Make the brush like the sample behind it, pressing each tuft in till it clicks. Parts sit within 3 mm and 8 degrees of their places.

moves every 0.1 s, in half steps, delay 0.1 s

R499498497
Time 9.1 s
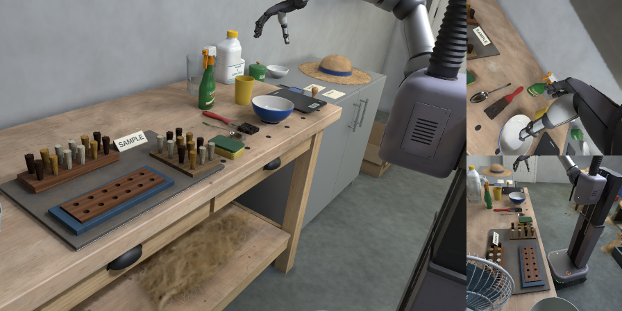C528 R537559556500600500413500549081t513490603i518589604m503590605r489590602e632526553

B500503500
B501509498
B503518497
R497498492 B504528495
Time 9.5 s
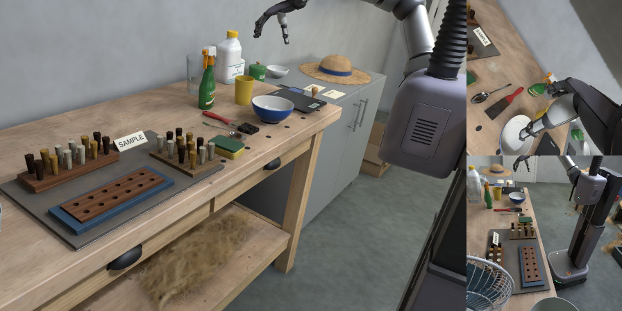C528 R536559554500600499413500549081t513490603i518589604m503590605r489590602e631526552

B505537494
B506545493
B507552492
B508558490
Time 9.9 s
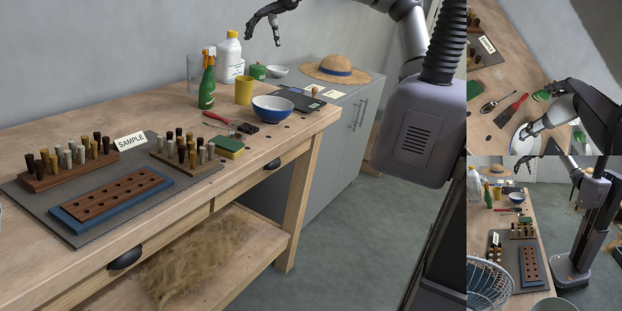C528 R528559542500600500414500551081t513490603i518589604m503590605r489590602e623526540

B509562489
B510566489
B510568489
B510570488
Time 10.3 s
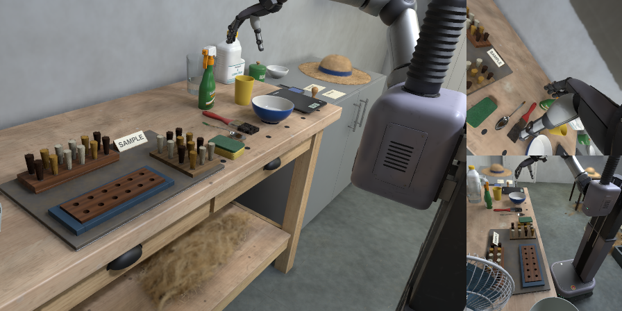C528 R514559524500600500416500554081t513490603i518589604m503590605r489590602e610526519

B509570488
B509569489
B509565489
B509562489
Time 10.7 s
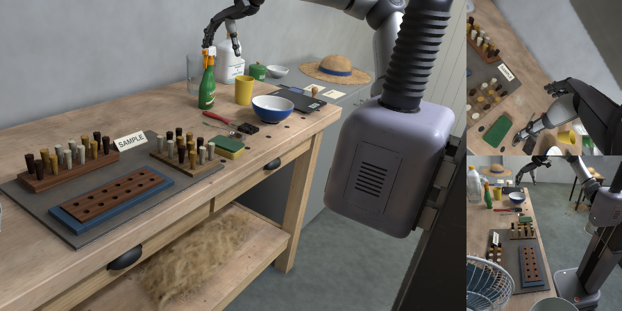C528 R498559504500600500418500557081t513490603i518589604m503590605r489590602e594526496

B508557490
B507551492
B506543493
B505536494
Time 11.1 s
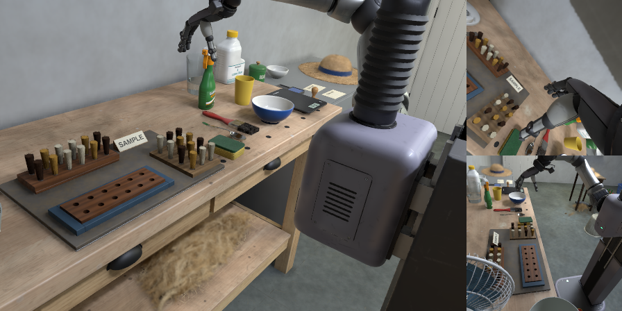C528 R485559488500600500419500559081t513490603i518589604m503590605r489590602e580526477

B504527495
B503518497
B501509499
hold
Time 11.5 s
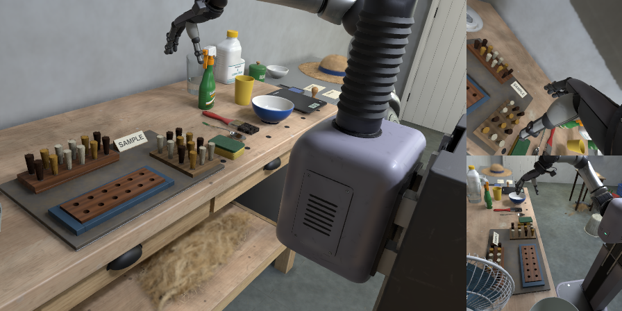C528 R478559482500600500420500560081t513490603i518589604m503590605r489590602e573526468

hold
hold
hold
hold
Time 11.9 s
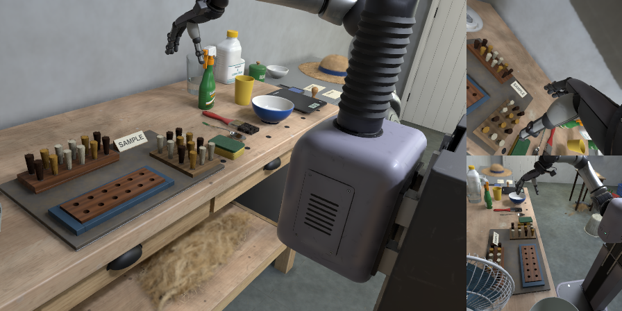C528 R479559482500600500420500560081t513490603i518589604m503590605r489590602e573526468

hold
Rr500497501
Ri501500500m501500500r500480499
Ri502500500r501451484
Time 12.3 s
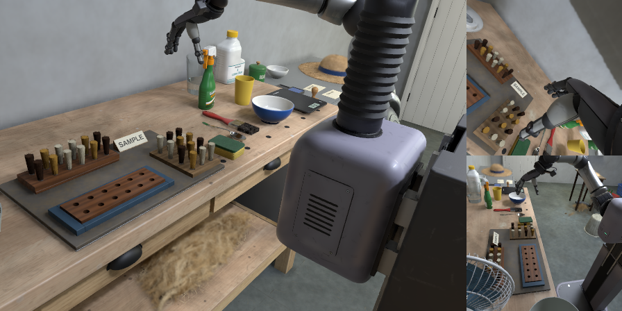C528 R479559482500600500420500560081t513490603i518589604m503590605r489588603e573526468

Rm502500500r502450462
Rr502468458
hold
hold
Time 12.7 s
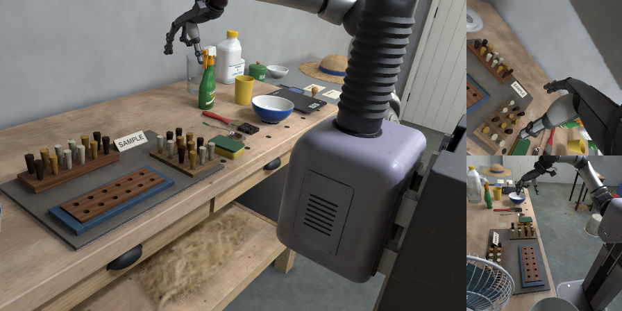C528 R479559482500600500420500560081t513490603i520589604m505590605r491534561e573526468

Rr500500495
R502504494t500505501i500492501m500494500r500500496
R511518489t500512501i500485501m500488500
R523534481t500512501m500488500
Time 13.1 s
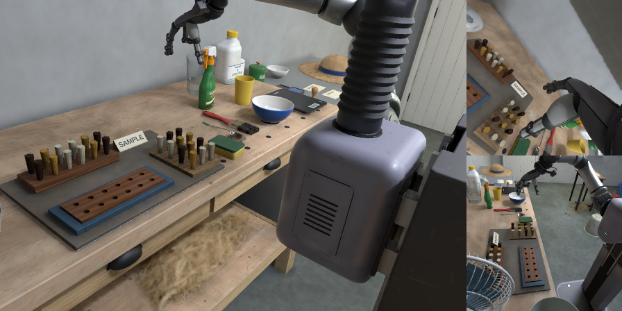C528 R479560482500600500420500560080t513492604i520584605m505586605r491534556e573526468

R536554476t500512500i500489500m500488500
R542562472t500512500i500489500m500488500
R539558473t500512500i500488500m500488500
R529544477t500512500i500489500m500488500
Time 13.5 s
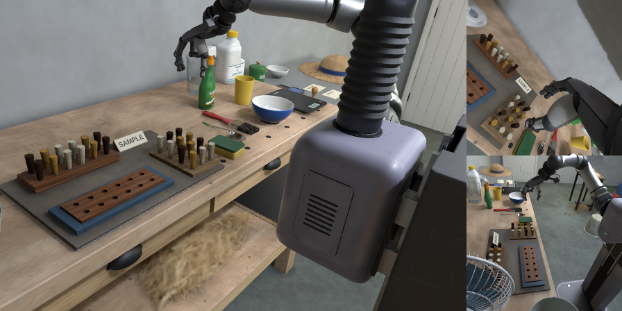C528 R485568479500600500420500560049t513508605i520568606m505570605r491534555e578529469

R517526485t500510500i500495500m500493500
Rt500503500i500496500m500495500
R502504496t500503500m500496500
Rt500505499i500496499m500497499
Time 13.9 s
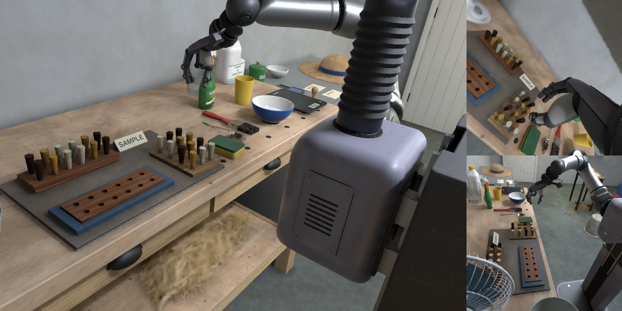C528 R487572476500600500420500560030t513517605i520560606m505561605r491534555e582531470

R499500497t500501500i500499500m500499500
Rt500507499i500497499m500496499
Rt500500501i500501500m500500501
Rt500499500
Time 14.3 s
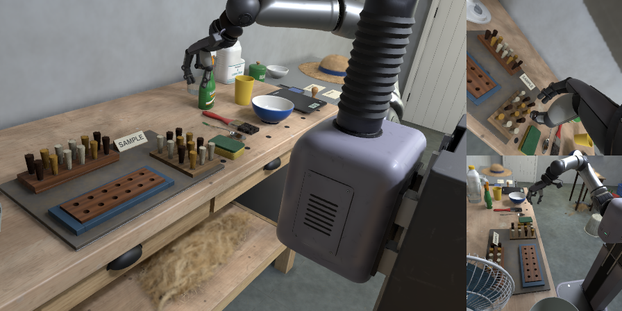C528 R487572476500600500420500560022t513522604i520557605m505557605r491534555e582531470

R500498496m500502500
Rt500499500
hold
R499498497
hold
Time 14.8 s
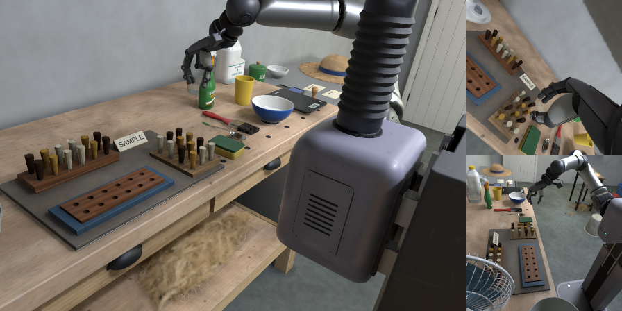C528 R487572476500600500420500560026t513520605i520558605m505559605r491534555e582531470

hold
R496500500500492500500
R493500501502482501500
R490500502502474501500
R487500505500470500500
R484500507500466500500
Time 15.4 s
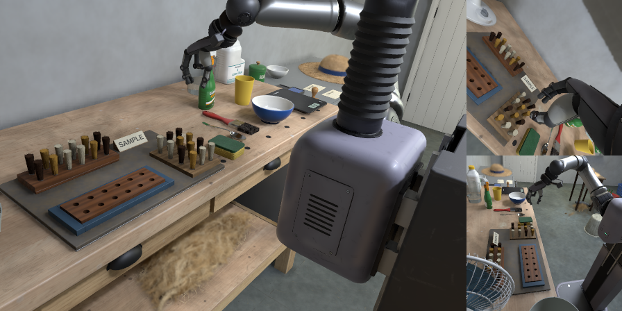C528 R487573477500600500416500554026t513520605i520558605m505559605r491534555e582532470

R482500508500466500500
R482502508500464500500
R482502508500464500500e489522515
R484502507500464500500
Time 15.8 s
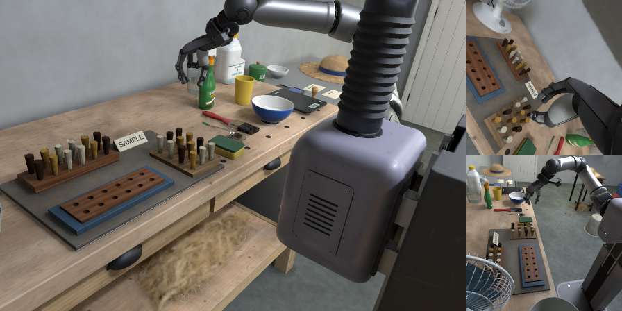C528 R484573478500600500406500535026t513520605i520558605m505559605r491534555e580535472

R484502507500464500500
R487500505502464501500
R488500504502466501500
R490500502500468500500
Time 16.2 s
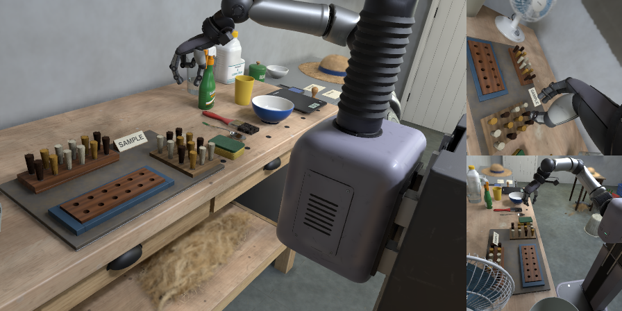C528 R482573479500600500402500518026t513520605i520558605m505559605r491534555e579537474

R493500501500470500500
R496500500
R496498498
R499498497500496500500
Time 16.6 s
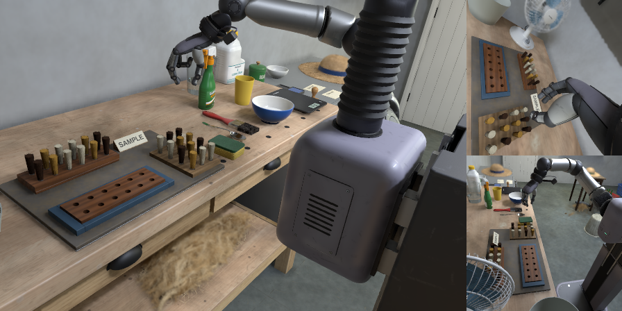C528 R481573480500600500400500501026t513520605i520558605m505559605r491534555e577539475

R499498497
hold
hold
R499502497
R499512497e500516500
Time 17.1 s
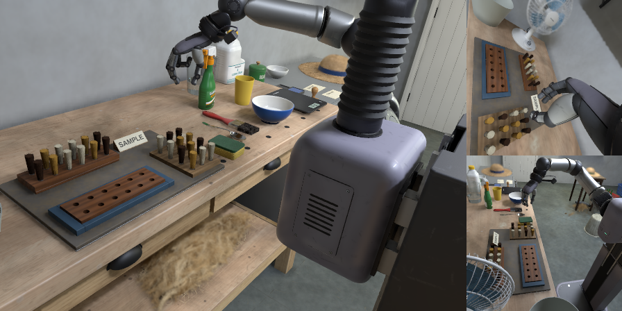C528 R480573480500600500400500500026t513520605i520558605m505559605r491534555e577539475

R499526497e500530500
R499544497e502548501
R501558498e502556501
R501568498e504562502
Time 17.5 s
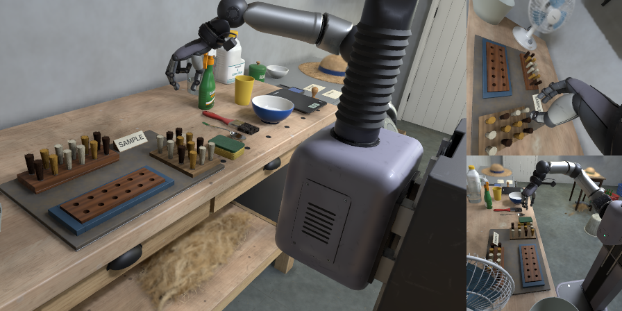C528 R480578480500600500400500500026t513520605i520558605m505559605r491534555e577543475

R501566498e502562501
R499562497e502562501
R499558497e500560500
R499558497e500560500
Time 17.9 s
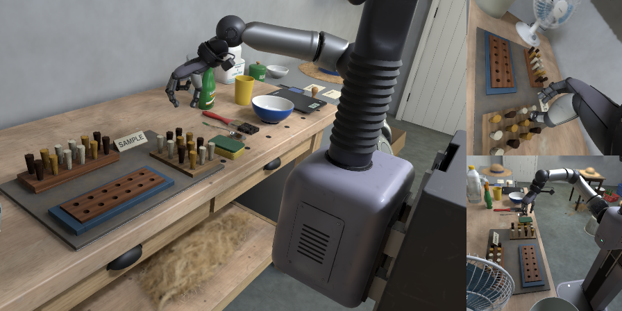C528 R480589480500600500400500500026t513520605i520558605m505559605r491534555e577552475

R499558497e500560500
R499556497e500560500
R499558497e500560500
R499556497e500560500
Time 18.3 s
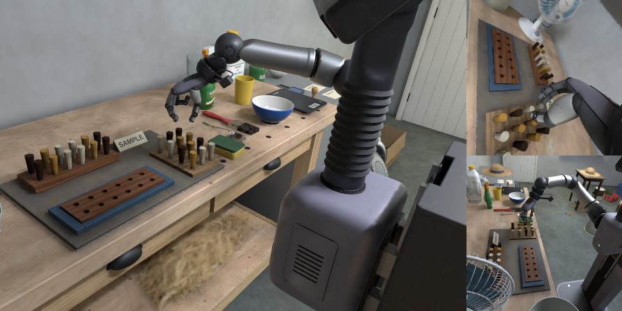C528 R480598480500600500400500500026t513520605i520558605m505559605r491534555e577562475

R499550497e500558500
R501536498e500548500
R501520498
hold
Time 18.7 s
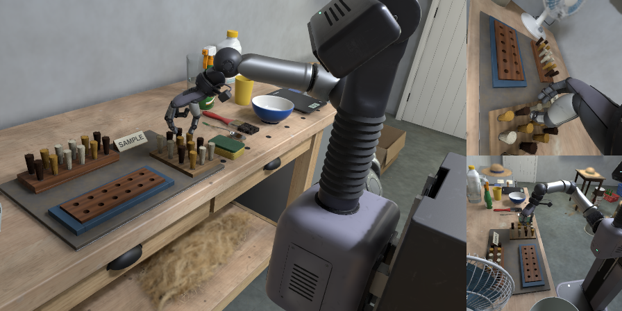C528 R480606480500600500400500500026t513520605i520558605m505559605r491534555e577572475

hold
hold
R499516502
R500532506
R500548506
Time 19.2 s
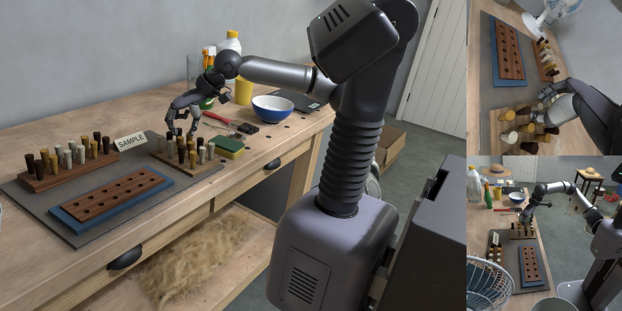C528 R480607480500600500400500500026t513520605i520558605m505559605r491534555e577573475

R498556504
R500558500
R498552499
R498540499
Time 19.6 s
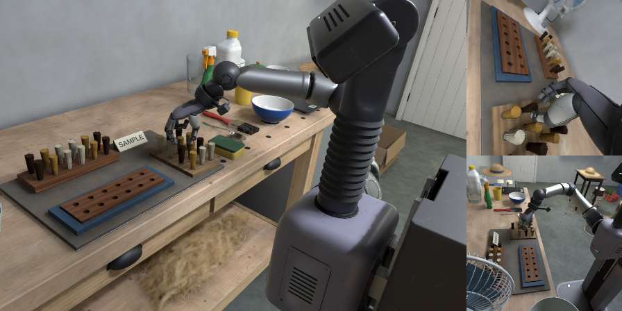C528 R480616481500600500400500500026t513520605i520558605m505559605r491534555e577576477

R499526497
R501514498
hold
hold
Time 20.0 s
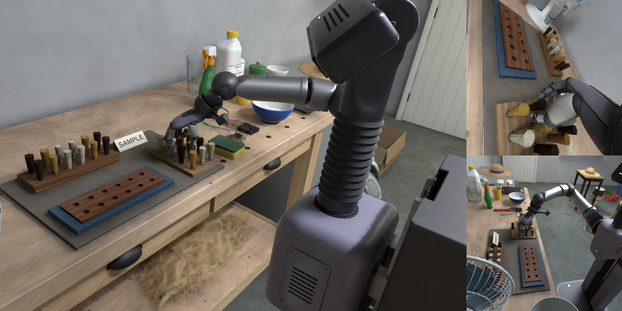C528 R480621481500600500400500500026t513520605i520558605m505559605r491534555e577576477

hold
Rt500505500i500497500m500496500
Ri500496500
R499498497t500505500m500496500
Rt500505500i500496500m500496500
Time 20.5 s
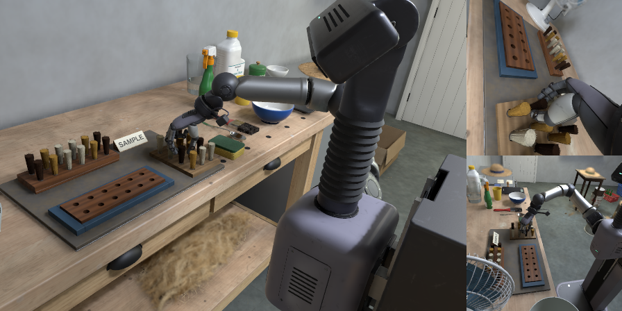C528 R480621481500600500400500500020t513523605i520556605m505556605r491534555e577577477

Rt500505500i500496500m500496500
Rt500505500i500496500m500496500
Rt500501500i500496500m500495500
Rt500504499i500499500m500499500
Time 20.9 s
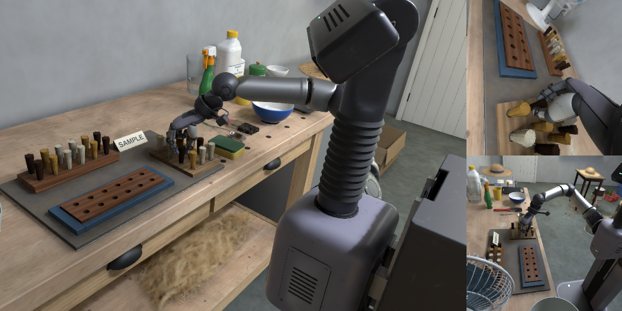C528 R480621481500600500400500500012t513528605i520552605m505552605r491534555e577577477

Rt501512496i499496499m500496498r500500498
Rt502520492i499493497m499494496
R499496497t502520492i499491497m499492496r500500497
R499480497t502519492i498490496m499490496
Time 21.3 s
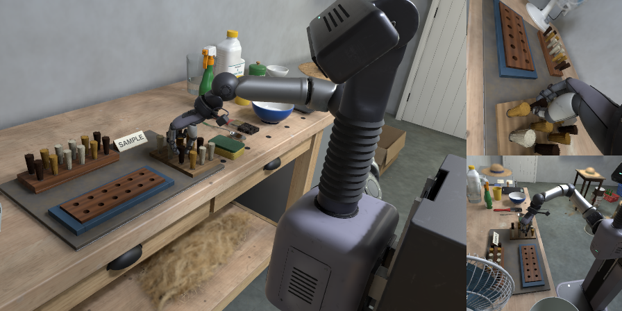C528 R480621481500600500400500500009t513530604i520551605m505551605r491534554e577577477

R499462497t501518493r500500498
R494446493500498500500r500500498
R487440484500496500500r500500498
R465452464500492500500
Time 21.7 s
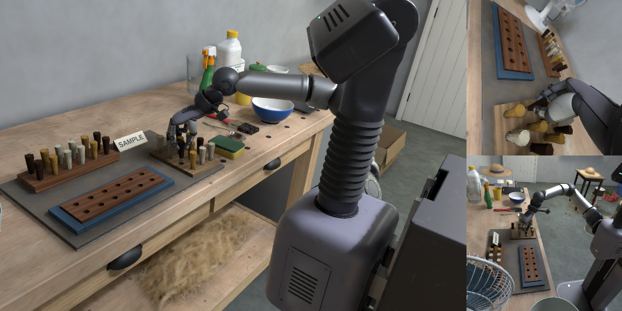C528 R480617481500600500400500500008t513531604i519551605m504550605r491534551e577575476

R440470445502490501500r500501498e445474492
R418488425502486501500e422474489
R408496414500484500500
R410502415500484500500r500501498
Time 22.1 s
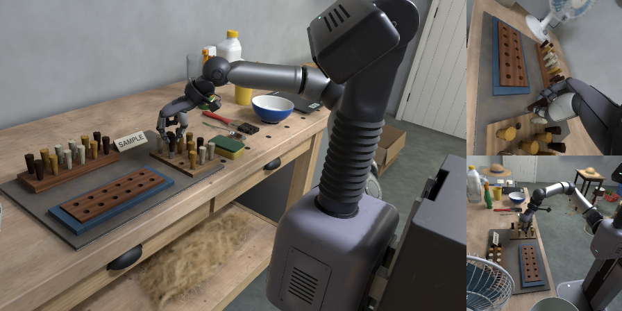C528 R471611473500600501400500493008t513531604i519551605m504550605r491535549e566570474

R422508427500486500500
R444516447499490502500
R466524467
R483520482
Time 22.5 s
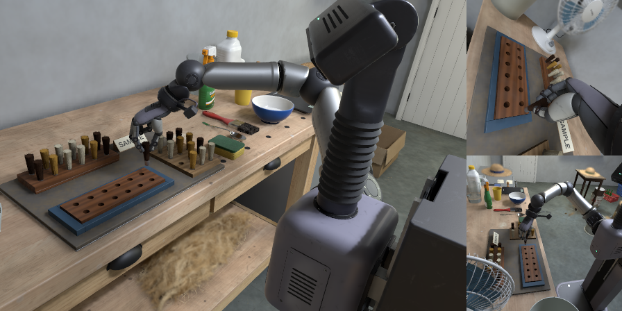C528 R459612462500600500401500486008t513531604i519551605m504550605r491535547e555567472

hold
hold
hold
hold
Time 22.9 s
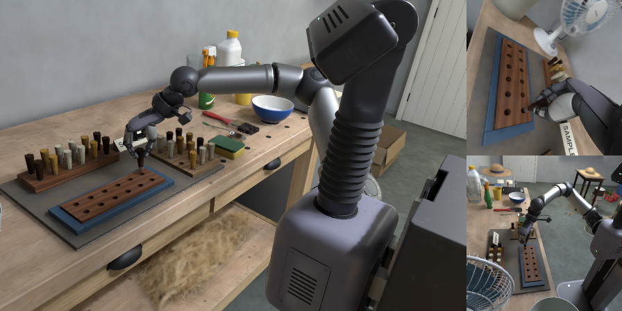C528 R458614460500600500401500486008t513531604i519551605m504550605r491535547e555568472

R501500498
R502502496
R503506497
R502510496t500518493i499489496r500501500
R502512496
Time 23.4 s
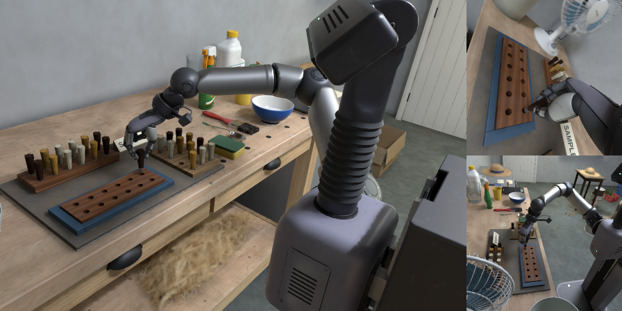C528 R458615460500600500401500486008t513531604i519551605m504550605r491536547e555568472

R502514496
R502514496
R501514498
R499514497
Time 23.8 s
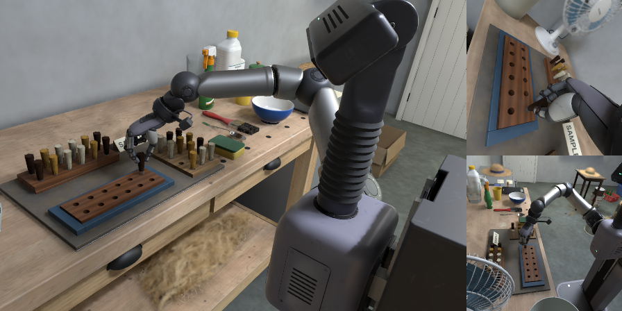C528 R458617460500600500401500485007t512530604i520550605m504550605r491536547e555568472

hold
hold
hold
R501502498t502516494i498491497m500492496
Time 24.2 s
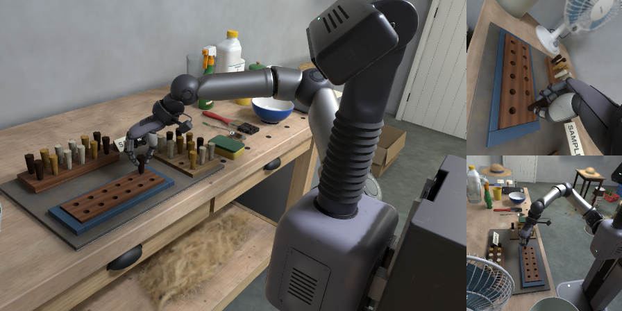C528 R458619460500600500401500486007t511530604i520550605m504550605r491536547e555569472

Rt501507498i499496499m501496499
R501500498t500499500i500501500m500501500
R499496497t500498500i500502500m500502500
R499486497t500498500i500503500m499503500
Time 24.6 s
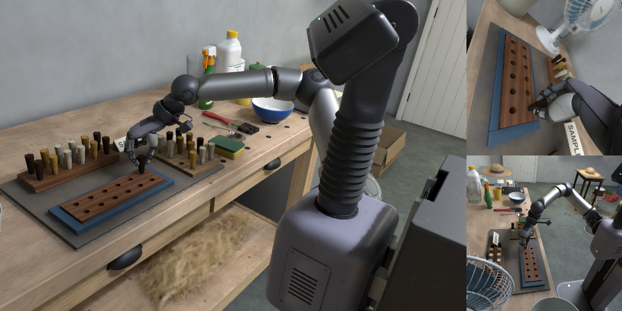C528 R458619460499600500401499486010t512528604i520551605m504551605r491536547e555569472

R499476497t500497500i500504500m500504500
R497464497t500493500i500507500m500507500r500499503e499496497
R494458498t501493500i500504500m501505500r500498505e495496496
R483466495t501495500i500503500r500498506
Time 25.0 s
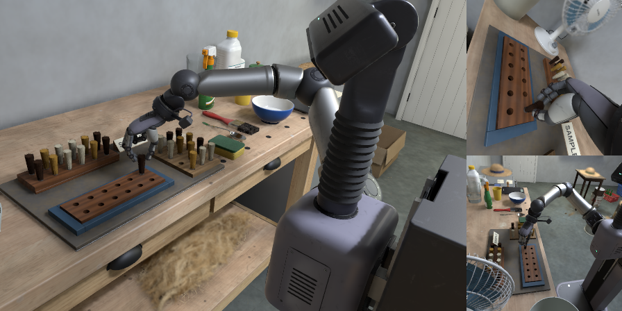C528 R458615460500600500401500486021t511524604i520557605m504557605r491536549e555568472

R472478495
R470494494r500499503
R476508496
R486518496r500500502
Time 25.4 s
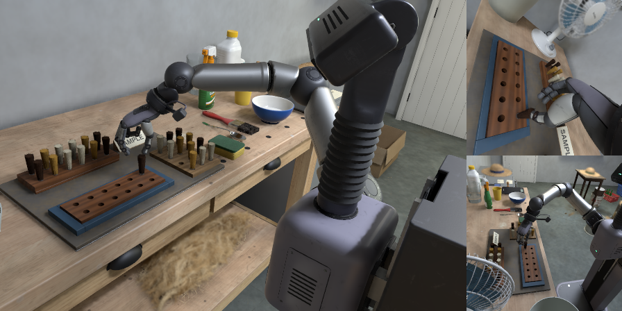C528 R454612460500600500401500485026t512520604i520559605m505559605r491534554e552567471

R494524498
R497522497
R499524497
R498524499
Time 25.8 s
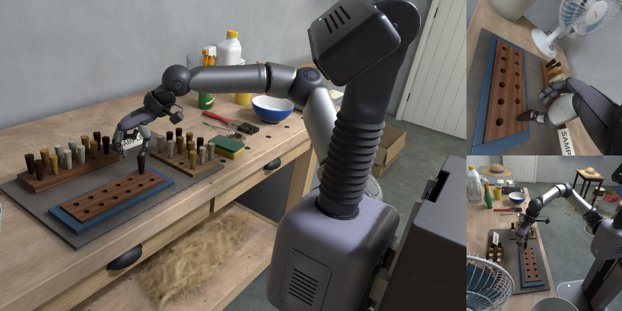C528 R453614459499600500401499486025t513521604i520559605m505559605r491534556e550568470

hold
Rt501499501
hold
Rt501498501
hold
R497516501t502498501
R499504502
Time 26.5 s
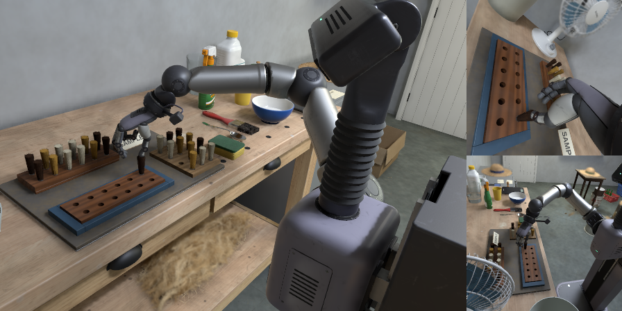C528 R453614459499600500401499486025t512521604i520559605m505559605r491534556e550568470

R503490508
R509478521500502500500
R520470545500504500500
R534472575500508500500
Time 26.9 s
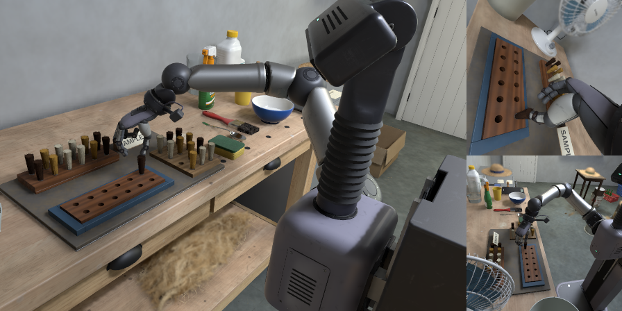C528 R454612461500600500401500486027t513519605i520559605m505559605r491534556e550568470

R545482601500510500500t499501500e542522524
R552492619500512500500
R556498627500512500500
R556500627502512501500
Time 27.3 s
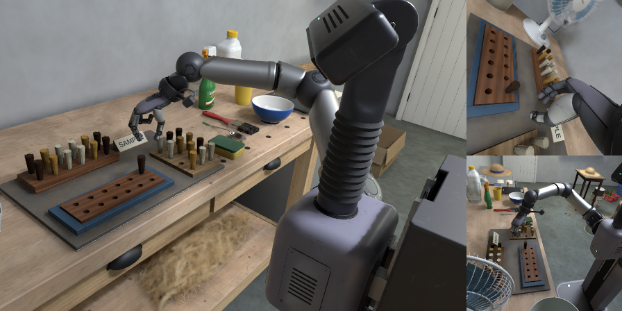C528 R462610480500600500400500492026t513520605i520559605m505559605r491534556e558571474

R551506616502510501500
R546510603502510501500
R534524579
R521542548
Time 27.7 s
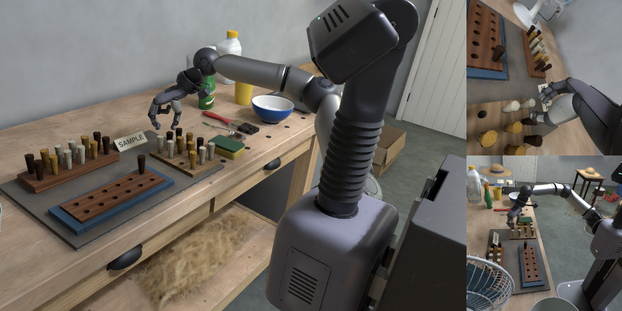C528 R468611496500600500400500497026t513520605i520559605m505559605r491534556e561574476

R511554522501502498500
R504554506e505524509
R500540500e503522508
Re505514504
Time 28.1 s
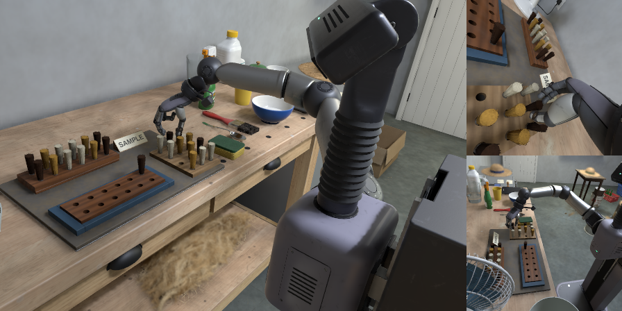C528 R470619501500600500400500498026t513520605i520559605m505559605r491534556e563577477

hold
hold
hold
Rt500505500i500496500m501496500
R501500498t500506500m501495500
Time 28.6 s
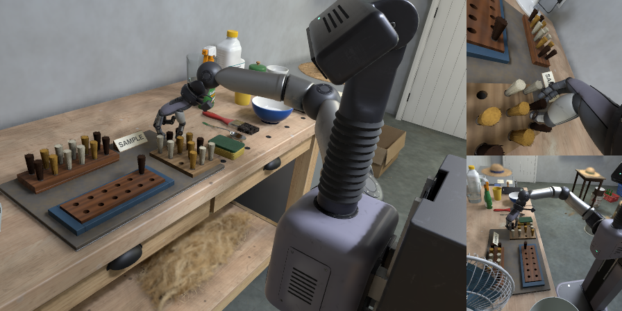C528 R470621501500600500400500498026t513520605i520559605m505559605r491534556e563579478

Rt500506500i500496500m500495500
Rt500506500i500495500m500495500
Rt500506500m500495500
Rt500506500i500495500m500495500
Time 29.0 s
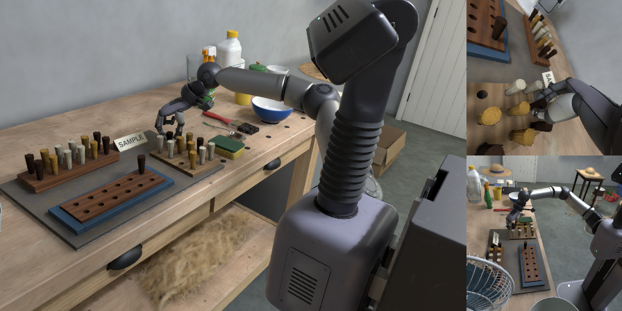C528 R470621501500600500400500498014t513527605i520554605m505553605r491534556e563579478

Rt500502499i500499500m500499500
Rt501509497i499496499m500497498r500500499
Rt502517493i498493497m499493496r500500497
Rt502521491i498490496m499491495
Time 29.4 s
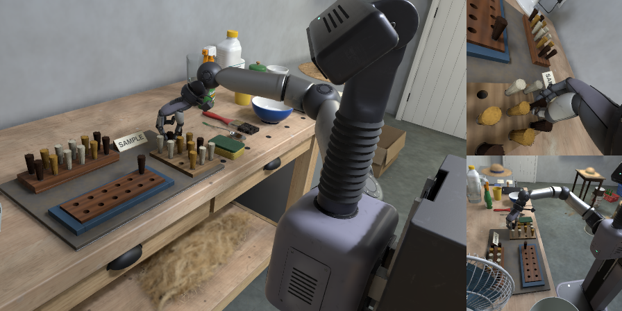C528 R470621501500600500400500498010t513529605i520552606m506551605r491534555e563579478

R500494496
R500480496i498489496m500491496r500500498
R500460496t501518493r500500498
R499430493r500500498
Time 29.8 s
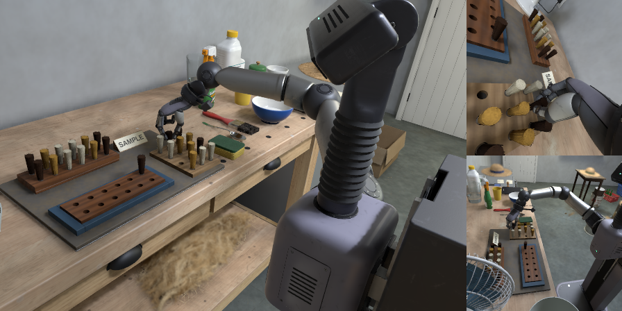C528 R470620501500600500400500498007t513531604i520552605m505550605r491534553e563579478

R498408484
R495402459500498500500r500500498
R492410432500494500500
R489436400500492500500
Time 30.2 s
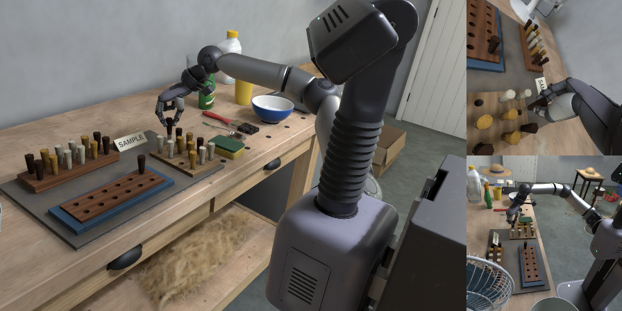C528 R470608499500600500400500498008t513531604i520551605m505550605r491534550e562574476

R485462379500490500500r500501498e510474487
R485486364500488500500
R483502359500488500500
R484520361500488500500
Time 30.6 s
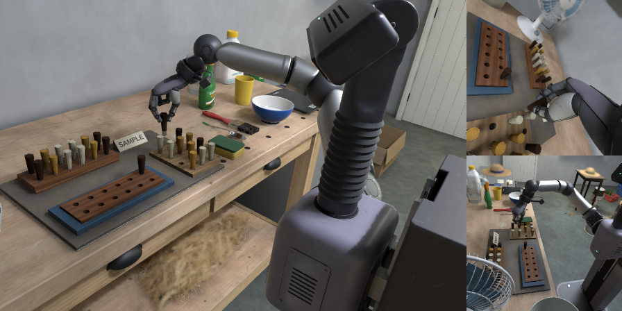C528 R468600482500600500400500493008t513531604i520551605m505550605r491535548e563569474

R484536370500488500500r500501499
R488552393
R491560418498492499500e489502500
R494556448
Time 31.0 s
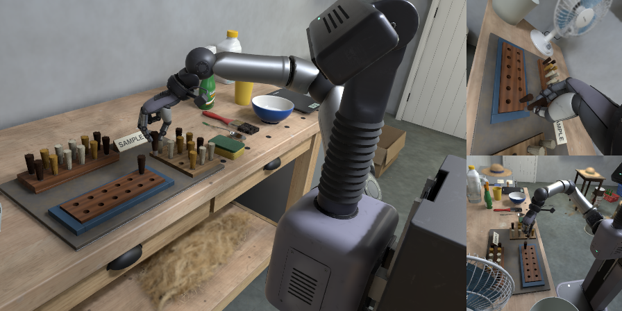C528 R466605461500600501401500487008t513531604i520551605m505550605r491536547e562566471

R497548471
R499530487
hold
R499506497
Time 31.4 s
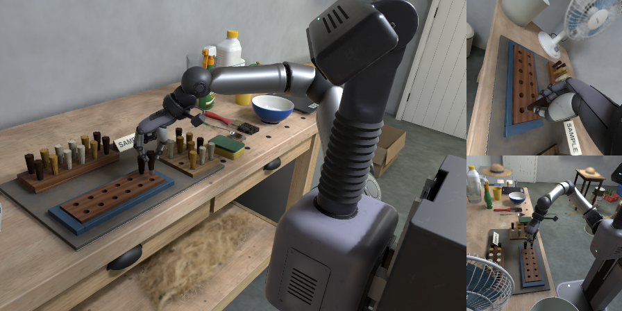C528 R465613455501600500401501485008t513531604i520551605m505550605r491536547e561567472

hold
hold
R499498497
R501500498
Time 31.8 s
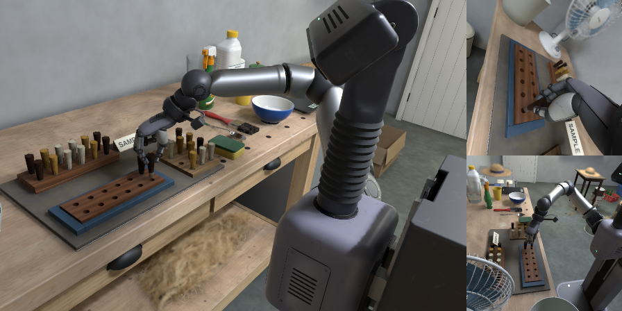C528 R465614455501600500401500485008t513531604i520551605m505550605r491536547e561567472

R502502496
R503506497
R503510497
R501512498
R501514498
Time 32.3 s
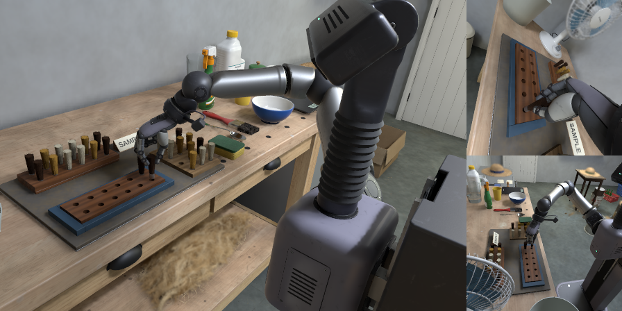C528 R465615455500600500401500485008t513531604i520551605m505550605r491536547e561567472

R499514497
R499514497
R499514497
hold
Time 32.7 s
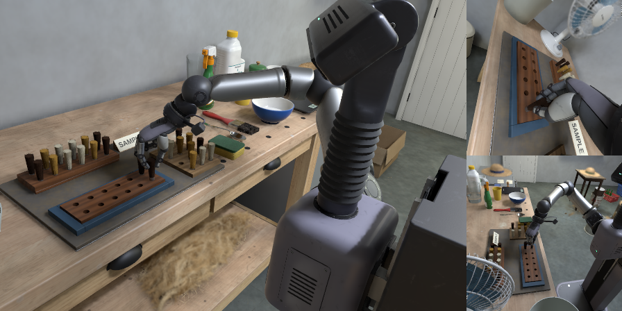C528 R465618455500600500401500485008t513531604i520551605m505550605r491536547e561567472

hold
hold
hold
Rt501512496i499493498m500494498
R501500498t500503499i500498499m500499499
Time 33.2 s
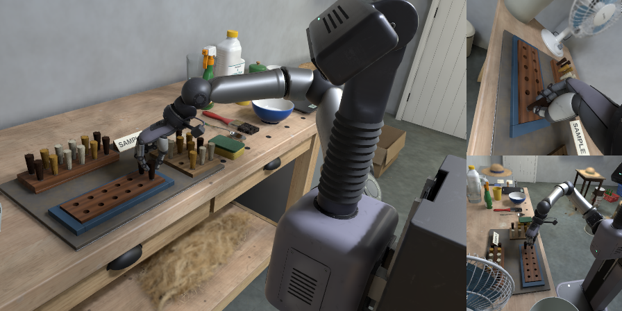C528 R465619455501600500401500485008t513531604i520551605m505550605r491536547e561568473

R501498498t500499500i500501500m500501500
R499494497t500498500i500503500m500502500
R499486497t500497500i500504500m500503500
R499478497t500494500i500505500m500505500r500500501
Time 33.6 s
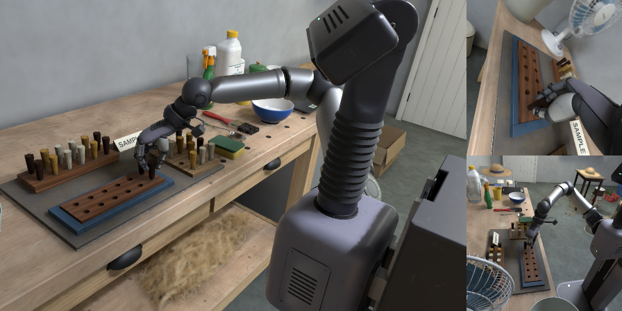C528 R465618455501600500401500485012t512528605i521554605m505552605r491536547e561568473

R497466497t500492500i500505500m500506500r500499504
R495460496t500494500i499502500r500498505
R483466495r500498506
R471480492
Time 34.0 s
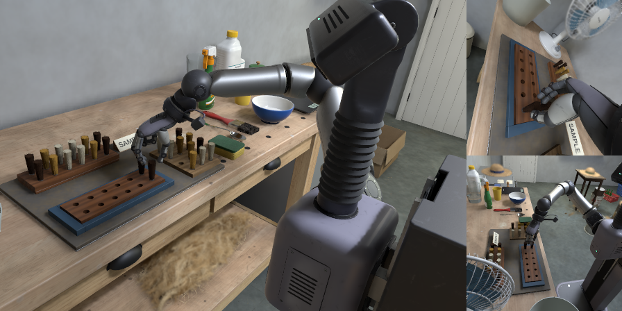C528 R465613455500600500401500485025t512521605i520558605m505558605r491534551e561566472

R468496493r500500503
R474508494r500500502
R486518496
R494522498e495512507
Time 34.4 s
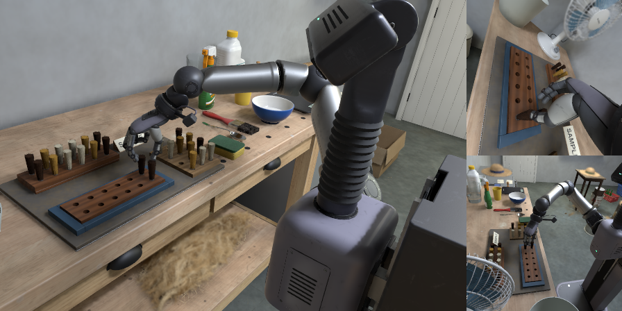C528 R460613454501600500401501485025t512520604i520558605m505559605r491534555e557565471

R499524497
R499526497
hold
R497524501500500500500
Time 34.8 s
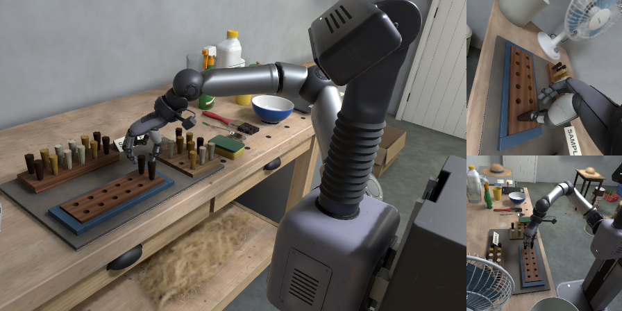C528 R460614454500600500401500485025t511521604i520558605m505559605r491534555e556566471

hold
Rt502499501
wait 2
R497510501t502499501
R501496503t503499501
R511482509500502500500
R528472520500504500500
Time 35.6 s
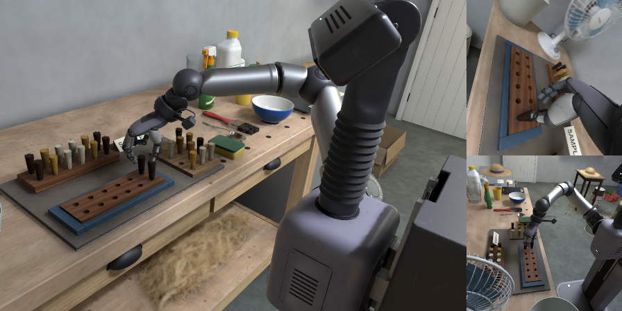C528 R460614454500600500401500485025t512520604i520558605m505559605r491534555e556566471

R559470540501508503500t500499500
R584478559501512503500t499500500
R604490573500514500500e608534521
R609498577500516500500e612546518
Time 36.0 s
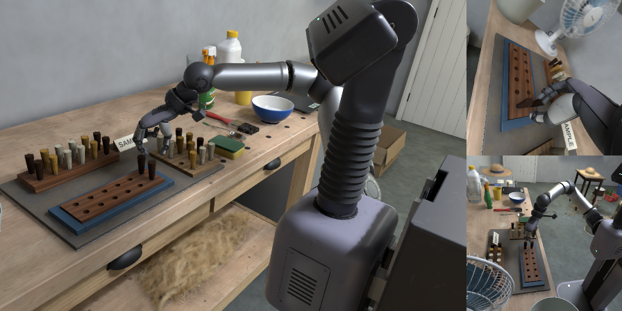C528 R467610460500600500401500489027t514519605i520558605m505559605r491534555e564567472

R602506572500514500500i500501500e602552514
R587514562500512500500e585552509
R559534540501508498500
R534552523
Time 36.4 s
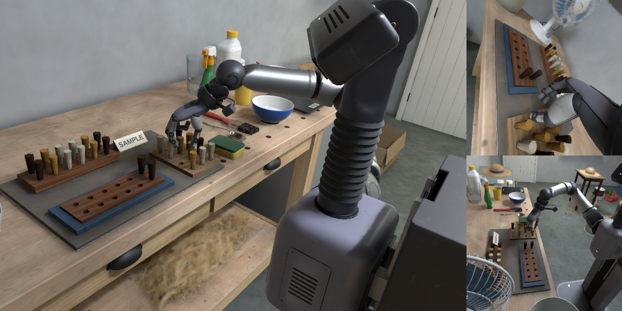C528 R484611472499600500400499497027t513519605i520559605m505559605r491534555e581574475

R514558508501502498500
R504550502
R501534498
hold
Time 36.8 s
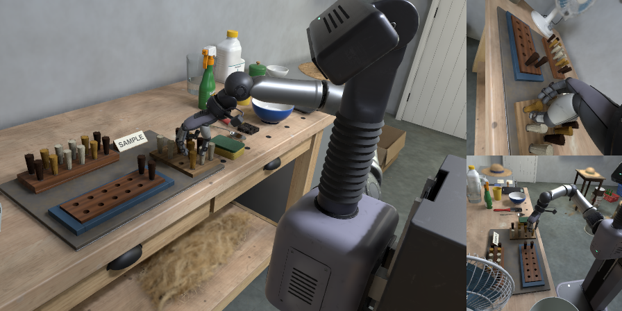C528 R488619475500600500400500499027t513519605i520559605m505559605r491534555e585579476

hold
hold
hold
R499498502t499506499i500496500m500496500
hold
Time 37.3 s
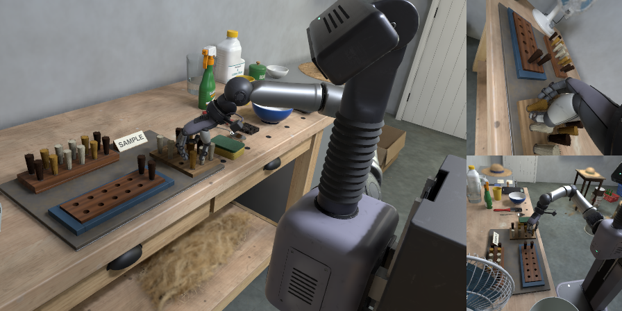C528 R488621475500600500400500499027t513519605i520559605m505559605r491534555e585580476

R499498502t499506500i500496500m500495500
Ri500495500m500495500
Rt500503500m500495500
Rt500505500i500495500m500495500
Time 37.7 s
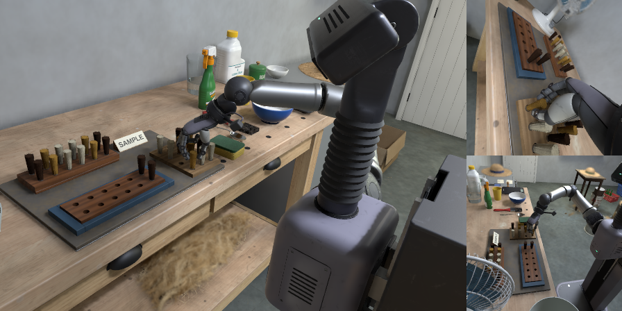C528 R488621475500600500400500499015t512526605i520554605m505553605r491534555e585580476

Rt500505500i500495500m500495500
R499496497t501500500i500499500m500497500
R499482497t501508497i499497498m500497498
R499462497t502516494i499494497m499495497r500500498
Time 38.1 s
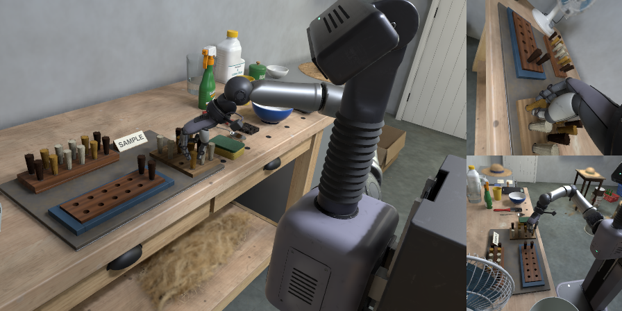C528 R488621475500600500400500499011t512527605i520551606m505549606r491534555e585580476

R493432495t502521492i499491497m499492496
R483412489r500500497
R458408472500496500500i498489496m500492496
R428418455500492500500t502517493r500500498
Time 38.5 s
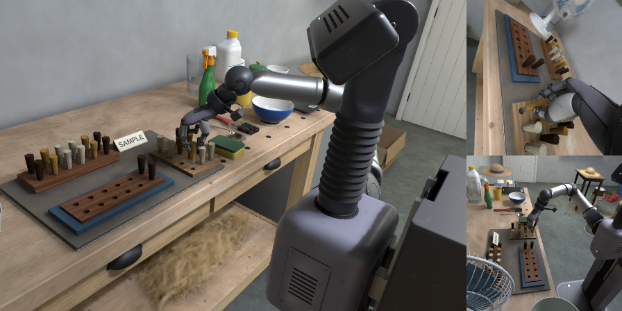C528 R487610475500600500400500499007t513530604i521551605m505549605r491534553e582574475

R402438440500488500500r500500498e403442484
R385462428500486500500e387450481
R378480424500486500500r500500498e379462478
R378494424500486500500
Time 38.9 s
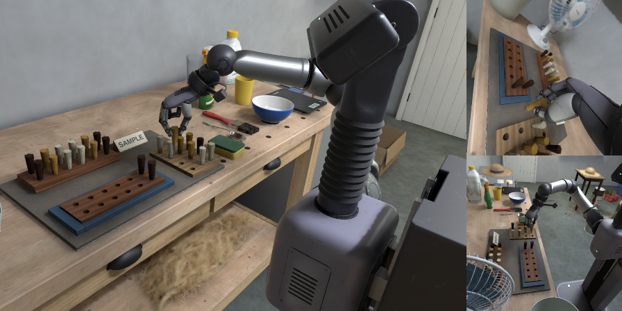C528 R472601466500600500400500492007t513530604i520551605m505548605r491534551e566565472

R390510431499488502500r500501498
R409528443499490502500
R440550462
R466564477r500501499
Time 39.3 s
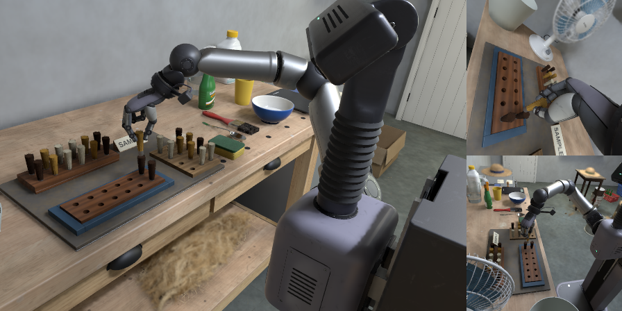C528 R456602456501600500401500486007t513530604i520551605m505548605r491534549e553563468

R487564490
R498554495
R501534498
R501518498
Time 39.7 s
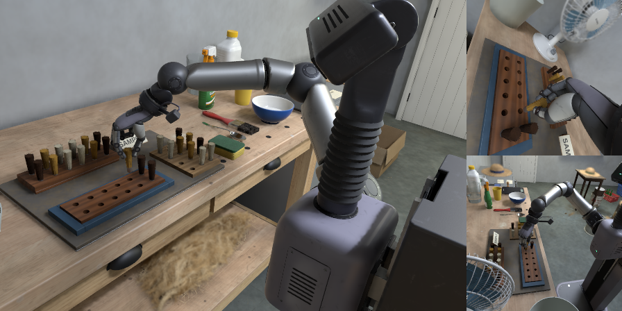C528 R452612454500600500401500485007t513530604i520551605m505548605r491535548e548565468

hold
hold
hold
hold
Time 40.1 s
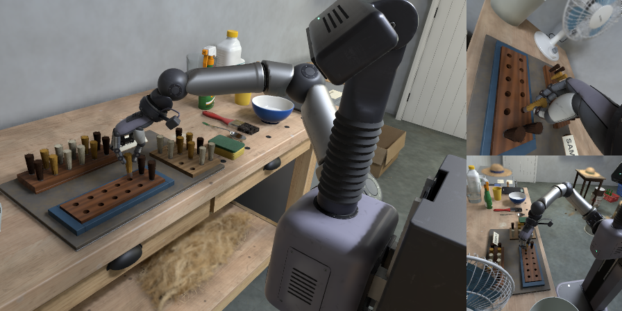C528 R452614454500600500401500485007t513530604i520551605m505548605r491535548e548565468

hold
R499502497
R499506497
R499510497
R501512498
R501514498e500510506
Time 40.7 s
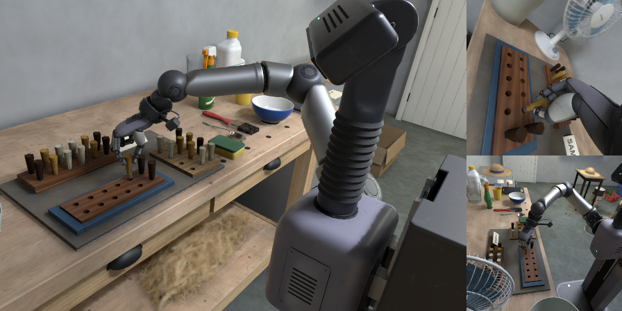C528 R452615454500600500401500485007t513530604i520551605m505548605r491535548e548566468

R501514498
R499514497
R499514497
hold
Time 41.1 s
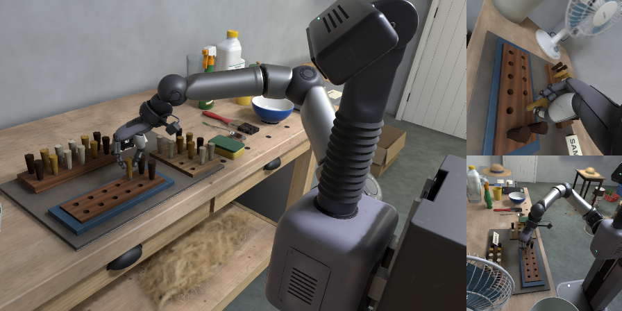C528 R452618454500600500401500485007t513530604i520551605m505548605r491535548e548567469

hold
hold
Rt501516494m500493497r500501499
R501500498t500508498i499495499m500497499
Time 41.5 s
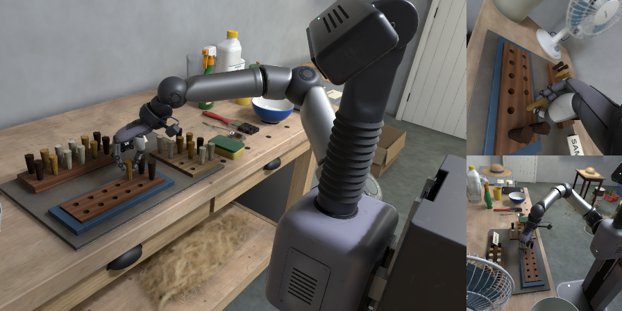C528 R452619454500600500401500485007t513530604i520551605m505548605r491535548e548567469

Rt500499500i500501500m499500500r500499500
R501498498t500499500i500502500m500502500r500499501
R499494497t500498500i500503500m500503500
R499486497t500497500i500504500m500504500
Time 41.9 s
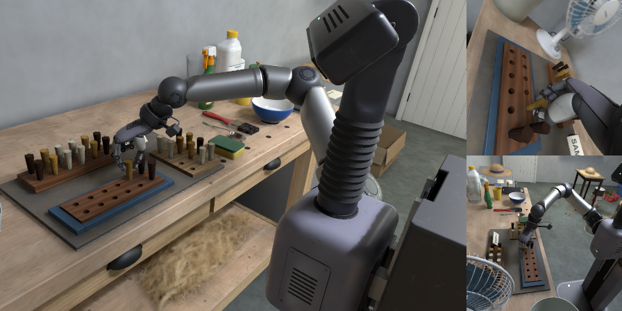C528 R452619454500600500401500485011t512527604i521552605m505550605r491535548e548567469

R500476496t500493500i500506500m500508500r500500502
R500466496r500499504
R495458496r500499505
R483466495i499501500r500499505
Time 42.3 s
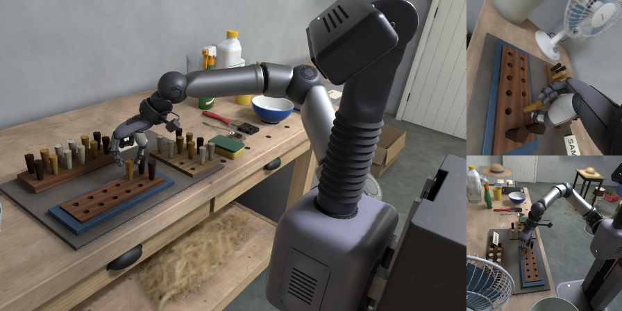C528 R452614453500600500401500485025t512521604i521558605m505558605r491534551e548566469

R473478493
R473496493r500500502
R479508493
R489518495r500500501
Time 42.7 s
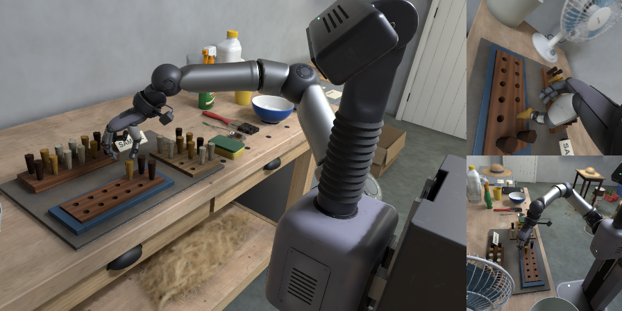C528 R448612453500600500401500485026t512520604i520559605m505558605r491534555e545565467

R495524496
R499522497
R499524497
Rt500499501
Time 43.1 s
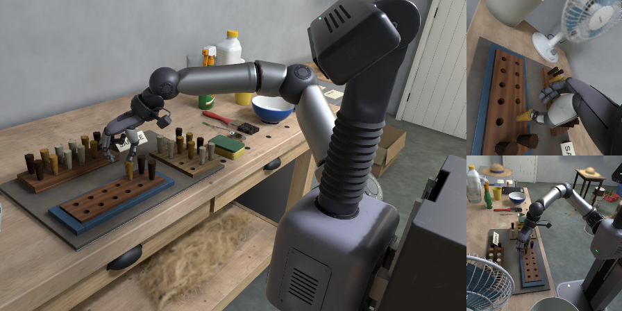C528 R448614452499600500401499485024t513522604i520559605m505558605r491534555e544566467

R497524501t500498501
hold
Rt501498501
hold
Rt502498501
R499516502
R499502502
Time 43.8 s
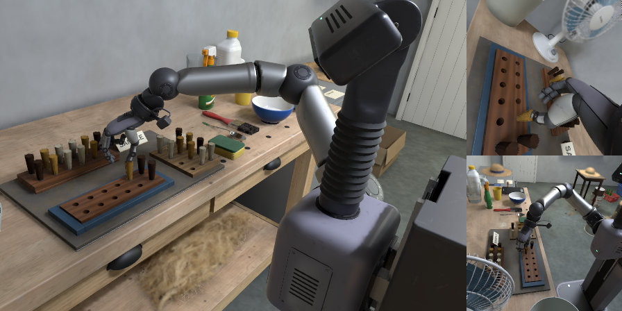C528 R448614452500600500401500485025t512521604i520559605m505558605r491534555e543566467

R504488506
R512474514e518500508
R533468529501504503500t502497501e540500514
R557472550501506503500t500500501e562504523
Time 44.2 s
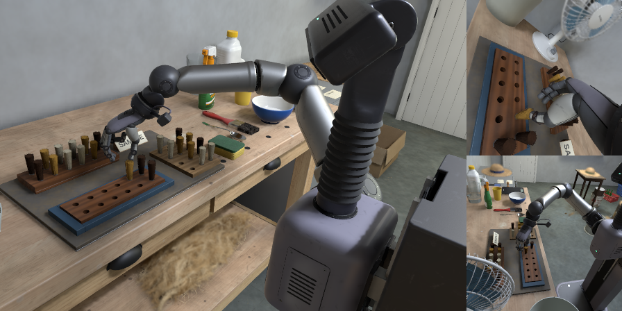C528 R448612454500600500401500485027t513519605i520559605m505558605r491534555e544566467

R579484570502508501500t499501500e583510530
R593492584500508500500
R600496589500510500500t499501499
R603498590500510500500
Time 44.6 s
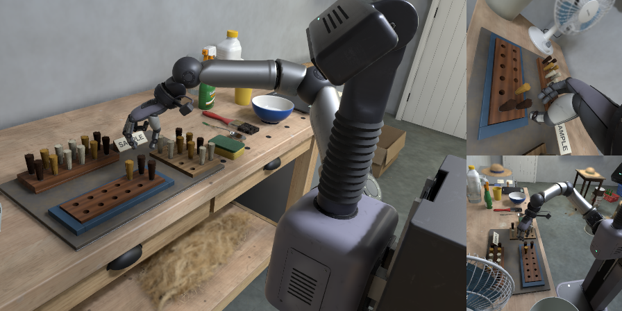C528 R460609465499600500401499490026t513520605i520559605m505558605r491534555e556567471

R603500590501510498500
R600502587501510498500
R590508581501510498500e579542513
R578514569
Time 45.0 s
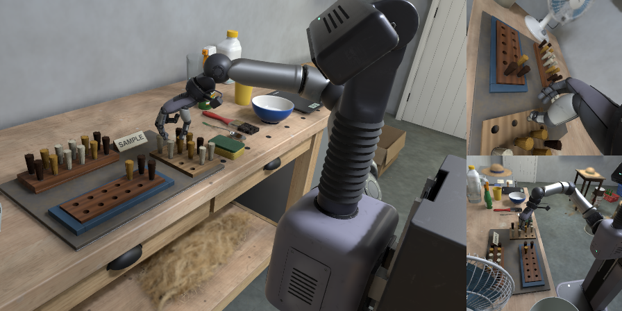C528 R478610482499600500400499496026t513520604i520559605m505558605r491534555e575573475

R557526550500506500500
R535544530
R516554513
R506552502
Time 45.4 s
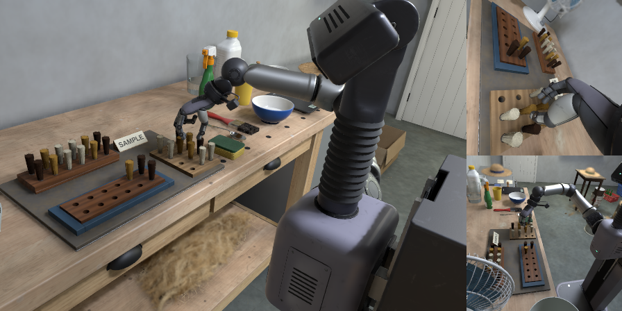C528 R486614488499600500400499498026t513520604i520559605m505558605r491534555e581578477

R501538498
R499522497
hold
hold
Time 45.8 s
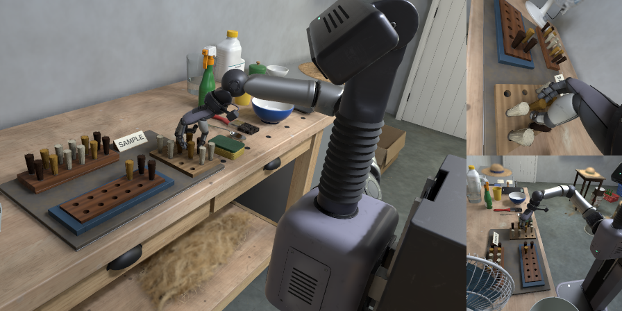C528 R486620489499600500400499499026t513520604i520559605m505558605r491534555e582580477

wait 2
Rt500505500i500495500m500496500
hold
Rt500505500i500495500m500496500
Rt500504500i500495500m500496500
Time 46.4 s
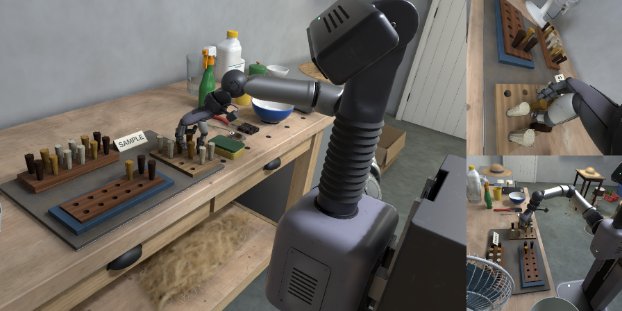C528 R486621489499600500400499499018t513524604i520555605m505555605r491534555e582580477

Rt500504500i500495500m500496500
Rt500504500i500495500m500496500
Rt500501500i500498500m500496500
Rt500499500m500495500
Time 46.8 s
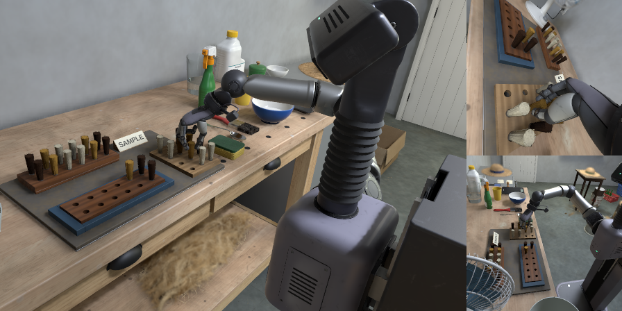C528 R486621489499600500400499499012t513527605i520551606m505551605r491534555e582580477

Rt500505499i500496499m500499500
Rt501514496i499493498m500497498r500500498
Rt502518494i499492497m500496497
Rt502515495m500495497r500500497
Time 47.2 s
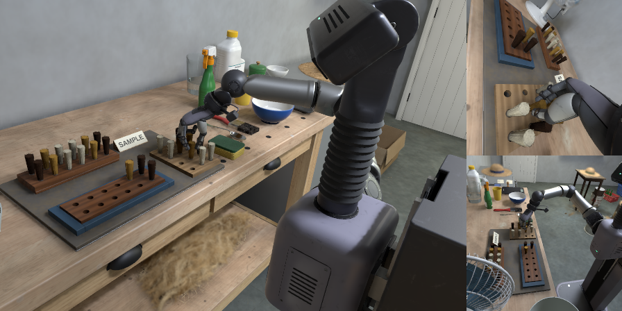C528 R486621489499600500400499499010t512527605i520549606m505550605r491534555e582580477

R501490498t502515495i498491497m500493497
R501474498r500500498
R497448497r500500498
R495422491t502516495r500500498
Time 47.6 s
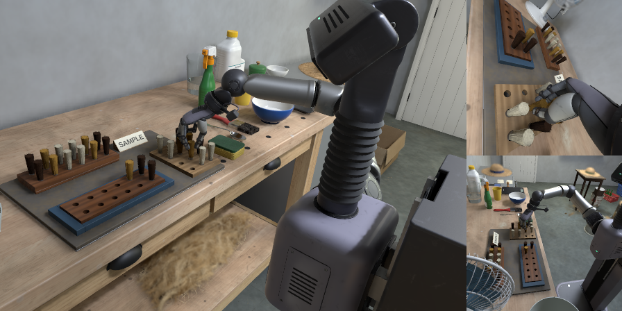C528 R486620489499600500400499499008t512529604i521549606m505550605r492534552e582580477

R484406476501498498500r500500498
R469404450501496498500t503516494i498490496r500500498
R451414424500492500500m500492496r500501498e454452485
R438434403500490500500t503517494r500501498e444454483
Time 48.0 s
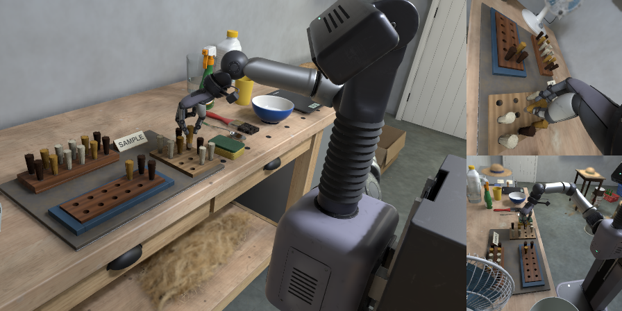C528 R484607486500600500400500498008t512529604i521549606m505550605r492534550e579574475

R428456392500490500500e436456482
R424476384500488500500t503518493r500501499
R423490382500488500500r500501499
R423500382500488500500
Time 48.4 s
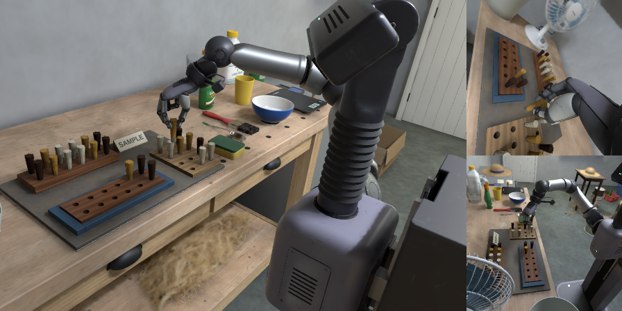C528 R474598470500600500400500492008t513529604i521548605m506550605r491535548e570566472

R430516391500490500500t503519493i497489496m499491496
R441536408500492500500
R456556434500494500500e454500492
R475572461t503520492
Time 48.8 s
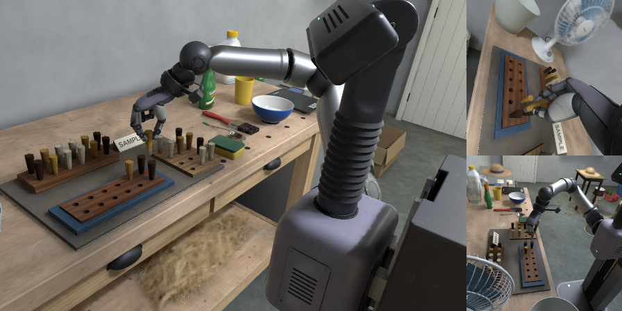C528 R462600453500600501401501486008t513529604i521549606m505550605r491536547e558561468

R489572480
R497562492
R500544496
hold
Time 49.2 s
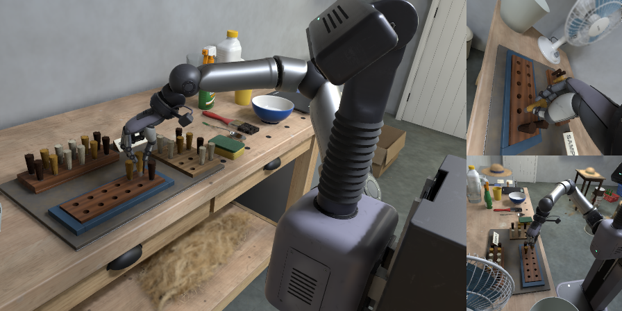C528 R459611448500600501401501485007t513529604i521549606m505550605r491536547e554562468

R501510498
hold
hold
hold
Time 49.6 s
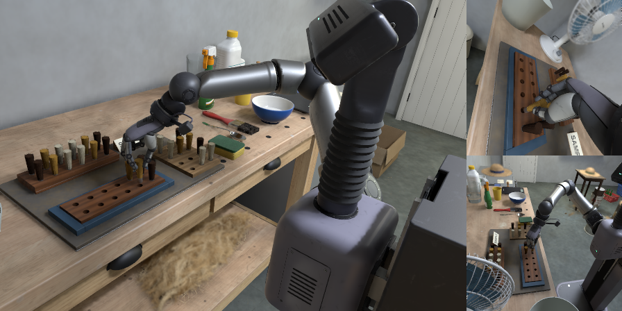C528 R459614448500600501401500485007t513529604i521549606m505550605r491536547e554563468

hold
R499502497
R500504496
R500510496
R500512496
R500514496
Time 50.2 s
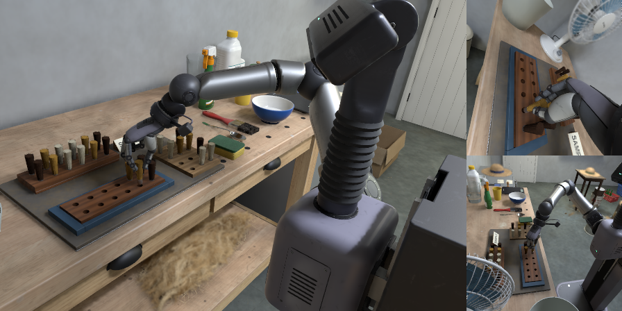C528 R459615448500600501401500485007t513529604i521549606m505550605r491536547e554563468

R499514497
R499514497
R499514497
R501510498
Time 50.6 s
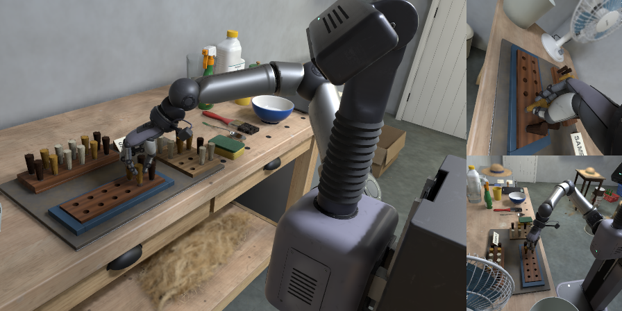C528 R459618447500600501401500485007t513529604i521549606m505550605r491536547e554564469

R501506498
hold
hold
Rt503519493i497488495
Rt503518493
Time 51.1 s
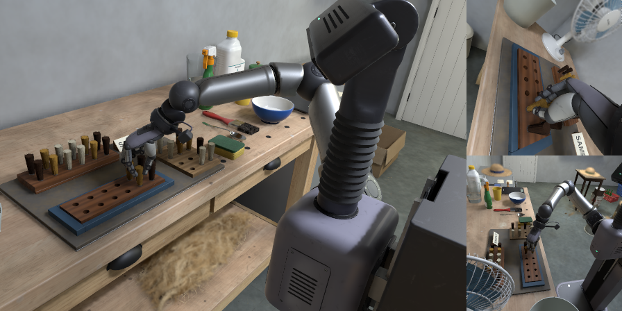C528 R459618448500600501401500485007t513529604i521549606m505550605r491536547e554564469

Rt502509497i499494498m500496498
R499502497t500500499i501500500m500501500
Rt500499500i500502500m500502500
R499498497t500498500i500503500m500503500
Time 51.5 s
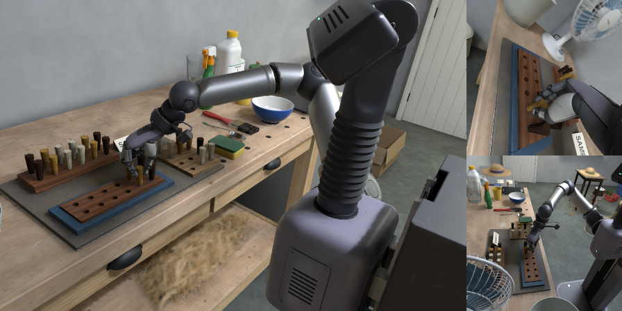C528 R459618448500600501401500485009t513528604i521549606m505550605r491536547e554564469

R499490497t500497500i500504500m500504500
R499482497t500493500i500510500m500508500r500499502
R499470497t500494500i499508500m500506500r500499504
R496462498i499505499r500499504
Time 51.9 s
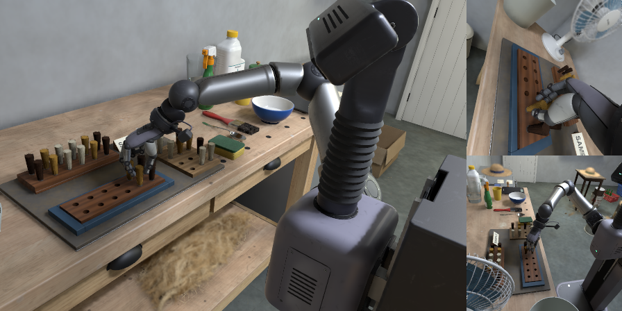C528 R459618447500600501401500485018t512524604i521554606m505555605r492536547e554563469

R488462497r500499505
R476472495r500499504
R472488495r500499504
R476504496r500500502
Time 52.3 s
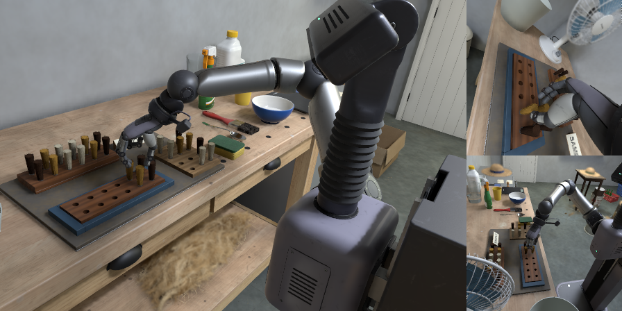C528 R457612447500600501401500485026t512520604i520559605m505559605r492534554e552562467

R484516498e485512505
R493522497e491514507
R497524497e495512507
R499526497e498508506
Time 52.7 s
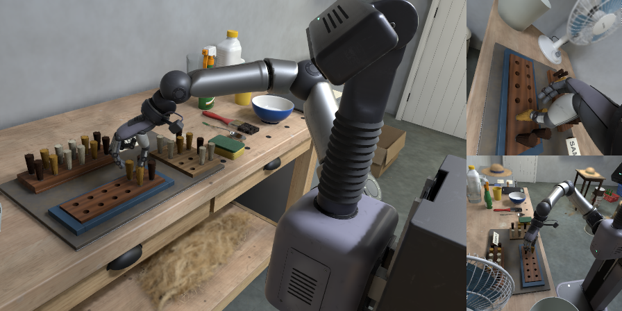C528 R454613447500600501401500485027t512520604i520559605m505559605r492534555e550563467

R498526499e498506504
R497526501i500499501e498506504
R497524501498500499500e501506503
Rt501500501
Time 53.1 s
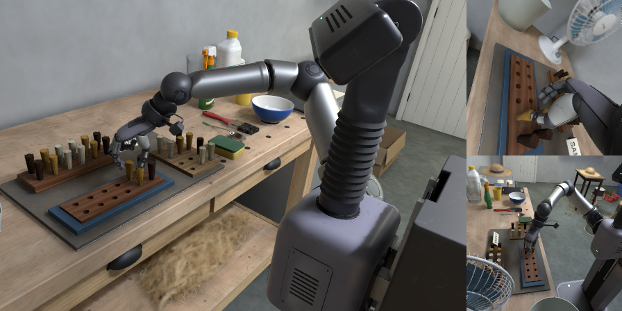C528 R455614447500600501401500485026t512520604i520559605m505559605r492534555e549564467

hold
Rt502500501
R497522501
R497510501t502500501
R500494504t503500502
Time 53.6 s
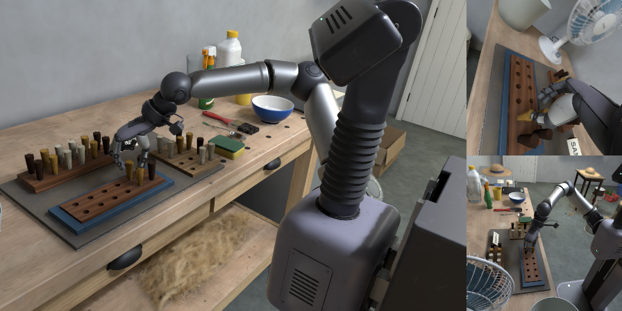C528 R455614447500600500401500485026t511520604i520558606m505559605r492534555e549564467

R509482510
R523472523499502502500t502500501
R550470542501504503500
R572478560502508501500t499500499
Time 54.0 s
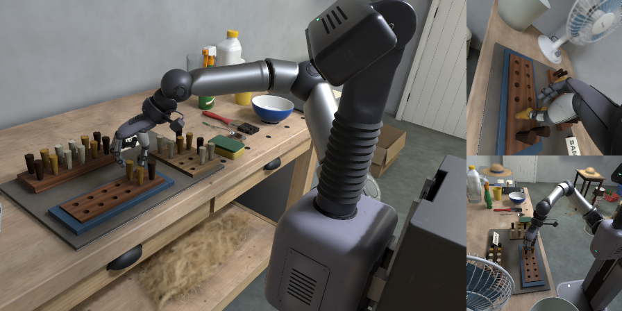C528 R456612448501600500401501485026t514520606i520558606m505559605r492534555e551563468

R590488576500510500500e596524529
R599496584500510500500e604536530
R604500588500510500500e608546527
R604500588500510500500e606550520
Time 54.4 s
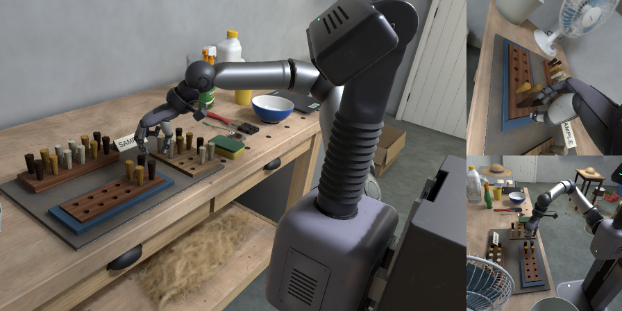C528 R468610460500600500401500490026t513520605i520558606m505559605r492534555e565566472

R602502588501510498500e598554515
R596504583501510498500
R585510572501508498500
R569520559500506500500
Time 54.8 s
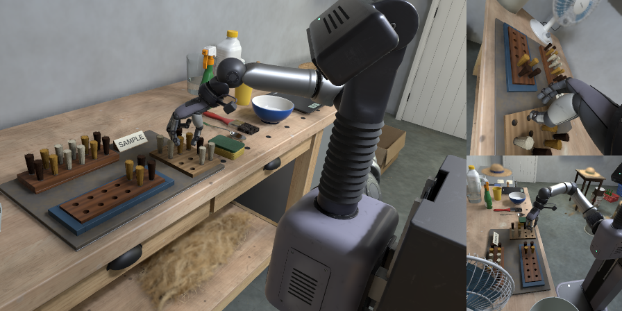C528 R484610474500600500400500495026t513520605i520558606m505559605r492534555e581574475

R546536536500504500500
R523552518
R507554505
R502546501
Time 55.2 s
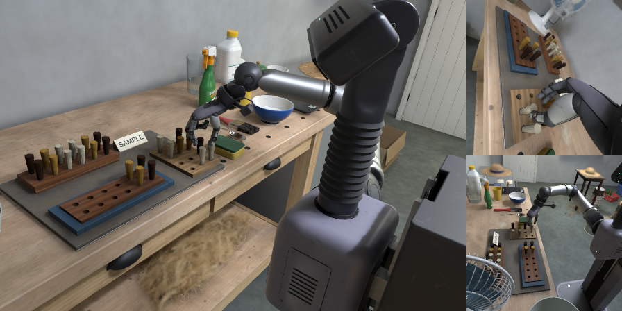C528 R493615482499600500400499498026t513520605i520558606m505559605r492534555e589581476

R499530497
hold
hold
hold
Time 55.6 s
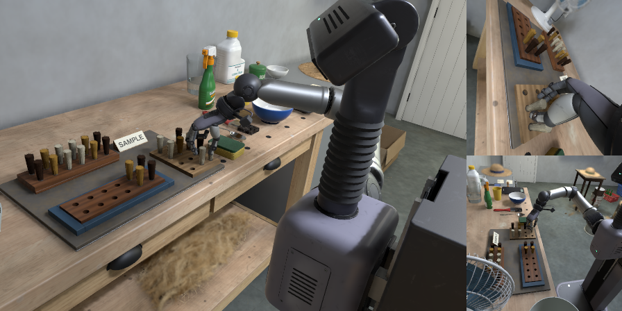C528 R494621482500600500400500498026t513520605i520558606m505559605r492534555e590583476

hold
Rt499506500i500493500m500496501
hold
Ri500493499m500495500
Rt500505500i500493500m500494500
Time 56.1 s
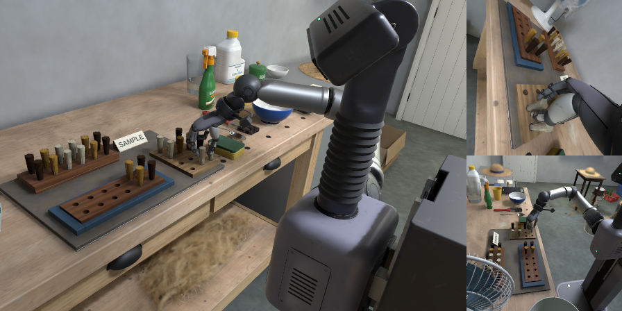C528 R494621482500600500400500498018t513524605i520553606m505556606r492534555e590583476

Rt500505500i500494500m500494500
Rt500504500i500494500m500495500
Rt500500499i499499499
Rt501510497i498494498m500496498
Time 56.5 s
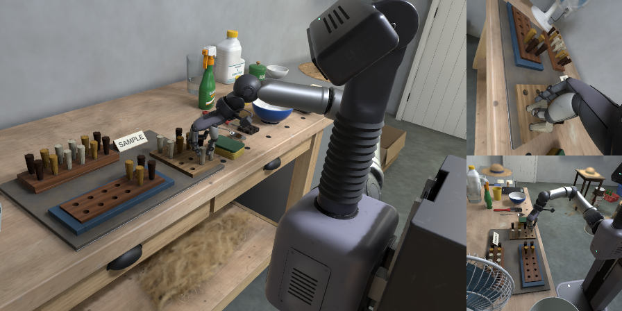C528 R494621482500600500400500498010t512526605i521548606m505550606r492534555e590583476

Rt502518493i498491496m500494496r500500498
Rt503523491i498489495m500491495
R500494500i498489496r500500497
R500476500t503520492
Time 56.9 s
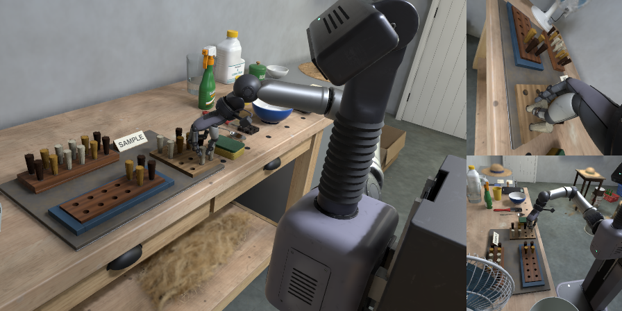C528 R494621482500600500400500498007t512528604i521547605m506550605r492534554e590583476

R499452497r500500498
R492422492t502517494i497491496m499492496r500500498
R481400483t502514496i497492497m499493497r500500498
R456390465501496498500r500500498
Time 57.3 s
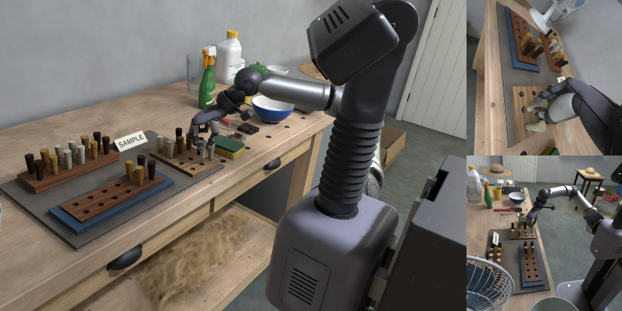C528 R493615482500600500400500498007t512529604i521547606m506550605r492534551e590581475

R430398445501494498500t503515495r500501498e427428487
R406416429500492500500r500501498
R391440418500490500500
R383464411500490500500
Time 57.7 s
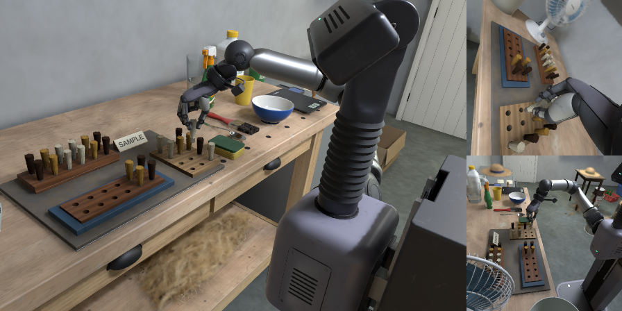C528 R485599476500600500400500496008t512528605i520547606m505550605r492535549e580570473

R379484406500490500500r500501499
R377504406499490502500t502517494i498491496
R380520407499490502500t503519493i498490496m499491496e385480470
R387542412499490502500t503520492i498489495e390496472
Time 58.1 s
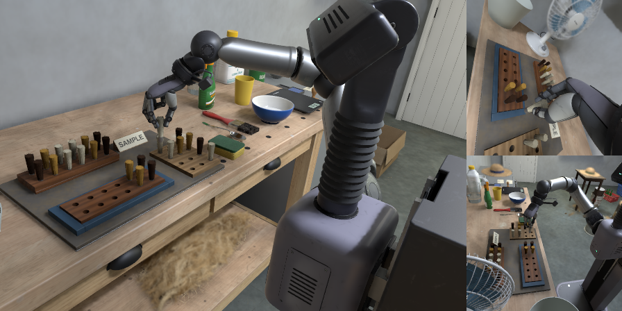C528 R466595461501600500400501490008t512528605i520547606m505550605r492536547e562561468

R398560421500492500500i498489496e400506474
R425576441500494500500t503520492
R453582461
R478574480
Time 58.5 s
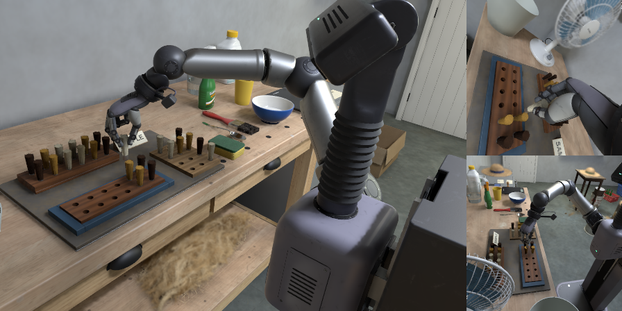C528 R449603449501600500401501486007t512529604i521547606m505550605r492536547e545561464

R492558492t502514496i498492497m500493497
R500536496
R501518498
hold
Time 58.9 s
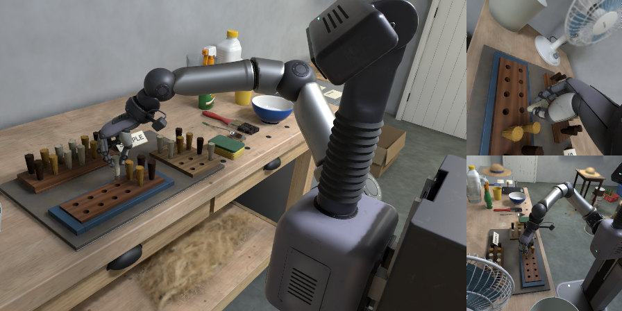C528 R447613447501600500401501485007t512528605i521547606m505550605r492536547e542563464

hold
hold
hold
R500502494
R501504492
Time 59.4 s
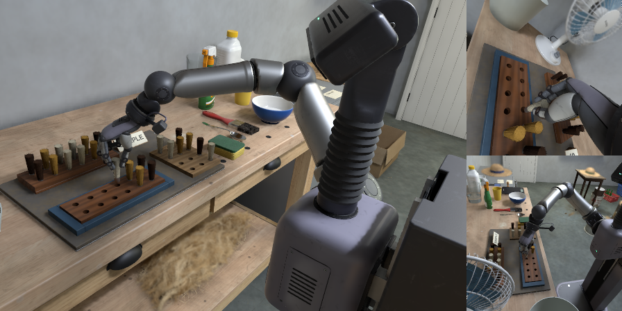C528 R447614447501600500401501485007t512528605i521547606m505550605r492536547e542563464

R501508492
R500512494
R500514496
R499514497
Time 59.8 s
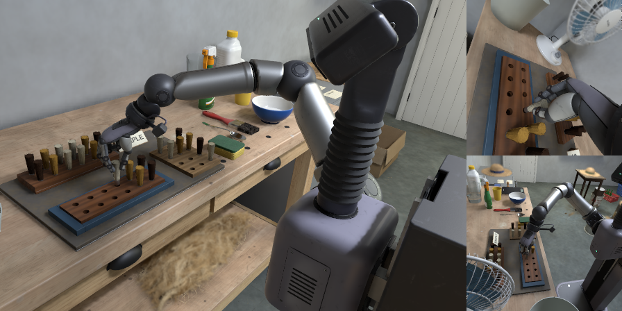C528 R447616446501600500401501485007t512528605i521547606m505550605r492536547e542563464

R500514500
R501514498
R501512498t503515495i497492497
hold
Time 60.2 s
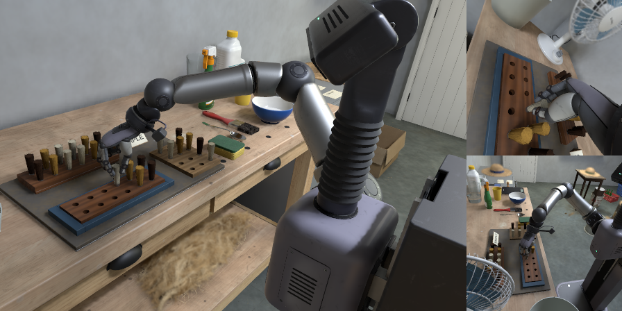C528 R447618446501600500401501485007t512528605i521547606m505550605r492536547e542564464

hold
hold
hold
Rt503514495m500494497
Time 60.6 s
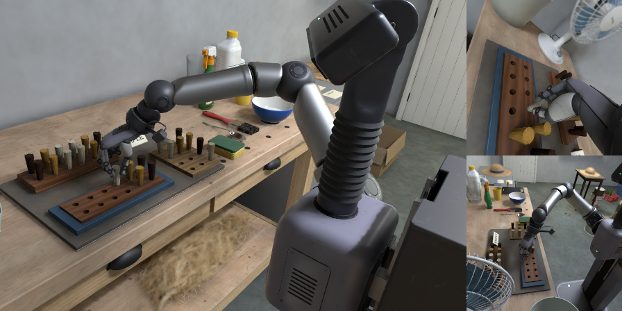C528 R447619446501600500401501485007t512528605i520547606m505550605r492536547e541564464

R499502497t501506498i499496499m500497499
R499500497t500499500i500501500m500501500
R499496497t500498500i500502500m500502500
R501486498t500498500i500503500m500503500
R501476498t500497500i500504500m500504500
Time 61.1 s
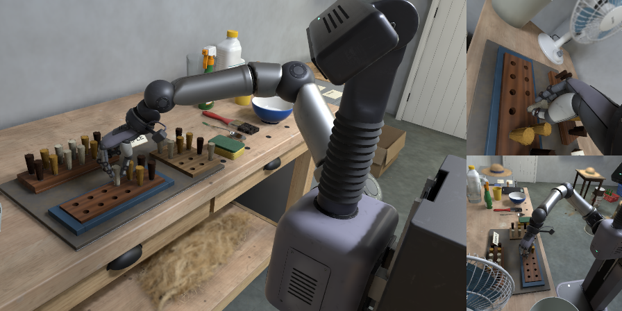C528 R447619446501600500401501485011t512526605i520548606m505551605r492536547e541564464

R498464499t500493500i500511500m500509500r500499503
R494458498t501494500i500509500m500506500r500498505
R484464498t501496500r500498505e489502495
R474478496i500501499r500499505
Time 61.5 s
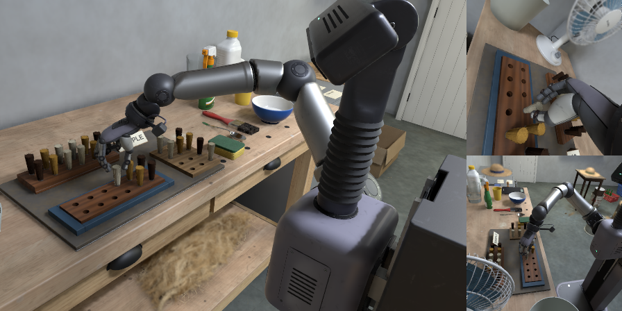C528 R446614446501600500401501485025t512521605i520557606m505559605r492535550e542563464

R471494497
R477508497t500501500
R486518496r500500501
R494524498r500500501
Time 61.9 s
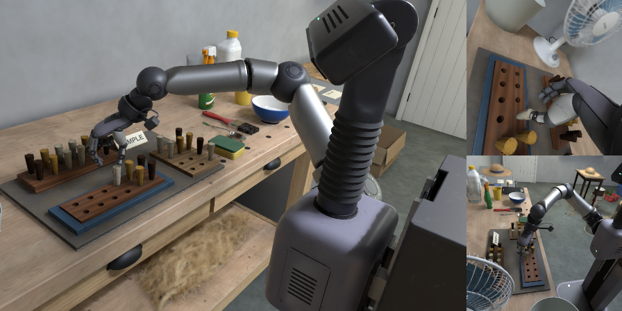C528 R442612446501600500401501485027t513519605i520558605m505559605r492534555e538564462

R499524497
R501526498
R500528500
Rt500499500
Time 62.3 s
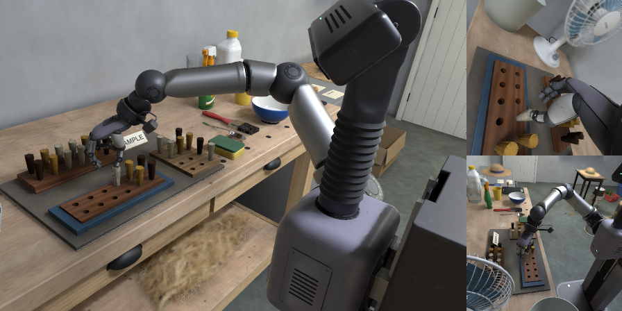C528 R442614445500600500401500485025t512521604i520558605m505559605r492534555e537564462

Rt500498500
hold
R497524501
hold
R497516501t501497501
R497502501
R504488506
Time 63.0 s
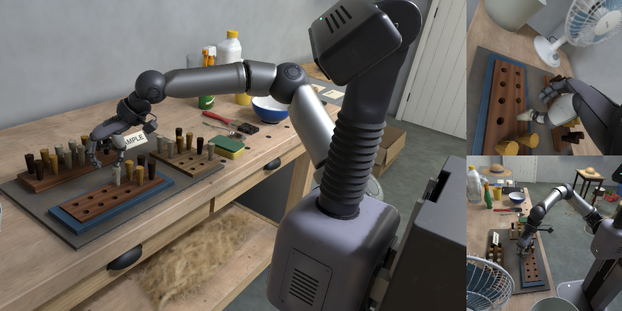C528 R442614445501600500401501485025t512521604i520558605m505559605r492534555e537564462

R518476514
R543468531501502503500t500497501
R574472552501504503500t500500501
R598484571499508502500t500501500e602504542
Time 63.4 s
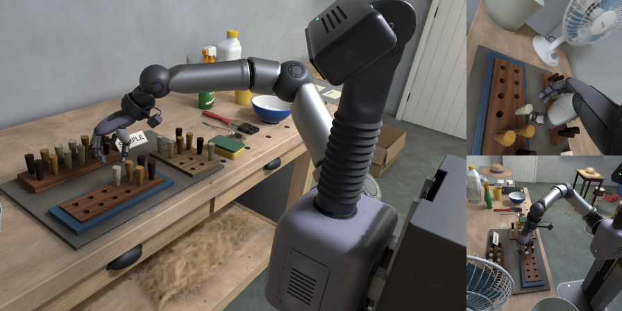C528 R445611448501600500401501486028t513518605i520558605m505559605r492534555e540563463

R612492581500508500500e617516546
R618496586500508500500t500502499
R622498587500508500500
R622500587500508500500
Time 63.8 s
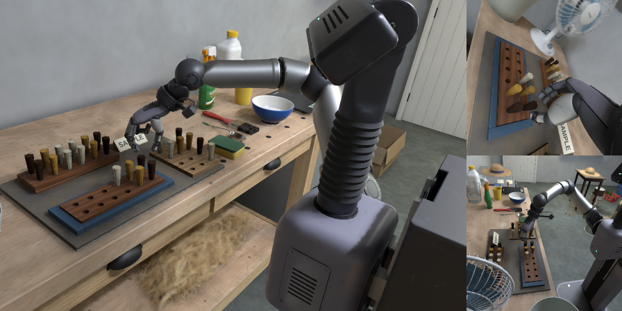C528 R465609464499600500400499491026t513520604i520558605m505559605r492534555e562566472

R622500587501508498500
R620502586501508498500
R618504586501508498500e606564511
R612508579500508500500
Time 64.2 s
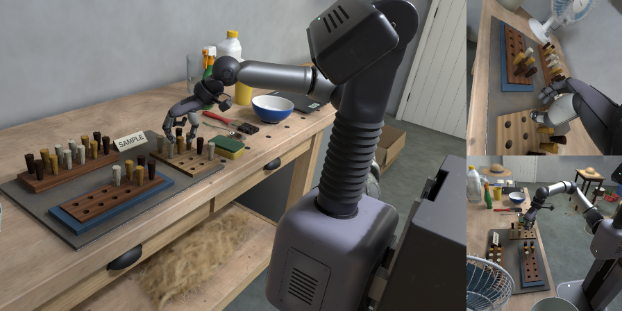C528 R484610478500600500400500495026t513520604i520558605m505559605r492534555e581574475

R600510572500506500500
R577522554
R546540534501504498500
R524552516
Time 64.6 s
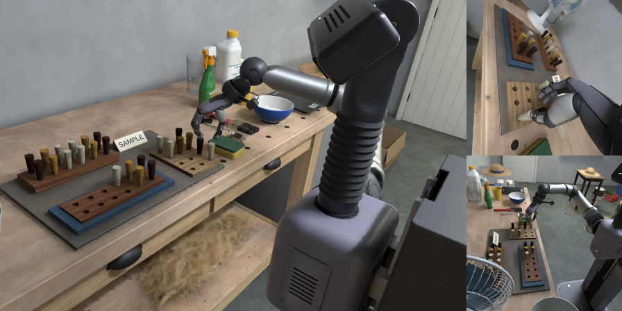C528 R497612488499600500400499498026t513520604i520558605m505559605r492534555e591582475

R508554506
R502544501
hold
hold
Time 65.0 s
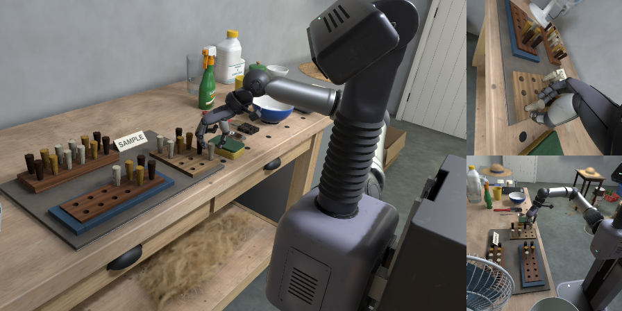C528 R499620490500600500400500499026t513520604i520558605m505559605r492534555e594587475

hold
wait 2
Rt499504500i500496500m501495500
hold
Ri500496500m500495500
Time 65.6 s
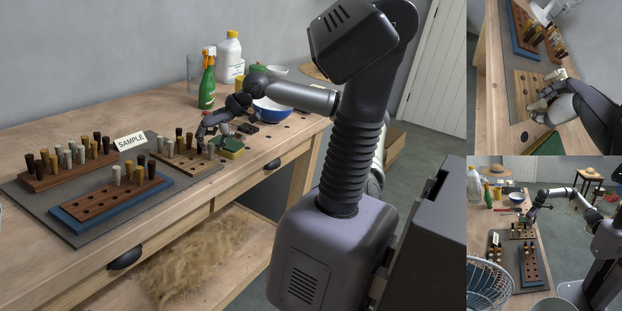C528 R499621490500600500400500499024t513521604i520558605m505558605r492534555e594587475

Rt500503500i500496500m500495500
Rt500503500i500496500m500495500
Rt500503500i500496500m500495500
Rt500503500i500496500m500495500
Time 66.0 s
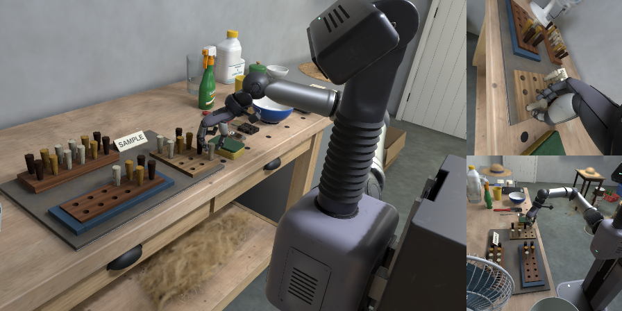C528 R499621490500600500400500499014t512525604i520552605m505551605r492534555e594587475

Rt500499500i500495500
Rt500501500i499500500m500499499
Rt501509498i499498499m500496498r500500499
Rt502518494i498495497m499494496r500500497
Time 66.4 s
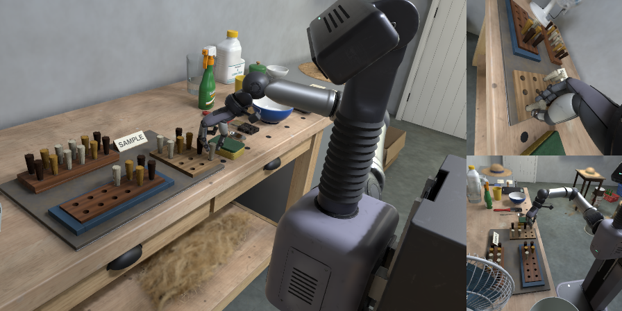C528 R499621489500600500400500499011t512524605i520549606m506548606r492534555e594587475

Rt502521492i498491496m499491495
R499490497t502518493
R499472497i499490497m500491496r500500498
R497444497r500500498
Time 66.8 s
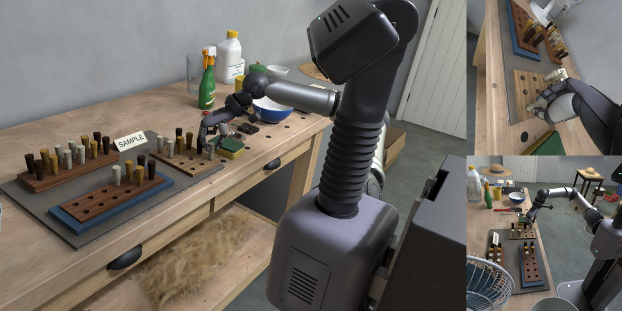C528 R499621489500600500400500499008t513529604i519550605m505548605r492534553e594587475

R494416493t501517494r500500498
R481398477500498500500
R460394455500496500500r500500498
R438412431500494500500e443432492
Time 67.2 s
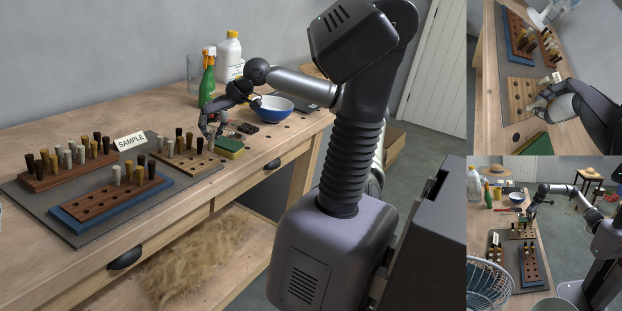C528 R498610489500600500400500499008t513528604i521549605m506548605r492534551e592582475

R417438412500492500500e432434491
R405466400498492499500t501518493r500501498e424440490
R400484396498492499500
R399496393498492499500
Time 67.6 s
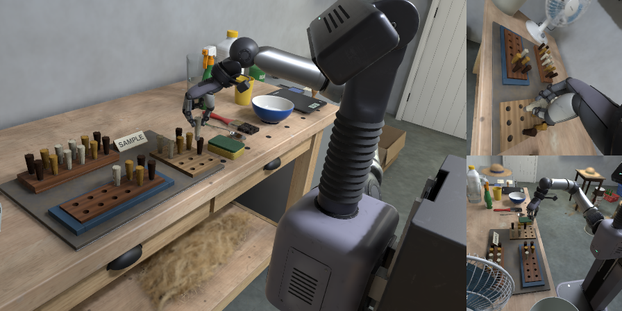C528 R487598477500600500400500495008t513528604i521549605m506548605r492534549e582571473

R398500391500490500500
R399502389500490500500r500501499
R398502391499490502500e401462468
R403514395499492502500e403472468
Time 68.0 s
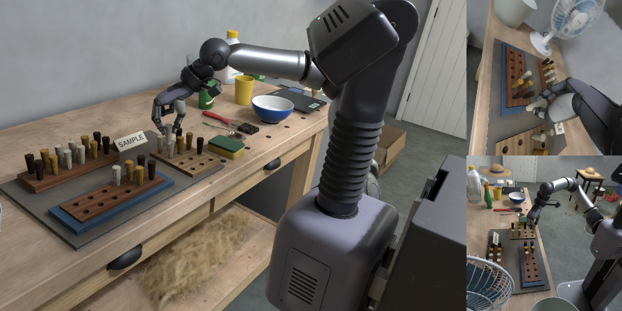C528 R471598460501600500401501490008t512528604i521549605m506548605r492535547e567562469

R411534402499492502500e406484470
R428554423e423494477
R452572448
R475574470499498502500
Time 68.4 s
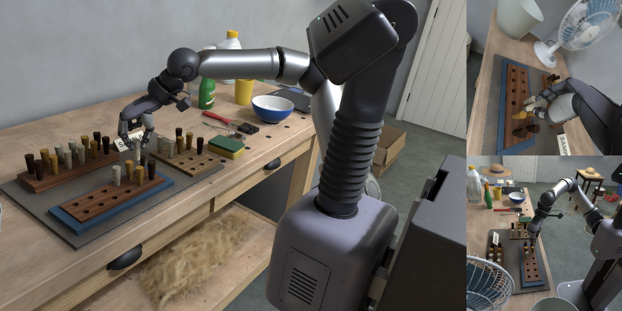C528 R457602444500600500401500486008t512528604i521549605m506548605r492536547e552558464

R490564487
R499546493500498500500
hold
hold
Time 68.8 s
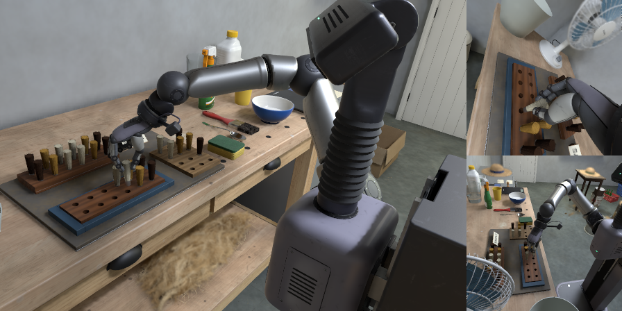C528 R454613441500600500401500485008t512528604i521549605m506548605r492536547e548559464

hold
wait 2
R498502499
R497504501
R496510500t503518493i497490496r500501500
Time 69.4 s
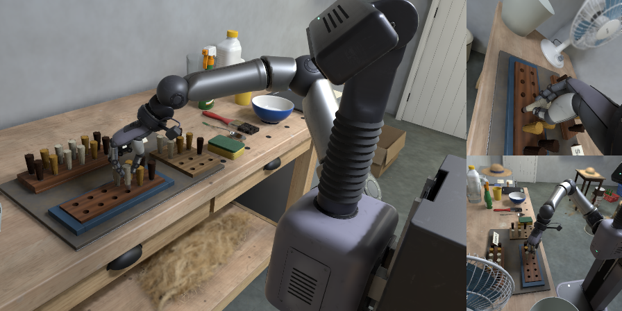C528 R454614441500600500401500484008t512528604i521549605m506548605r492536547e548560464

R498512499
R498514499
R501514498
R501514498
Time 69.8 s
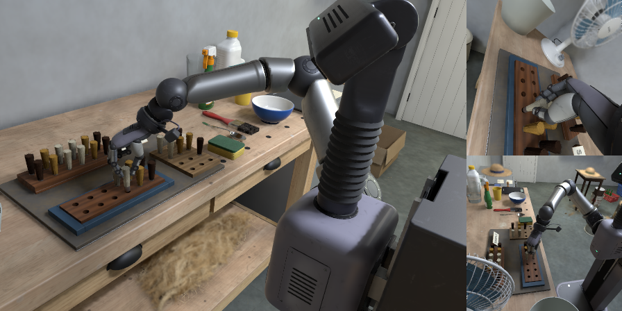C528 R453616441500600500401500484008t513528604i520550605m506548605r492537547e547560464

R501514498
R499512497
R499508497
hold
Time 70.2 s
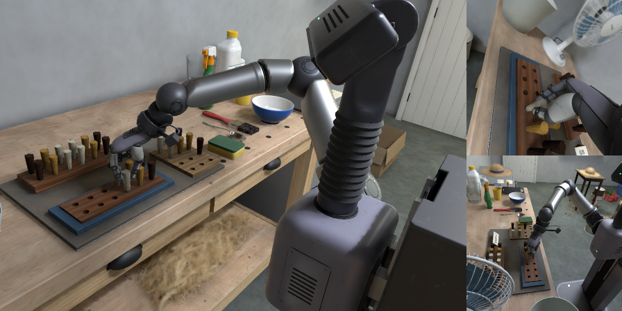C528 R453618441500600500401500484008t513528604i520550605m506548605r492537547e547560464

hold
hold
hold
Rt501509497i499495498m499496498
R501502498t501500500i500499500m500499500
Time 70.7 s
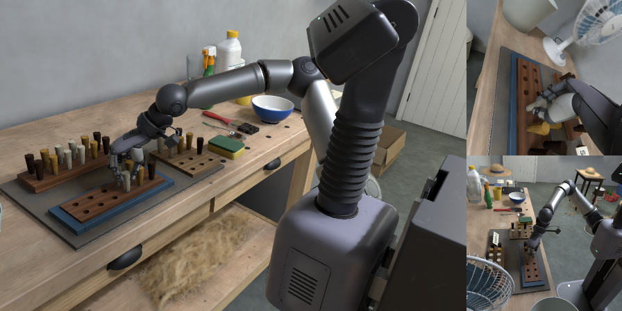C528 R453619441500600500401500484008t513528604i520550605m506548605r492537547e547561464

R501500498t500499500i500502500m500502500
R499496497t500498500i500503500m501503500
R499488497t500497500i500504500m500504500
R499476497t500493500i500507500m500510500r500499502
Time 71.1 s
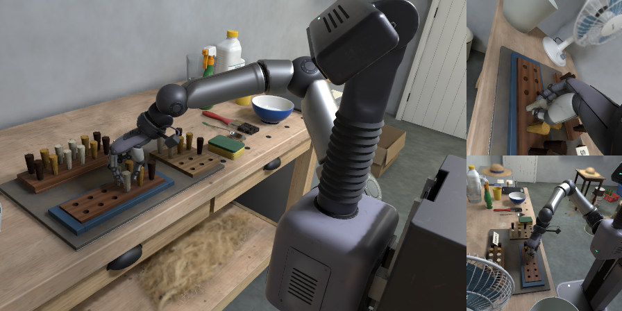C528 R453619441500600500401500484012t513526604i520552605m506550605r492537547e547560464

R499464497t500495500m500508500r500499504
R494458498r500499504
R484464496m500502500r500499505
R475478492r500499504
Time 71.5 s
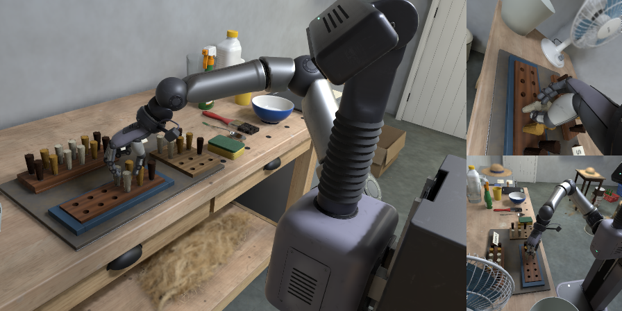C528 R453614441500600500401500484025t513520604i520558605m506558605r492535550e547560464

R475496492m499500500r500499504e476506495
R480510492e481510499
R489520495
R495524496
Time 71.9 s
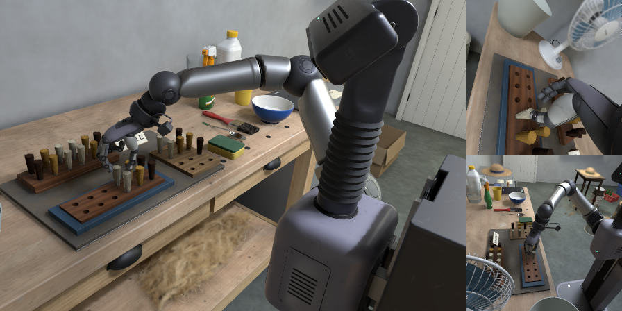C528 R450612440500600500401500484026t513520604i520559605m505559605r492534555e544560463

R499522497
R499526497t499500500
R497526501t499499501
R497526501
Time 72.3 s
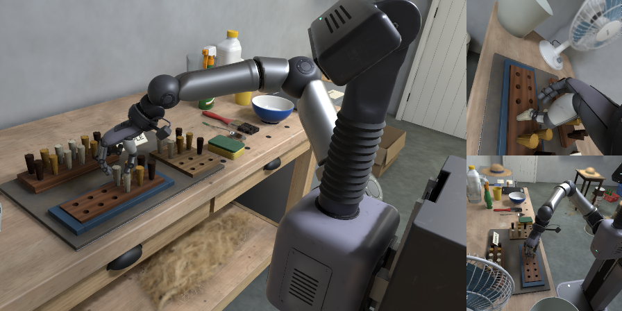C528 R449614440500600500401500484026t512520604i520559605m505559605r492534555e543560462

Rt500500501
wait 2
R497510501t501500501
R498496504
R501484518500502500500
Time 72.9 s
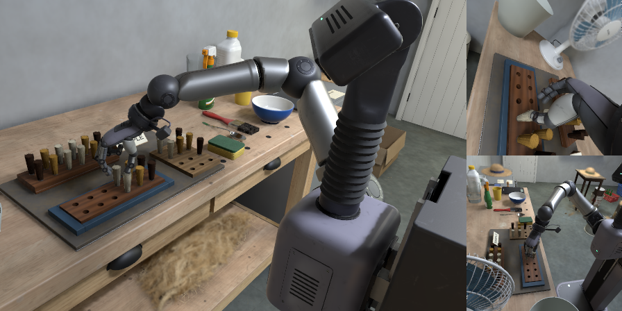C528 R449614439500600500401500484026t512520604i520559605m505559605r492534555e543560462

R509474536t501500501
R520470567501506503500
R531476593501508503500
R538486617499510502500t500500499e549528540
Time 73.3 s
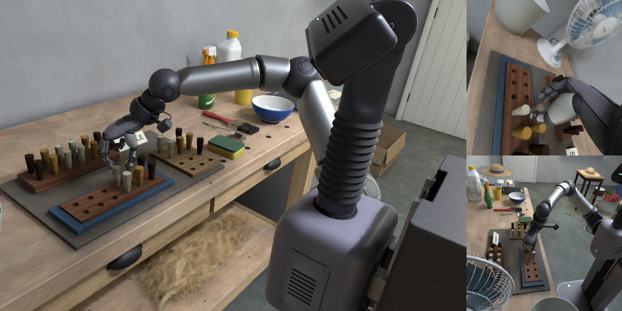C528 R451610446500600500401500486026t513520605i520559605m505559605r492534555e547561465

R541494632500510500500e550536542
R541498636500510500500
R543500637501510498500
R542500634500510500500
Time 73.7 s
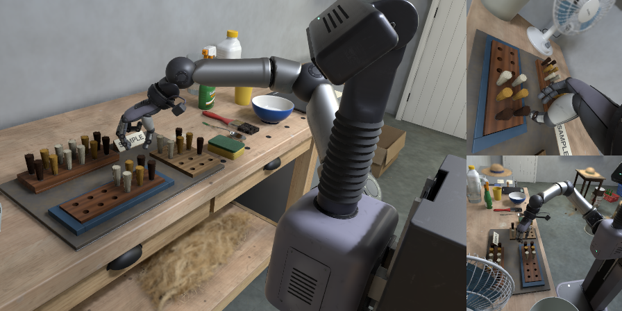C528 R456609464500600500400500491026t513520604i520559605m505559605r492534555e553565470

R540502629500510500500
R536506617502510501500
R529514597
R519534564
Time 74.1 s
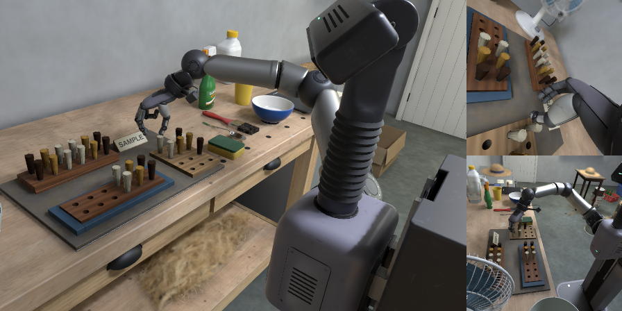C528 R462610486500600499400500496026t513520604i520559605m505559605r492534555e558570474

R511552535e505530515
R505558513500502500500e505528513
R501550503
R501532498
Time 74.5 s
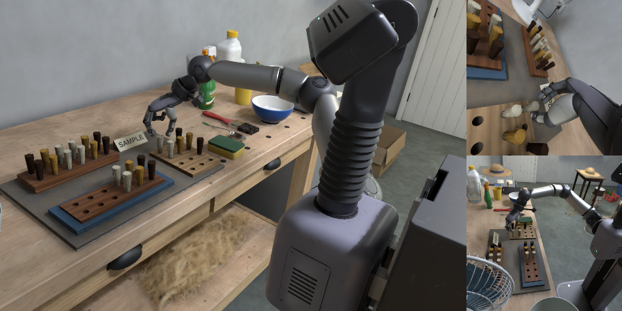C528 R464618494500600500400500498026t513520604i520559605m505559605r492534555e559575476

hold
hold
hold
hold
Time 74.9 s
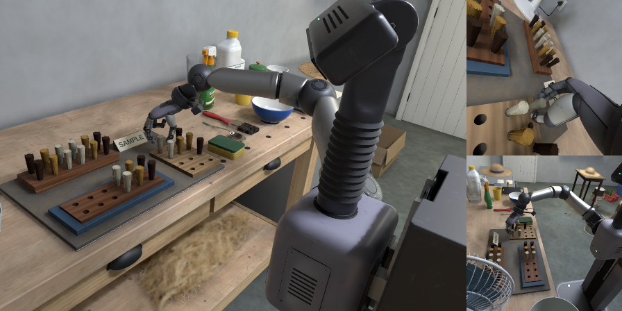C528 R465621494500600500400500499026t513520604i520559605m505559605r492534555e559576476

R498498495t500504500i500496500m500496500
Ri500495500m500495500
R498498495t500504500i500495500m500495500
Rt500504500i500495500m500495500
Ri500495500m500495500
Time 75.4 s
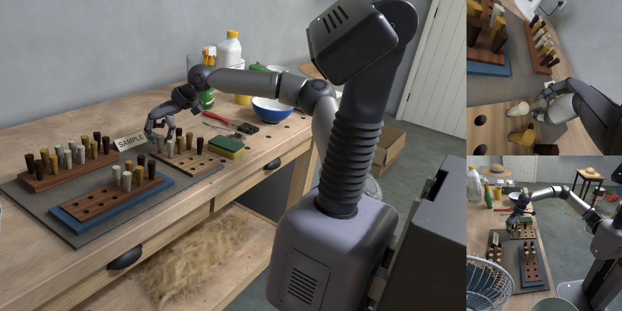C528 R464621494500600500400500499018t513524604i520554605m505554605r492534555e559576476

Rt500504500i500494500m500495500
Rt500504500i500494500m500495500
R499496497t500499500i500500499m500495500
R499480497t500502499i499497499m500499499
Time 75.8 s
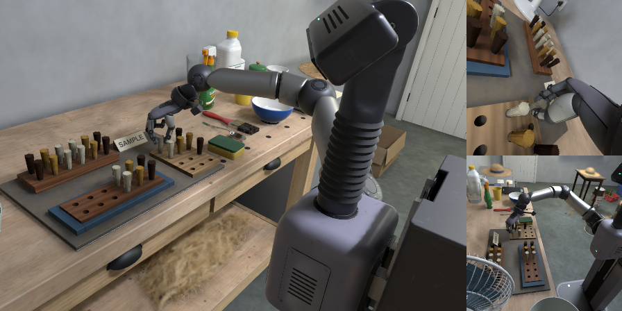C528 R464621494499600500400499499011t513526605i520549606m505549606r492534555e559576476

R500456496t501510497i499494498m500497498r500500499
R496424490t502518494i498491497m500495496r500500497
R492398477501498498500t501516495m500495497
R479390450501496498500
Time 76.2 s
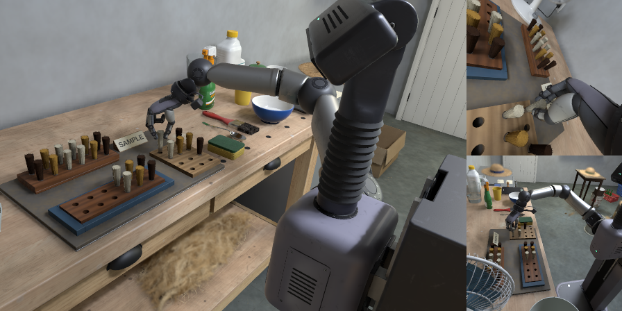C528 R464616494499600500400499499009t513527604i520548606m505547605r492534554e559574476

R467394422501494498500t502514496r500500498
R456414393500492500500r500500498e465456468
R448436375500492500500r500500498e462462467
R444462364500490500500
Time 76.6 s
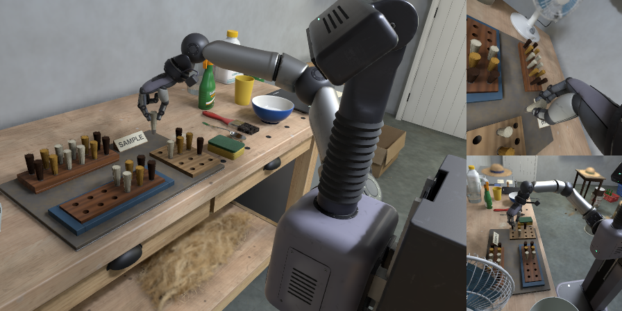C528 R460599484500600500400500496008t512527604i520549606m505547605r492534551e554566471

R441482361500490500500r500500498
R440500358500490500500
R439518360500490500500
R443540366500490500500r500501498e444488464
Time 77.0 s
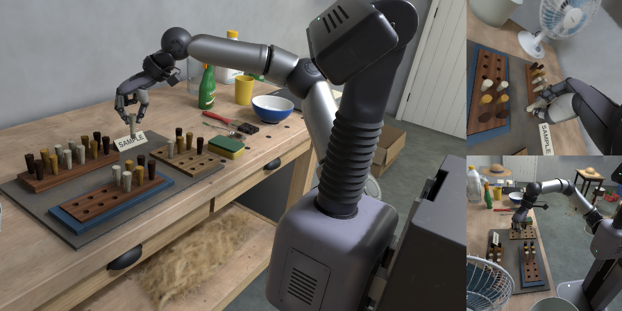C528 R451595462500600500400500491008t512527604i520549606m505548605r492534549e547561465

R448558379500490500500e446498469
R462576409e457506482
R477584441e471512492
R489576469
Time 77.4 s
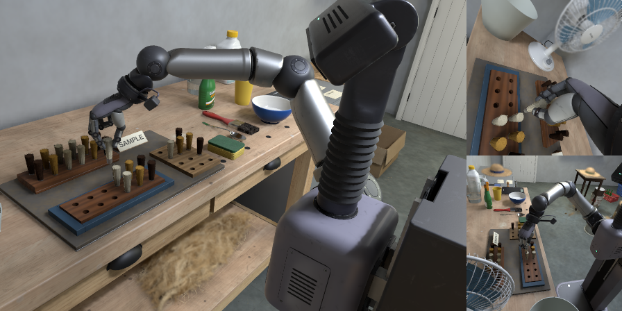C528 R442603443501600500401501486008t512527604i520549606m505548605r492535547e538560459

R497560486
R500536494
hold
R501506498
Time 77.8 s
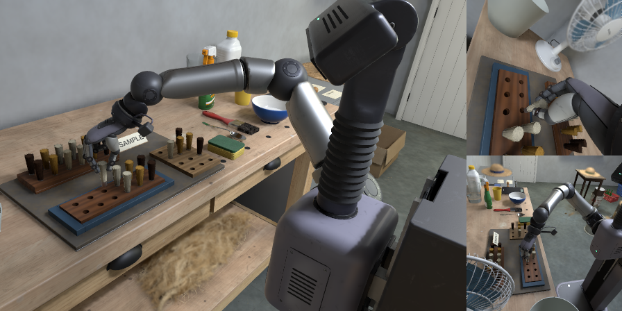C528 R441613439500600500401500485008t512527604i520549606m505548605r492535547e536561459

hold
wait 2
R499500497
R497502497
R497506497
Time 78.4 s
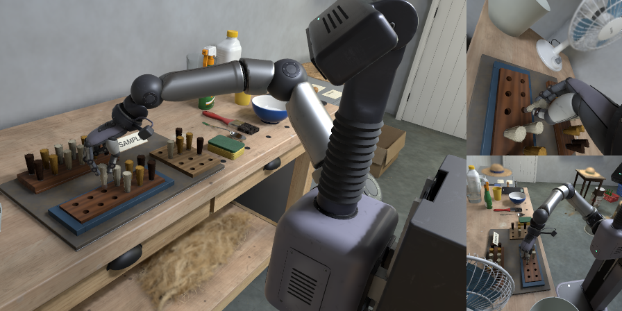C528 R441614439500600500401500485008t512527604i520549606m505548605r492535547e536562459

R499510497
R499512497
R502514496
R501514498
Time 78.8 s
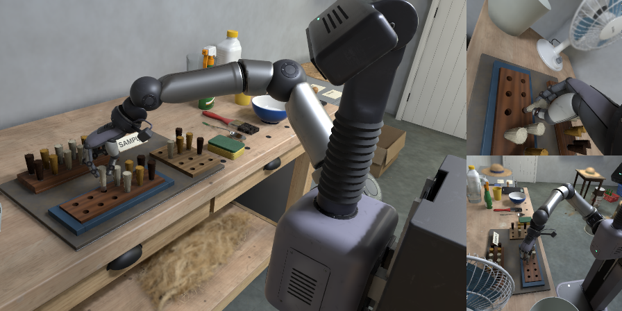C528 R441616439500600500401500485008t512527604i520549606m505548605r492535547e535562459

R501516498
R501514498
hold
hold
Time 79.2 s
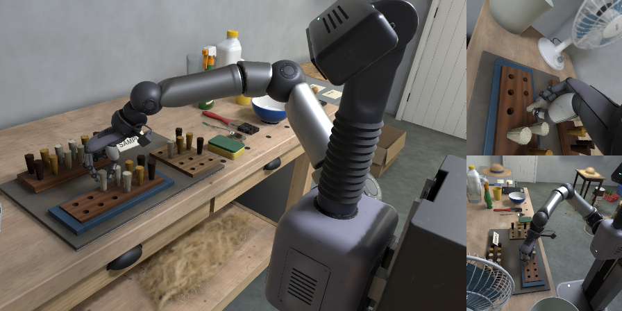C528 R441618439500600500401500485008t512527604i520549606m505548605r492535547e535562459

hold
hold
R499502497t503513496i499492498m500496499r500501500
Rt501506498i500497499m500498499
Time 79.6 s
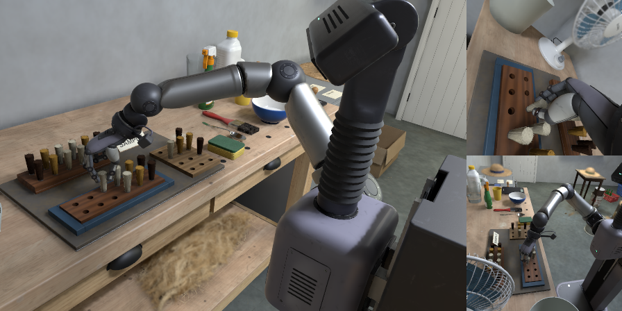C528 R441619439500600500401500485008t512527604i520549606m505548605r492535547e535562459

R499500497t500499500i499500500m500501500r500499500
R501496498t500498500i499502500m500502500r500499500
R501488498t500497500i499503500m500503500
R501478498t500497500i500504500m500504500
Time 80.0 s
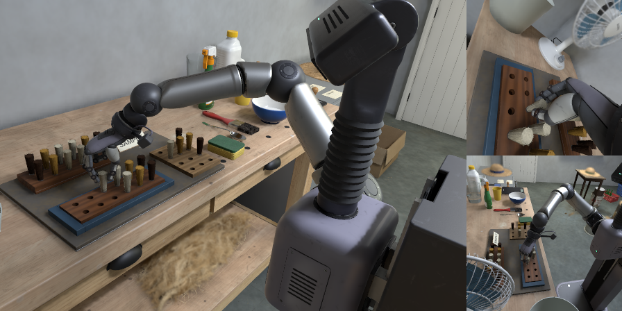C528 R441619439500600500401500485012t512525604i520550606m505549605r492535547e535562459

R498464499t500494500i500508499m500508500r500499503
R494458498t500496500m500507500r500499505
R484464496
R474478494m500503500r500500505
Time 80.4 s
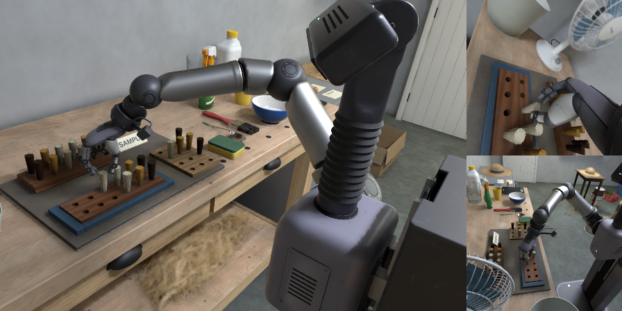C528 R440614439500600500401500485025t512520604i519558605m505557605r492534551e535561459

R474494494r500500504
R478508495
R488518497
R494524498
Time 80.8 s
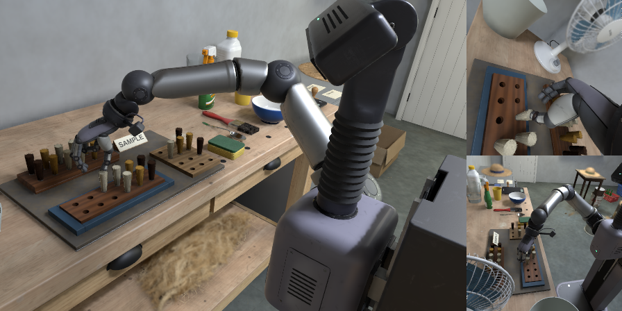C528 R436613438500600500401500485027t512520604i520559605m505559605r492534555e532562457

R499524497
R501526498
R500526500
hold
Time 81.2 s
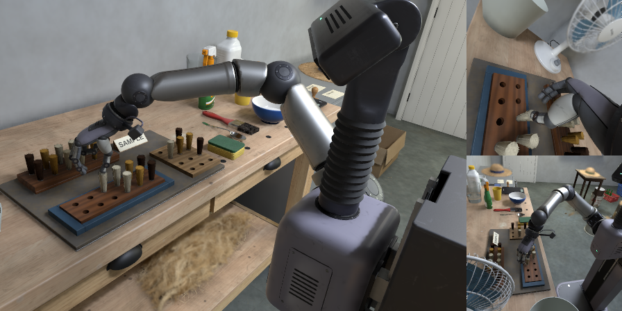C528 R436614438500600500401500485026t512521604i520559605m505559605r492534555e531563457

R497524501t501499501
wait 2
R497510501
R499496502
R507482514t501498501e515500511
R521470528t501498501e528498520
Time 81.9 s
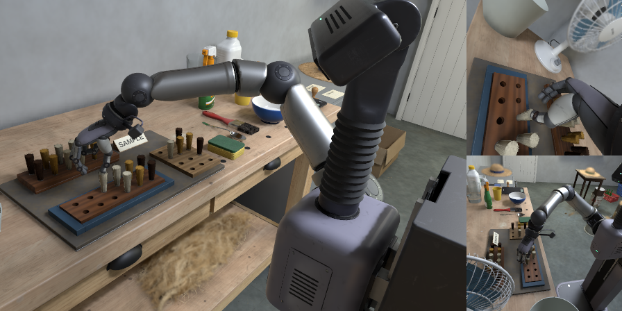C528 R437614438501600500401501485025t512521604i520559605m505559605r492534555e531563457

R544468557501504503500e551496534
R565478583501508503500t500501500e572498545
R580490605500510500500
R588496617500510500500
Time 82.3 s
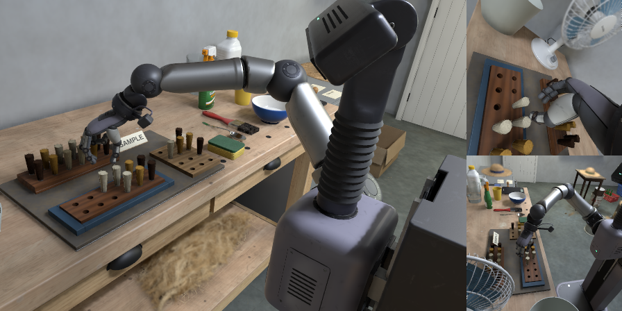C528 R442610446500600500401500487027t513519605i520559605m505559605r492534555e538562461

R591498620500510500500
R593500621500510500500
R592500618500510500500e590532539
R589504615500508500500e583536534
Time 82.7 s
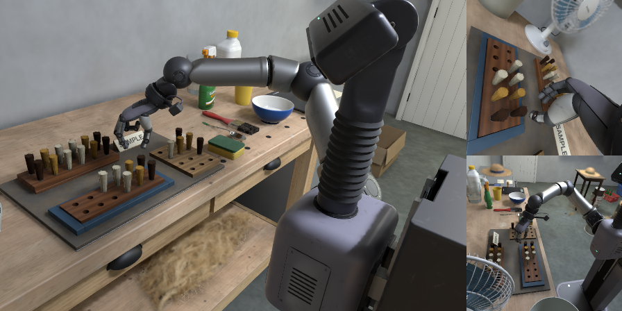C528 R455610465500600500400500492026t513520605i520559605m505559605r492534555e553564469

R580506605501508498500e568536528
R568512591501508498500
R548530563
R529550536
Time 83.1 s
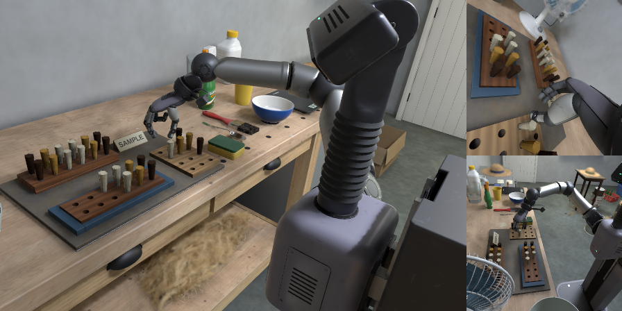C528 R469611483500600500400500497026t513520605i520559605m505559605r492534555e565570474

R514556514
R505552504
R502534501
hold
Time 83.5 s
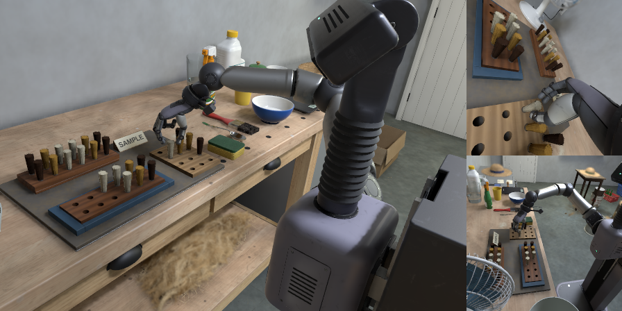C528 R472619488500600500400500498026t513520605i520559605m505559605r492534555e568574476

R499506497
hold
hold
hold
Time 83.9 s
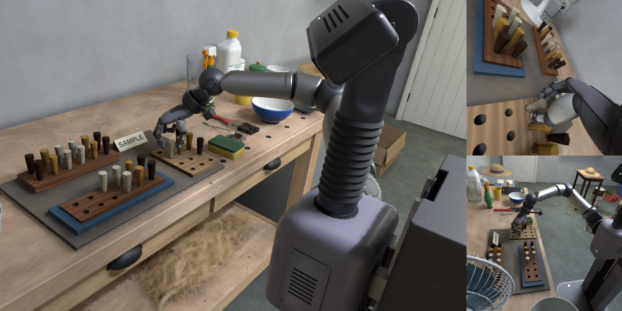C528 R472621488500600500400500498026t513520605i520559605m505559605r492534555e568574476

Rt500506499i500496500m500496500
hold
Rt500505500m500496500
Rt499503500i500496500m500496500
Rt499502500i500496500m500496500
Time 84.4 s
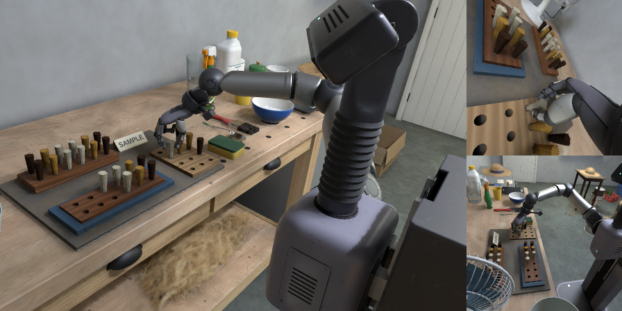C528 R472621488500600500400500498017t513525604i520555605m505555605r492534555e568574476

Rt500504500i500496500m500496500
Ri500496500m500496500
Rt500499500i500501500m500496500
Ri500501500m500498500
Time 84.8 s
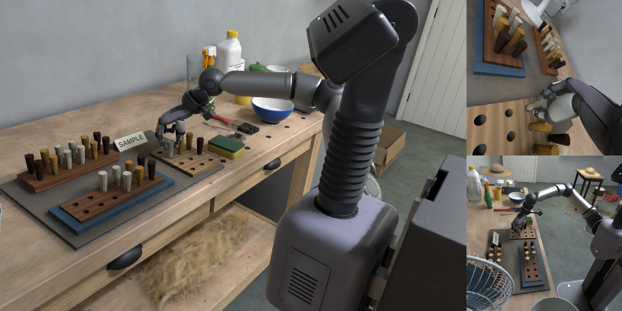C528 R472621488500600500400500498011t512527605i520552605m505551605r492534555e568574476

R501498498t501508498i500496499m500498499
Rt502516495i499493498m499496498r500500497
Rt501511497i499495499m500498499
R499488497t501510497i499494498m500496498
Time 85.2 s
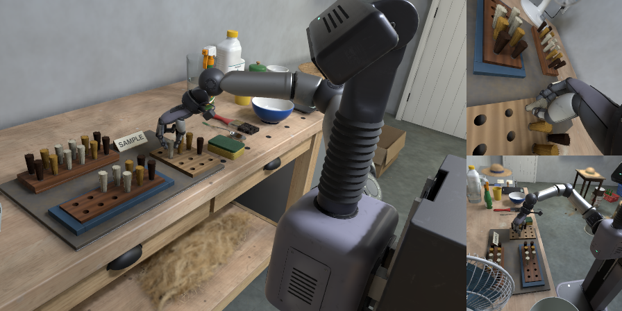C528 R472621488500600500400500498009t513529604i520551605m505549605r492534554e568574476

R499468497t501512497i499493498m500495498r500500498
R497440492t501513496i499492497m499495497r500500498
R495410485m499494497r500500498
R486394466500498500500r500500498e486466481
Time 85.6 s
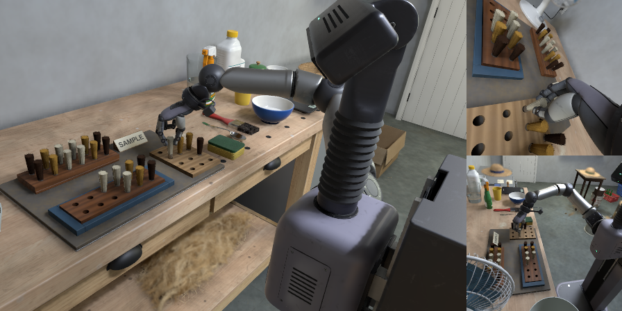C528 R472616488500600500400500498008t512530604i520551605m505549605r492534551e568571475

R472390437500496500500m500495498r500500498e475458477
R458404407500492500500
R449424384500492500500
R443450370500490500500r500501499
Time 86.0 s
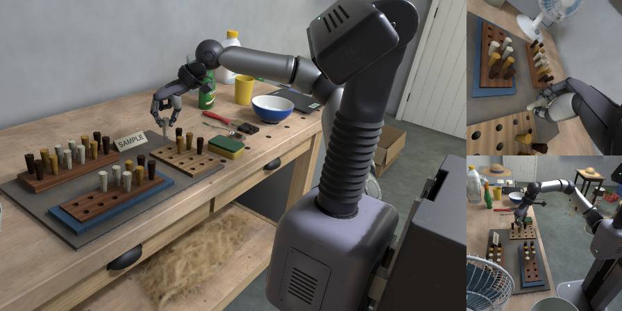C528 R469601480500600500400500497008t512530604i520551605m505549604r492534549e564566472

R440470363500490500500
R439492360500490500500e442468463
R437510359500490500500
R440530363500490500500i498492498r500501499
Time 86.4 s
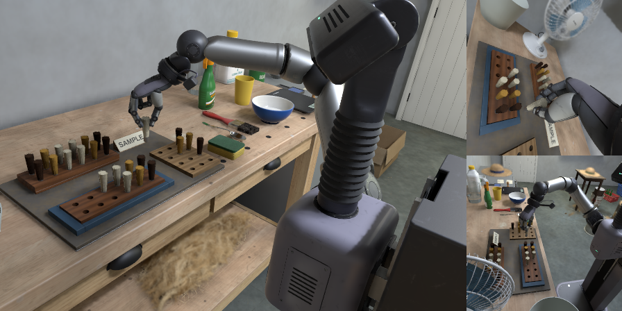C528 R459594459500600500400500491008t512530604i520551605m505549605r492535548e556559466

R442550372500490500500
R453566394499492502500
R468582426
R482580456
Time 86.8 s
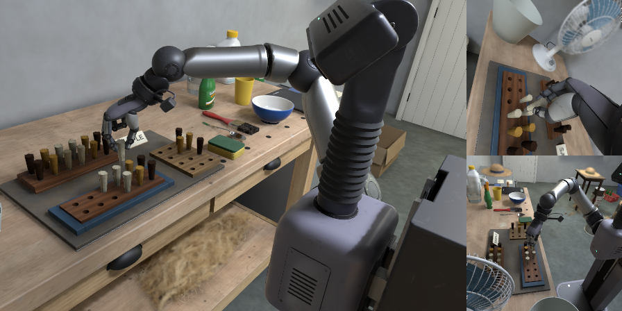C528 R450601439500600500401500486008t512530604i520551606m505549605r492536547e546556460

R493570480500498500500e481512503
R498548490
R500528496
hold
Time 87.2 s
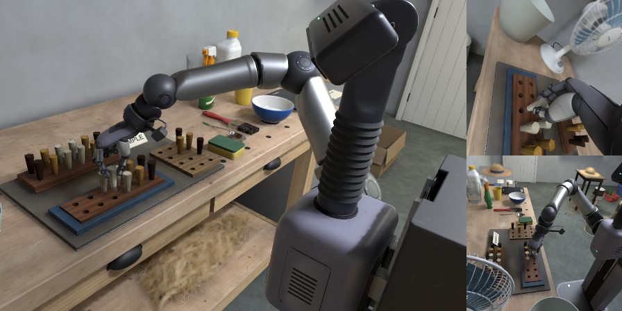C528 R448613434500600500401500485008t512530604i520551606m505549605r492536547e542557459

hold
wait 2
R501500498
R501502498
R501506498
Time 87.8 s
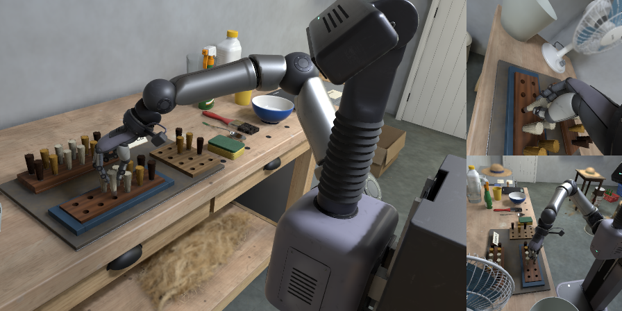C528 R448614434500600500401500485008t512530604i520551606m505549605r492536547e541557459

R501510498
R501514498
R501514498
R501514498
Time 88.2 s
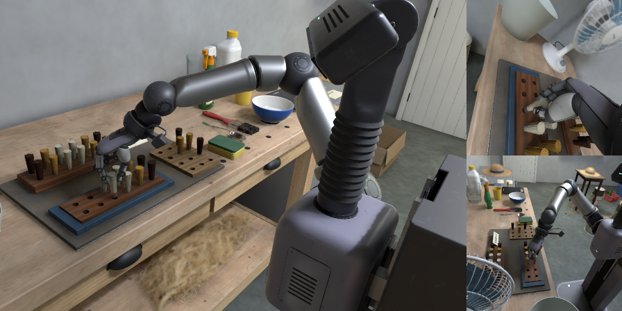C528 R448616434500600500401500485008t512530604i520551606m505549605r492536547e541558459

R501514498i499491497
R501514498
hold
hold
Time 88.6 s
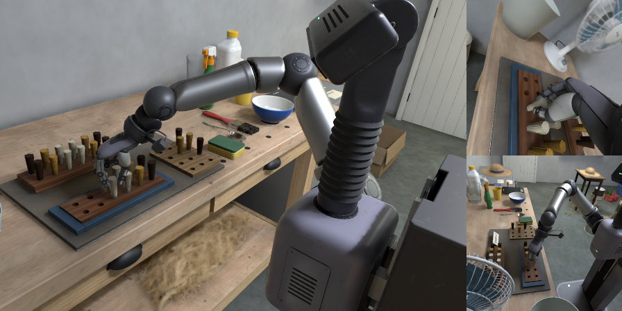C528 R448618434500600500401500484008t512530604i520551606m505549605r492536547e541558459

hold
hold
hold
R499502497t501509497i499494498m500497499
Rt500503500i500498500m500499500
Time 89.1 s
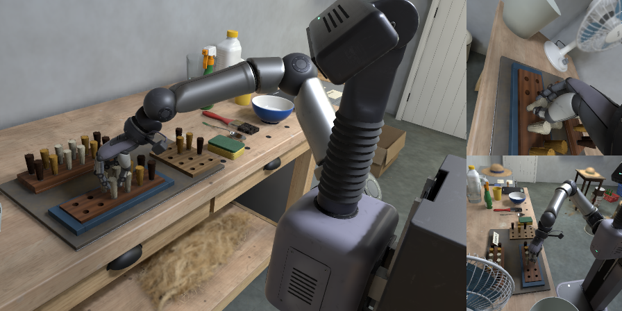C528 R448619434500600500401500484008t512530604i520551606m505549605r492536547e541558459

R499500497t500499500i500501500m500501500
R501496498t500498500i500503500m500502500
R501488498t500497500i500504500m500504500
R499476497t500495500i500505500m500505500
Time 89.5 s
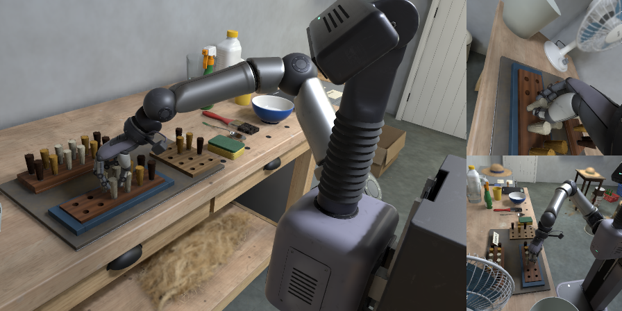C528 R448619433500600500401500485011t512528605i520553606m505550605r492536547e540558459

R498464499t501493500i500505500m500507500r500499504
R494458498r500498505
R484466496r500498506
R473478493r500499505
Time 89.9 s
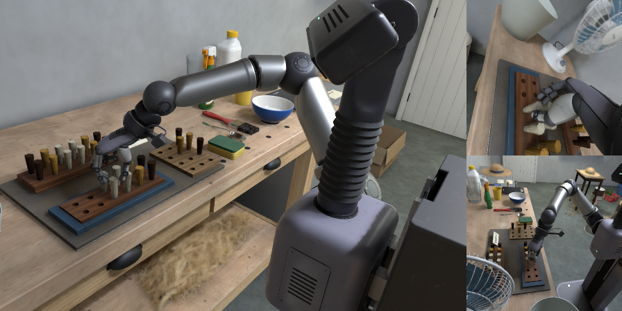C528 R448614434500600500401500485025t512521605i520558606m505558605r492534551e541557458

R473496493
R476508495
R486518496
R494524498
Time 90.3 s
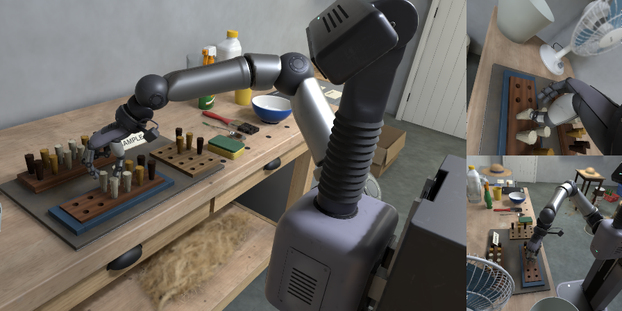C528 R444613433500600500401500485026t512520605i520559606m505558605r492534555e537558457

R498524499
R500526500500500500500
R499526502
hold
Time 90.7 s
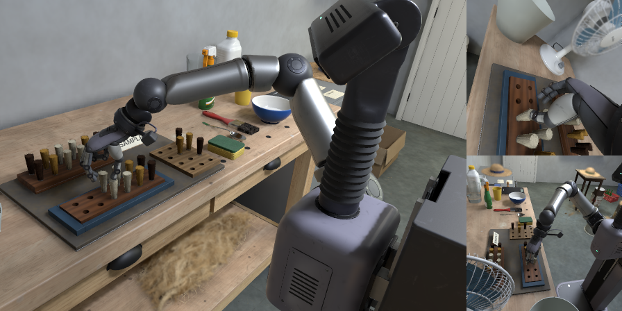C528 R444614433500600500401500485025t512520604i520559606m505558605r492534555e537558457

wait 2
R497510501
R498496504t500498501e504504506
R507484516
R517474533499502502500
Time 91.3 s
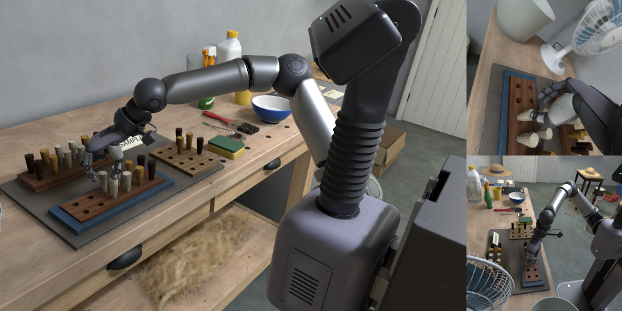C528 R444614433500600500401500484025t512521604i520559606m505558605r492534555e537558457

R537470563499504502500
R554476589500506500500t500501500
R566486612500508500500
R571494620500508500500e583526551
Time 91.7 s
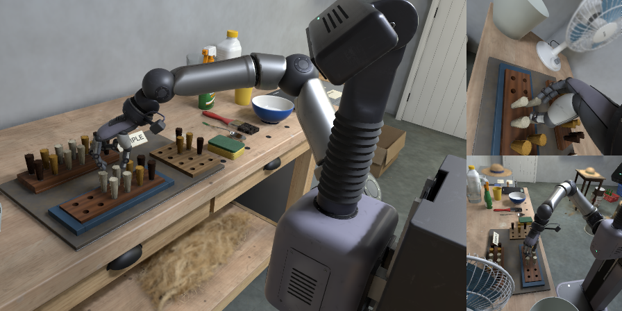C528 R448610441500600500401500486027t512519605i520559606m505558605r492534555e543559461

R574496626500508500500e583534550
R575498626500508500500e581538544
R575500628502510501500e577538538
R574502626502510501500e571538532
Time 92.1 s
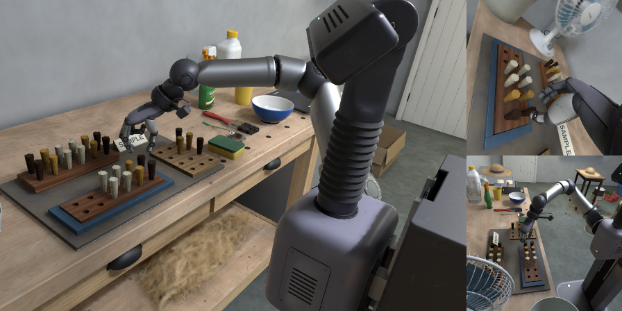C528 R459609461500600499400500491026t512520605i520559606m505558605r492534555e556563469

R574504626501510498500e565538527
R571506620501508498500e555538523
R565508609501506498500
R555514592500506500500
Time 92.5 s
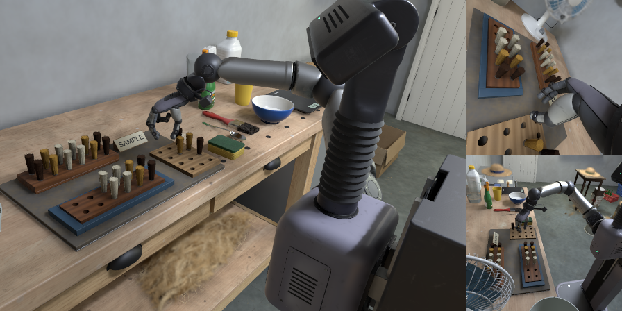C528 R471610482500600500400500496026t512520605i520559606m505558605r492534555e567570474

R537530563
R520548534
R507556514
R503550503
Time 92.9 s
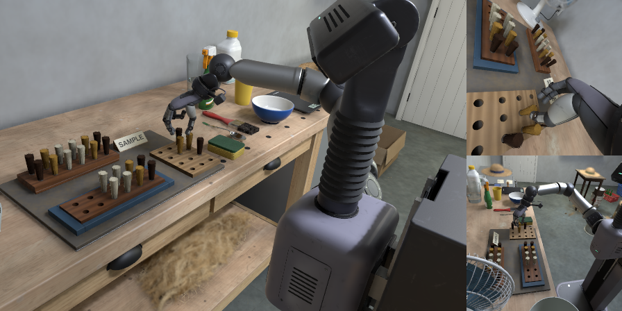C528 R478614494499600499400499498026t512520605i520559606m505558605r492534555e572574476

R500532500
hold
hold
hold
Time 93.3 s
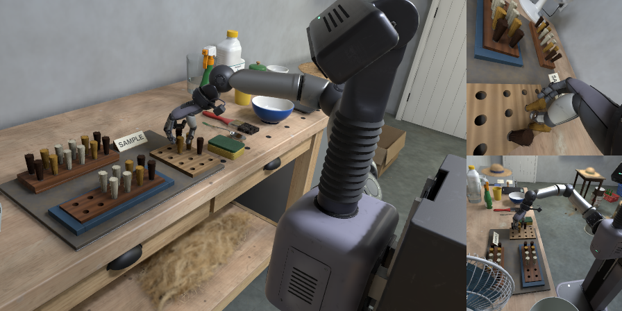C528 R478621495500600500400500498026t512520605i520559606m505558605r492534555e572576477

hold
Rt500506500i500494500m500497501
Rm500496501
Rt500506499i500493499m500495500
Rt500506500i499493500m500494500
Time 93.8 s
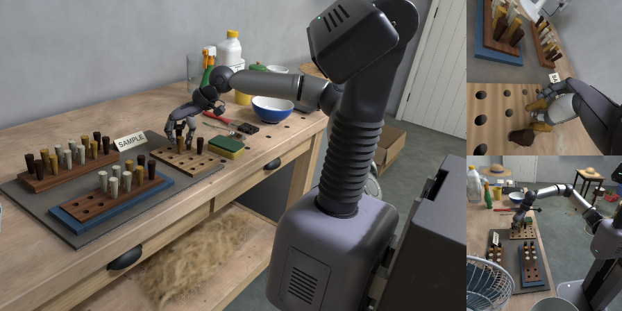C528 R478621495500600500400500499019t512524605i520555606m505556606r492534555e572576477

Rt500505500m500494500
Rt500499500i500499500m500495500
Ri500500499m500494499
R501500498t501502499i500499499m500498499
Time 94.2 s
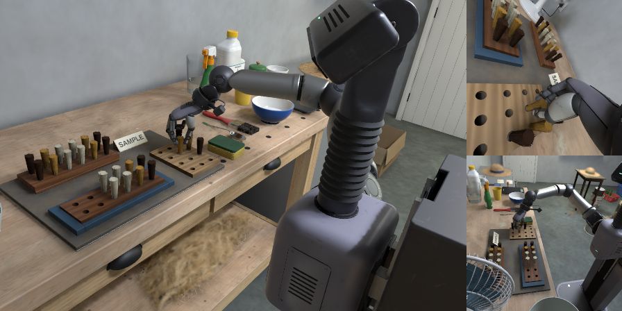C528 R478621495500600500400499498011t512526605i520551606m505549606r492534555e572576477

Rt501512497i499493498m500497498
Rt501519495i499490498m500496498r500500498
R499496497t501515496i499492498
R499480497t502515495i498491497m500494497r500500497
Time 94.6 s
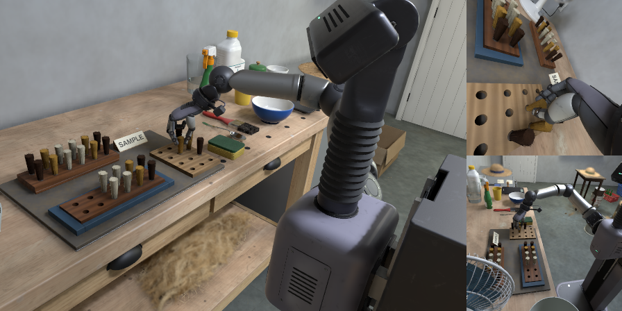C528 R478621495500600500400500498008t512528605i521550606m505548605r492534555e573576477

R499460497t502515495i497490497
R497434492i497490496r500500498
R490416483t502516494r500500498
R473412456501498498500r500500498e474466485
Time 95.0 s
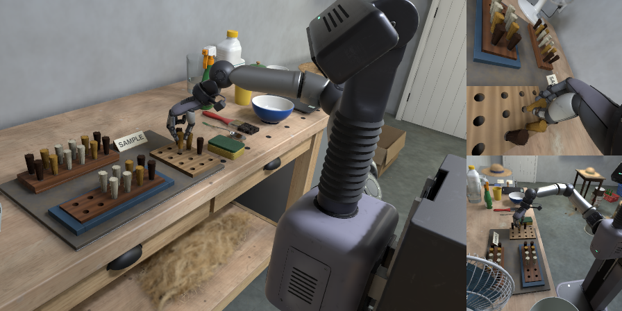C528 R478616495499600500400499499008t512528605i520550606m505548605r492534552e572575477

R454416429501496498500t503517494i498489496r500500498
R436432404501494498500m500493497r500500498
R426446391502492501500r500501498
R422464385500492500500
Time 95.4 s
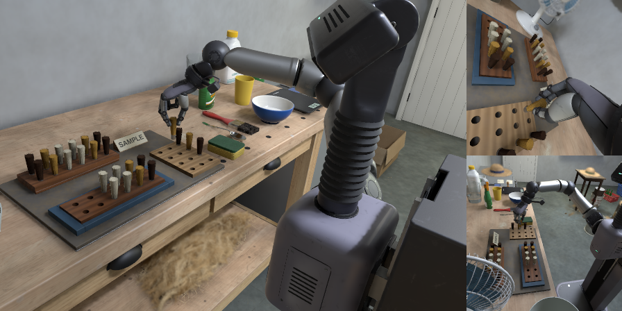C528 R472603486500600500400500497008t512529605i521549606m505548605r492534549e567568473

R420476380499492502500
R418486379500492500500e428470466
R419492378500492500500r500501499e423474462
R417496377500492500500e421478456
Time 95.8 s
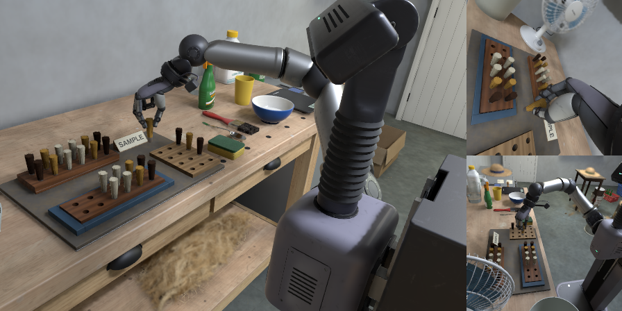C528 R460598468500600500400500492008t512529605i521549606m506548605r492535548e556561468

R419500378e418480451
R419504378499492502500
R420510380
R430526393500492500500
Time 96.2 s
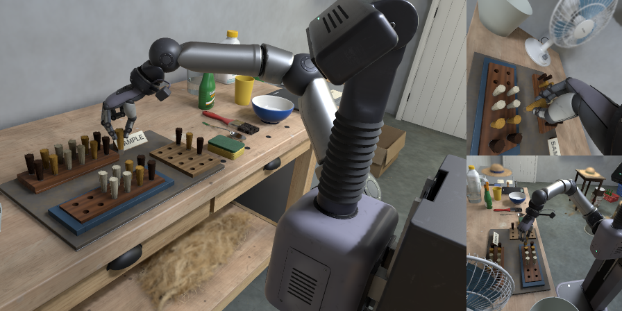C528 R447598449500600500401500489008t512529605i521549606m506548605r492536547e543558460

R442544411
R462562441500496500500
R479572467
R493568486
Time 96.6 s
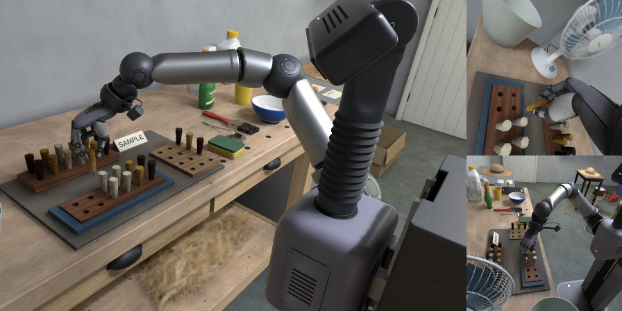C528 R437604434501600500401501485008t512529605i521549606m506548605r492536547e532558453

R500556496e492516510
R501534498
hold
hold
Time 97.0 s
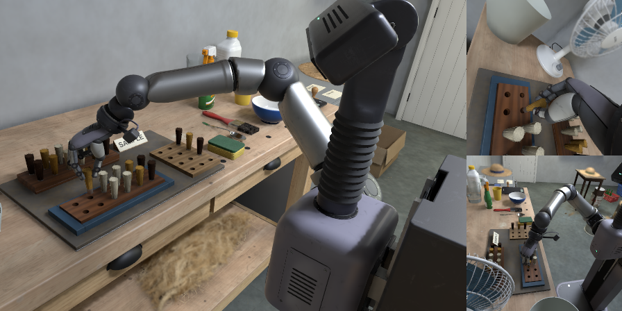C528 R436614432500600500401500485008t512529605i521549606m506548605r492536547e530560454

Rt504517494i497488495r500501500
hold
hold
Rm499494497
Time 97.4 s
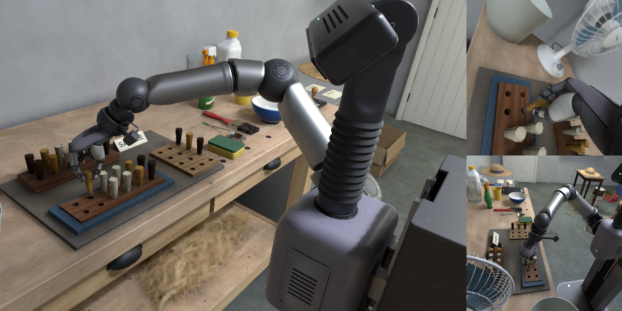C528 R435614432500600500401500485008t513528605i520549606m506548605r492536547e530561454

Rt503518493
hold
Rt503519493i497487495
hold
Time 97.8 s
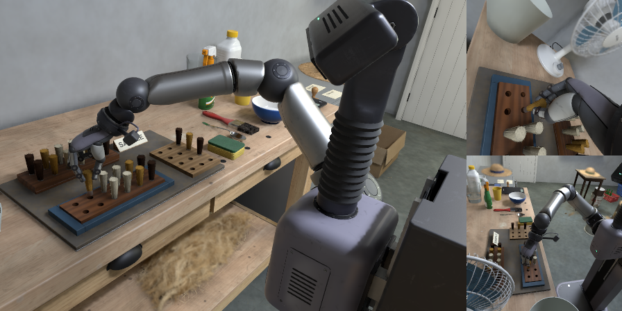C528 R435614432500600500401500485007t513529605i520549606m505548605r492536547e530561454

hold
R501500498t503520492i498486494m500493497
R500504500
R498506499
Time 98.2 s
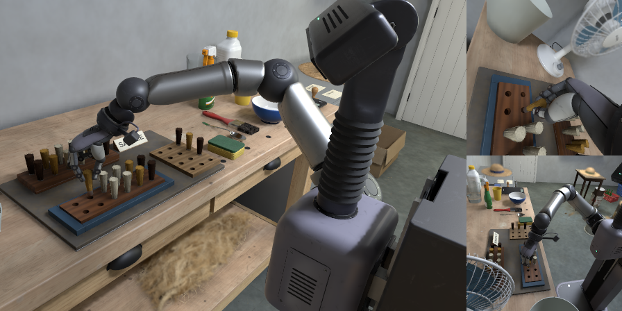C528 R435614432500600500401500485007t513529604i520549606m505548605r492536547e530561454

R498510499
R499512497
R501514498
R501516498
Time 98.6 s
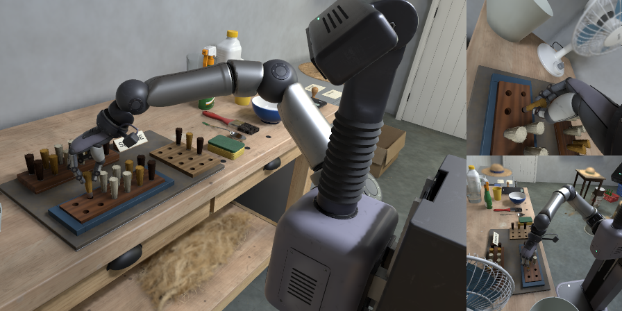C528 R435616432500600500401500485007t513529604i521549606m505548605r492536547e530561454

R501516498
R501514498
hold
hold
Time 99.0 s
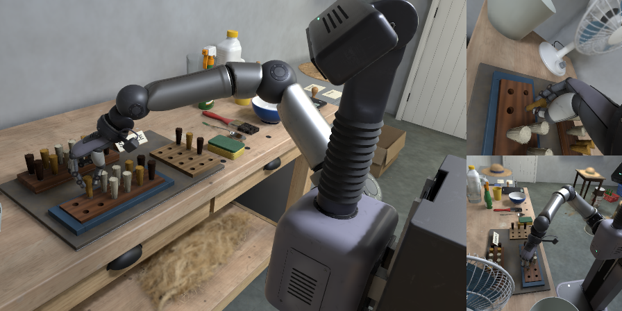C528 R435618432500600500401500485007t513529604i521549606m505548605r492536547e529562454

hold
R501502498t502513496i498491497m500495498
Rt500503499i499498499m500499499
R501500498t500499500i500501500m500501500
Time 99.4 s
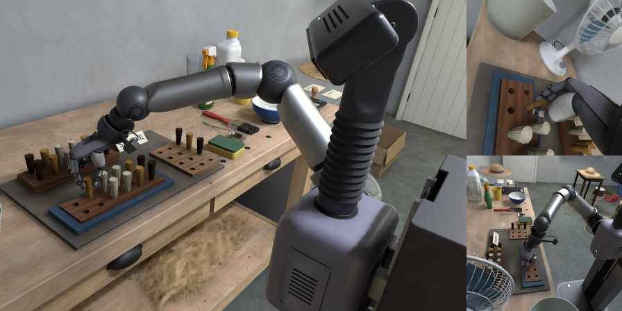C528 R435619432500600500401500485007t513529604i521549606m505548605r492536547e529562454

R501496498t500498500i500503500m500503500
R499488497t500497500i500504500m500504500
R499478497t500495500i500506500m500506500r500500501
R499464497t500494500i499507500m500508500r500499504
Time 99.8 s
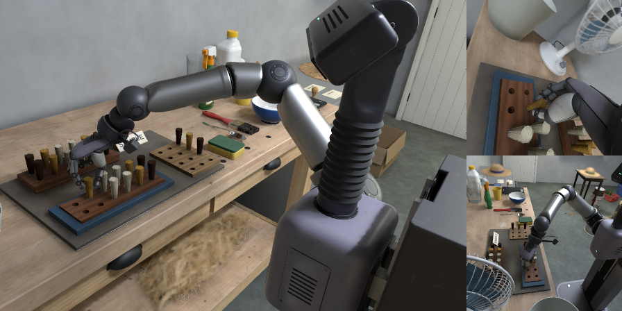C528 R435618432500600500401500485014t512525605i521553606m506551605r492536547e529561454

R494458498r500499504
R486464496r500499504
R476478495r500499504
R475496492r500499504
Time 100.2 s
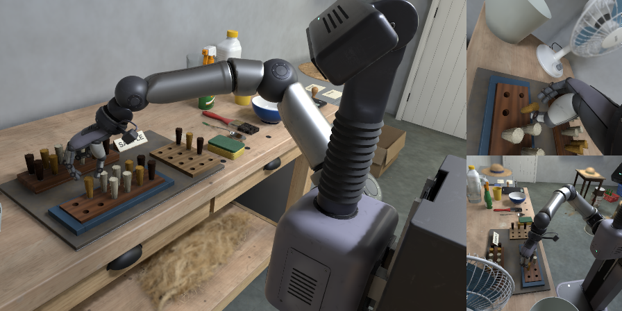C528 R435613432500600500401500485026t512520605i520559606m506558605r492535551e529561453

R479510493r500499503
R489520495
R494524498
R499524497
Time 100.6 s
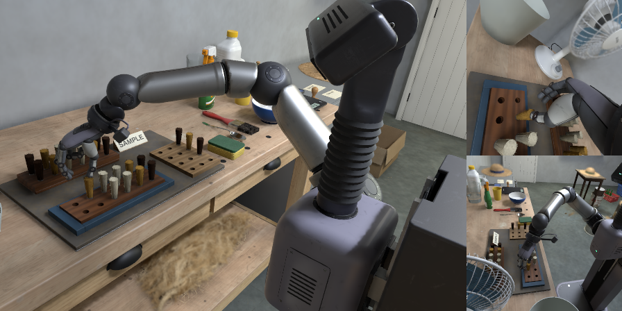C528 R431613431500600500401500485026t512520605i520559606m506559605r492534555e526562451

R500528500
hold
R497526501
Rt501500500
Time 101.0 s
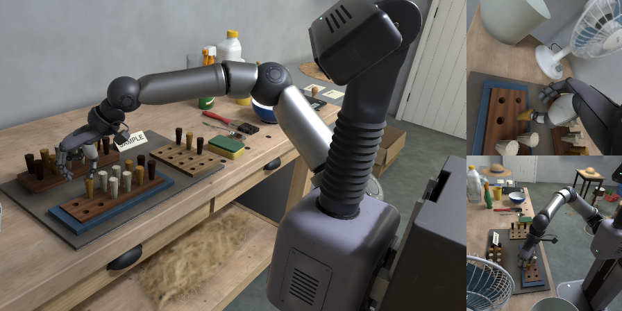C528 R431614431500600500401500485026t512520604i520559606m506559605r492534555e526562451

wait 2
R496510500t501500501
R497496501
R506482511
R520472525t501500501
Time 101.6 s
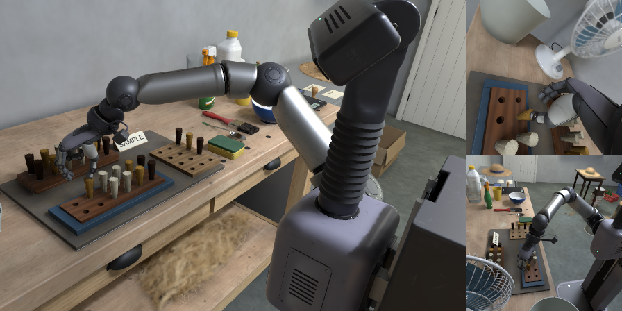C528 R431614431501600500401501485026t512520604i520559606m506559605r492534555e526562451

R541470552499504502500e547492537
R560476575
R574488593499506502500
R582494605500506500500t500500499
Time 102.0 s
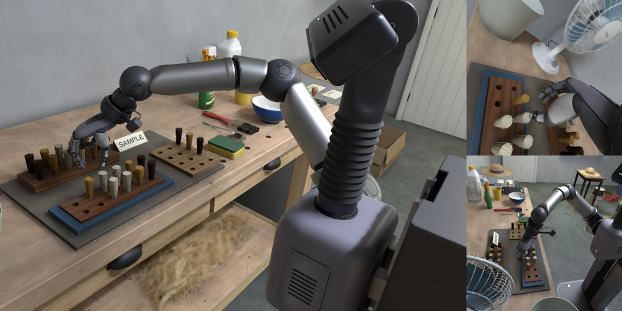C528 R437610440500600500401500486026t513520605i520559606m506559605r492534555e532561456

R587496609500506500500
R589498610501506498500e590518555
R587498609500506500500
R587500609501506498500
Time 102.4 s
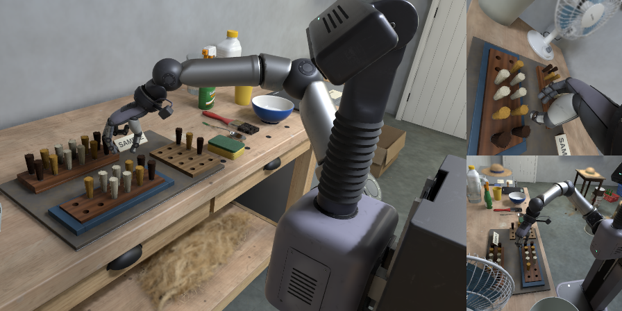C528 R452609460500600500400500490026t513520604i520559606m506559605r492534555e549563467

R587500609500506500500
R587500609503506499500
R587500609500508500500
R587502609e570538525
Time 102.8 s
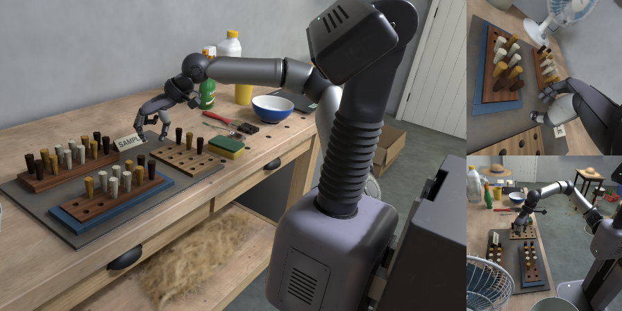C528 R464609476500600500400500493026t513520604i520559606m506559605r492534555e560566472

R583504608500506500500e564540522
R581506603501506498500e555538518
R571508590501506498500
R560514575
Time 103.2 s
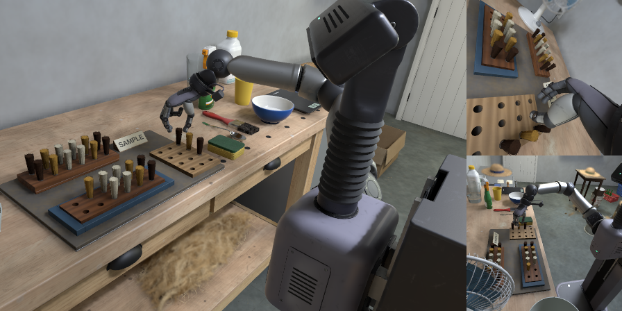C528 R479610495500600500400500497026t513520604i520559606m506559605r492534555e572573476

R540532549
R522548526502502501500
R507554509
R502546501
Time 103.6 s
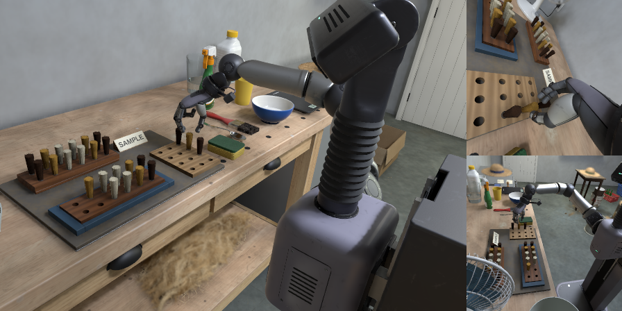C528 R484617502500600500400500498026t513520604i520559606m506559605r492534555e576577477

R501530498
hold
R499506497
hold
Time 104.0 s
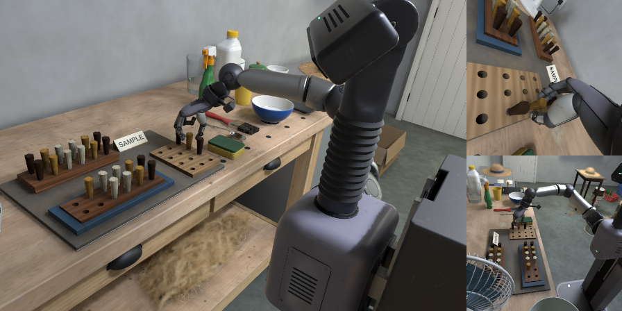C528 R484621502499600500400499499026t513520604i520559606m506559605r492534555e576578478

hold
hold
R497498497t500504500i500494499m500495500
hold
Ri500494500m500495500
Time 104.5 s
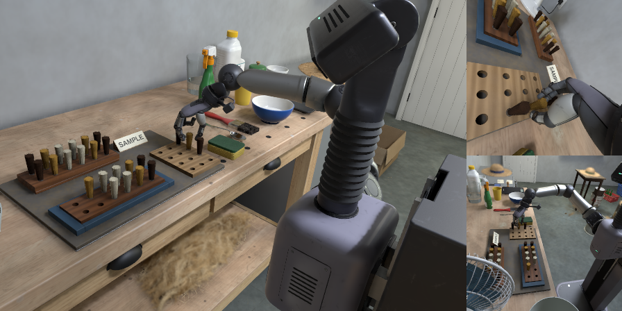C528 R484621502500600500400500499022t513522604i520556605m506556605r492534555e576578478

R497498497t499503500i500496500m500495500
R499498497t499503500i500496500m500495500
Rt500503500i500495500m500495500
Rt500504500i500496500m500495500
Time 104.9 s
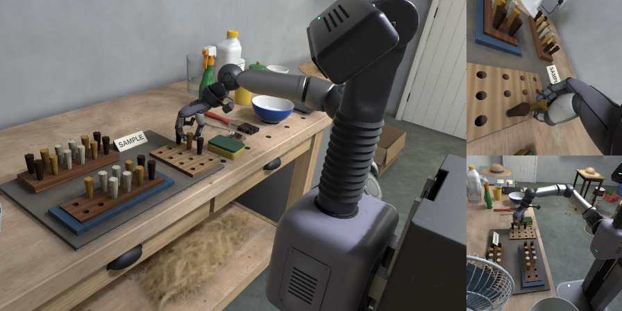C528 R483621502500600500400500499013t512525604i520551605m506550605r492534555e576578478

R499496497t500499500i500495500m500499500
R499480497t501507498i499498499m499497498
R499462497t501515495i498495497m499494496r500500498
R497436492t502521492i498493496m499492495
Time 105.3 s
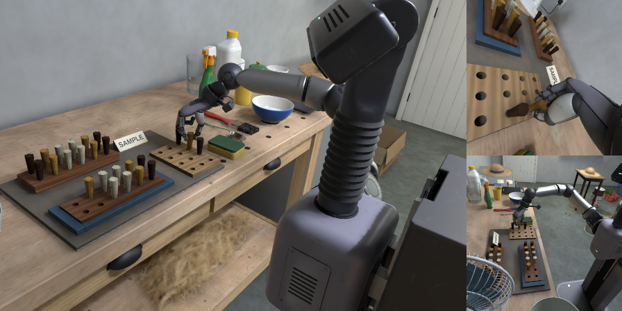C528 R483620502500600500400500499010t513525604i520548605m505548605r492534555e576578478

R492418482t502519493m500492496r500500497
R477414456500498500500i498491497e481468488
R461420427501496498500r500500498e472462484
R447434402501494498500r500500498e466460482
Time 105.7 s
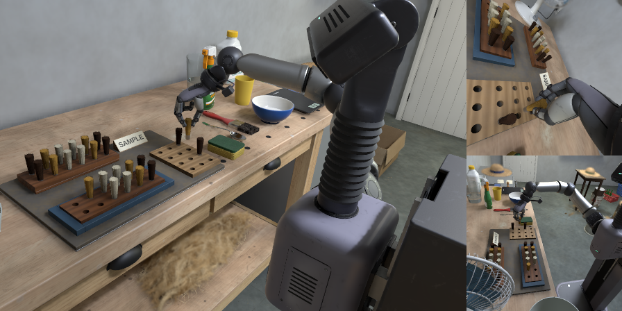C528 R481608498499600500400499498008t513528604i520549605m505548604r492534552e574574476

R438448388500494500500
R436462378500494500500t501517494i498490496r500500498
R433472375498494499500
R431482374498494499500r500500498
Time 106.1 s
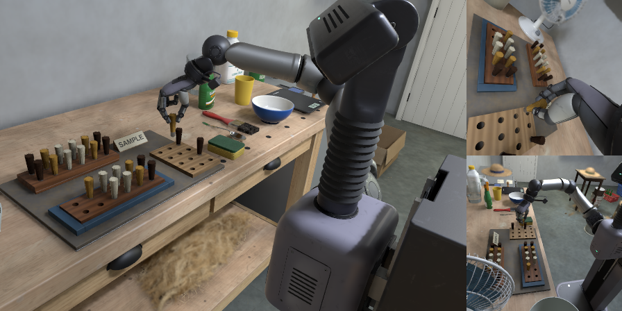C528 R472600481500600500400500495008t513528604i520549605m505548605r492534550e568567473

R432490372500492500500
R430494371500492500500e438468468
R432498372r500501499e433470464
R430500371500494500500e428472459
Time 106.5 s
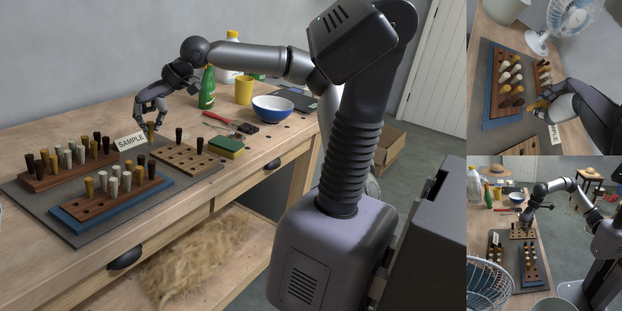C528 R461598461500600500400500491008t513528604i520549605m505548605r492534548e559560467

R429500373499494502500
R431506374499492502500
R434512377499492502500m499492497r499501499
R442528389500494500500
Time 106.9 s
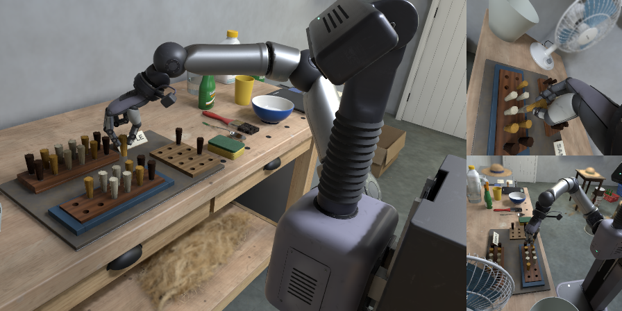C528 R450598441500600500401500487008t513528604i520549605m505548605r492535548e548556460

R453544409500496500500
R469562439
R483572467e472514495
R495566487e482516506
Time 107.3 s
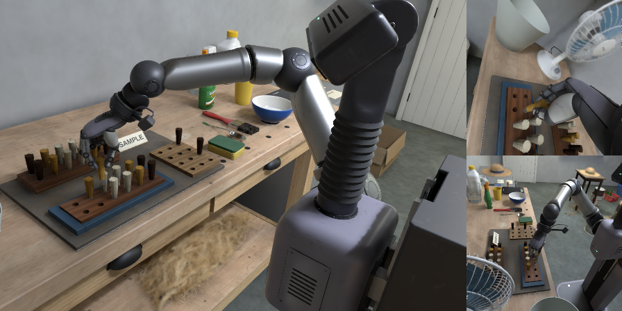C528 R443606427500600500401501485008t513528604i520549605m505548605r491536547e538554453

R500552496e489514506
R501534498e494508504
Re497504501
hold
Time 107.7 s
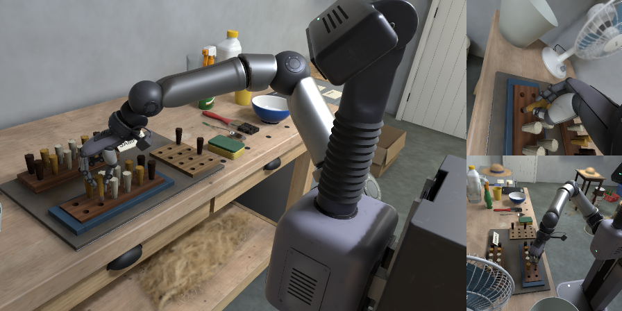C528 R443614427500600500401500485008t513528604i520549605m505548605r491536547e535556453

hold
Rt500517494
hold
hold
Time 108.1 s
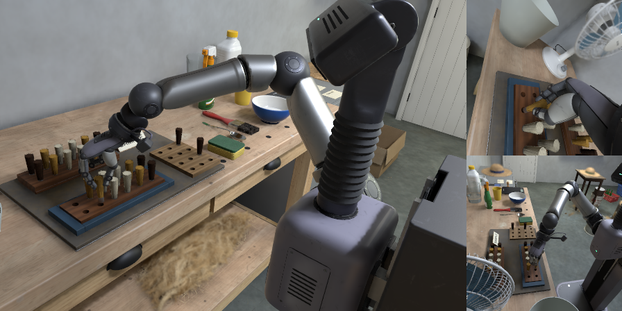C528 R443614427500600500401500485008t512528604i520549605m505548605r491536547e535556453

R496502498
R496506498
R496512498
R498514499
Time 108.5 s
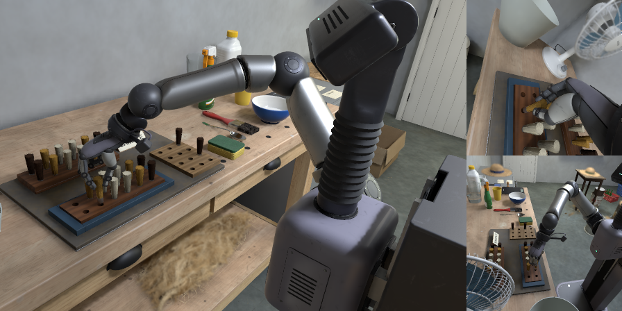C528 R442615427500600500401500485008t512528604i520549605m505548605r491536547e535556453

R501514498
R501514498
R501514498
R501514498
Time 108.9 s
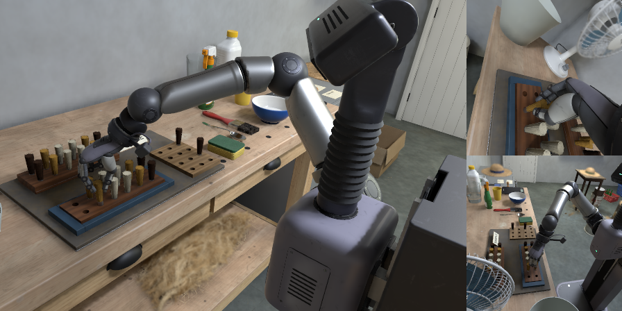C528 R442618427500600500401500485008t512528604i520549605m505548605r491536547e534557453

hold
hold
hold
hold
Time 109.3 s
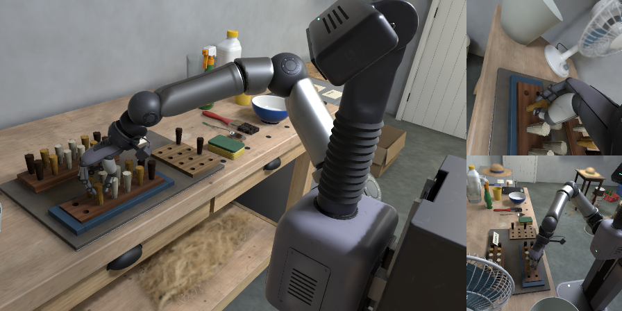C528 R442619427500600500401500485008t512528604i520549605m505548605r491536547e534557453

hold
R501502498t501511497i499494498m500495498
Rt500503499i500499499m500499499
R500500500t500499500i500501500m500501500
R498496499t500498500i500503500m500503500
R498486499t500497500i500504500m500503500
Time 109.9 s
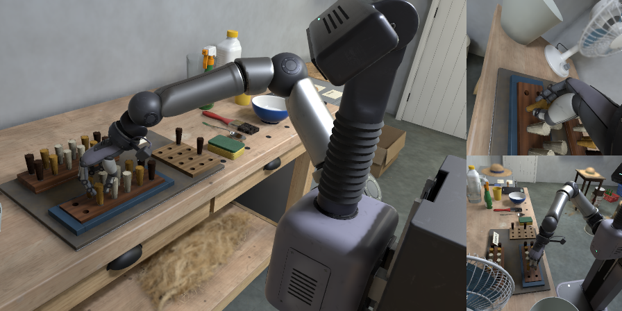C528 R442619427500600500401500485011t512526604i520550605m505549605r491536547e534557453

R499476497t500495500i500506500m500507500r500500501
R499464497t501494500i500507500m500508500r500499504
R497458497t501497500r501498505
R486466496r501498506
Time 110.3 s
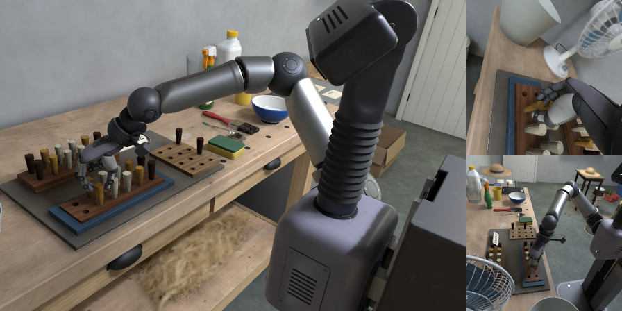C528 R442616427500600500401500485021t512522604i520556605m505555605r491536548e534556453

R476478495m501501500
R474496494r500500503
R481510494
R489520495
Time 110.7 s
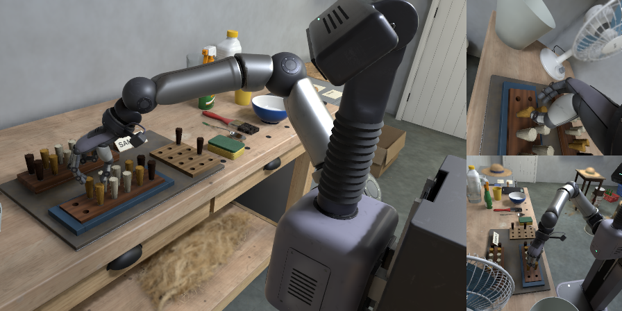C528 R439612426500600500401500485025t512521604i520558605m505558605r492534554e533557452

R494524498r500500501
R499524497
R501526498t500499501
R500526500
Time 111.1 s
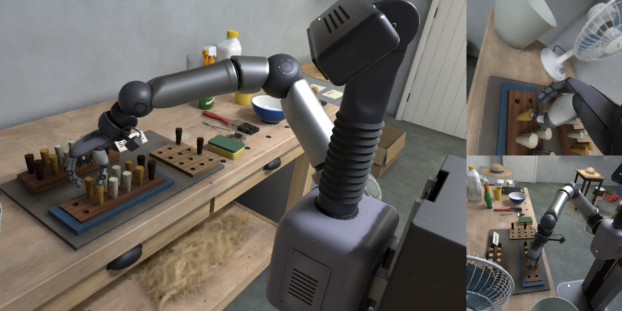C528 R438614426500600500401500485024t513522604i520558605m506558605r492534555e531557451

hold
Rt500497501
hold
Rt500495502
hold
R498518499
R498504499t501494502
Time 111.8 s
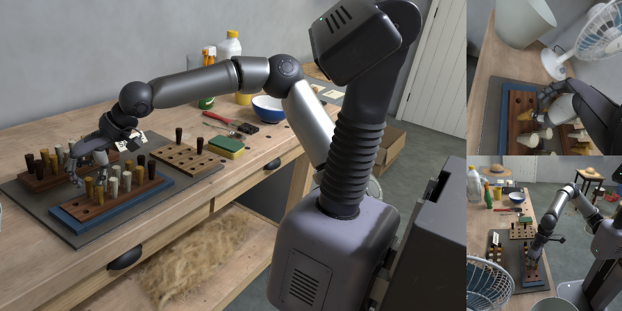C528 R438614426500600500401500485024t512522604i520558605m506558605r492534555e531558451

R500488504
R508470512t501494501
R526460532
R549458559499502502500t500500499e557494541
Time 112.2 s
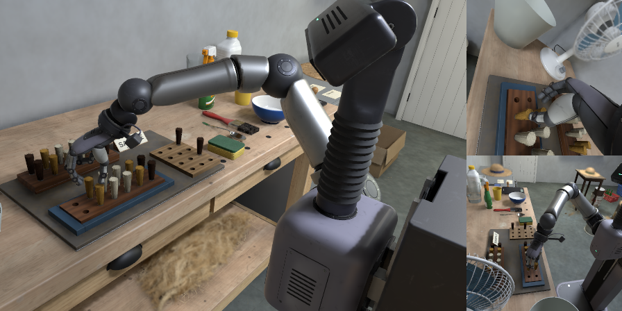C528 R438612427501600500401501485029t513517606i520558605m506558605r492534555e532557451

R570470583500504500500t500503499e577500555
R580484600500506500500e590506561
R586492607500506500500e595512559
R587496609500506500500e596520555
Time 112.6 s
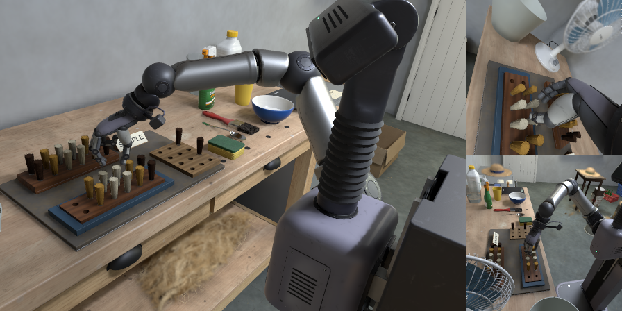C528 R449607440500600500401500487027t513519605i520558605m506558605r492534555e542557458

R589498610500506500500t500501500e596526551
R589500610501508498500e594532545
R589500610
R587500609501506498500
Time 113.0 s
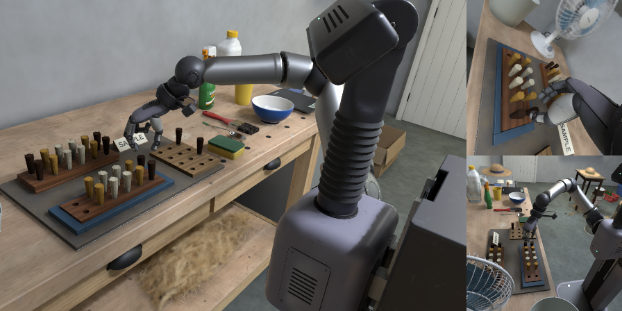C528 R462607458500600500400500491026t513520605i520558605m506558605r492534555e558560467

R587498609500506500500
R589498610500508500500
R588500608
R586502607501506498500
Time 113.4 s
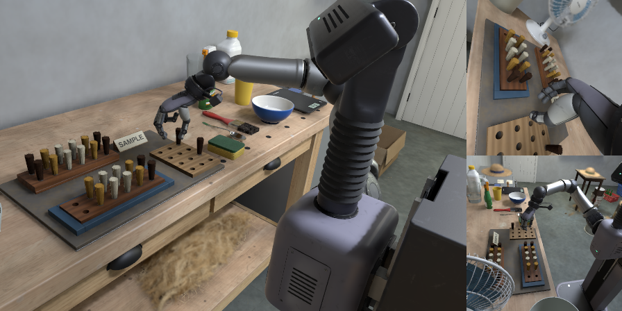C528 R476607476500600500400500495026t513520605i520558605m506558605r492534555e572567472

R578510599501506498500e557548513
R568524587501506498500
R551540564
R530558536
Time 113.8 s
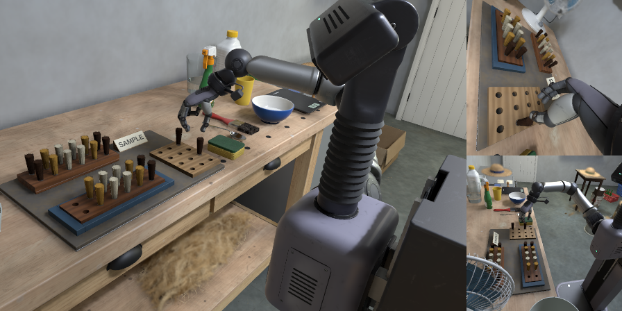C528 R488609492500600500400500498026t513520605i520558605m506558605r492534555e581574475

R514564514
R505558504
R501542498
hold
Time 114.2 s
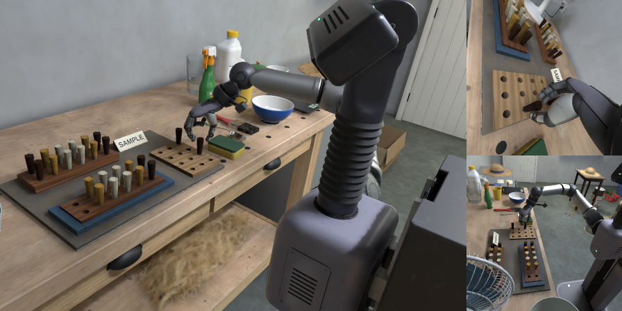C528 R491619496500600500400500498026t513520605i520558605m506558605r492534555e584579476

R499510497
hold
hold
hold
Rt500505500i500497500m500496500
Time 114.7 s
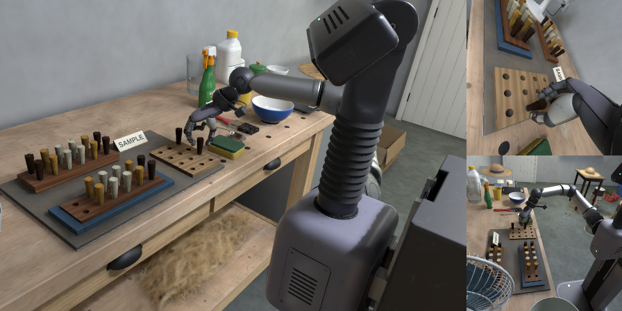C528 R491621496501600500400501498026t513520605i520558605m506558605r492534555e585580476

Ri500496500m500495500
Rt500505500m500495500
Rt499505500i500496500m500495500
Rt499505500i500496500m500495500
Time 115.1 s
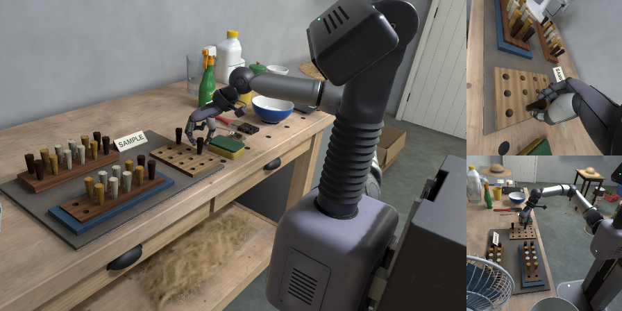C528 R491621496501600500400501498017t513525605i520555605m506553605r492534555e585580476

Rt500505500i500496500m500495500
Rt500502500i500496500m500499500
Ri500499500m500499499
Rt501510497i499498499m499496498r500500499
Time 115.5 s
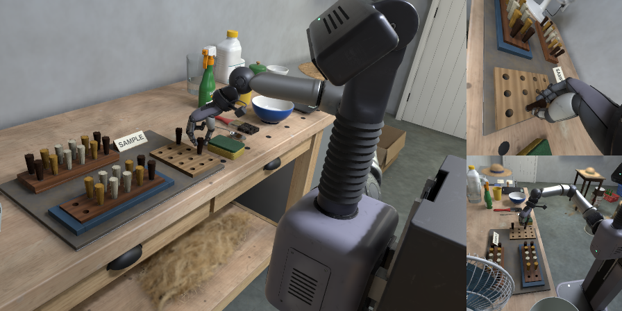C528 R491621496500600500400500498011t513527605i520551605m506551606r492534555e585580476

Rt502517494i499495498m499492497r500500497
R501496498i499494498
R499480497t501514495i499493498
R496460494r500500498
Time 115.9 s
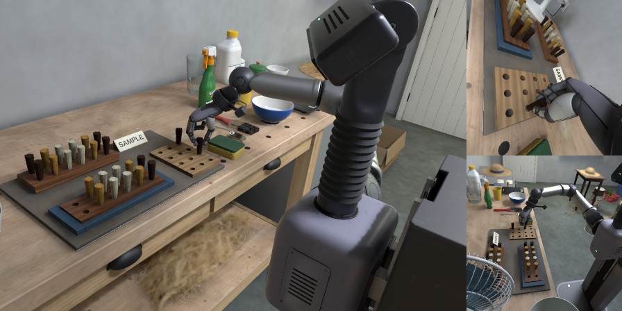C528 R491621496501600500400501498008t513530604i520552605m505550605r492534553e585580476

R484434481r500500498
R468418463502498501500r500500498
R448414437
R430422419500496500500r500500498e445446486
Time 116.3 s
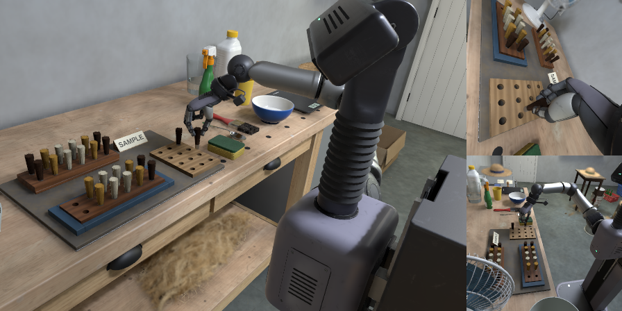C528 R488611493500600500400500498008t513530604i520552605m505550605r492534551e583576475

R417436403500494500500e433446483
R408448397500494500500
R406462392500494500500t500513496r500501498
R405472389499494502500
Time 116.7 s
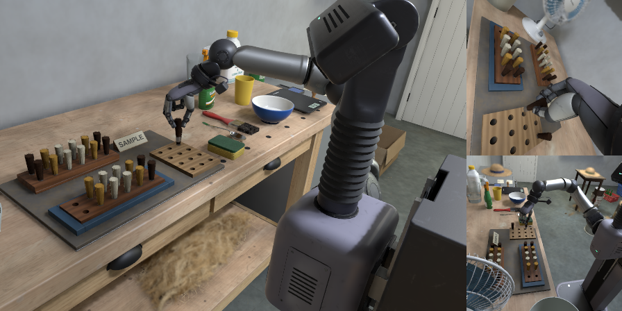C528 R476601478501600500400501495008t513530604i520552605m505550605r492534549e573567472

R404482387499494502500
R403490389499494502500e409468464
R401496388500494500500t500513495r500501499
R401500388500494500500
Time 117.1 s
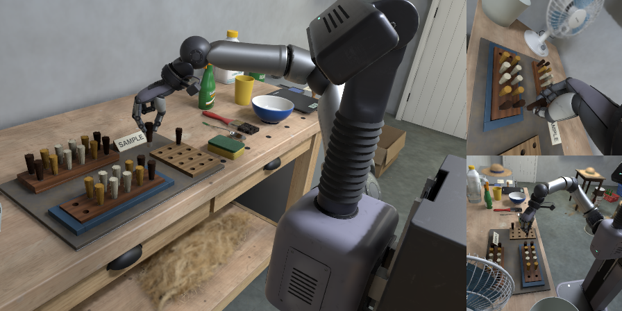C528 R461598461500600500400500492008t513530605i520551605m505549605r492535547e559559467

R402500386500492500500
R402500386499492502500
R404504387
R407512390499494502500e402508438
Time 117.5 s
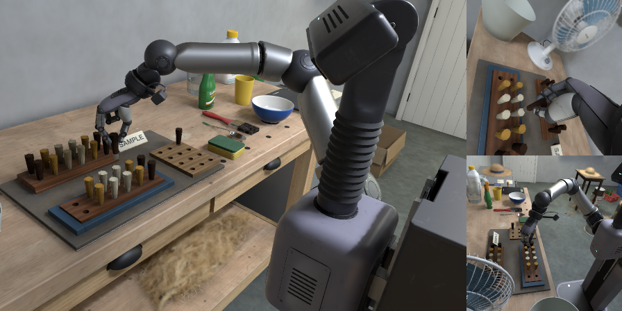C528 R443598441500600500401501488008t512530604i520551605m505550605r492536547e539556456

R416526400e411516444
R430542417500494500500
R454560444
R474572468
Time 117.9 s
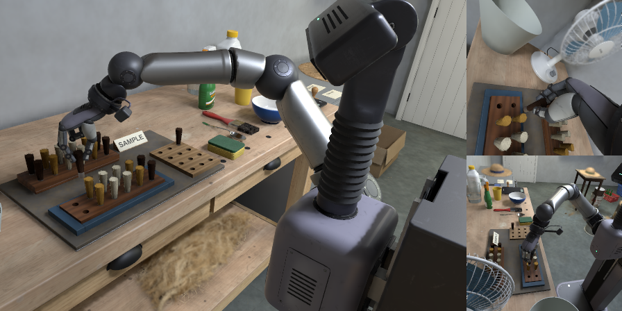C528 R432602428501600500401501485008t512530604i520551605m505550605r492536547e529557449

R490568487
R498554495
R501534498
hold
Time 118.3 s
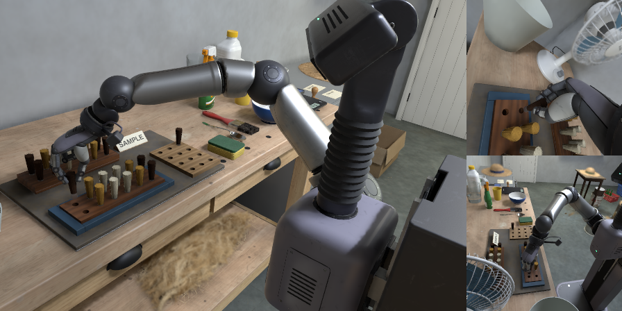C528 R430613425501600500401501484008t512530604i520551605m505550605r492536547e524560447

hold
hold
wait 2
R500502500
R500504500
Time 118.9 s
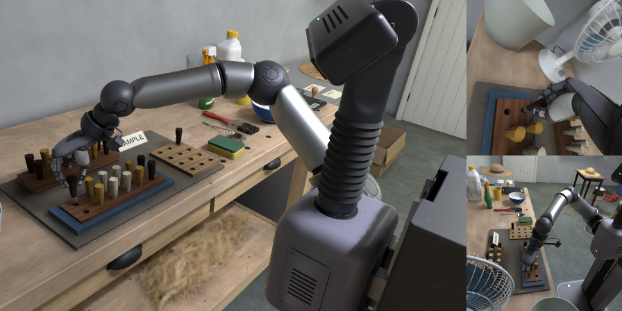C528 R430614425500600500401500484008t512530604i520551605m505550605r492536547e524561447

R500508500i498492498
R501512498
R501514498
R501514498
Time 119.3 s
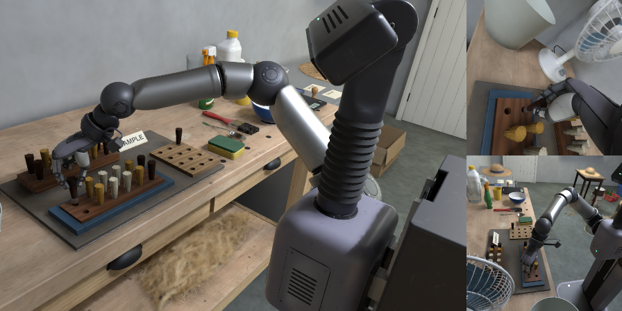C528 R430615425500600500401500485008t512529604i519551605m505549605r492536547e524561448

R501514498
R501514498
R501512498
hold
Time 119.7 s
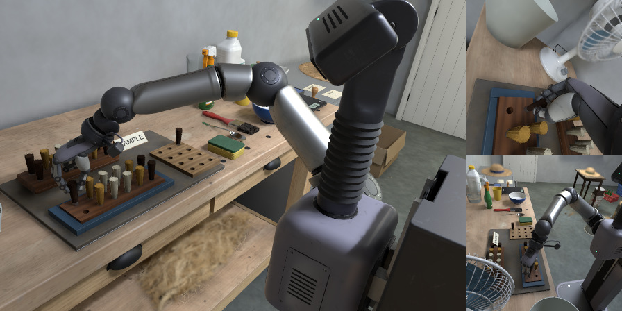C528 R430618425500600500401500484008t512529604i519551606m505549605r492536547e524561448

hold
hold
R500502500t500507498i500496498m500496498
Rt500501500i500500501m500499500
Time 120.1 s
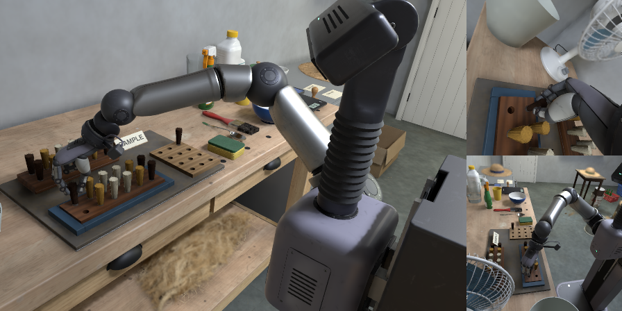C528 R430619425500600500401500484008t512529604i519551606m505549605r492536547e524562448

R500500500t500499500i500502500m500502500
R501496498t500498500i499503500m500503500
R501488498t500497500i499504500m500504500
R501478498t500492500i500507500m500508500r500499502
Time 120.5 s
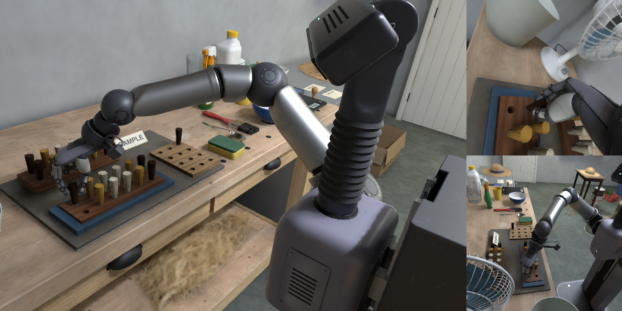C528 R430619425500600500401500484012t512527605i519553606m505551605r492536547e524562448

R499464497t501493500i501505500r500499504
R494458498t501496500r500500505
R485466494r500499505
R475478492r500499504
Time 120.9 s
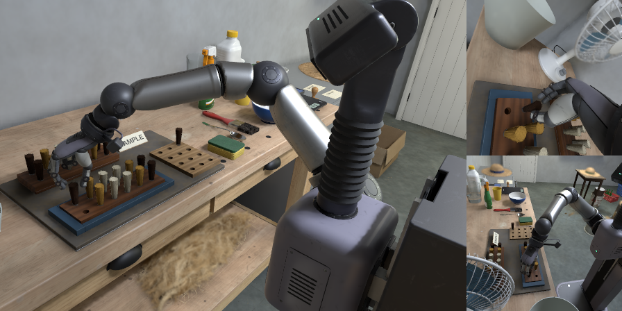C528 R430614425500600500401500484026t512520605i520559606m505559605r492535550e524561447

R473496493r500499504
R479508493
R488518497e488514502
R495524496e493512506
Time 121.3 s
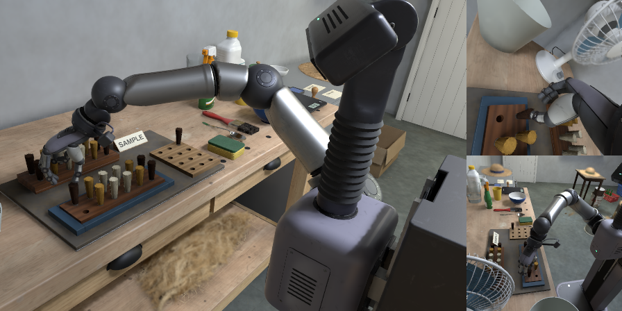C528 R425613424501600500401501484026t513520605i520559606m505559605r492534555e520563445

R499524497e497510507
R501528498
R497528501t499499500
R497526501500500500500
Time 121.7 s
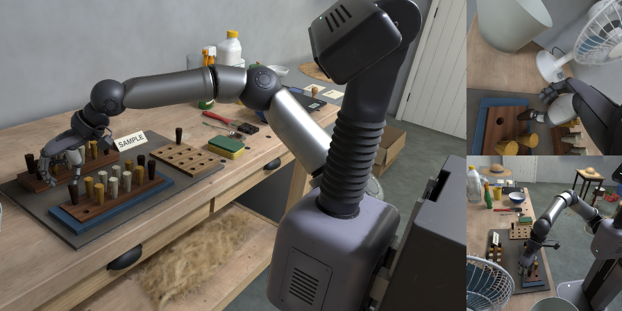C528 R425614424500600500401500485026t512521604i520559606m505559605r492534556e520563446

hold
Rt500498501
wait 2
R497510501
R498496504
R507484516t501497501
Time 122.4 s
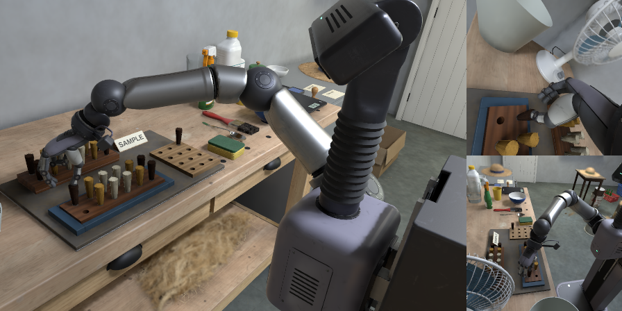C528 R426614424500600500401500485025t512521604i520559606m505559605r492534556e520564446

R519472532502502501500
R541470563501504503500
R558476589t500501500
R571486612500506500500
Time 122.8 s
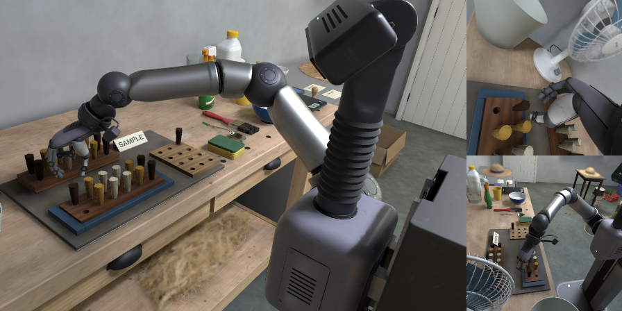C528 R429610430500600500401500486028t513519605i520559606m505559605r492534556e523562448

R577494623500506500500e582504573
R582498627500506500500
R582498627500506500500
R582498627500506500500
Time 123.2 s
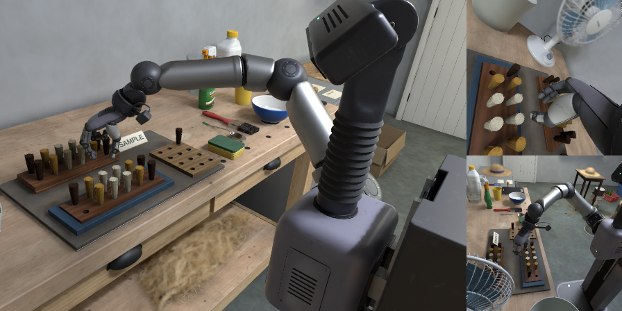C528 R441609450499600500401499489027t513520605i520559606m505559605r492534556e536561459

R582500627501506498500
R581500629501506498500
R581500629501506498500e573534543
R581500629500506500500
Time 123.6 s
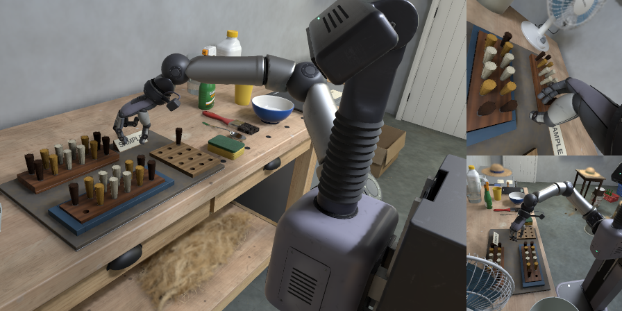C528 R453609471500600500400500492027t513520605i520559606m505559605r492534556e549564468

R582502627500508500500
R580504626
R578506621501506498500
R571508612501506498500
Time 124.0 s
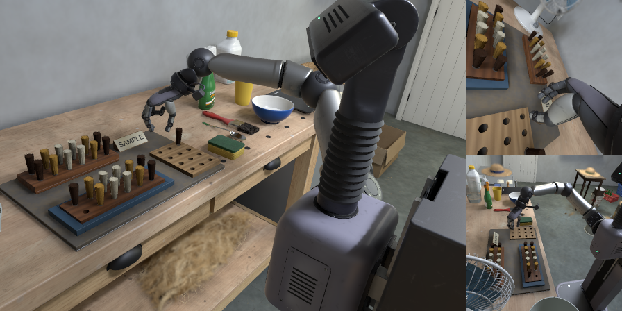C528 R466610492499600500400499496027t513520605i520559606m505559605r492534556e559570474

R561512594
R542528565
R525546539502502501500
R511554515e512528512
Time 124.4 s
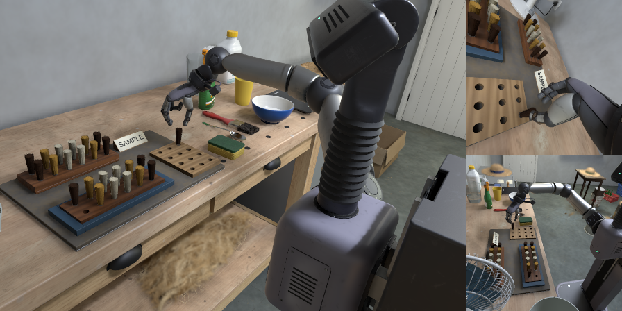C528 R475614507500600500400500498027t513520605i520559606m505559605r492534556e564575477

R505550504
R501534498
hold
hold
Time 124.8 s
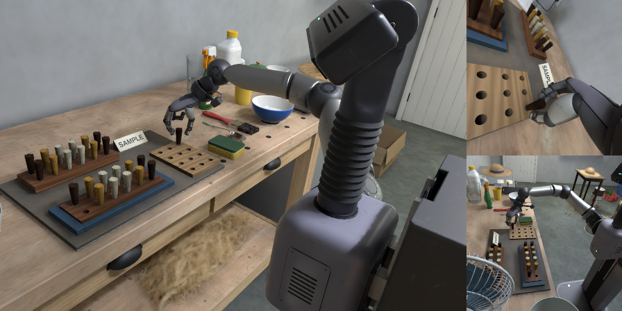C528 R476620508500600500400500499027t513520605i520559606m505559605r492534556e565578478

hold
hold
R501498498t499506500i500495500m500495500
Ri500494500
Rt500506500i500493500m500495500
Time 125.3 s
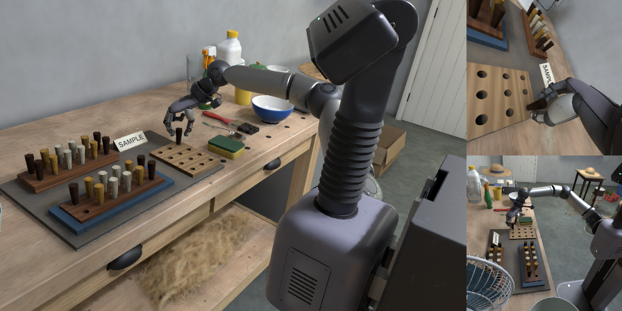C528 R476621508500600500400500499022t513522605i520557606m505557606r492534556e566578478

Rt500506500i500493500m500495500
Rt500506500i500493500m500495500
Rm500495500
Rt500501499i500499499m500494500
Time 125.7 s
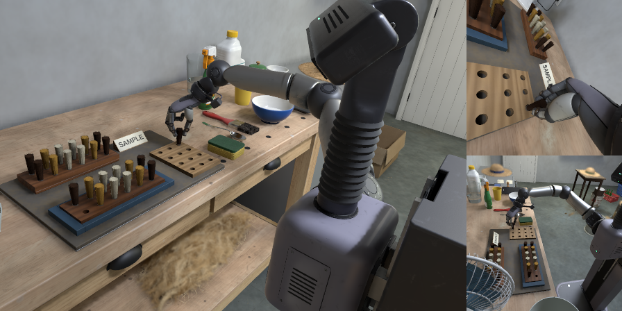C528 R476621508500600500400500499011t512527605i520550607m505551606r492534556e566578478

Rm501496500
Rt501512497i499492498m500497498r500500499
Rt502520494i498489497m500495497r500500497
R499496497m499495496
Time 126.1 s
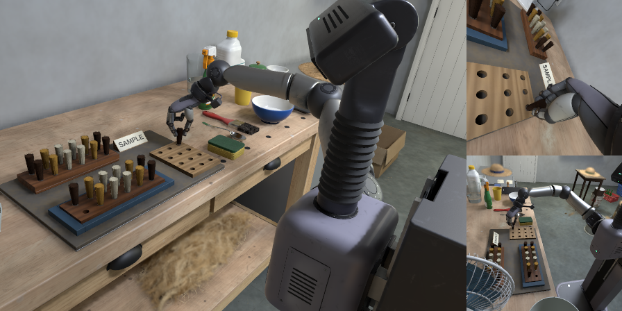C528 R476621508500600500400500499008t512528605i521549606m505549606r492534554e566578478

R499480497
R499460493i497489496m500493496r500500498
R489432474t503517494r500500498
R479414450500498500500
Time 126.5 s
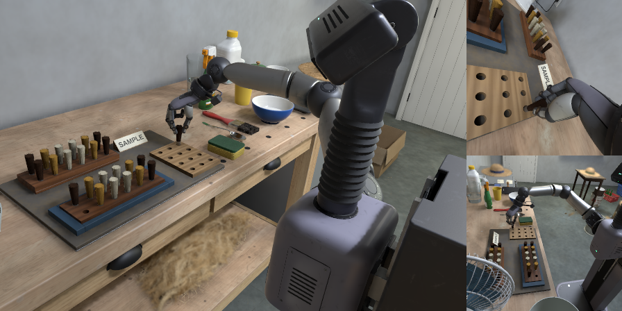C528 R476618508500600500400500499008t511529605i520549606m505549605r492534552e565577478

R466412421500496500500t504518494r500500498
R454420397
R448436379500494500500e478456476
R443448370500494500500r500501498e471460475
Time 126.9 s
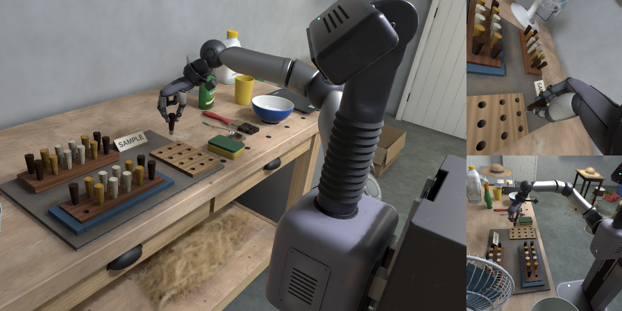C528 R470605496500600500400500497008t512529605i520549606m506549605r492534550e563570474

R441462365500494500500
R439474364500494500500t503519493i498488496r500501498
R438482362500494500500t503520493
R439490360498494499500t504521492i497487495m499492496r500501499
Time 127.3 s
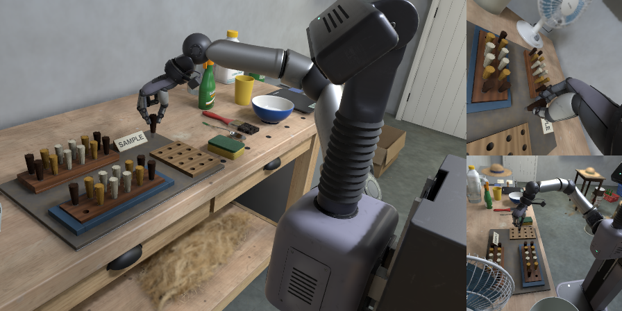C528 R461599475500600500400500494008t512529605i521549606m506549605r492535548e558564470

R439496360498494499500
R441498361500494500500e440472456
R441500361500494500500
R439500360500492500500
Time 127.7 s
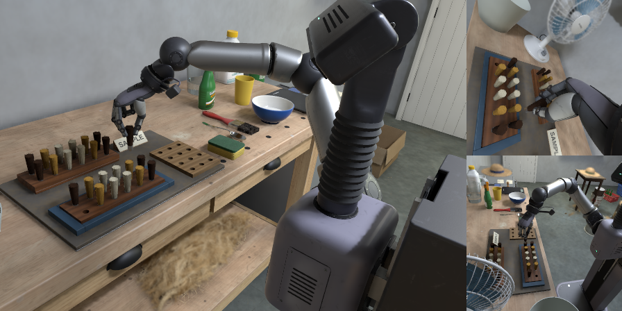C528 R450598450500600500401500490007t512529605i520549606m505549605r492536547e547557461

R438504362
R439510364500494500500t504522491i497486494
R445526376499494502500m500491496
R455540395
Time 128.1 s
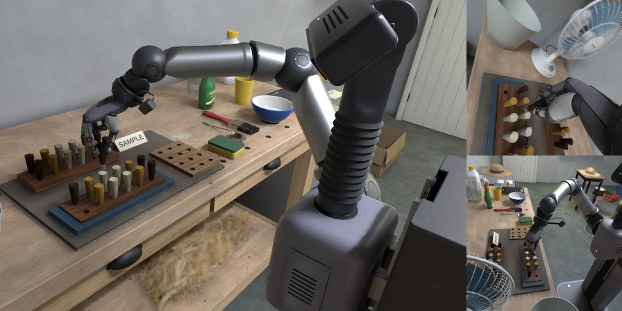C528 R441599429500600500401500487007t512529605i520550606m505549605r492536547e536553451

R469560429499496502500e457508473
R484572461e470514490
R494568482
R499556493
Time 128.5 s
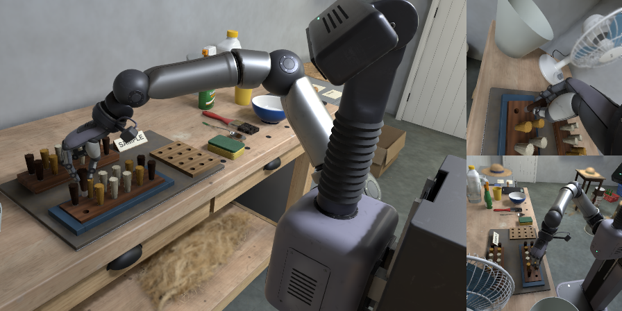C528 R437609420500600500401500485007t512529605i520550606m505549605r492536547e530555447

R502534496500500500500
R501518498
hold
hold
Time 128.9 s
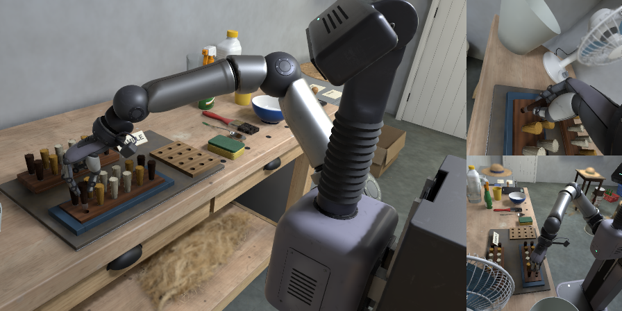C528 R437614420500600500401500485007t512529605i520550606m505549605r492536547e529556447

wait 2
R501500498
R502502496
R502506496
R502510496
R501514498
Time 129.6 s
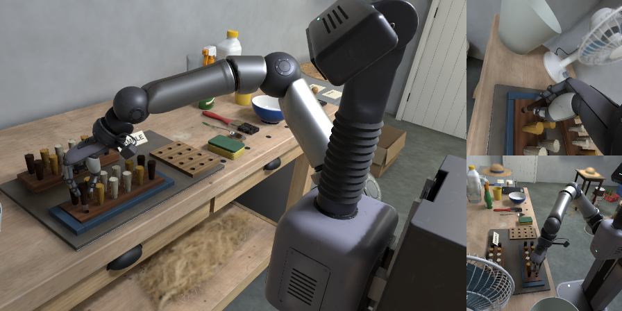C528 R437614419500600500401500485007t512529605i520550606m505549605r492536547e529556447

R501514498
R501516498
R501514498
R501514498
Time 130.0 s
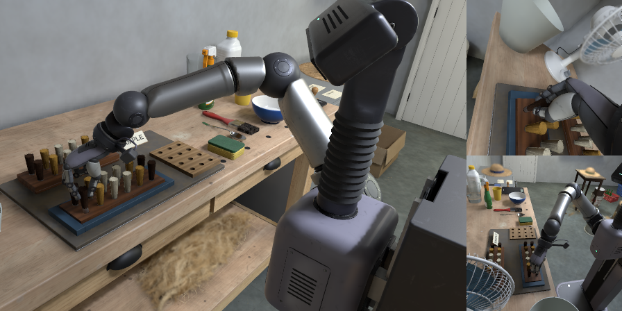C528 R437617419500600500401500485007t512529605i520550606m505549605r492536547e529556447

hold
hold
hold
hold
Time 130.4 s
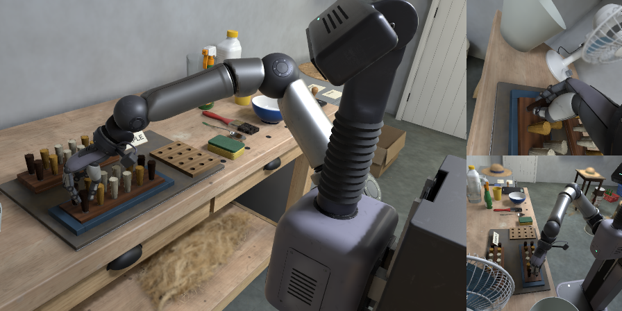C528 R437619419500600500401500485007t512529605i520550606m505549605r492536547e529556447

hold
R501502498t503511496i499493497m500496498
Rt501500500i500499500m500499500
R501500498t500499500i500502500m500502500
R500496500t500498500i499503500m500503500
R500488500t500497500i499504500m500504500
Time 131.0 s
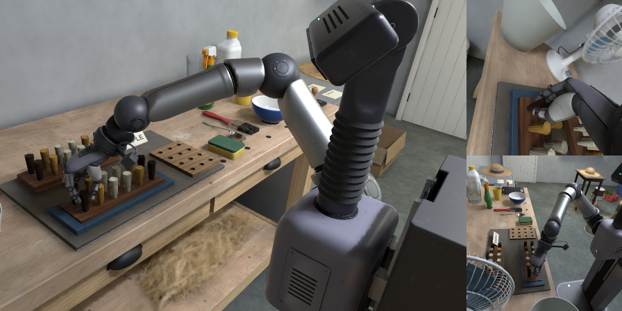C528 R437619419500600500401500485010t512527605i520551606m505549605r492536547e529556447

R500476500t500493499i500508499m500508500r500499502
R499464497t500493499m500508500r500499504
R495458496i500504499m500505500r500498505
R484466496t501498500i500501500r500499505
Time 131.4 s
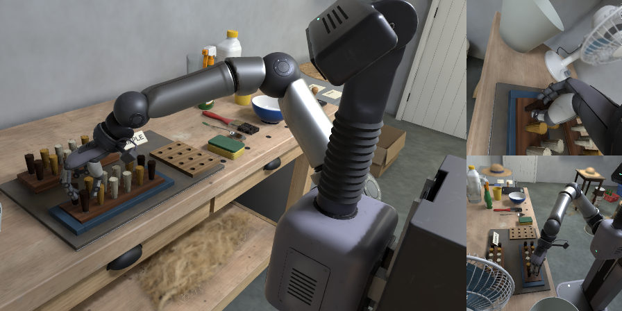C528 R437616420500600500401500485023t512522604i520558605m505557605r492535549e529556447

R472478495r500499504
R472496495r500500503
R478508495
R488520497
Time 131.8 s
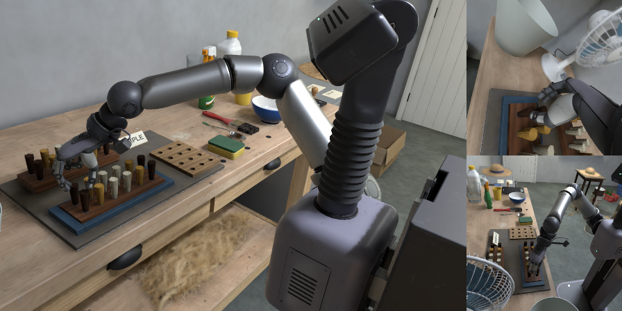C528 R434612419500600500401500485027t513520604i520559605m505559605r492534554e527556445

R494524498
R499526497
R501528498
R498528499
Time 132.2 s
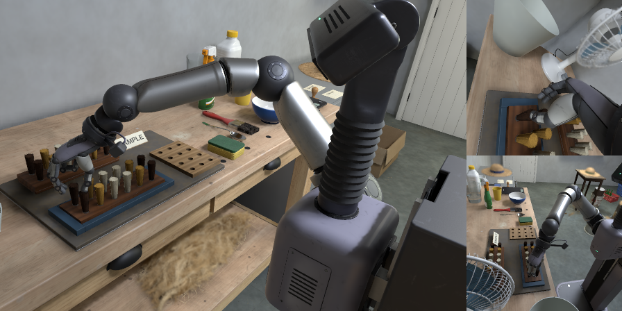C528 R432613419499600500401499485026t513520604i520559605m505559605r492534555e525557445

hold
hold
R496510498
R498494499
R498470499e505498504
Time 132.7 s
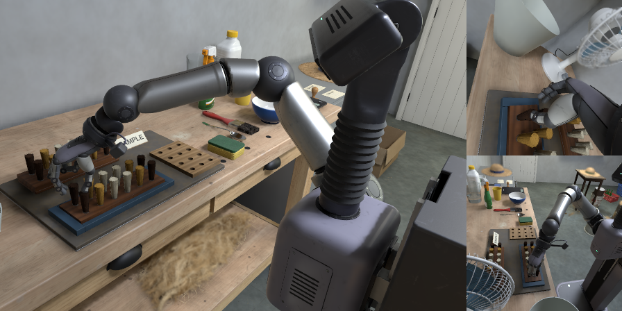C528 R433614419500600500401500485026t512520604i520559605m505559605r492534555e525558445

R500448500t500500501
R510428506499504502500
R526426515499506502500
R551436534500508500500
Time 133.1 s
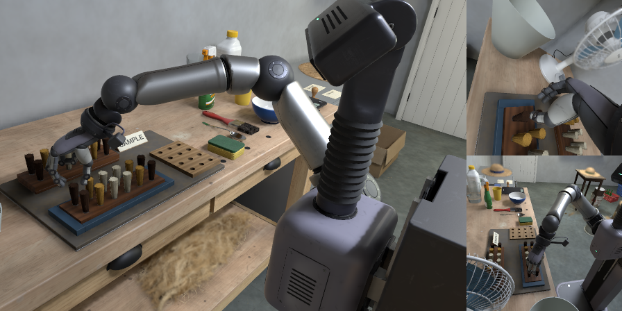C528 R432608419500600500401500485026t512520605i520559605m505559605r492534555e526557445

R578446552500510500500
R600454567500510500500
R612460574500510500500e615476552
R616464576500510500500e619488552
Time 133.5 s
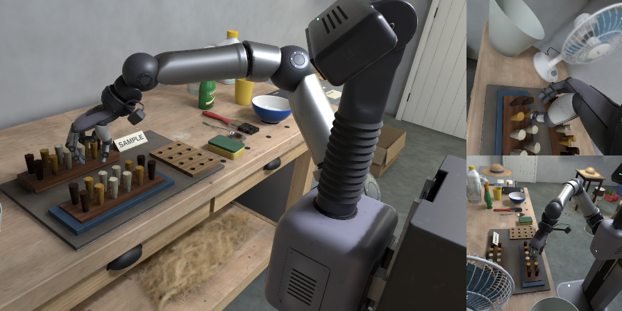C528 R442599426500600500400500490026t512520605i520559605m505559605r492534555e538551449

R616470576501510498500e619498547
R607474570501510498500e611506540
R594476561501510498500e597510532
R575480548501510498500
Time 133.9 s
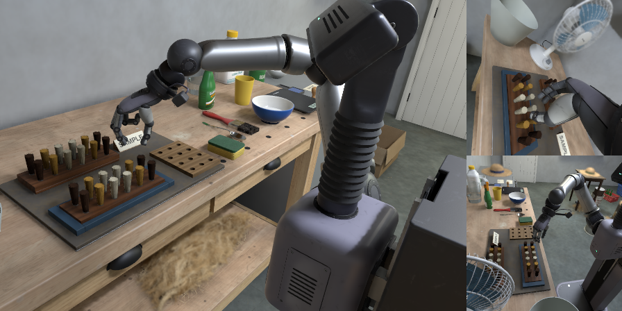C528 R461593439499600500400499496026t512520605i520559605m505559605r492534555e557550457

R555484534501510498500
R533490520
R516496509
R506498502500502500500
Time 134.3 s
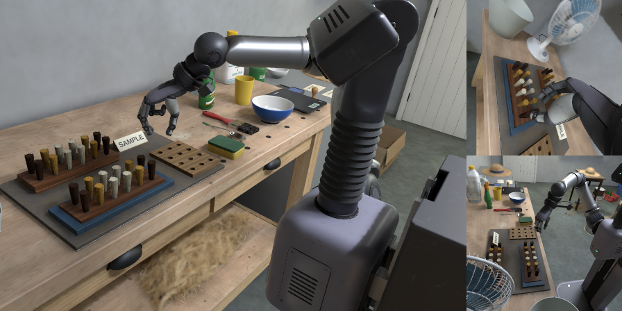C528 R471591446500600500400500501026t512520605i520559605m505559605r492534555e567551460

hold
hold
hold
hold
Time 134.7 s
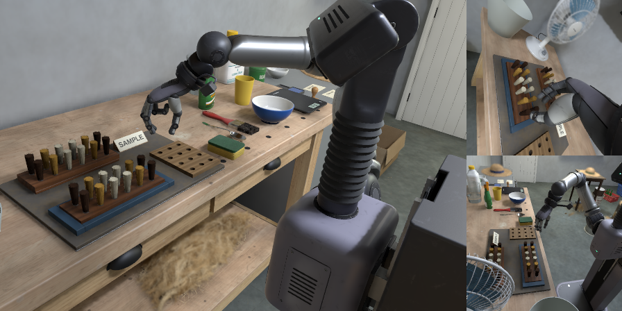C528 R472591446500600500400500502026t512520605i520559605m505559605r492534555e568551460

hold
hold
hold
hold
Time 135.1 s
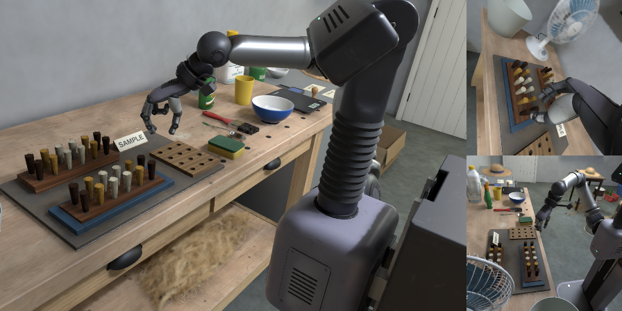C528 R472591446500600500400500502026t512520605i520559605m505559605r492534555e568551460

hold
hold
hold
hold
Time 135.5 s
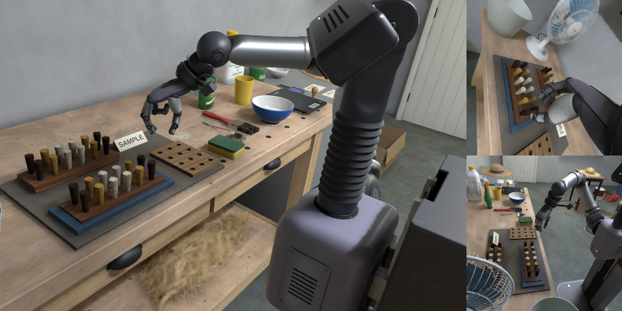C528 R472591446500600500400500502026t512520605i520559605m505559605r492534555e568551460

done
